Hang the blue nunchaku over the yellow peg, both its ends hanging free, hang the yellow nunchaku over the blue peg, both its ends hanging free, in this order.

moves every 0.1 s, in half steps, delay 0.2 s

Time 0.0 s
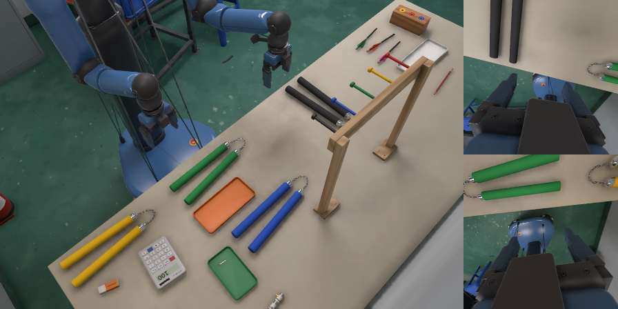C556 R424754438500600500431500427094e364721484 L521754497500600500431500427094e460713545

hold
B501501501
B505503504
B510506509
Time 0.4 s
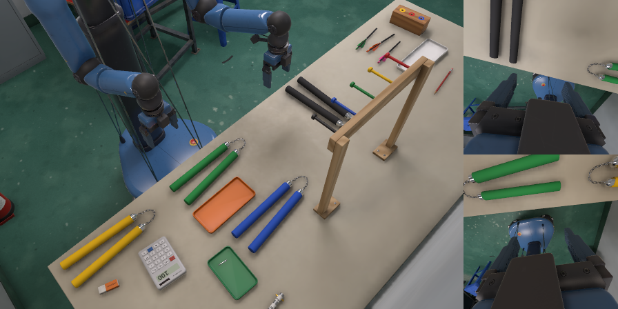C556 R424754438500600500431500427094e364721484 L522754497500600500432500427094e460713545

B515510513
B520513517
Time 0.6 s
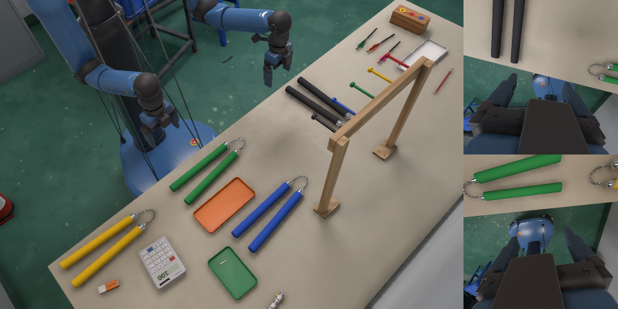C556 R427754438500600500432500426094e367721484 L524753499500600500432500426094e462713546

B524515520
B527517523
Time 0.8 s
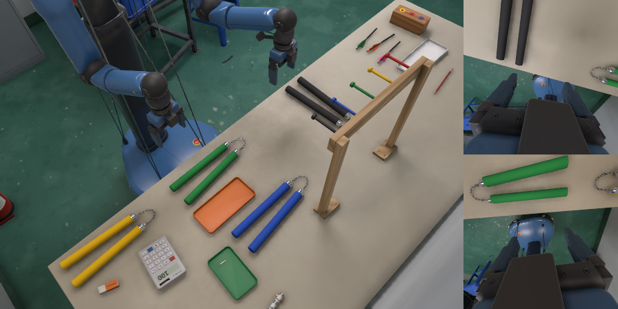C556 R435754439500600500434500425094e373721482 L530753502500600500434500425094e467713547

B529519526
B531521528
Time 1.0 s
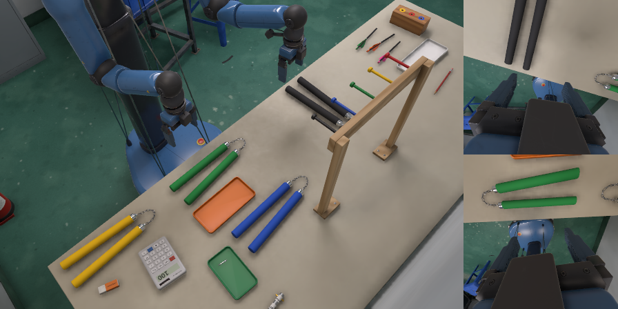C556 R446754439500600500437500422094e383721481 L539754506500600500437500422094e474713549

B532522529
L501500502 B534522530
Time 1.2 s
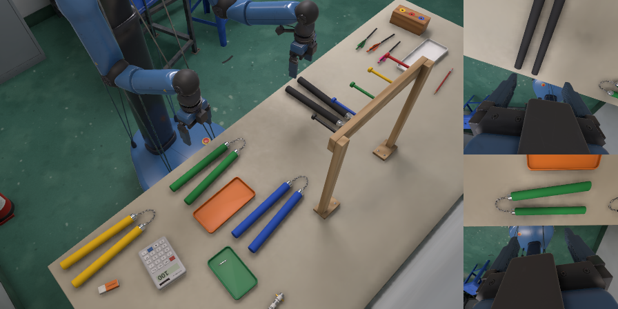C556 R459754441500600500440500420094e394721480 L549754511500600500441500420094e482713552

B534522530
B533522529
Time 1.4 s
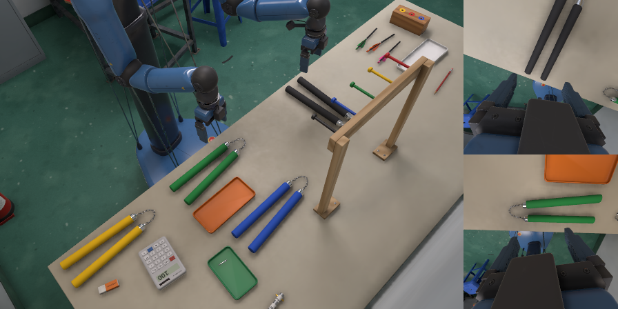C556 R472754443500600500444500417094e405721479 L559754518500600500444500417094e490713555

B531521528
B530519526
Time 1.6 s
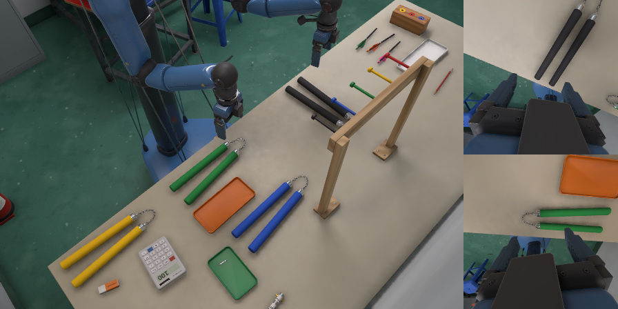C556 R486754446500600500448500415094e417721479 L569754525500600500448500414094e499712559

B527517523
B523515520
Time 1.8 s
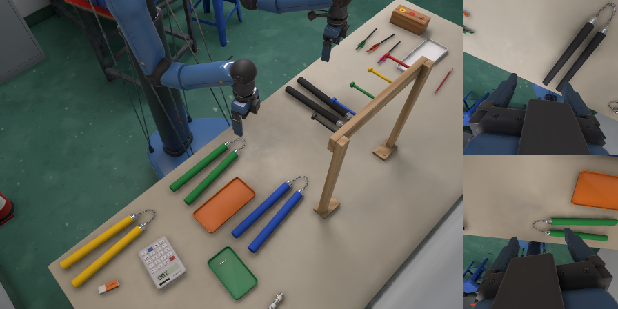C556 R498754449500600500452500412094e428721479 L578754531500600500452500412094e506712562

B519513518
B515510514
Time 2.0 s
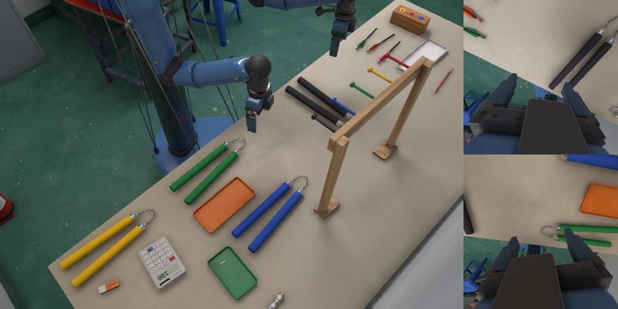C556 R507754452500600500455500411094e436721480 L585754537500600500455500411094e512712565

B510506509
B505503504
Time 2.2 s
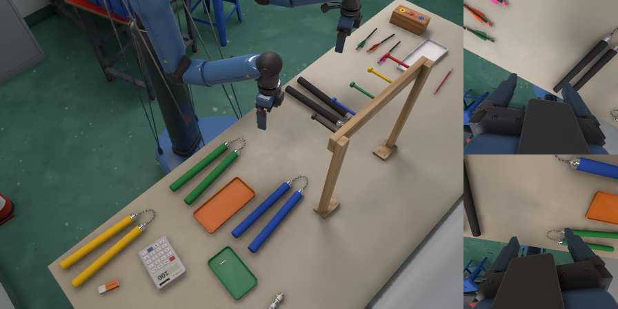C556 R515754455500600500457500410094e442721480 L590754541500600500457500410094e515712568

hold
hold
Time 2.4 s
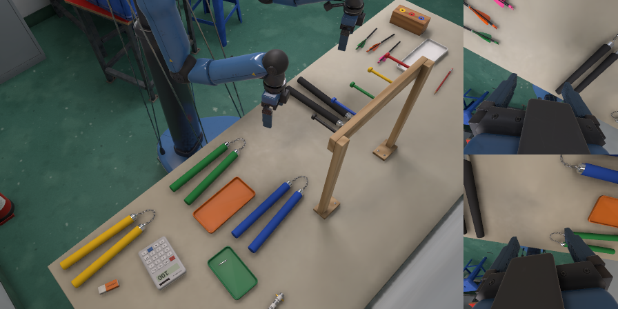C556 R516754455500600500457500410094e444721480 L590754542500600500457500409094e516712568

hold
hold
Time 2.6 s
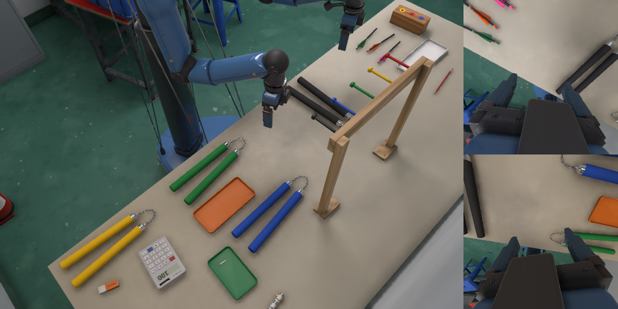C556 R515754455500600500457500410094e444721480 L590754542500600500457500410094e516712568

hold
R502504490500494500460
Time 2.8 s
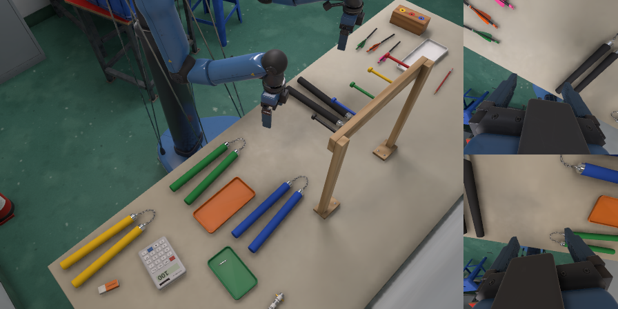C556 R515754455500600500457500410094e444721480 L589754542500600500457500410094e516712568

R497510477500488500460
R494518458500478500460
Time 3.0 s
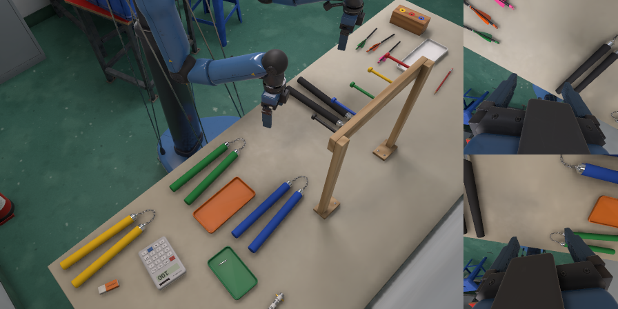C556 R515754454500600500459500409094e444721480 L590754542500600500457500410094e516712568

R494526440500468500460
R495534424500458500500
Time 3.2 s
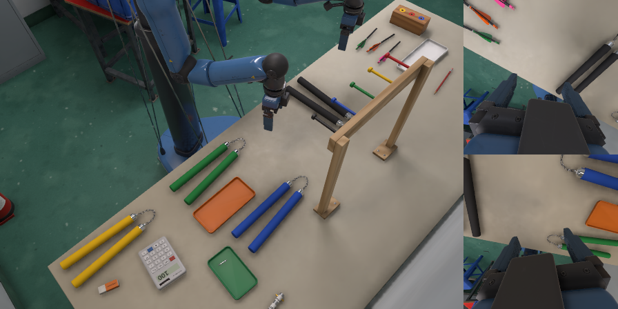C556 R515756450500600500467500406076e444720479 L590754542500600500457500410094e516713568

R493540412500452500500
R493540407498450501500
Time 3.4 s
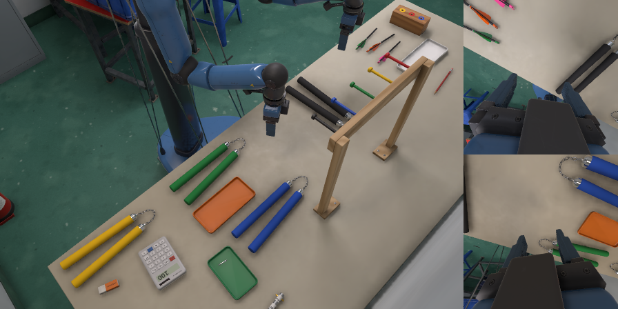C556 R514760441500600501482501402054e446720477 L590754542500600500457500410094e516712568

R493540407497448499500
R491540408499448498500
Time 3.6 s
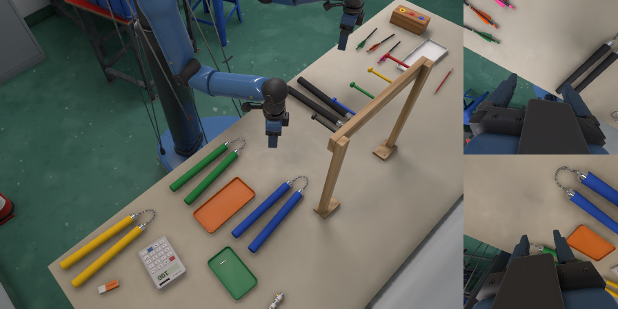C556 R514765431500600501501501400051e448719474 L590754542500600500457500410094e516713568

R490540406500448500500
R490540406498446501500
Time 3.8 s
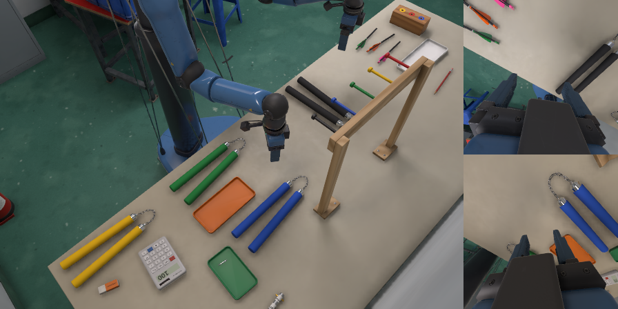C556 R513771418500600501526501404051e451718470 L590754542500600500457500410094e516713568

R489540409497448499500
R489536418497454499500
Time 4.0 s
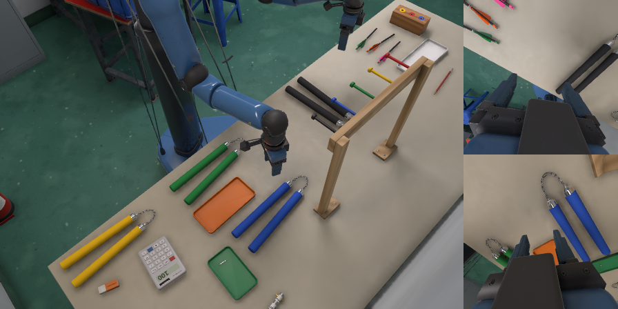C556 R512775408500600501546501411051e454717464 L590754542500600500457500410094e516713568

R490528433497460499500
R494518454497472499500
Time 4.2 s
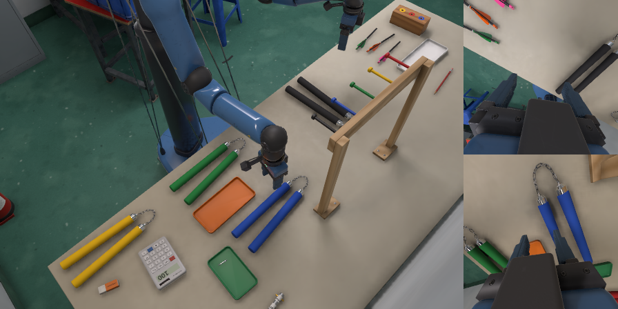C556 R511779401500600501557501418051e457715459 L590754542500600500457500410094e516713568

R494510471498484501500
R498504487498492501500
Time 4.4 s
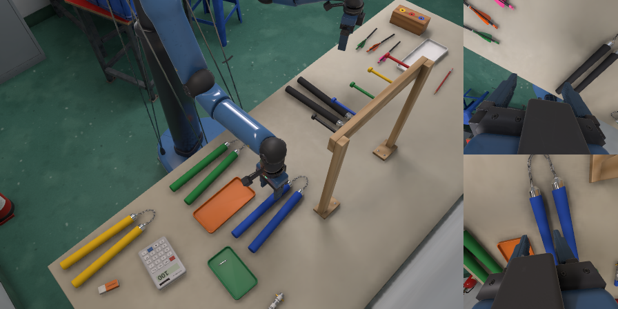C556 R510781395500600500566500425051e458713455 L590754542500600500457500410094e516713568

hold
hold
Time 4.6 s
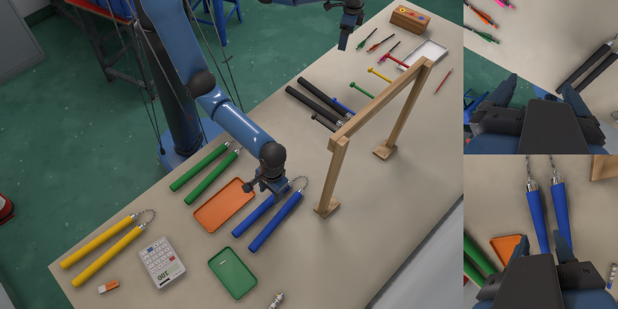C556 R510782393500600500569500427051e459712454 L590754542500600500457500410094e516712568

R498500501
hold
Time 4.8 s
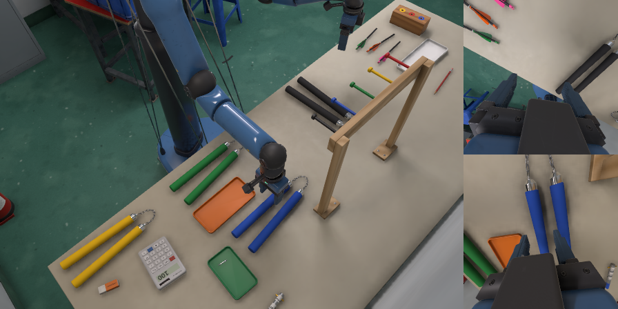C556 R510782393500600500569500428051e459712454 L590754542500600500457500410094e516712568

hold
R498510501
R498522501502500499500
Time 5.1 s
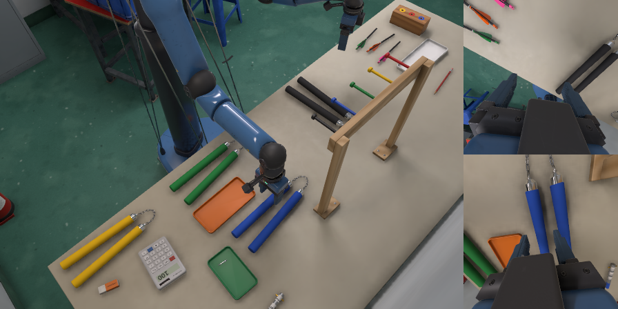C556 R510782393500600500569500427051e459712454 L590754542500600500457500410094e516712568

R497534499
R497540499
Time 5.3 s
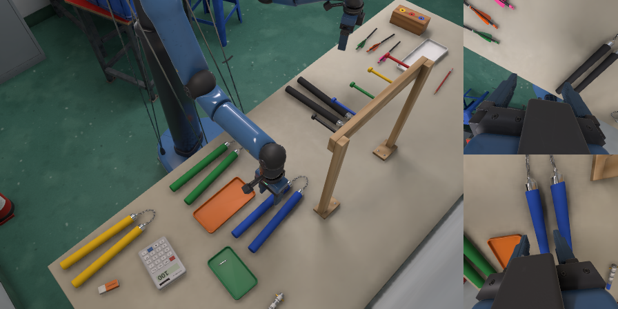C556 R510784394500600500569500428051e459712454 L590754542500600500457500410094e516712568

R497542499
R500536500
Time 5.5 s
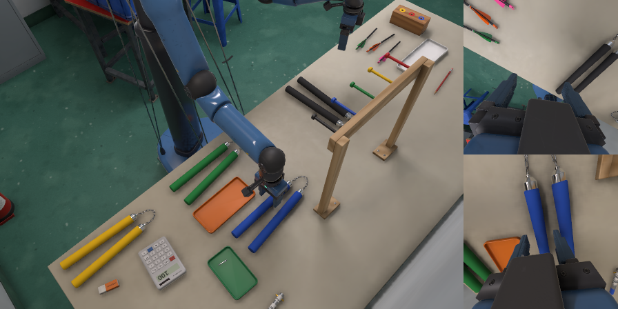C556 R509789393500600501569501428051e460712453 L590754542500600500457500410094e516712568

R500526500
R498516501
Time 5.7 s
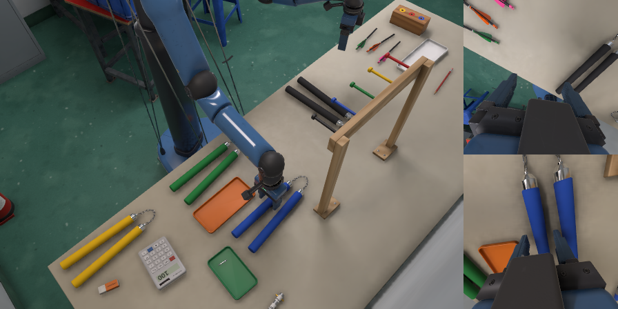C556 R509793393500600501569501427051e461711452 L590754542500600500457500410094e516712568

R498508501
hold
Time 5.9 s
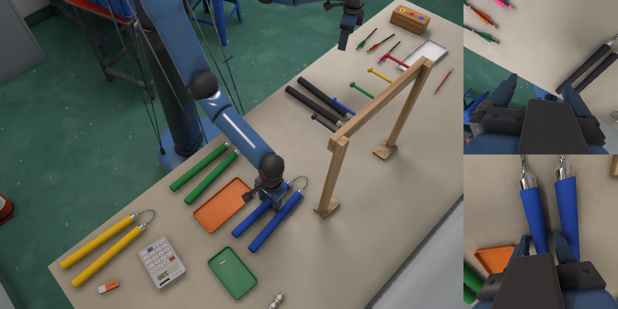C556 R509795393500600501569501428051e461711451 L590754542500600500457500410094e516712568

hold
R500500500500500500460
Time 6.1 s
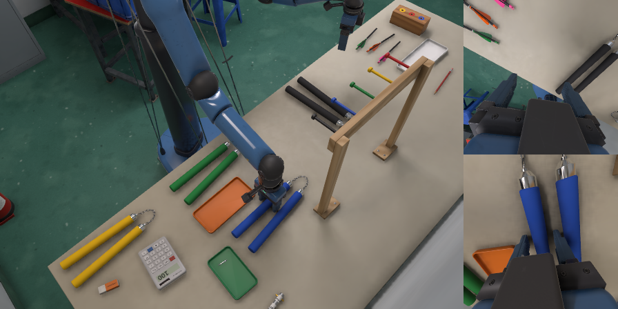C556 R509796393500600501569500427051e461711451 L590754542500600500457500410094e516712568

R500500500500500500460
R500498500500500500460
R500498500500500500460
R500500500500500500469
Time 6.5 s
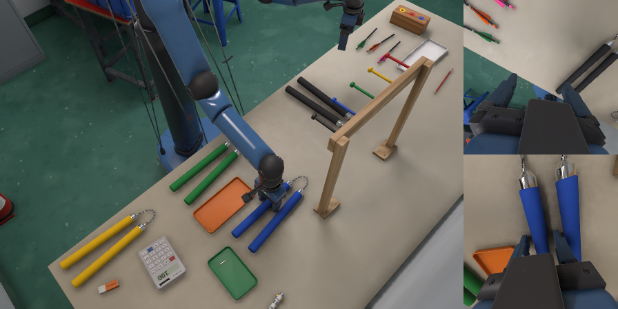C556 R509796393500600501569500427031e461711451 L590754542500600500457500410094e516712568

hold
hold
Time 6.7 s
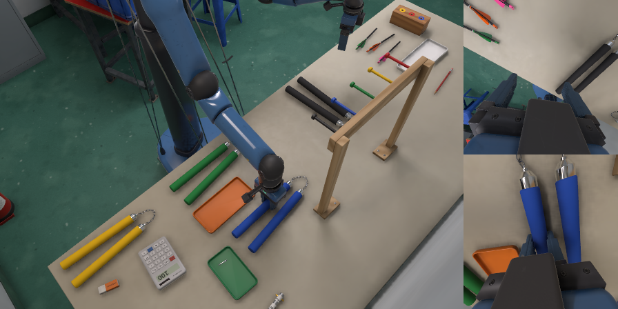C556 R509796393500600501569500427027e461711451 L590754542500600500457500410094e516712568

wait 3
R500492500
R501484502
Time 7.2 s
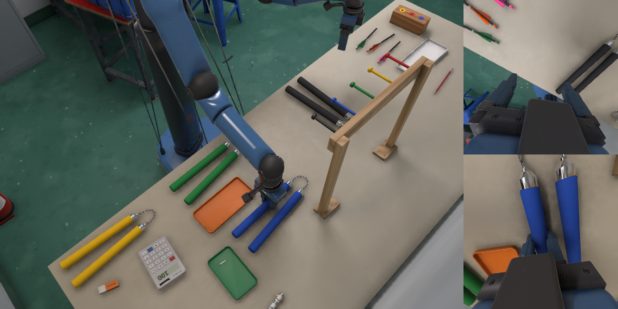C556 R509796393500600501569501427027e461711451 L590754542500600500457500410094e516712568

R501472506500502500500
R501460515500506500500
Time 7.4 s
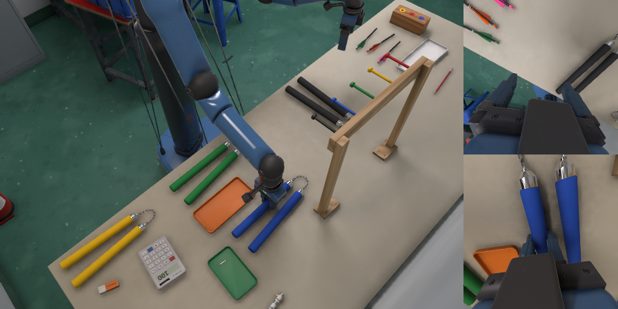C556 R509795393500600501569500427027e461711452 L590754542500600500457500410094e516713568

R502448526500512500500
R502440539500518500500
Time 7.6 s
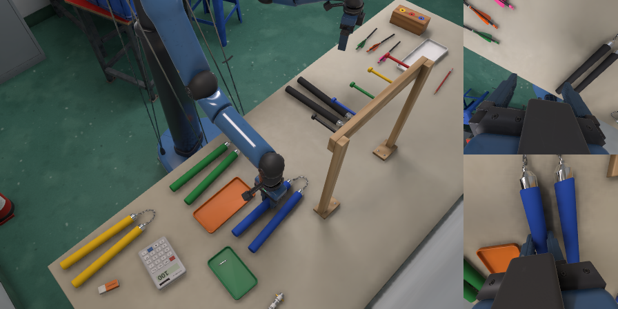C556 R510791394500600500568500427027e459712454 L590754542500600500457500410094e516712568

R506430555500524500500
R508424568502530499500
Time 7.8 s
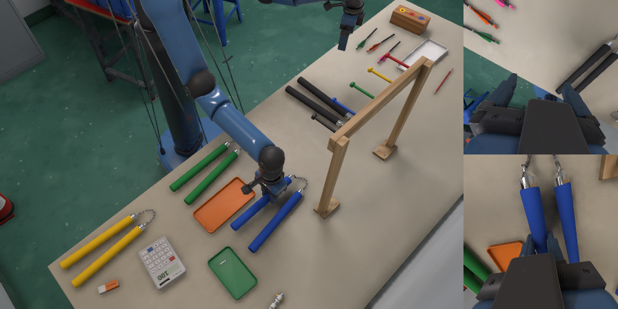C556 R510783399500600500562500422027e457714458 L590754542500600500457500410094e516712568

R510424580504536495500
R513424586506540490500
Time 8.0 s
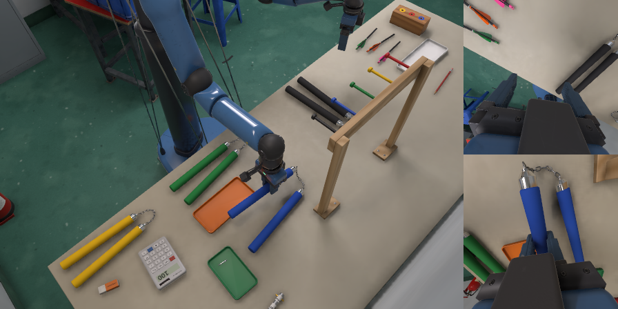C556 R510777404501600500555499417027e454717463 L590754542500600500457500410094e516712568

R519422585506538486500
R522422583509536482500
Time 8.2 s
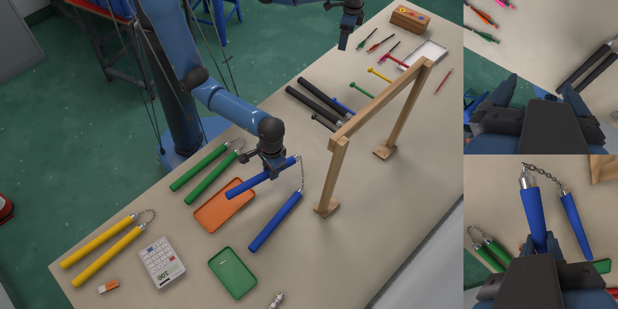C556 R511768413503600501542499409027e451718469 L590754542500600500457500410094e516712568

R528422580508532476500
R532420576508528471500
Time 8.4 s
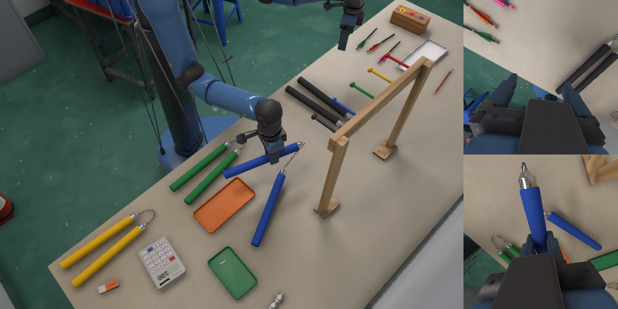C556 R514759423510600502529499404027e448719473 L590754542500600500457500410094e516712568

R537418573507526470500
R541418571504524469500
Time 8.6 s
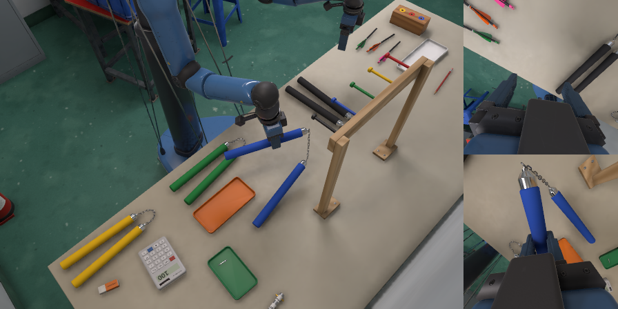C556 R517751432520598502517499401027e444720476 L590754542500600500457500410094e516712568

R542420568501526468500
R542422564501528468500
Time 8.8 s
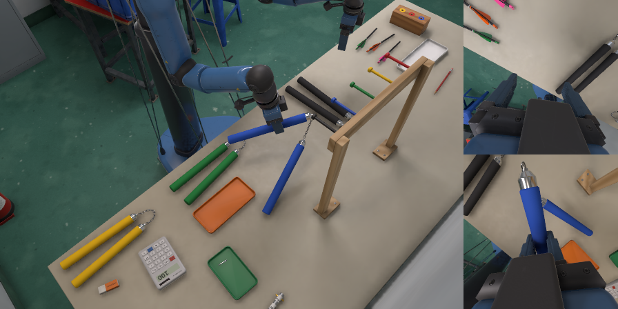C556 R521742440531595502507499400027e442721479 L590754542500600500457500410094e516712568

R539430554500530469500
R534440545496534471500
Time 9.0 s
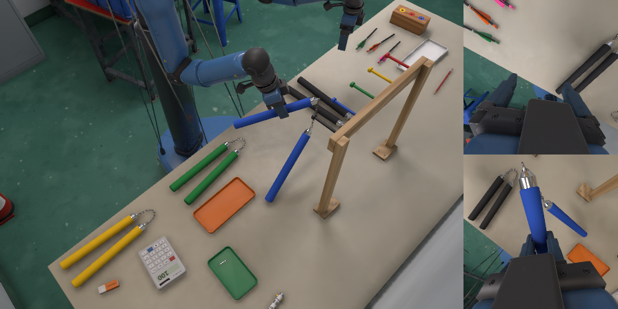C556 R526731449545589497493500400027e440721481 L590754542500600500457500410094e516712568

R528452533493538474500
R523464522493542477500
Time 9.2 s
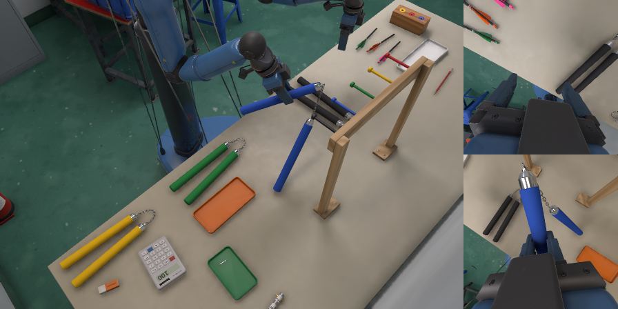C556 R529726453551585492484500401027e437721483 L590754542500600500457500410094e516712568

R520476512492544480500
R521480510492544484500
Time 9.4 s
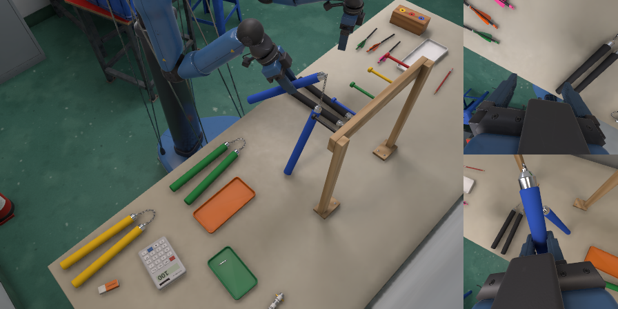C556 R532721456557580481468500405027e436721483 L590754542500600500457500410094e516712568

R526478516494536488500
R532472526495526489500
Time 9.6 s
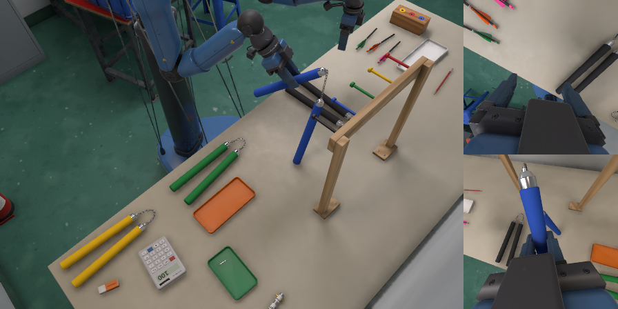C556 R535718458558574465449500414027e436721484 L590754542500600500457500410094e516712568

R535462538494518492500
R539452545495512494500
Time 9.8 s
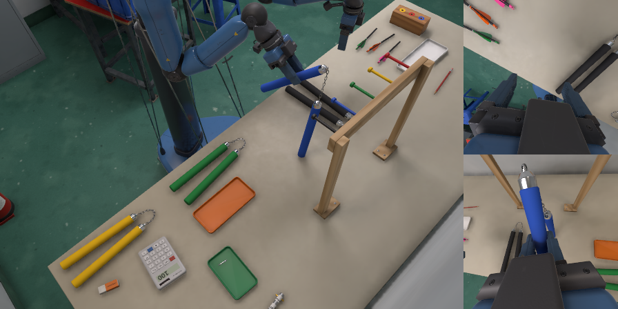C556 R537716459557572459441500419027e441721484 L590754542500600500457500410094e516712568

R540448547495508496500
R535448543495506496500
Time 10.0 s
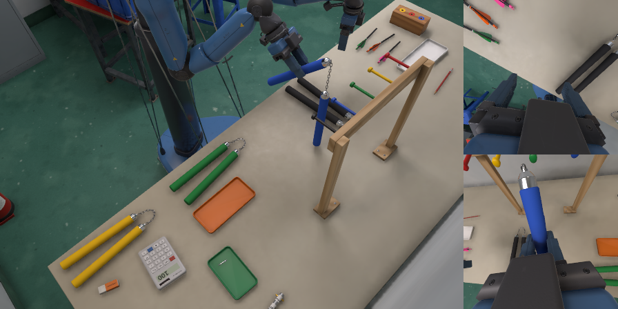C556 R541711464556569454437500423027e448720486 L590754542500600500457500410094e516712568

R527454531498508496500
R520462517498508496500
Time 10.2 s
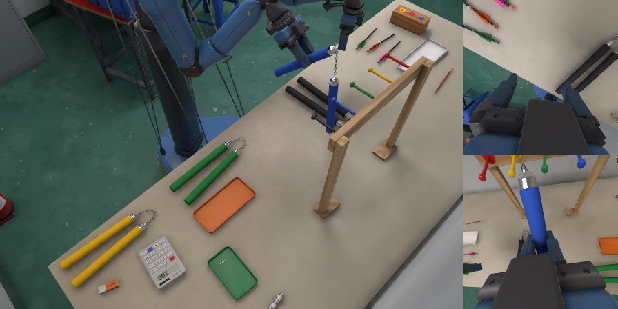C556 R546705469556567451434500425027e456718488 L590754542500600500457500410094e516712568

R512472505498508496500
R504482500499508498500
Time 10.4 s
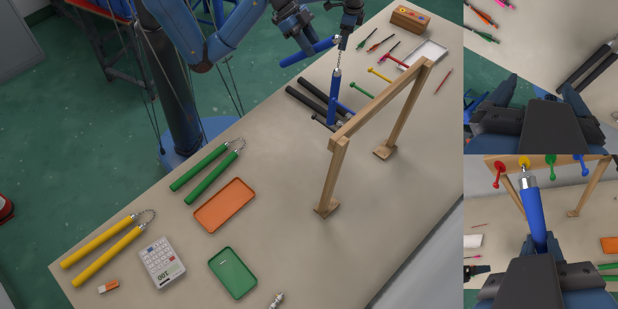C556 R549701472555566449432500427027e461717490 L590754542500600500457500410094e516712568

R502490499497506499500
hold
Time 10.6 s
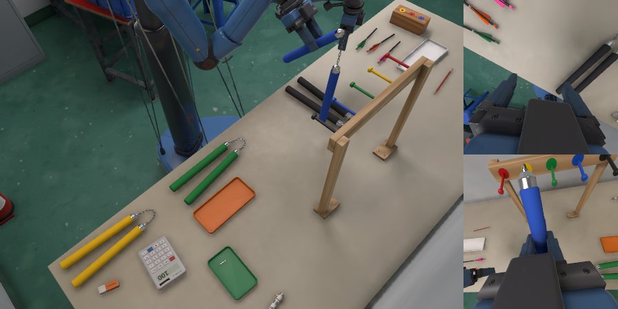C556 R550698473554566447429500429027e463716491 L590754542500600500457500410094e516712568

hold
hold
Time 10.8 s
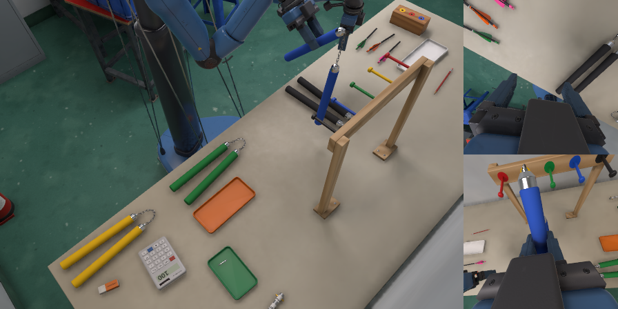C556 R550697472553565445428500431027e464716491 L590754542500600500457500410094e516712568

hold
R504500494503500501500
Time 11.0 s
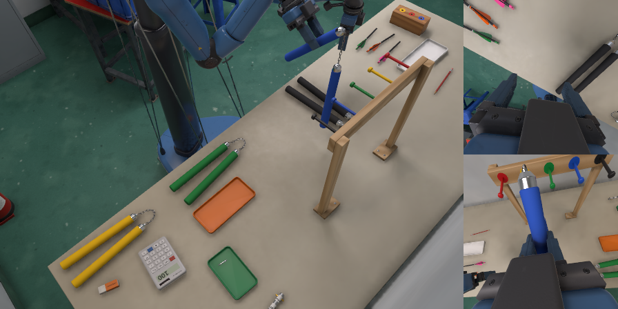C556 R550697473553565445428500430027e464716491 L590754542500600500457500410094e516712568

R509500486
R517502476504500503500
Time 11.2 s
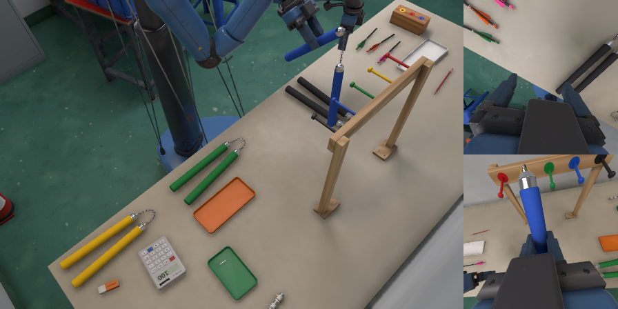C556 R550698472553565446428500430027e464716491 L590754542500600500457500410094e516712568

R525506465505500506500
R532506457508500507500
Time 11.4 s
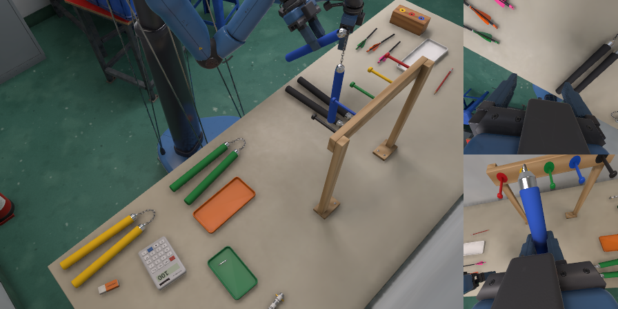C556 R551698470552566446428500430027e466715490 L590754542500600500457500410094e516712568

R536506452509500509500
R540506450509498509500
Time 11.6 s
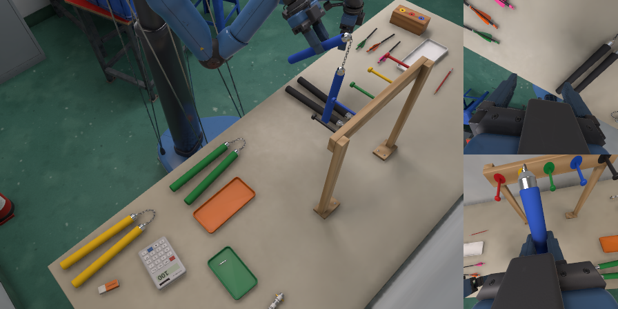C556 R555699466550569448428500431027e470714488 L590754542500600500457500410094e516712568

R540506455508498507500
R540504464507500505500
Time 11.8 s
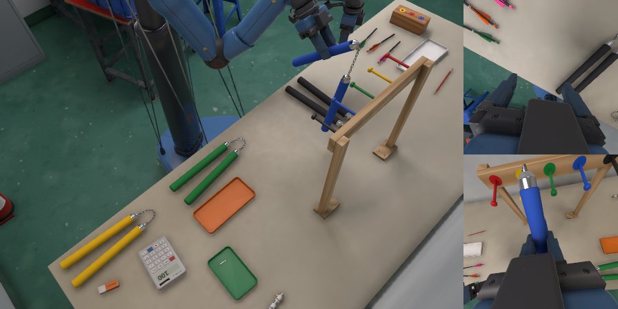C556 R559700461547573451428500430027e475711485 L590754542500600500457500410094e516713568

R537504476507500505500
R538504494505500504500
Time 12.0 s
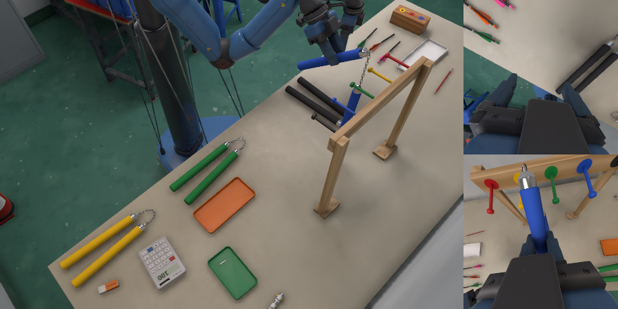C556 R564701456545576454428500430027e479709483 L590754542500600500457500410094e516713568

R538502508
R537504519
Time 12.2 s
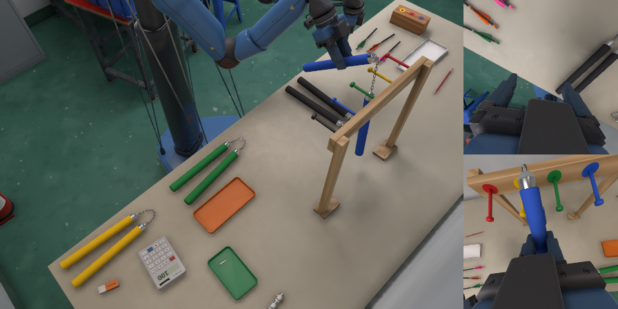C556 R568701453543578456428500430027e483707482 L590754542500600500457500410094e516713568

R534510527
R532518526495500496500
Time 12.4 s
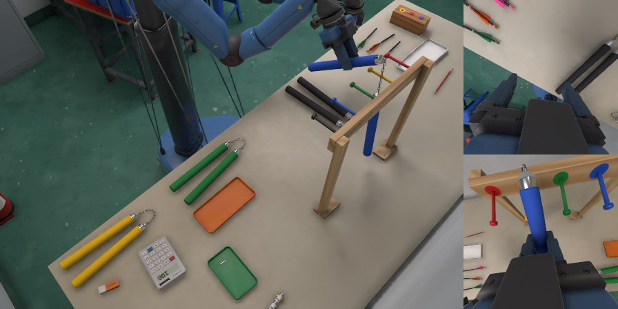C556 R573702455543579456428500430027e486705483 L590754542500600500457500410094e516713568

R529524521494498492500
R524534512493498490500
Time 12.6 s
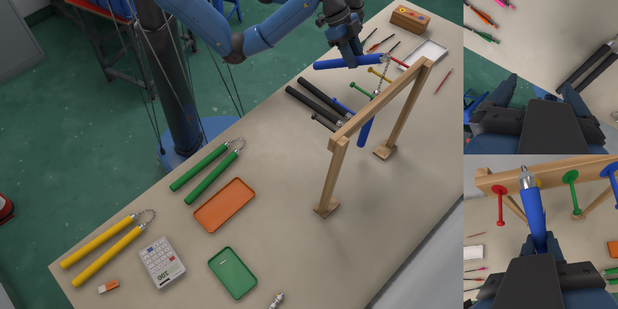C556 R577704458543578455428500430027e486705485 L590754542500600500457500410094e516712568

R521542505489500488500
R519548497486500485500
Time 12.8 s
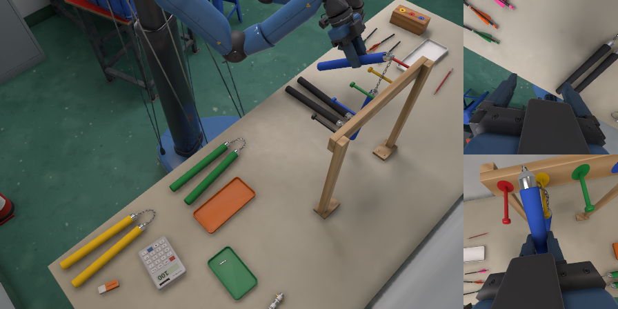C556 R580707460546576453429500430027e485706486 L590754542500600500457500410094e516712568

R519550493485500483500
R518552491483500480500
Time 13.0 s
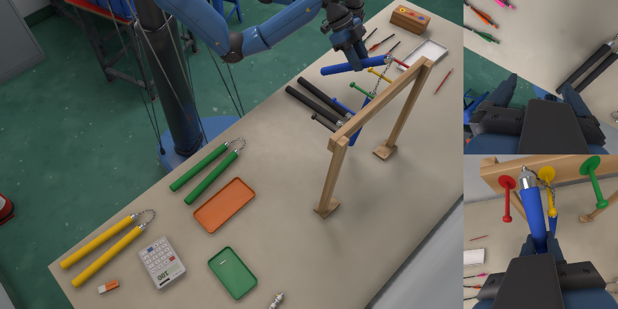C556 R582712460549571450428501430027e481708486 L590754542500600500457500410094e516712568

R516552487482498478500
R516552483482500478500
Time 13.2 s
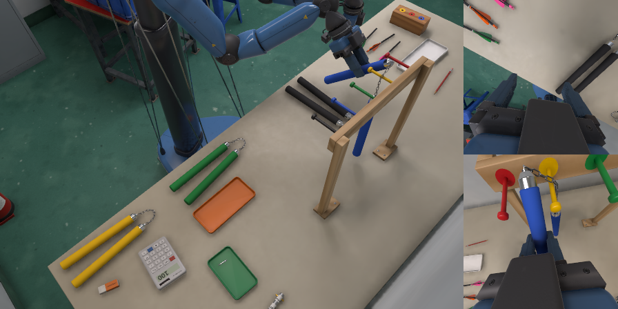C556 R585720459555562444428502431027e478710487 L590754542500600500457500410094e516712568

R516550478481502476500
R515548477480500474500
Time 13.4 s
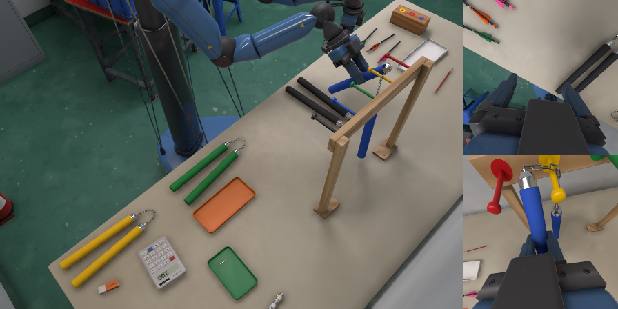C556 R587724457559556442428503430027e474712487 L590754542500600500457500410094e516712568

R514544475480500474500
R516542474480502474500
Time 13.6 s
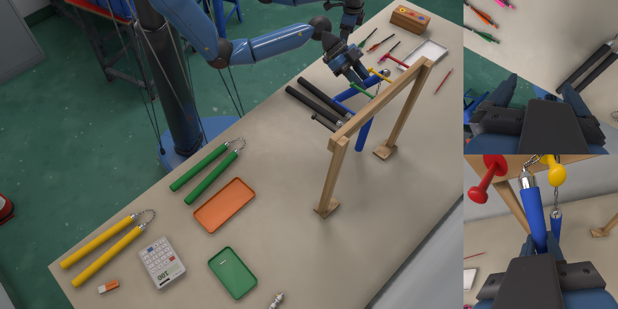C556 R589730455563545437428505431027e472713486 L590754542500600500457500410094e516712568

R516538474483502475500
R513532477485502479500
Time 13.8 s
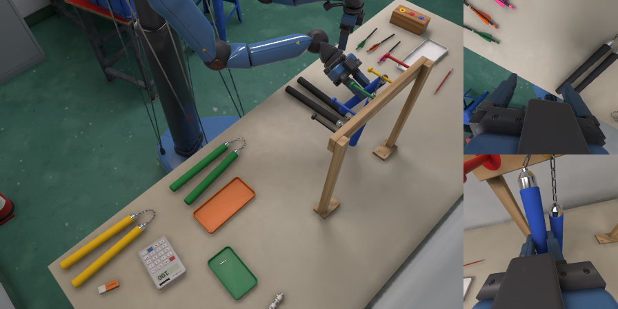C556 R590735452567534434428507431027e471713486 L590754542500600500457500410094e516712568

R511524483486502482500
R507516487491500487500
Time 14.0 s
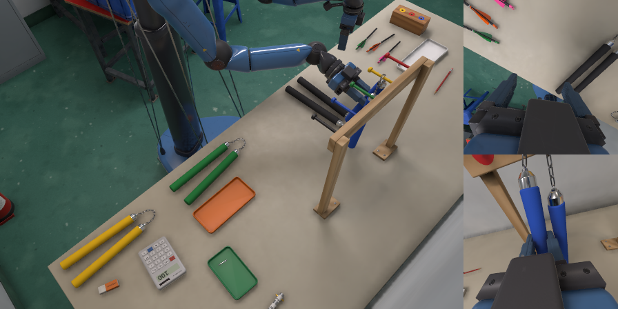C556 R592739449569523432429510431027e473712486 L590754542500600500457500410094e516712568

R504510491495500494500
hold
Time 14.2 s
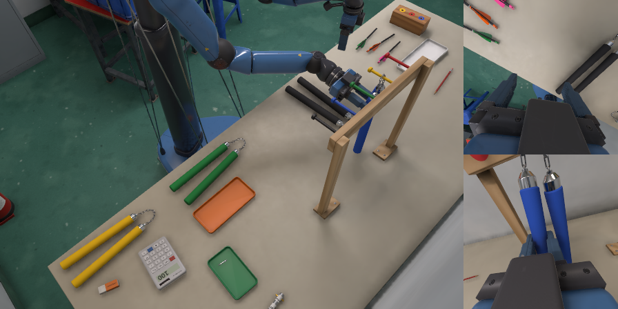C556 R594741447570514430429511430027e475711485 L590754542500600500457500410094e516713568

hold
R500500500500500500500
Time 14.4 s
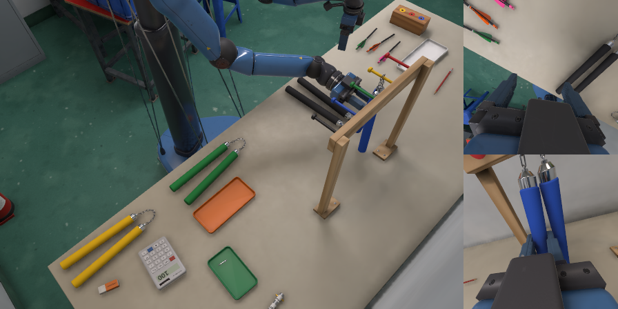C556 R594742447570512430429511430027e476711485 L590754542500600500457500410094e516712568

hold
hold
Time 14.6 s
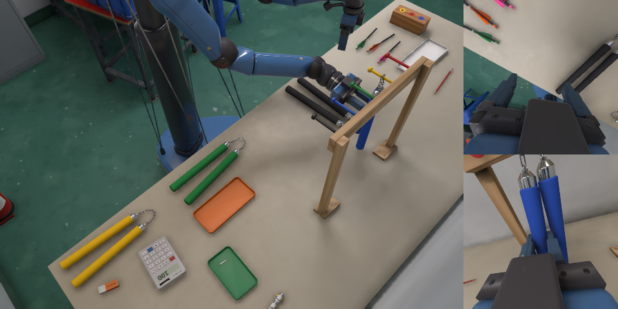C556 R594742447570512430429511430027e476711485 L590754542500600500457500410094e516713568

hold
R500500500500500500516
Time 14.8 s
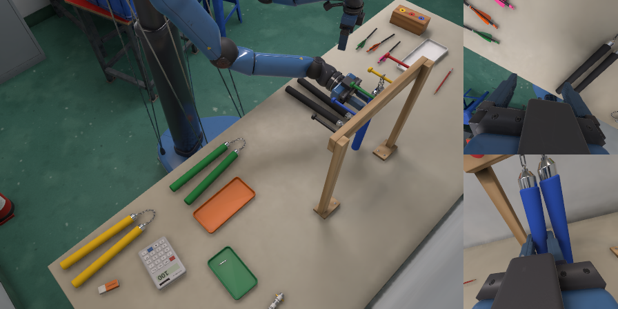C556 R594742447570512430429511430027e476711485 L590754542500600500457500410094e516712568

hold
hold
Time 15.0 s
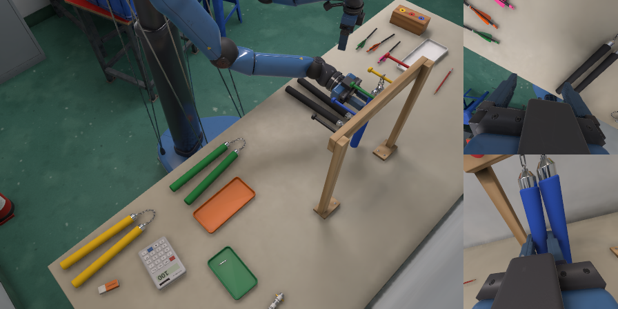C556 R594742447570512430429511430027e476711485 L590754542500600500457500410094e516712568

hold
hold
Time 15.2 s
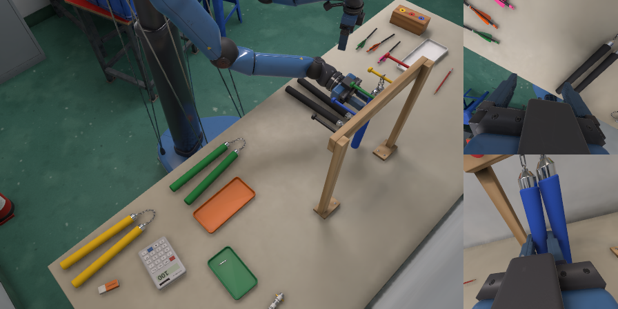C556 R594742447570512430429511430030e476711485 L590754542500600500457500410094e516712568

hold
R498498501
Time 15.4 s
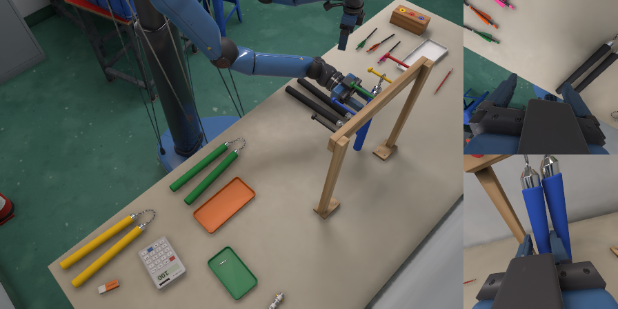C556 R594742447570512430429511430043e476711485 L590754542500600500457500410094e516712568

R492498506
R483496515
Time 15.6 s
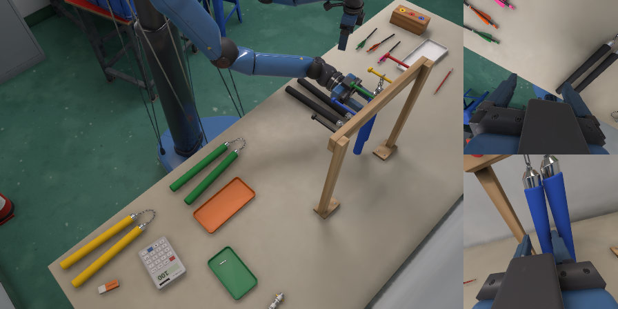C556 R594742447570512430429511430043e476711485 L590754542500600500457500410094e516712568

R469494532
R456492545
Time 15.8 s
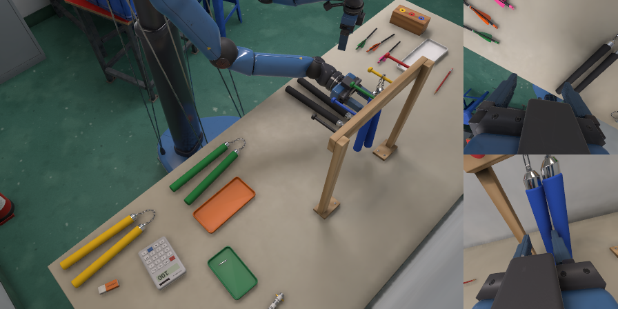C556 R592742448570512430429511430043e474712486 L590754542500600500457500410094e516712568

R443490556
R436486564
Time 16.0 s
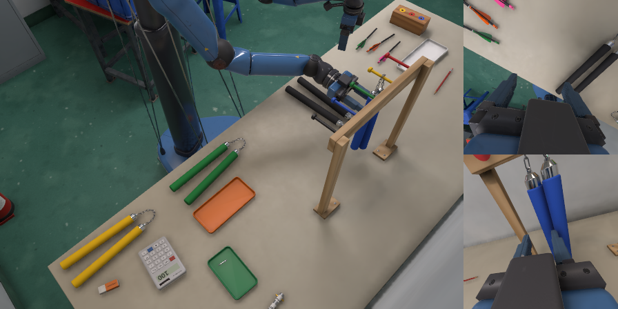C556 R589741452570513430429511430043e469714487 L590754542500600500457500410094e516712568

R440488562
R449490553
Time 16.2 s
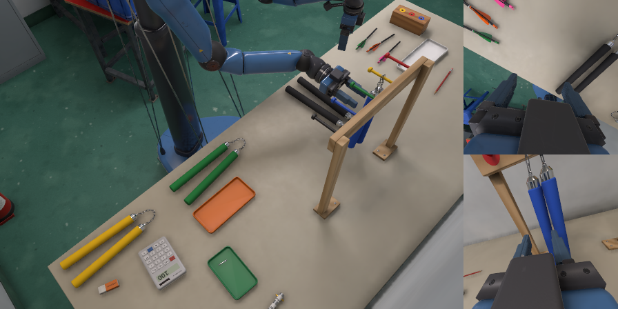C556 R582740459571513430429511430043e461717488 L590754542500600500457500410094e516712568

R465494536
R478496523
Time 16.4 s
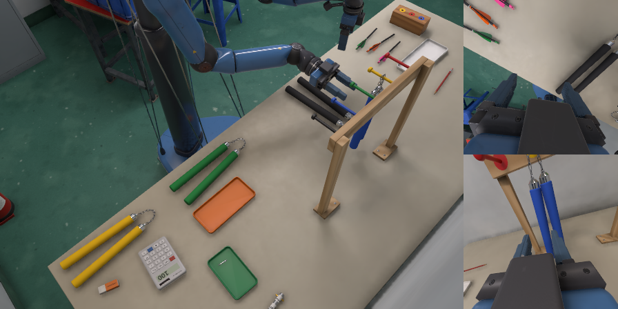C556 R575739465571513430429511430043e456718489 L590754542500600500457500410094e516712568

hold
R496500502
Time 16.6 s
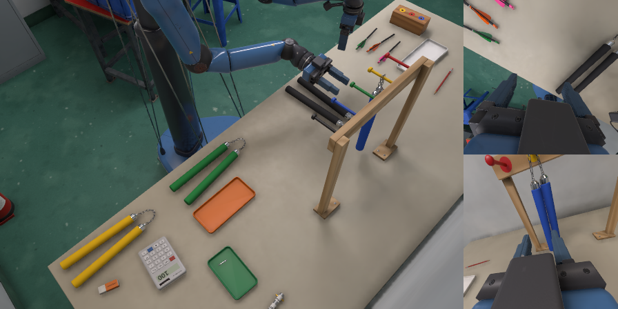C556 R572738469571512430429511430043e454719489 L590754542500600500457500410094e516712568

hold
hold
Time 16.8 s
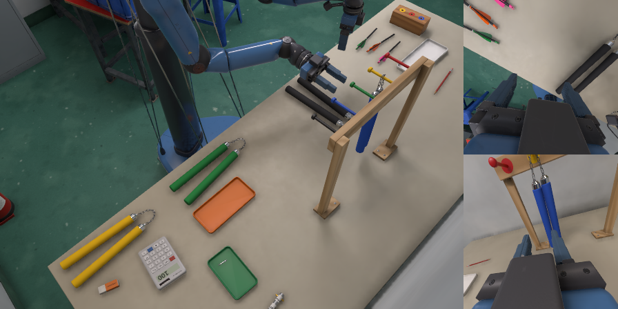C556 R571738469570512430429511430043e453719489 L590754542500600500457500410094e516712568

hold
B499498499
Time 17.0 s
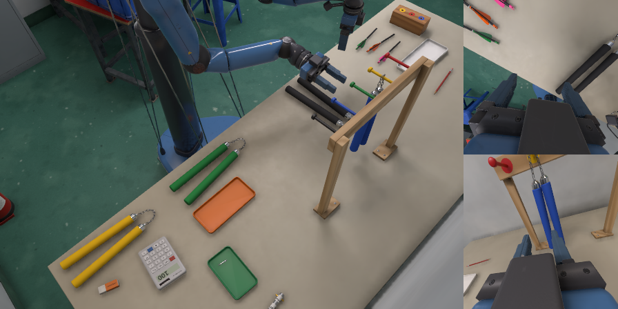C556 R571738469570512430429511430043e453719489 L590754542500600500457500410094e516712568

B497495497
B495490495
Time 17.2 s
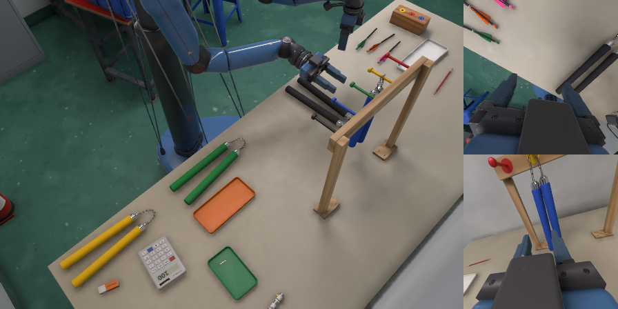C556 R571738469570512430429511430043e453719489 L590754542500600500457500410094e516712568

B492485493
B489480491
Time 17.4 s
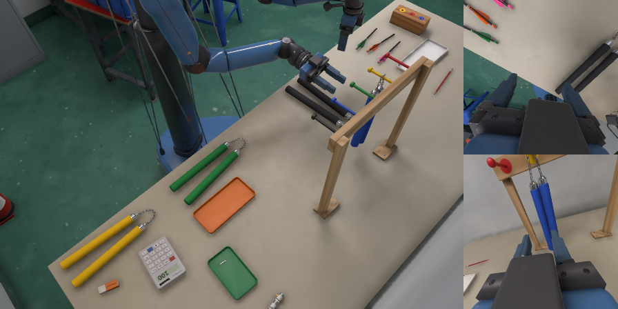C556 R569738467570512429428511431043e451719488 L588754539500600500457500410094e515712566

B487476488
B485473486
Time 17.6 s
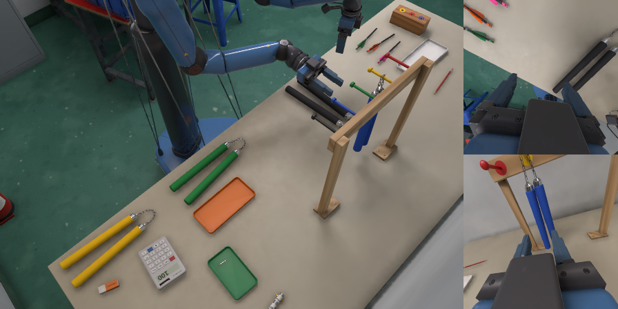C556 R565738464569512429428511432043e446719485 L585754536500600500456500410094e511712562

B483469485
B481465483
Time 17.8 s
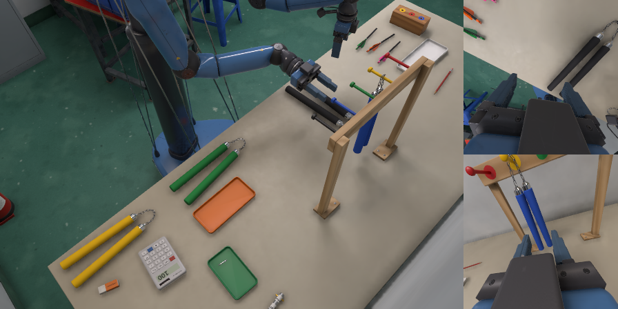C556 R558738457568512427426511433043e439719480 L580754529500600500454500411094e506712556

B480462481
B478460479
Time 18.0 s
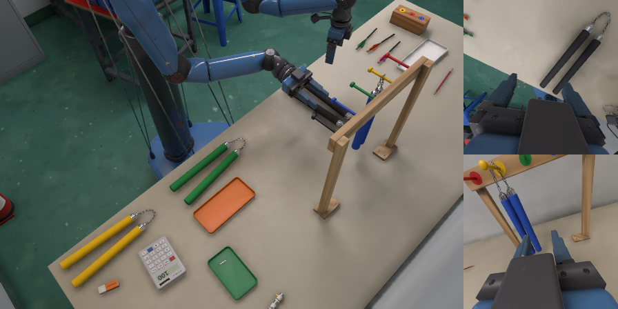C556 R549738449566512426425511435043e431719475 L573754520500600500452500412094e499712549

B476457478
B475455478
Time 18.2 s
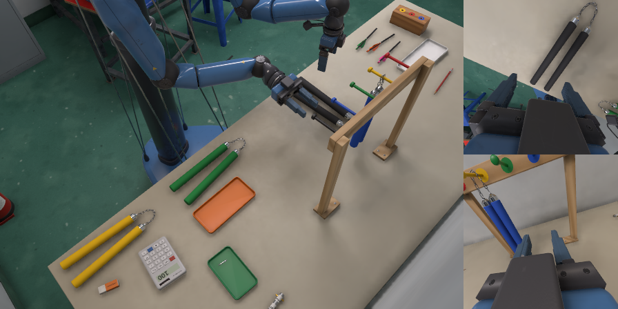C556 R536738438563512423422511438043e420719469 L562754508500600500448500414094e491712541

B474454477
B473452476
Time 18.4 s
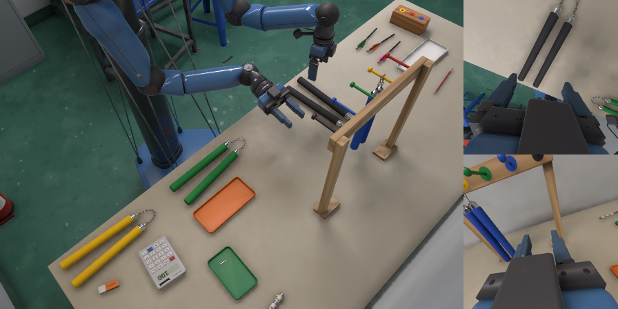C556 R526738430561512422421511440043e409719463 L554754499500600500446500416094e482712533

B473452476
B474452476
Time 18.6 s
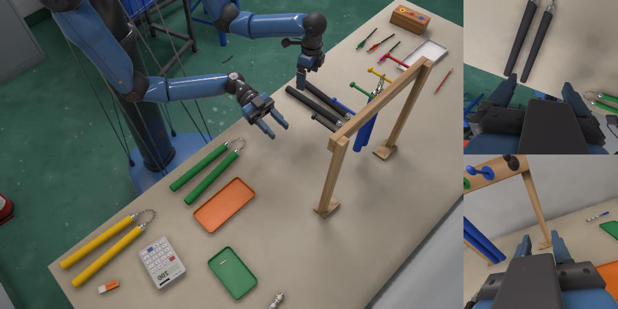C556 R508738417557512419418511444043e395719457 L539754485500600500442500418094e471712524

B474452475
B474452476
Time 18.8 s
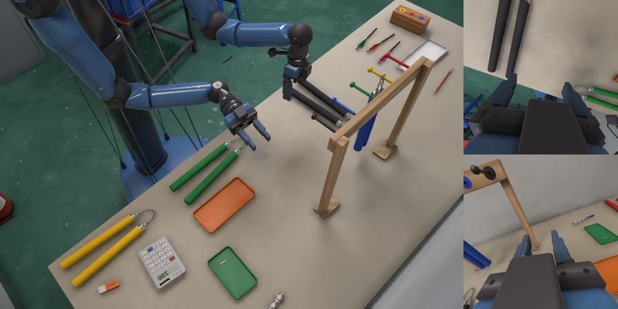C556 R497738410555512417416511446043e382719452 L530754477500600500440500420094e461712515

B474454477
B475456478
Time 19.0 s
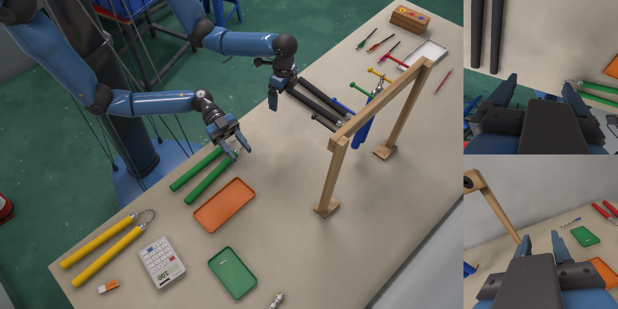C556 R478738398551512415414511450043e369719447 L514754463500600500436500423094e450712507

B476457479
B478460480
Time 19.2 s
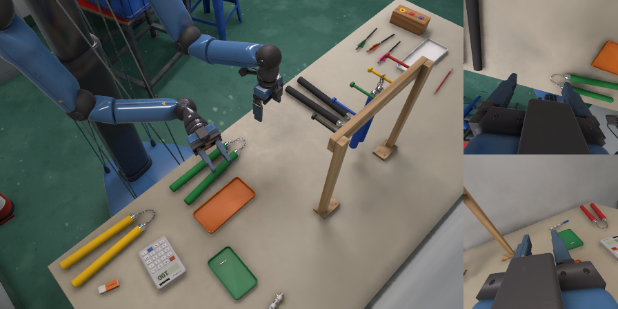C556 R463738390548512413412511453043e356719442 L502754454500600500434500425094e439712500

B480463481
B481466482
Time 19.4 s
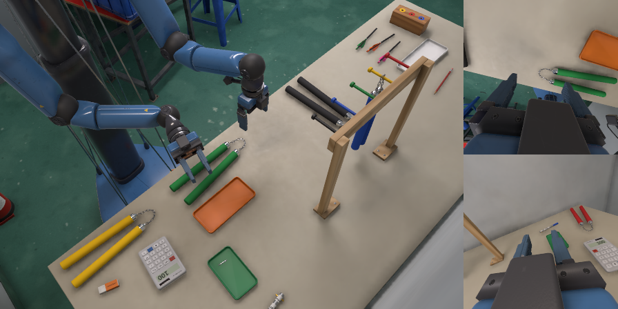C556 R453738385546512412411511455043e345719439 L493754448500600500432500427094e429712494

B483469485
B486473487
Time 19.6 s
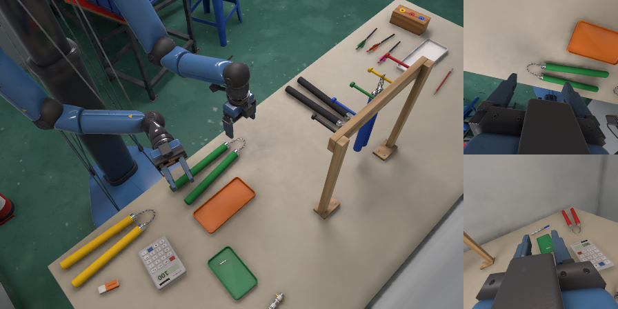C556 R441738379543512411410511458043e335719436 L483754441500600500430500429094e421712489

B488477489
R504500501 B490482490
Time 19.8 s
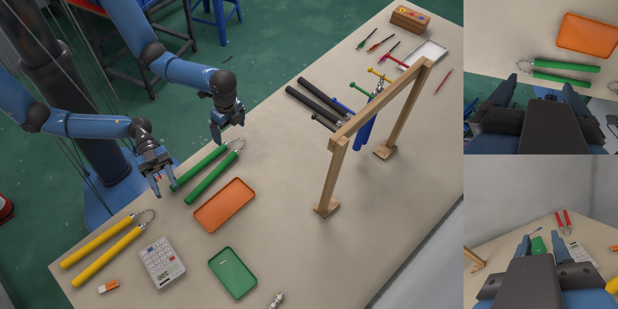C556 R431738374541512410409511460043e327719434 L475754435500600500428500430094e414712485

B492486493
B495491495
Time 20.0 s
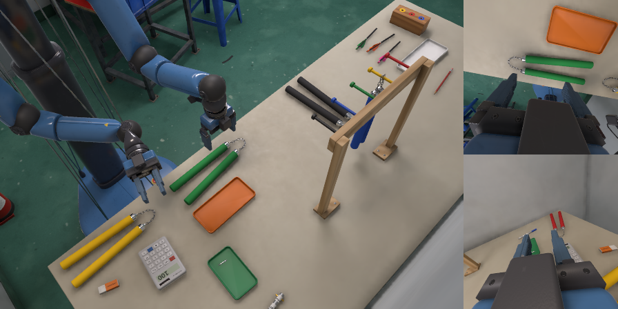C556 R424738371540512409408511462043e322719433 L468754431500600500427500432094e409713483

B498495498
hold
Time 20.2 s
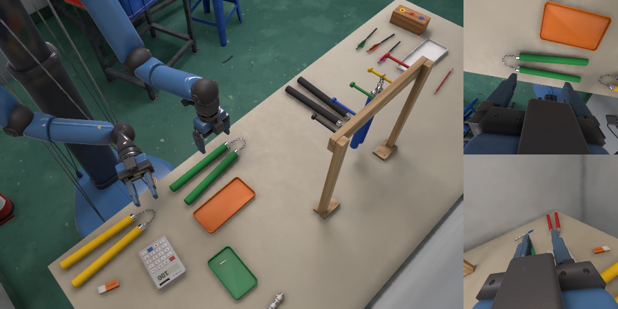C556 R420738370539512409408511462043e319719433 L465754429500600500426500432094e407713481

hold
hold
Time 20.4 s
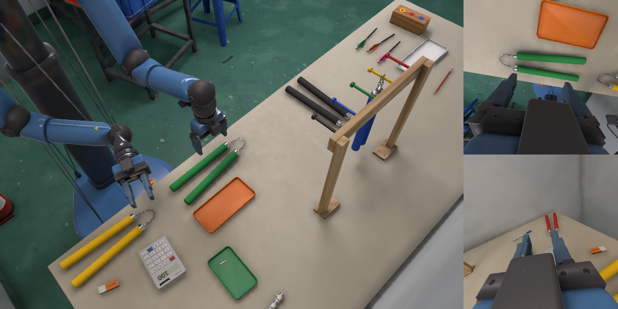C556 R419738369539512409408511463043e318719432 L464754429500600500426500433094e406712481

hold
hold
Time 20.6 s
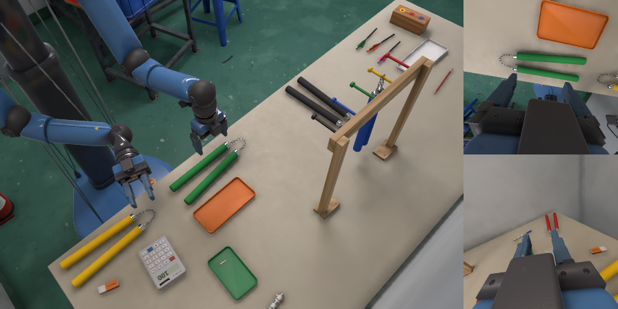C556 R420738369538512409408511463043e318719432 L465754429500600500426500433094e407713481

hold
hold
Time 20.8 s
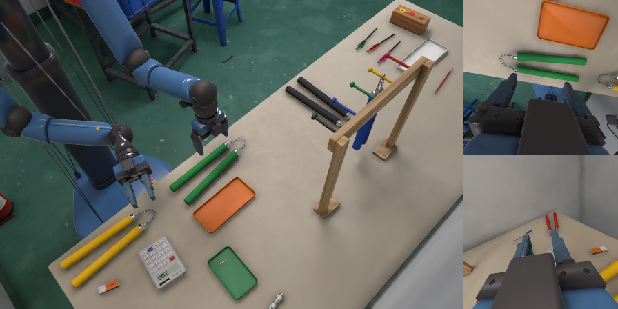C556 R420738369538512409408511463043e318719432 L465754429500600500426500433094e407712481

hold
R500504500503494503508
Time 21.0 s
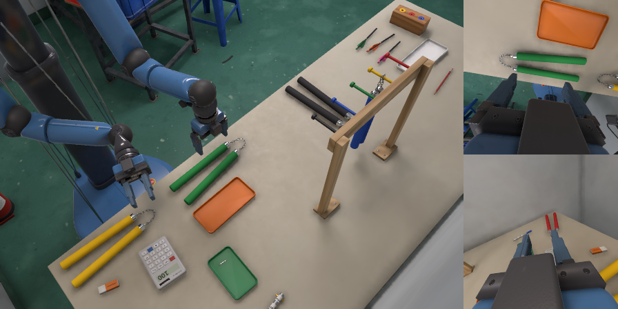C556 R419738369538512409408511463043e318719432 L464754429500600500426500433094e407712481

R500510500509486505500
R499518502516474509500
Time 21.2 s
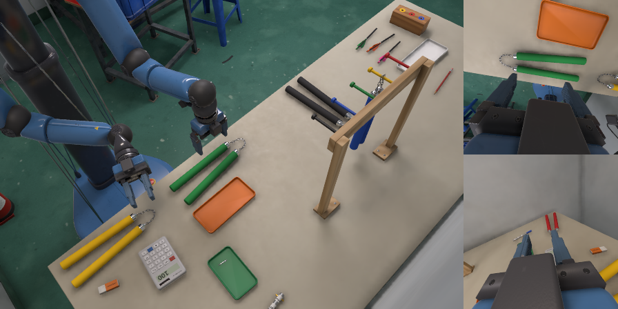C556 R420738369539513409408511462043e317719432 L464754429500600500426500433094e407712481

R497524503521464513500
R496528505521460515500
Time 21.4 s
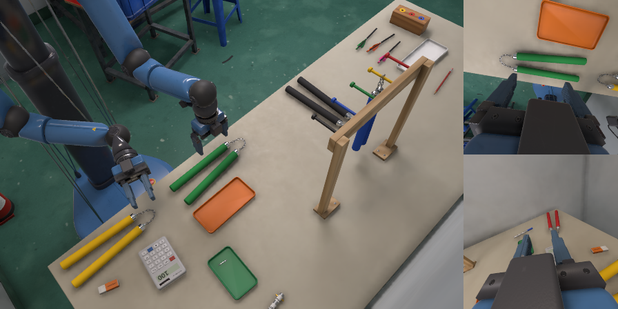C556 R420741369548520415412510453046e313720432 L465754429500600500426500433094e407712481

R496528505521460518500
R496526505520462520500
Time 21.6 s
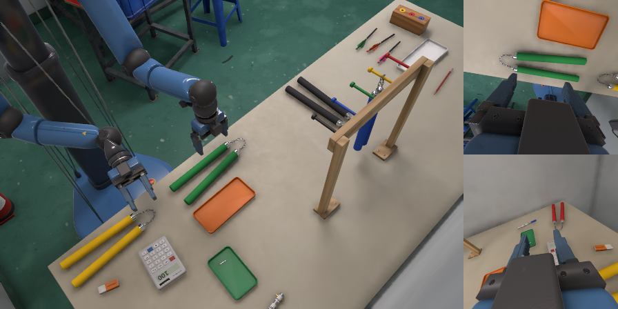C556 R419744370558530425420509441051e307721432 L464754429500600500426500433094e407712481

R495526506517462520500
R494526508516462521500
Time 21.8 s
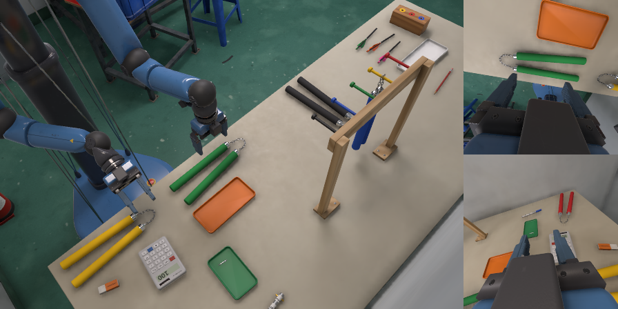C556 R419747370566541437428508431051e304721433 L464754429500600500426500433094e407712481

R494528508515460523500
R491530508515454526500
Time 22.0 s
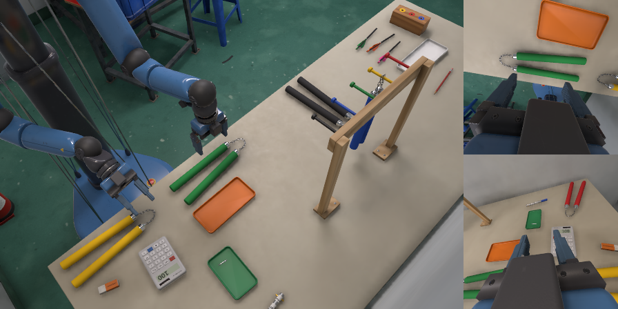C556 R418749371570547446436508424051e303721433 L464754429500600500426500433094e407712481

R488532508515450531500
R488534511513448534500
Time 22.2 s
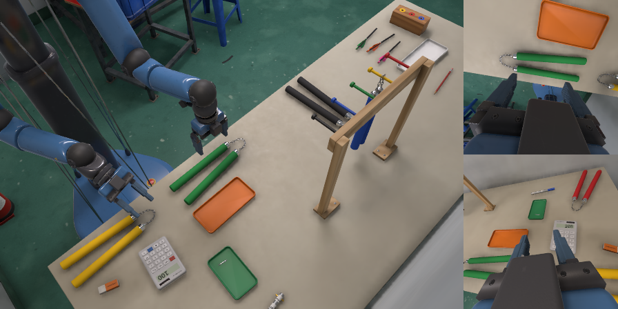C556 R417753371572557460448507415051e304721431 L464754429500600500426500433094e407712481

R487534510509448536500
R484534507506448536500
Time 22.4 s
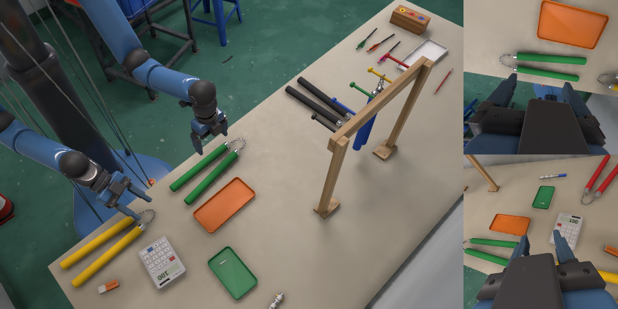C556 R415757372569570482469506405051e308720428 L464754429500600500426500433094e407712481

R480534504502448538500
R476534501499448538500
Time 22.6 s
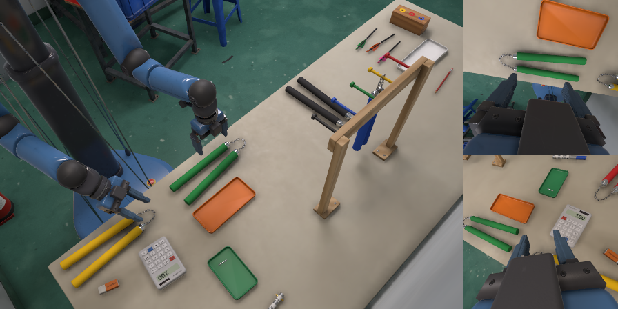C556 R413761373561579496488505401051e313719423 L464754429500600500426500433094e407713481

R470534495494448537500
R458536485490448536500
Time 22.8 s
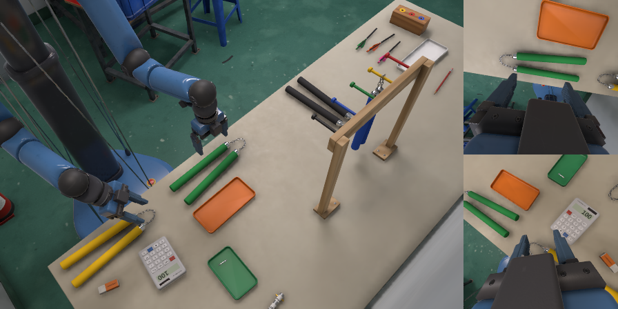C556 R412764373552585505503504400051e319717418 L464754429500600500426500433094e407713481

R444540470487450536500
R430542456483450535500
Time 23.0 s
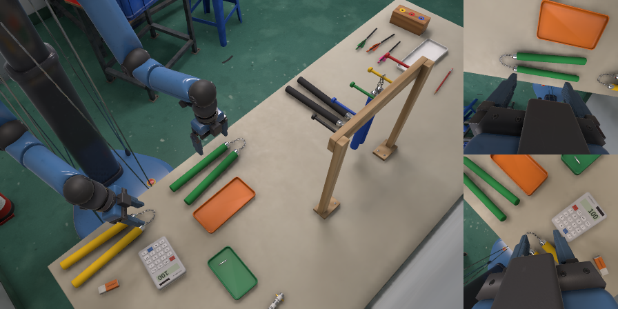C556 R408768372538592511523502403051e324715414 L464754429500600500426500433094e407713481

R422542450481452531500
R427538451481458526500
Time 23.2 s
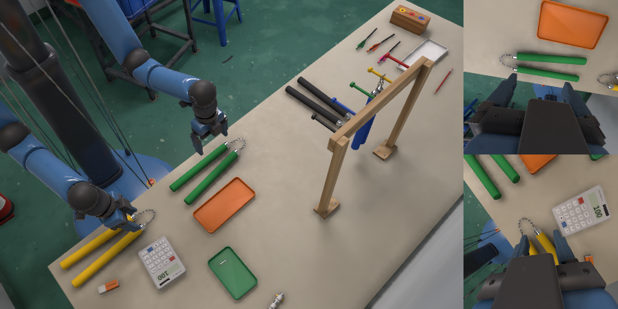C556 R399774367519598511546501411051e326714411 L464754429500600500426500433094e407713481

R438532458482466521500
R458522469487476515500
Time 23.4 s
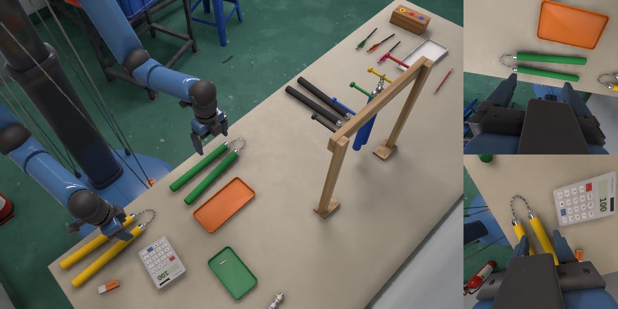C556 R391779361508599507560501420051e326713410 L464754429500600500426500433094e407713481

R477512483491486508500
R492504494
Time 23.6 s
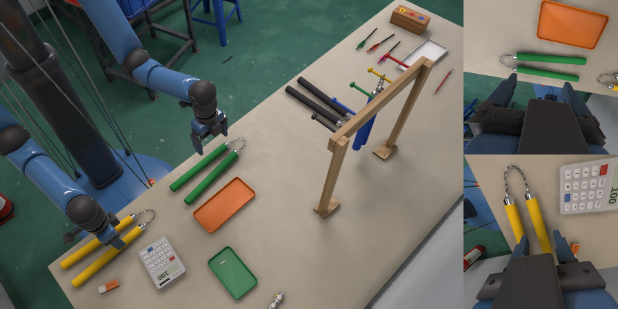C556 R385781357501600502567501426051e326713409 L464754429500600500426500433094e407713481

R498500499
hold
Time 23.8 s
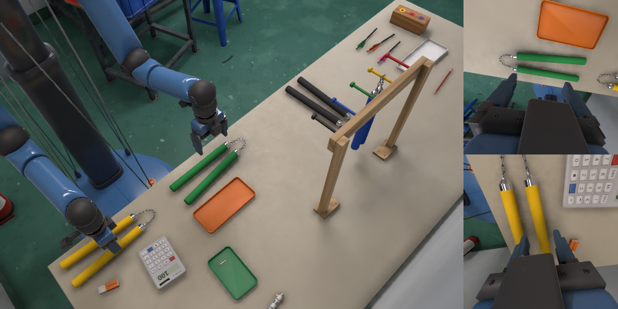C556 R384782356500600500569500428051e326713410 L464754429500600500426500433094e407712481

hold
hold
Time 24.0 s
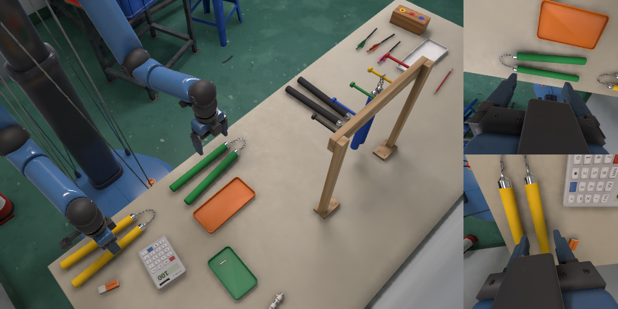C556 R384782356500600500569500428051e326713410 L464754429500600500426500433094e407712481

R500510500
R500522503
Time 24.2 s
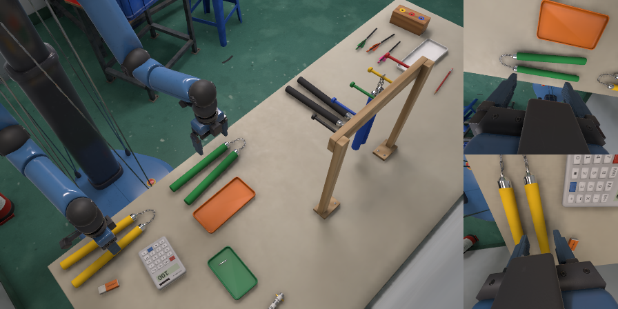C556 R384782356500600500569500428051e326713410 L464754429500600500426500433094e407712481

R500532503
R502540501
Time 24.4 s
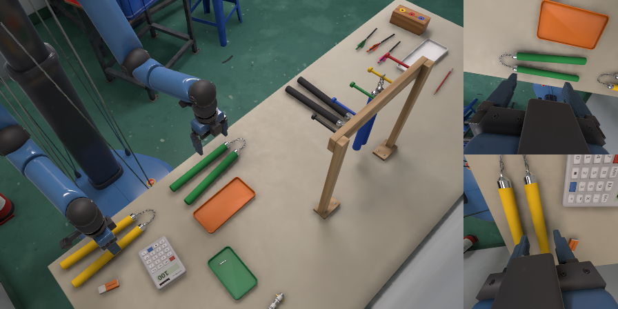C556 R384784356500600500569500428051e326713410 L464754429500600500426500433094e407712481

R503542500500500500500
R500536500
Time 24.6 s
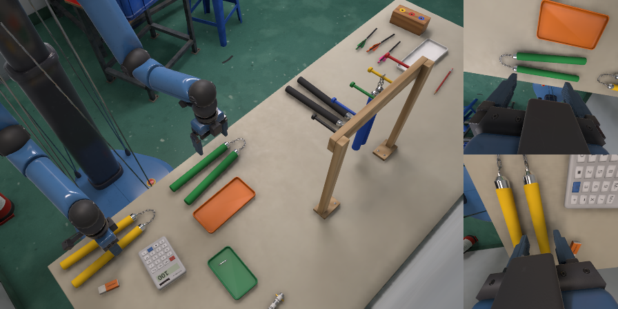C556 R384788357500600500569500428051e327713409 L464754429500600500426500433094e407712481

R499526502
R500516500
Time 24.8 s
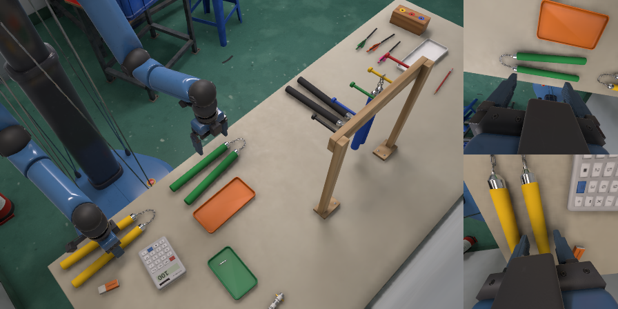C556 R385792357500600500569500428051e328712408 L464754429500600500426500433094e407712481

R500506500
hold
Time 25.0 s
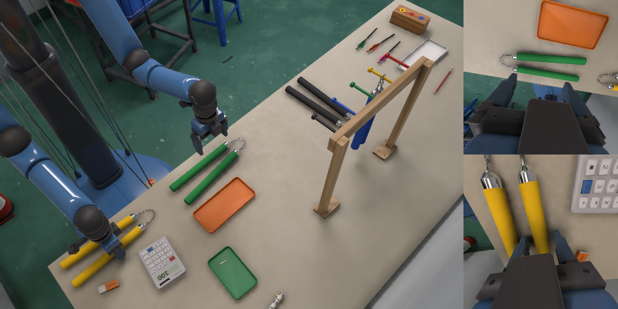C556 R385795357500600500569500428051e328712407 L464754429500600500426500433094e407712481

R500500500500500500460
R500500500500500500460
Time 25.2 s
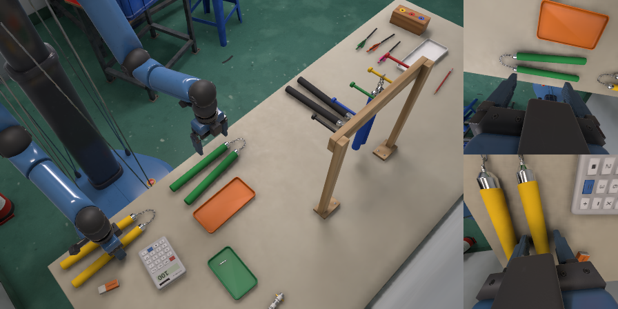C556 R385796357500600500569500428051e328712408 L464754429500600500426500433094e407712481

R500498500500500500460
hold
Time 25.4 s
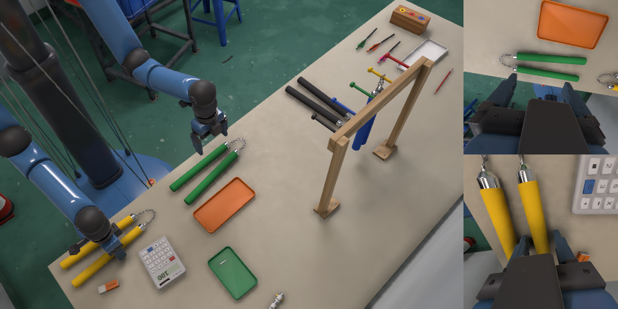C556 R385796357500600500569500428051e328712407 L464754429500600500426500433094e407712481

hold
R500500500500500500461
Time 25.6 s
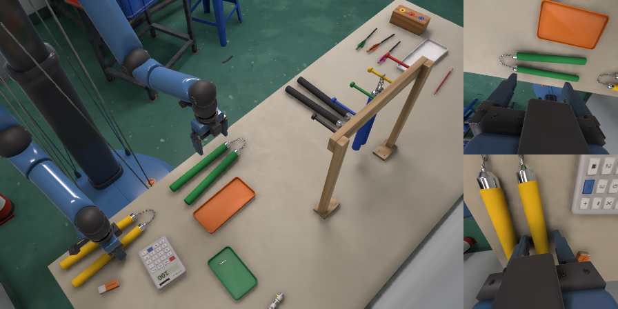C556 R385795357500600500569500428039e328712407 L464754429500600500426500433094e407712481

hold
hold
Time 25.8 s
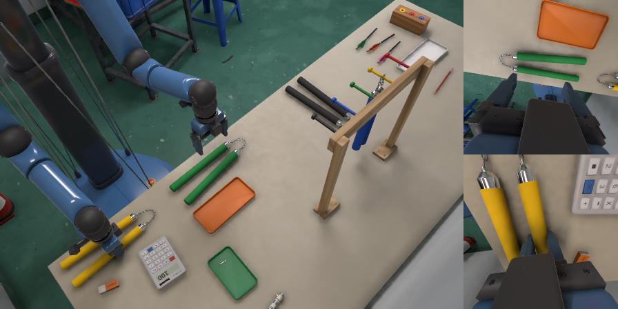C556 R385795357500600500569500428027e328712407 L464754429500600500426500433094e407712481

hold
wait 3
R500492500
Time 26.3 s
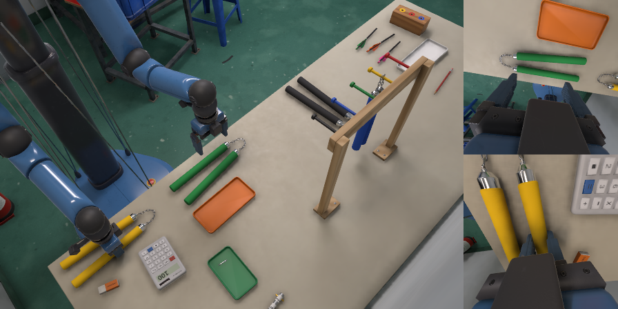C556 R385795357500600500569500428027e328712407 L464754429500600500426500433094e407712481

R500484500
R503472505500502500500
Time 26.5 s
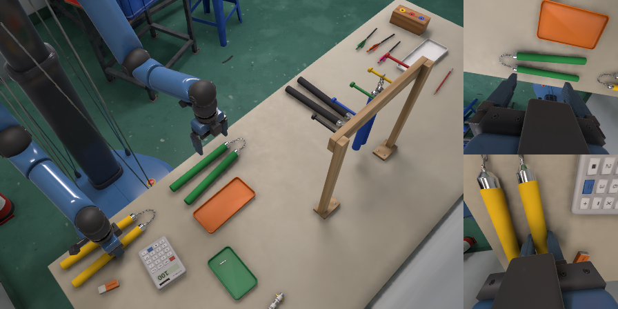C556 R385794357500600500569500428027e328712408 L464754429500600500426500433094e407713481

R508460512500504500500
R515446523500510500500
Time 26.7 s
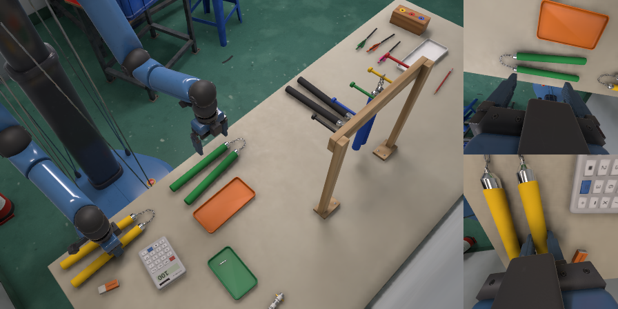C556 R385792357500600500569500427027e327712408 L464754429500600500426500433094e407713481

R524434534500516500500
R531424544503524500500
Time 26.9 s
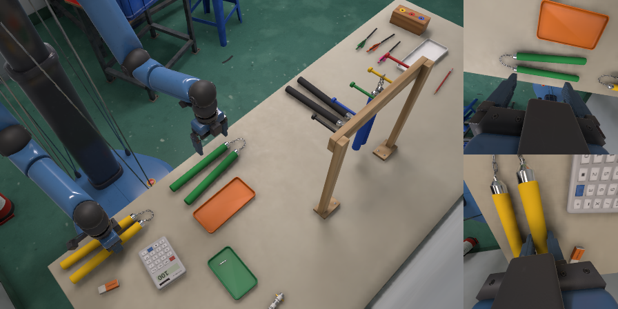C556 R387786359500600500566500425027e327713410 L464754429500600500426500433094e407712481

R535420551505532497500
R540418558506540490500
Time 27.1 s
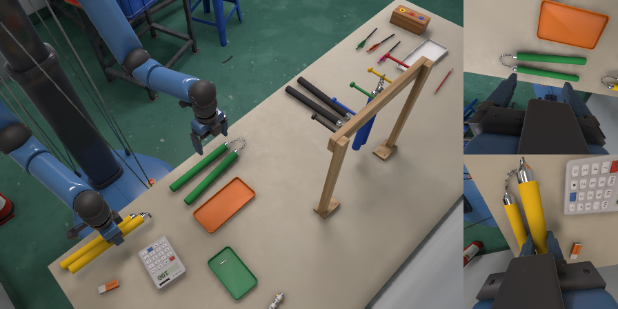C556 R390778364501600500559500419027e326714413 L464754429500600500426500433094e407712481

R543418560507546485500
R545418562508548481500
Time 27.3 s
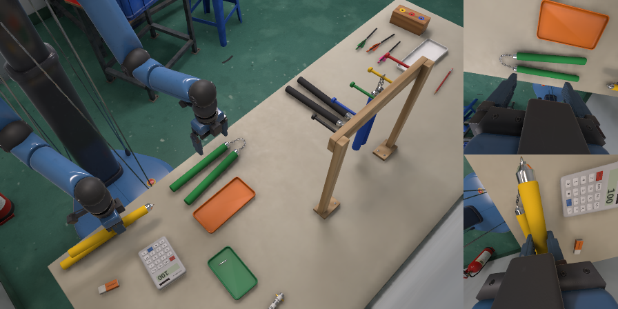C556 R394769370504600502546499411027e326715415 L464754429500600500426500433094e407712481

R547418559508548475500
R550420556506548471500
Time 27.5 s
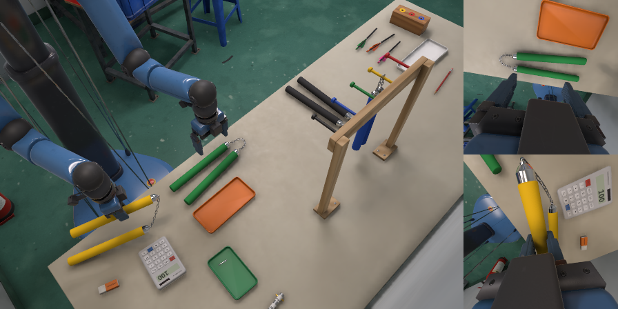C556 R400757379514599503524499403027e325715418 L464754429500600500426500433094e407712481

R554422554503548469500
R559420551500550466500
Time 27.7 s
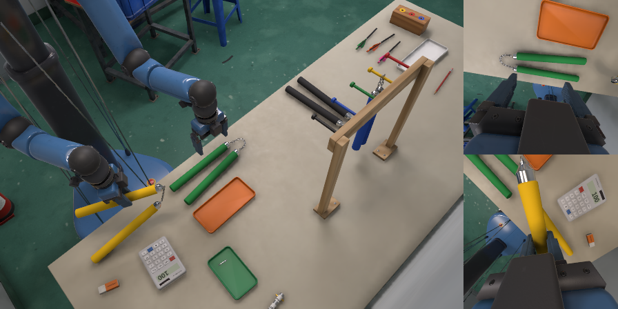C556 R406748385526597501505499400027e324716420 L464754429500600500426500433094e407712481

R556422545499548467500
R545430533496546471500
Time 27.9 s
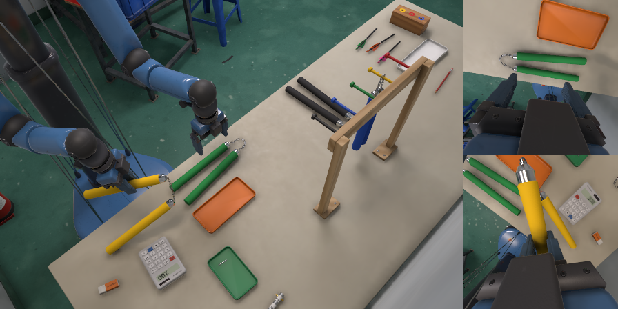C556 R411742389535594496490499400027e323717423 L464754429500600500426500433094e407712481

R530438520492544472500
R508448506491544477500
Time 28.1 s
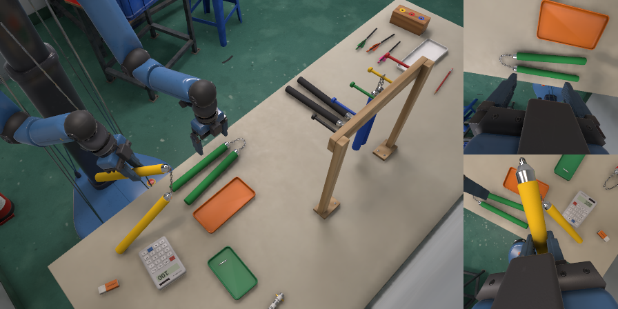C556 R416734393544589488473500404027e323717425 L464754429500600500426500433094e407712481

R485458495490542481500
R465468483490540484500
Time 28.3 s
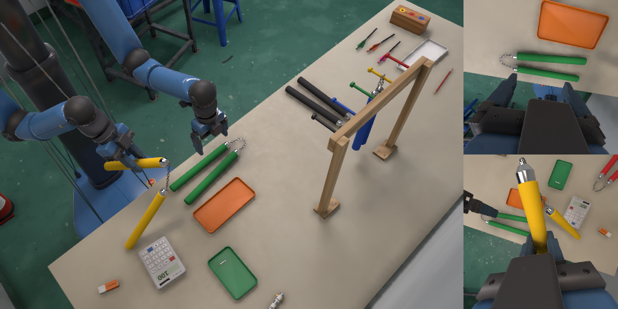C556 R417728394549584477456500410027e322718428 L465754429500600500426500433094e407712481

R447476473490538487500
R439480467489536488500
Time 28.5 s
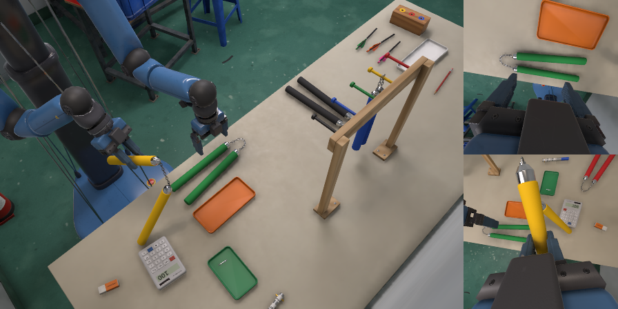C556 R414724393550580466443500418027e319719429 L464754429500600500426500433094e407712481

R439480467489536491500
R450476473491536492500
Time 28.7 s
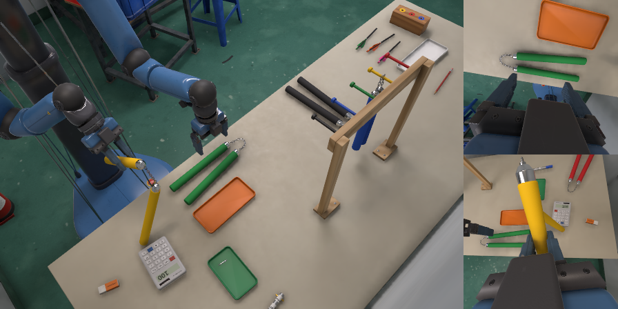C556 R405721388547575454429501429027e313720431 L464754429500600500426500433094e407712481

R466468481493536496500
R491456489494532498500
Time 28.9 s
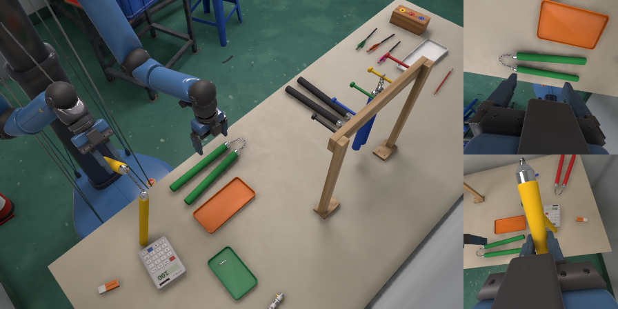C556 R400718385542573445420501440027e311720432 L464754429500600500426500433094e407712481

R514448493496528499500
R531444498496522499500
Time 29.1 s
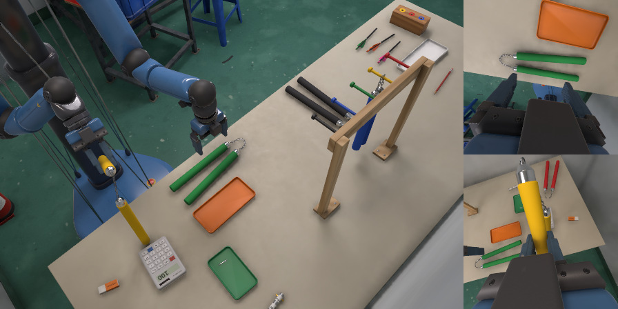C556 R399714384537571441415501447027e314720432 L464754429500600500426500433094e407712481

R544442501494518498500
R545448499494512498500
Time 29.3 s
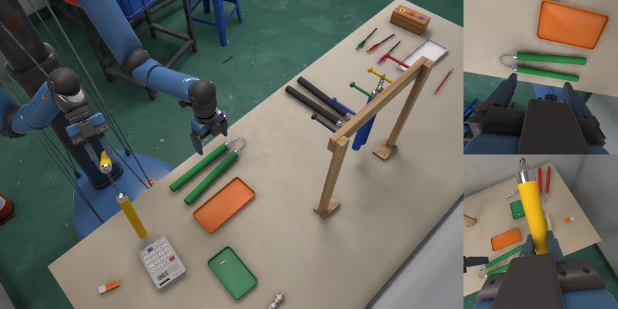C556 R404707384531570436410500457027e323718431 L464754429500600500426500433094e407712481

R539456497494508498500
R529468493494504498500
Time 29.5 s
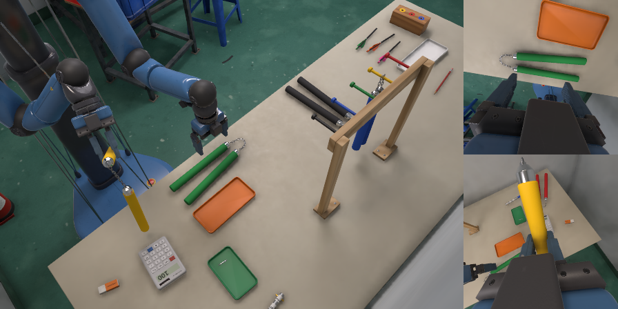C556 R408703384529569433408500460027e331715431 L465754429500600500426500433094e407712481

R518480494494500498500
R508490497
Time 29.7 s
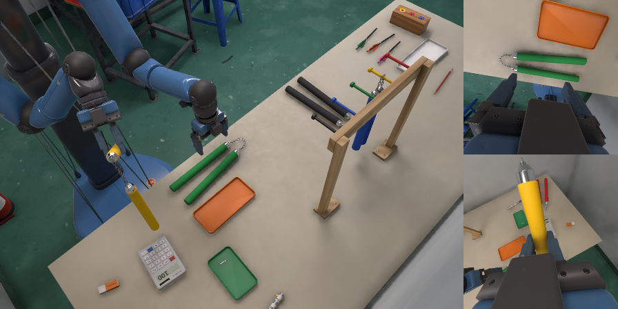C556 R412699383528567431407500462027e336713430 L465754429500600500426500433094e407712481

hold
hold
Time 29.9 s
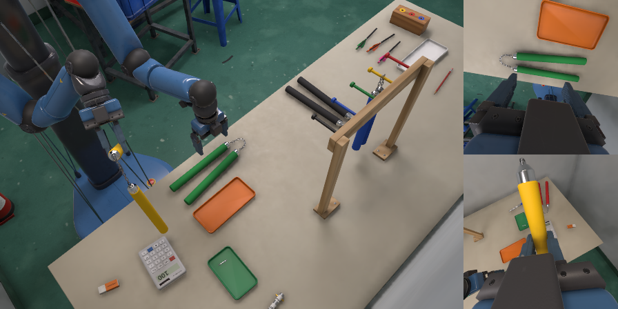C556 R413698383529566431408500462027e337712430 L464754429500600500426500433094e407713481

hold
B502504502
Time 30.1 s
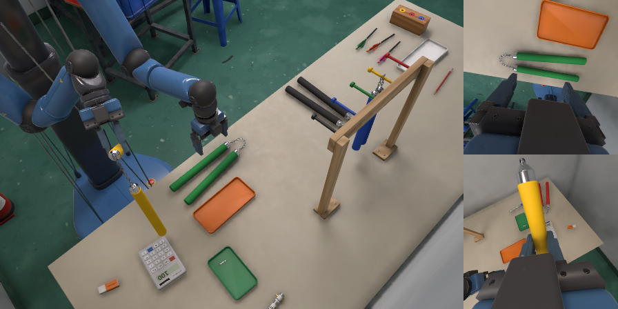C556 R413698383529566431408500462027e337712430 L464754429500600500426500433094e407712481

B506512507
B510521512
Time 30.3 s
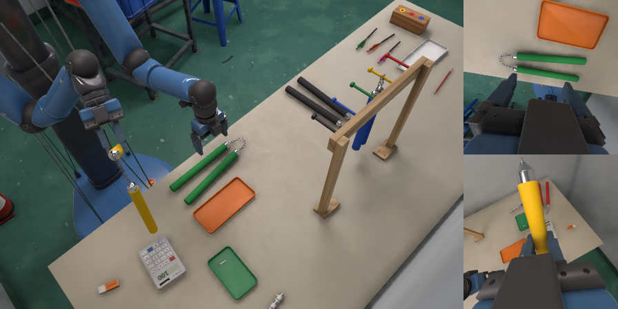C556 R413698383529566431408500461027e337713430 L465754429500600500426500432094e407713482

B514530516
B517538521
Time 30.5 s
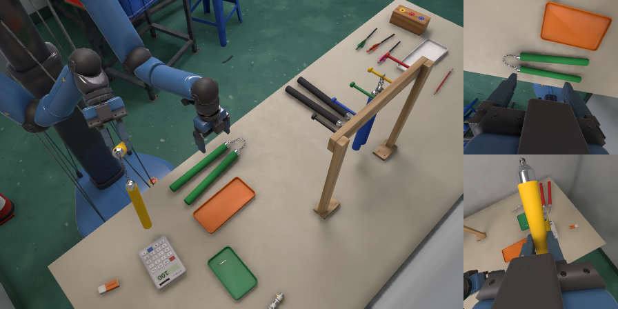C556 R421698386531566432409501459027e343713432 L472753434501600500428501431094e412712484

B520545525
B523550528
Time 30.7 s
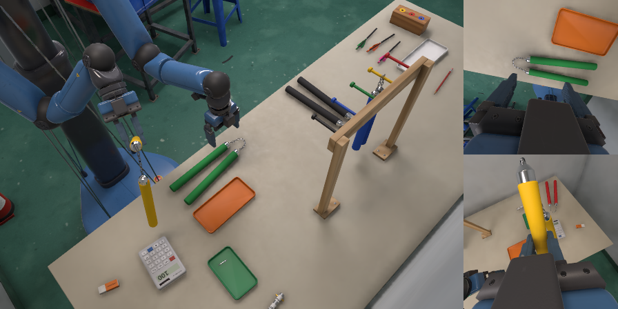C556 R431698391533566432410500457027e353713435 L480753440500600500430500429094e421713490

B525554531
B526558533
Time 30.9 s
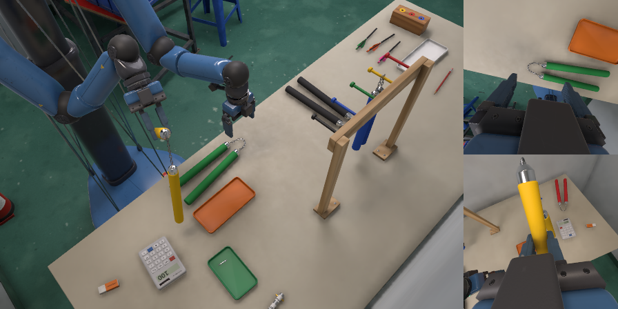C556 R448698400535566434412500453027e367713441 L495754451500600500433500426094e432713498

B526560533
B527560534
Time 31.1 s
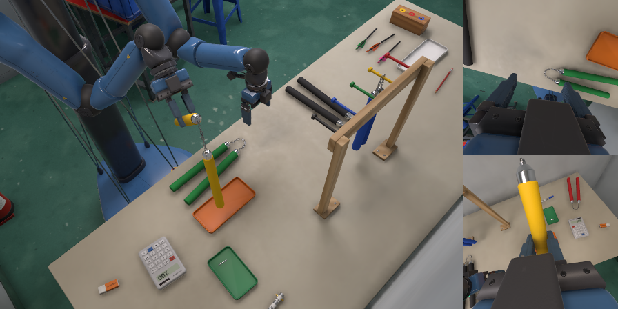C556 R470698414540566436415500447027e383713447 L513754468500600500438500422094e445712508

B526559534
B525558532
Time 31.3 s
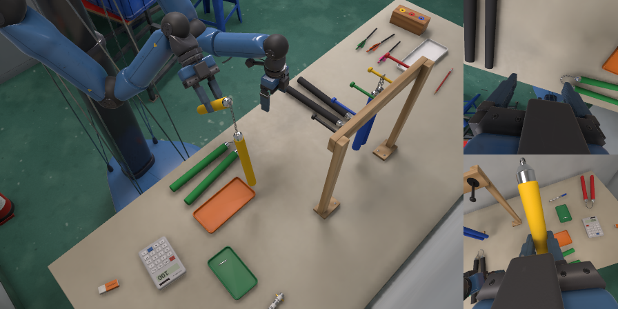C556 R483698423542566438417500444027e399713455 L525754479500600500441500419094e457712519

B524553529
B522547527
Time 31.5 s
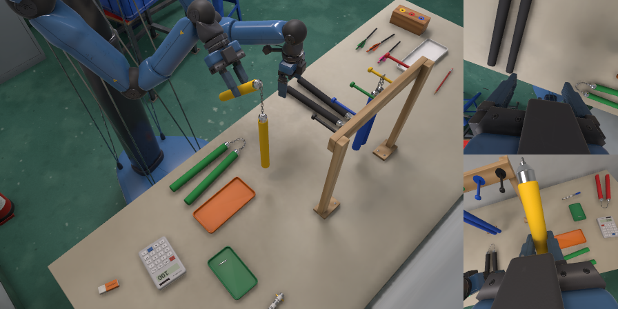C556 R500698436545566440420500440027e414713463 L539754494500600500445500416094e469712530

B519542524
B516535520
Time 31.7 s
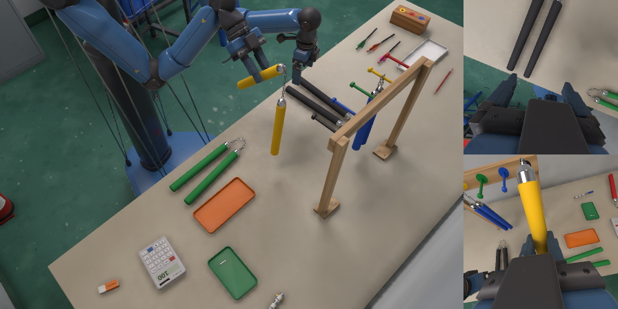C556 R517698450548566442423500436027e427713471 L552754510500600500450500414094e479712540

B512526515
B508517510
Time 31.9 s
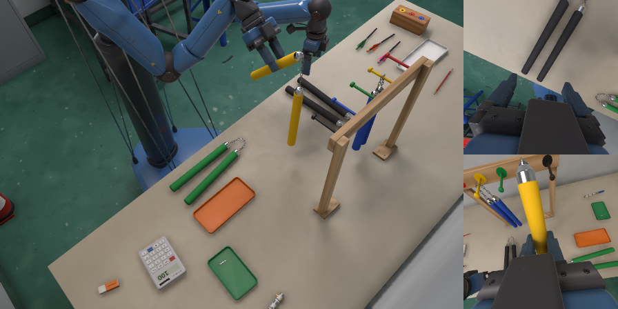C556 R524698456549566443425500434027e436713477 L558754517500600500452500412094e485712547

B504509505
hold
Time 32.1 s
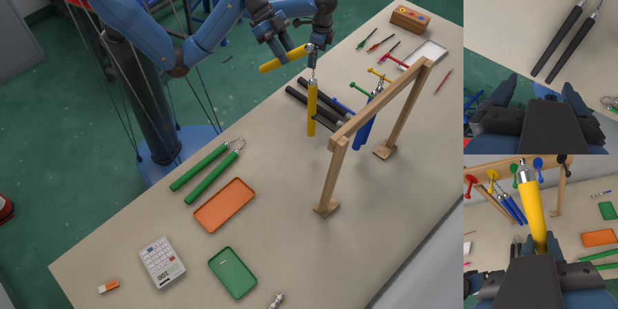C556 R529698461550566444426499433027e440713480 L562754522500600500453499412094e489712552

hold
hold
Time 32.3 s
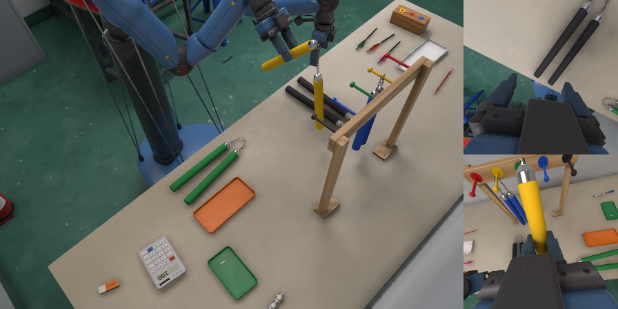C556 R529698462551566444426500433027e441713481 L562754523500600500453500412094e489712552

hold
hold
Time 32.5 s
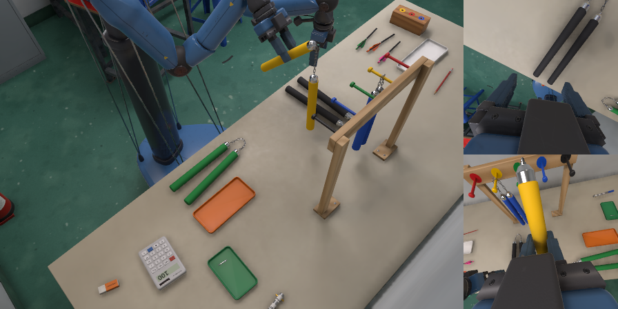C556 R528698461551566445426500433027e441713480 L561754522500600500453500412094e489712552

hold
hold
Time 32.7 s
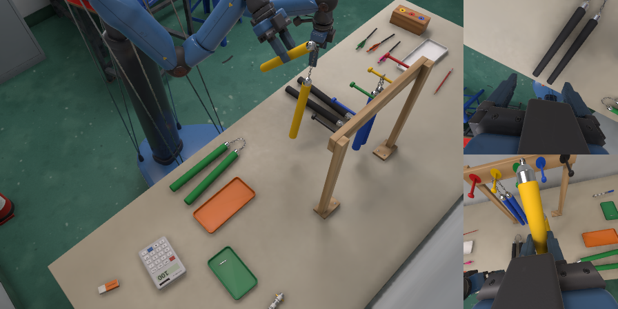C556 R528698461551566445426500433027e441713480 L561754522500600500453500412094e489712552

hold
hold
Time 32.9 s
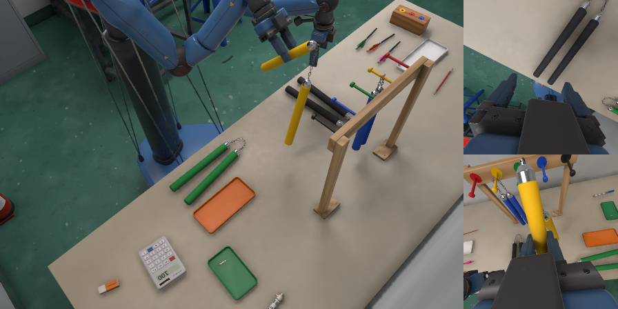C556 R529698462551566444426500433027e441713481 L562754523500600500453500412094e489713552

hold
hold
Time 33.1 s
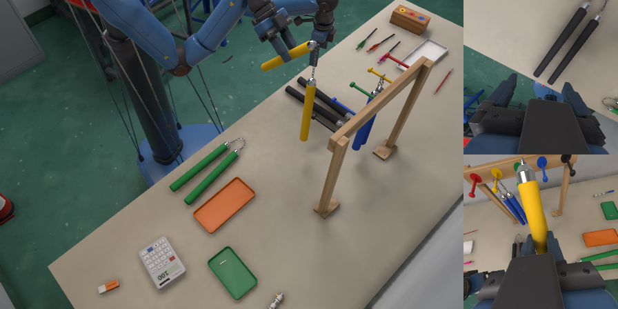C556 R528698461551566445426500433027e441713481 L561754522500600500453500412094e489712552

R504500495500500500500
R511502487501500502500
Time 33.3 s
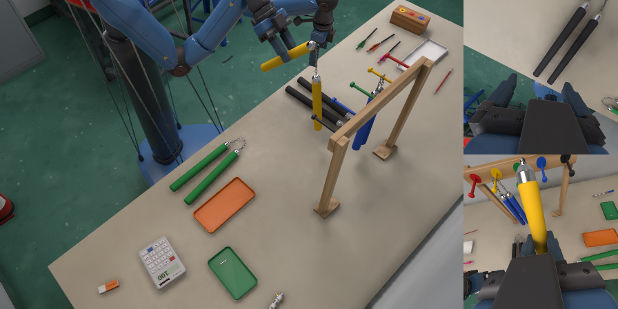C556 R528698461551566445426500433027e441713480 L561754522500600500453500412094e489712552

R520502475504500502500
R529504463507500505500
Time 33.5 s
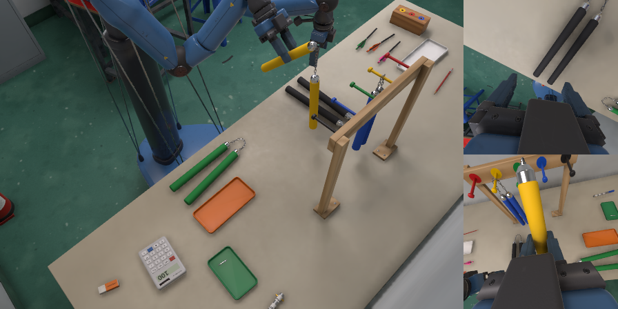C556 R530698460550567445426500433027e442712480 L561754522500600500453500412094e489712552

R538506453508500507500
R545508449508500507500
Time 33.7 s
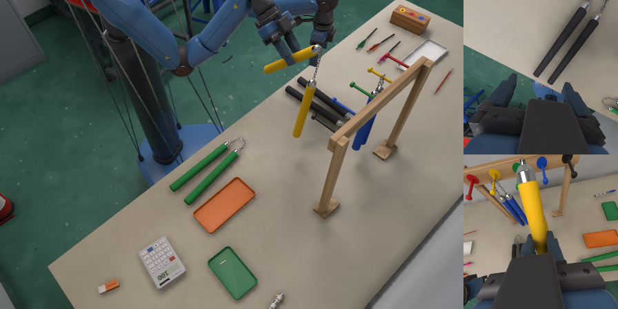C556 R533699456549569447426500433027e445711478 L561754522500600500453500412094e489713552

R546506448508500507500
R545506449507500508500
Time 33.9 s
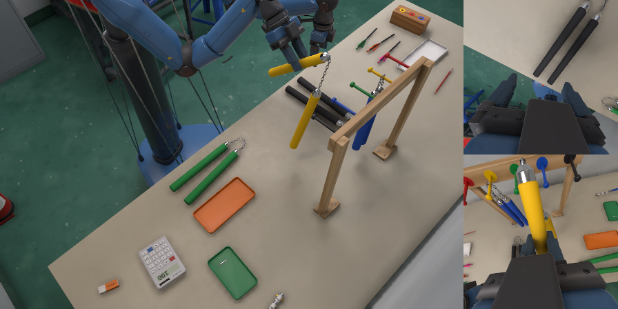C556 R540700449546573450426500433027e449708475 L561754522500600500453500412094e489713552

R537504451506500506500
R526504453506500503500
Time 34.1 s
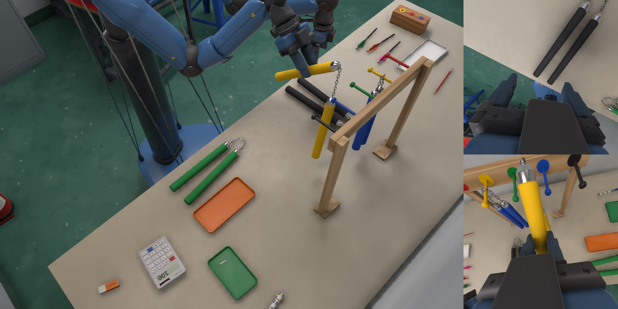C556 R545701443543576452426499433027e454705472 L562754522500600500453500412094e489713552

R510504457505500501500
R495504459504500502500
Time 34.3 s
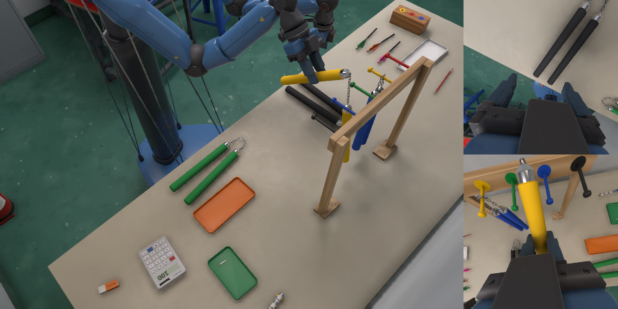C556 R547702439542578453426500433027e457703469 L562754522500600500453500412094e489713552

R481504463
R469506467497500499500
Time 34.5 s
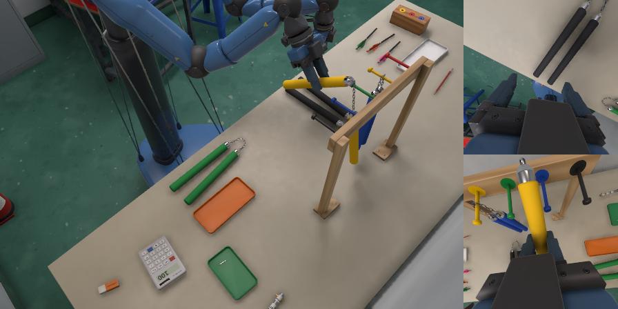C556 R546703433541579455426500433027e458703467 L562754522500600500453500412094e489713552

R469514470495502496500
R474522471494502494500
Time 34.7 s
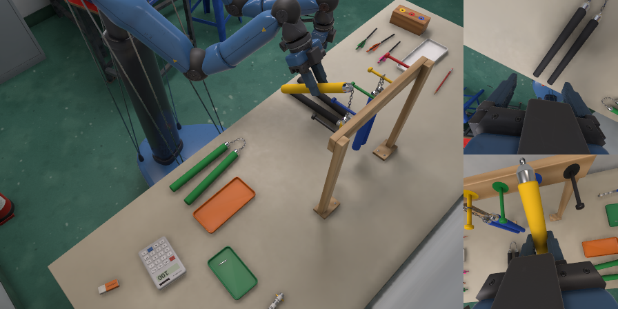C556 R544704430541579454426500433027e455704465 L562754522500600500453500412094e489712552

R481534474492500493500
R490542478488500491500
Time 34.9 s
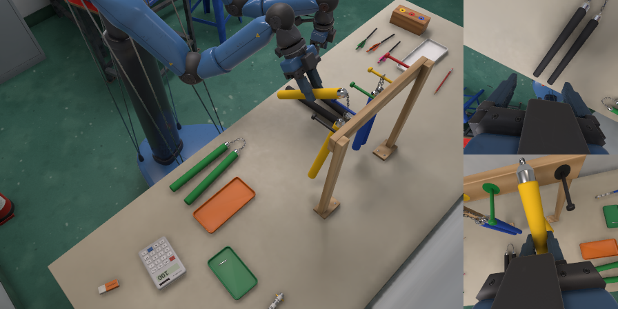C556 R540707426543576452425500433027e451707465 L561754522500600500453500412094e489712552

R497550479484500488500
R502554480480500486500
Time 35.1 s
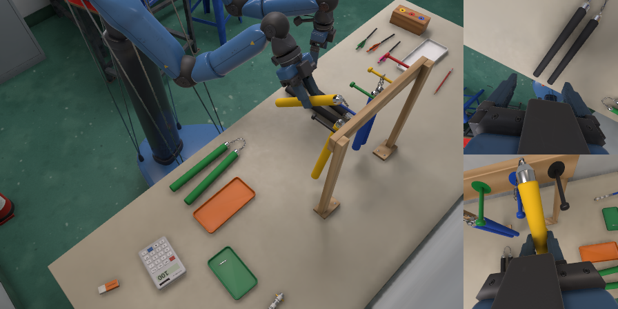C556 R540712424546572448426500433027e446710465 L561754522500600500453500412094e489712552

R507554480478500485500
R512554481477500483500
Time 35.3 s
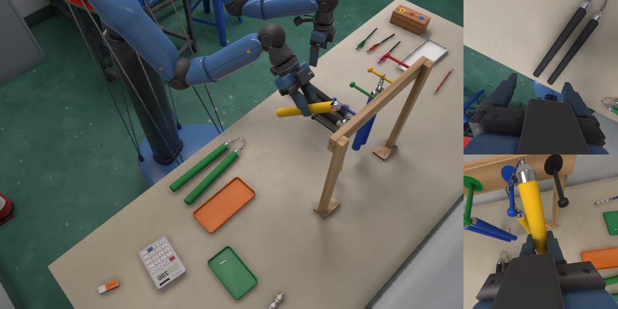C556 R540717422549567444426499433027e440713466 L561754522500600500453500412094e489712552

R516556479476500482500
R519554480474500483500
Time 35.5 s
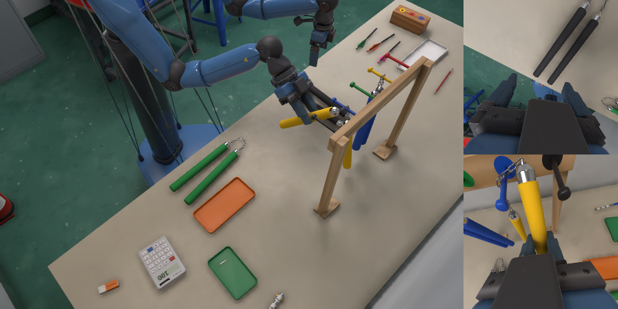C556 R542723420553559439425497433027e436715467 L561754522500600500453500412094e489712552

R521550481472498484500
R523546480472498484500
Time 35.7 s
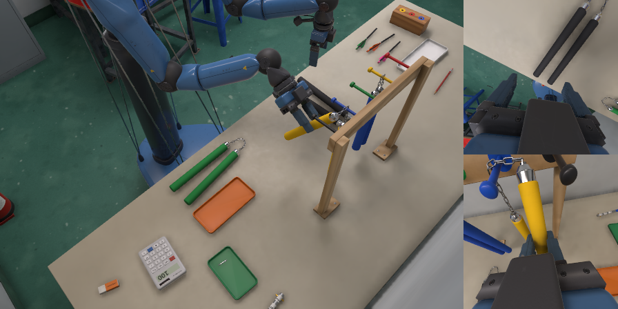C556 R544730417556549433425496434027e433716467 L561754522500600500453500412094e489712552

R525542479473498481500
R525538479473498481500
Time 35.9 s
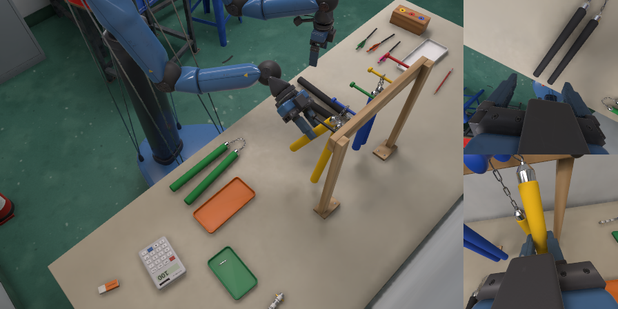C556 R547735415560537429426493434027e432716468 L561754522500600500453500412094e489712552

R522534483476498486500
R518526487481498488500
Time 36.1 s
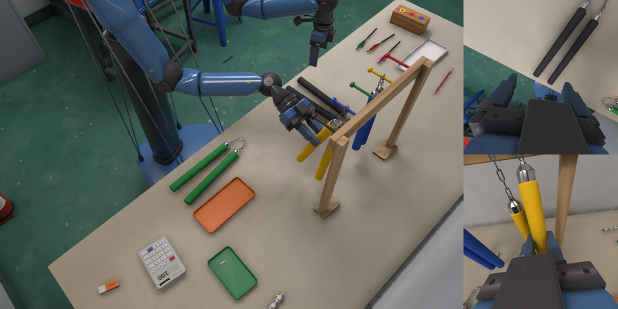C556 R550739413563525426426491434027e434716467 L561754522500600500453500412094e489712552

R513518490488498491500
R509510495493498495500
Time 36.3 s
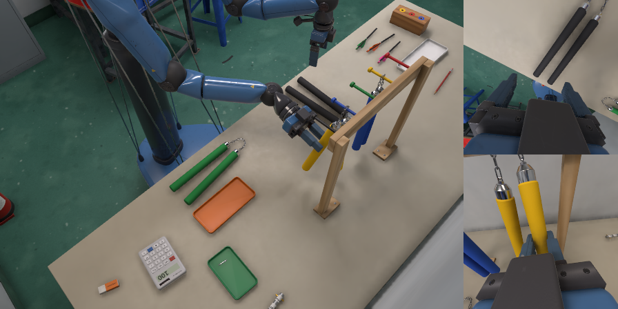C556 R552742411564516425426490434027e437714467 L561754522500600500453500412094e489713552

R503504498
hold
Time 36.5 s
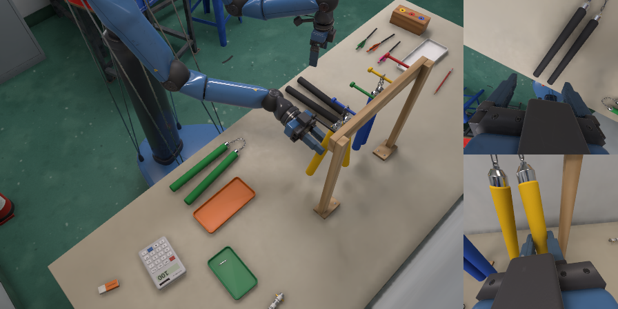C556 R553743410565512425426489434027e439714466 L561754522500600500453500412094e489713552

hold
hold
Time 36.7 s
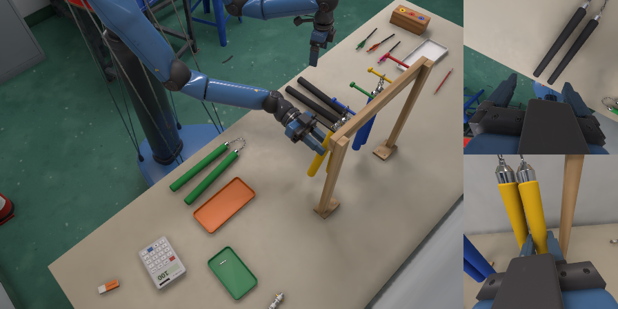C556 R553744410565512425426489434027e439714466 L561754522500600500453500412094e489712552

hold
R500500500500500500516
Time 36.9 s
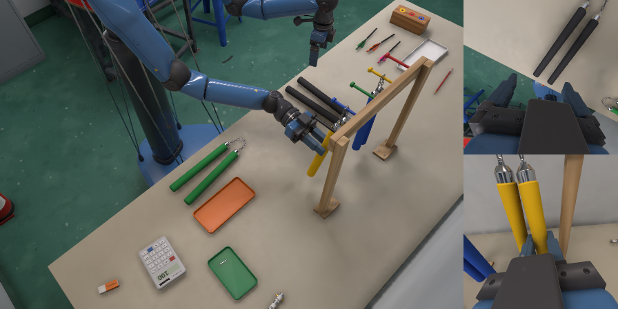C556 R553744410565512425426489434027e439714466 L561754522500600500453500412094e489712552

hold
hold
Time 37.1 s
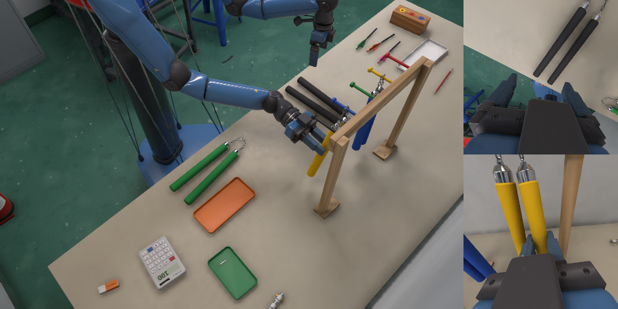C556 R553744410565512425426489434027e439714466 L561754522500600500453500412094e489712552

hold
hold
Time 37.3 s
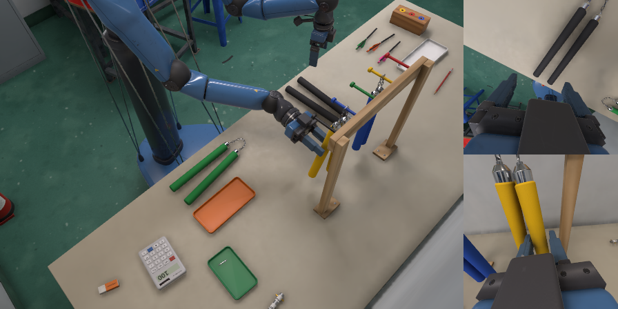C556 R553744410565512425426489434043e439714466 L561754522500600500453500412094e489712552

R496498505
R489496513
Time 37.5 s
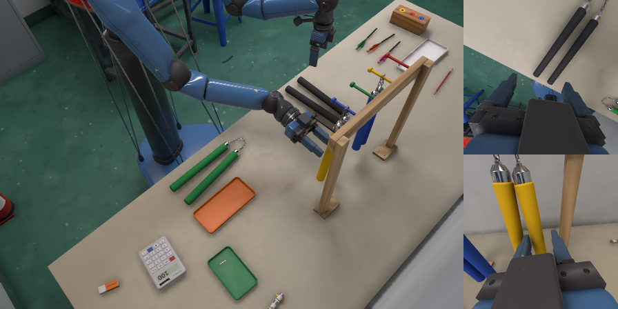C556 R553744410565512425426489434043e439714466 L561754522500600500453500412094e489712552

R476494527
R463492544500500500540
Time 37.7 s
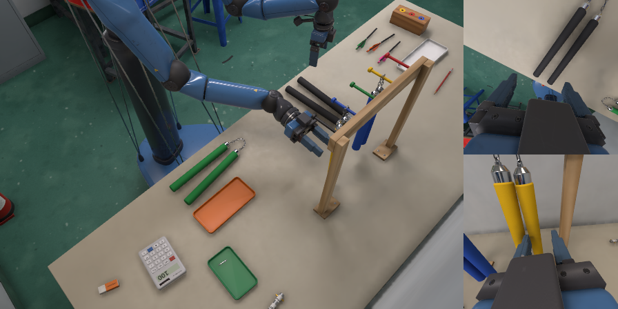C556 R552743412565512425426489434043e437714467 L562754522500600500453500412094e489712552

R450490558500500500540
R442488568500500500540
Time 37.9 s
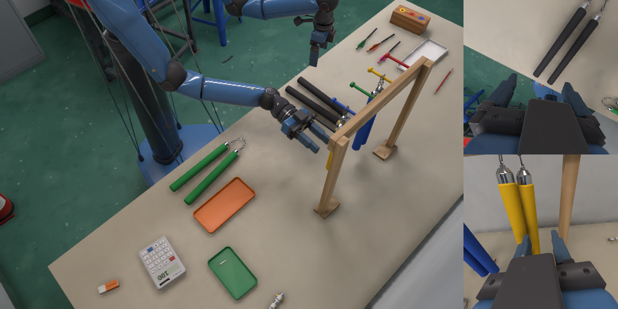C556 R548743416565512425426489434043e432716469 L562754522500600500453500412094e489712552

R441488566498500501540
R449490559497500499540
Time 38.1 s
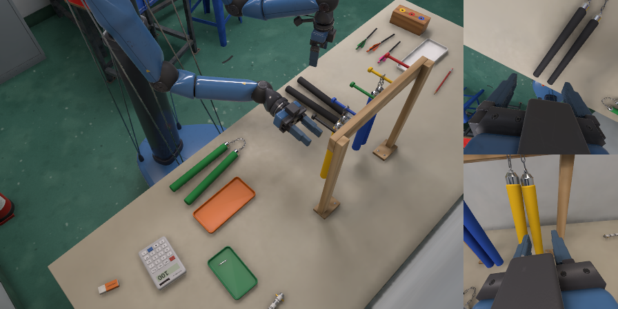C556 R541741424565513425426489433051e424719471 L561754522500600500453500412094e489712552

R463492544499500498529
R476494527
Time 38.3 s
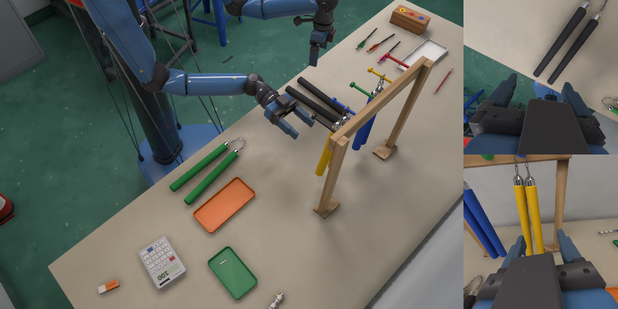C556 R535740431566512426426489433079e418720472 L561754522500600500453500412094e489712552

R487498514
R496500505
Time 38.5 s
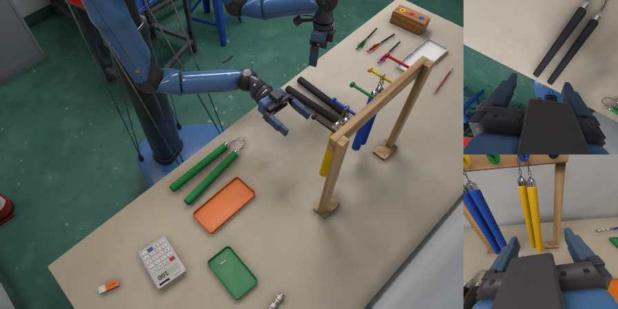C556 R532740434566512426426489433094e415720472 L561754522500600500453500412094e489712552

hold
hold
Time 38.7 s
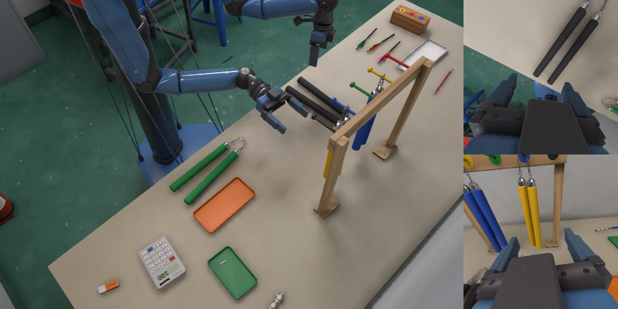C556 R532740435566512425426489433094e414720472 L561754522500600500453500412094e489712552

hold
hold
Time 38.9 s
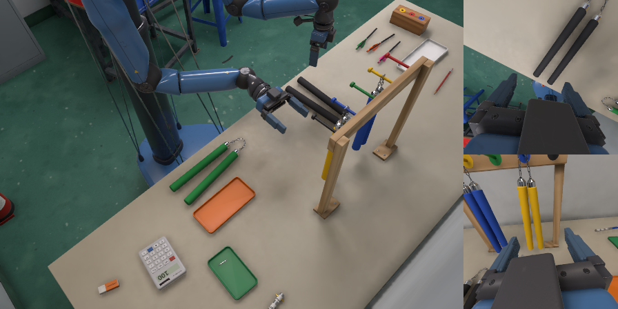C556 R532740434566512425426489433094e414720472 L561754522500600500453500412094e489712552

hold
hold
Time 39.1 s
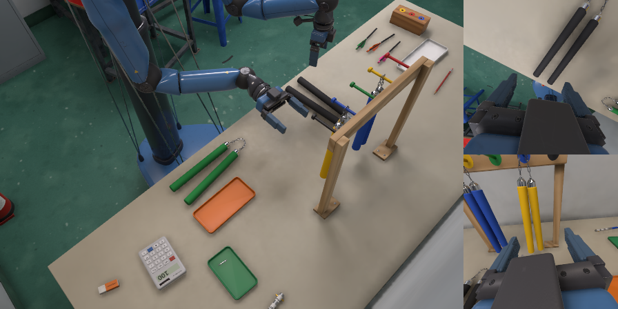C556 R532740434566512425426489433094e414720472 L561754522500600500453500412094e489712552

hold
hold
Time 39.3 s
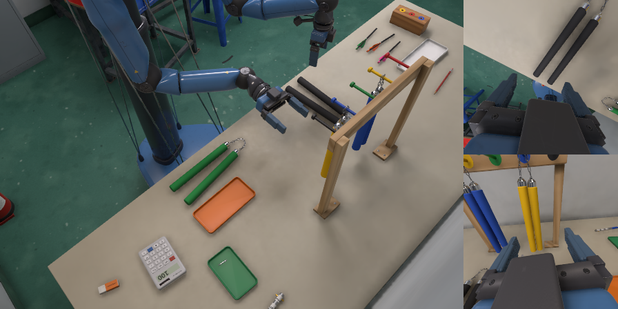C556 R532740434566512425426489433094e414720472 L561754522500600500453500412094e489712552

hold
hold
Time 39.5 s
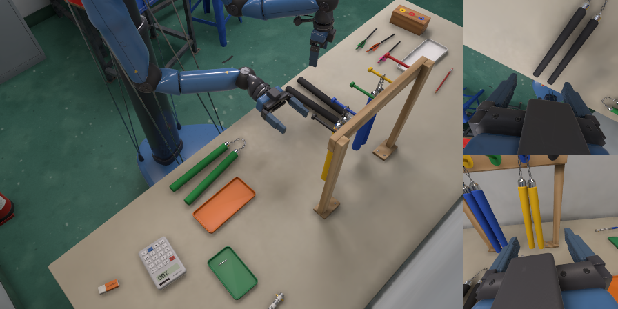C556 R532740434566512425426489433094e414720472 L561754522500600500453500412094e489712552

hold
hold
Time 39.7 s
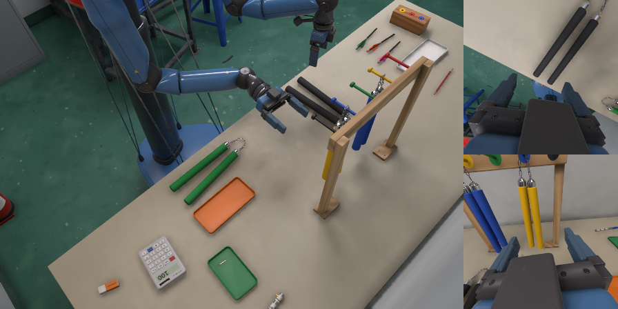C556 R532740434566512425426489433094e414720472 L561754522500600500453500412094e489712552

hold
hold
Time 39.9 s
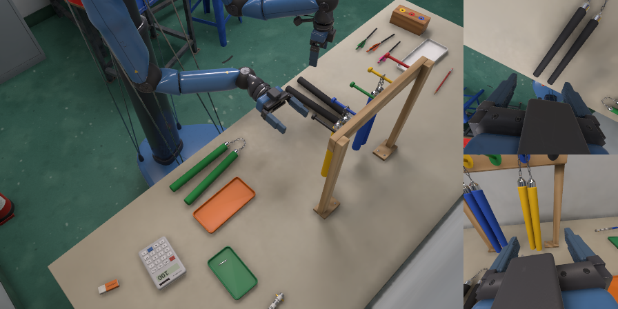C556 R532740434566512425426489433094e414720472 L561754522500600500453500412094e489712552

hold
hold
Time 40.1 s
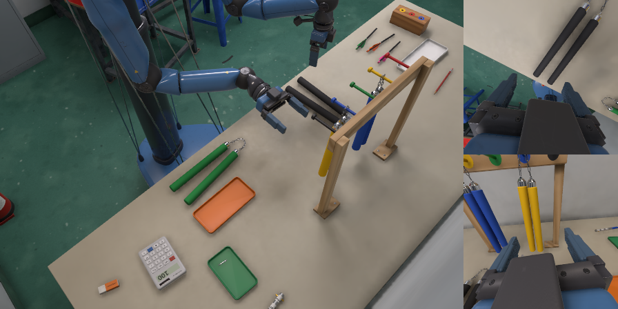C556 R532740434566512425426489433094e414720472 L561754522500600500453500412094e489712552

hold
hold
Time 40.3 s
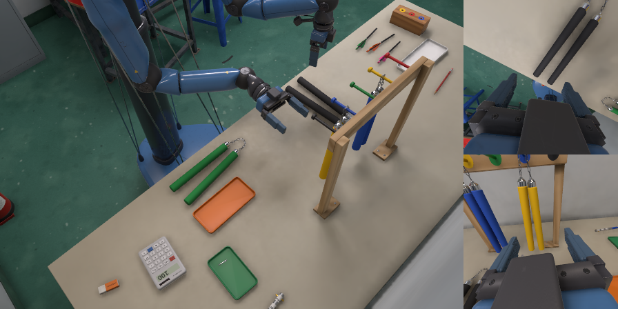C556 R532740434566512425426489433094e414720472 L561754522500600500453500412094e489712552

hold
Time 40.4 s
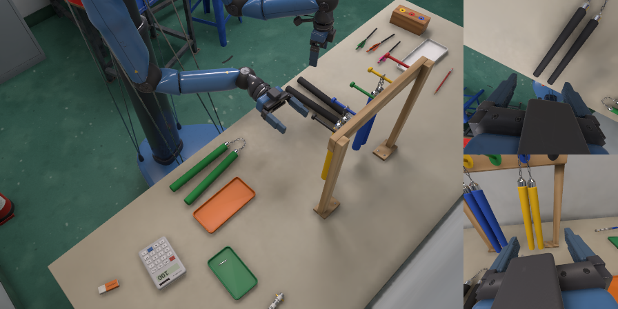C556 R532740434566512425426489433094e414720472 L561754522500600500453500412094e489712552

hold
hold
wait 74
done
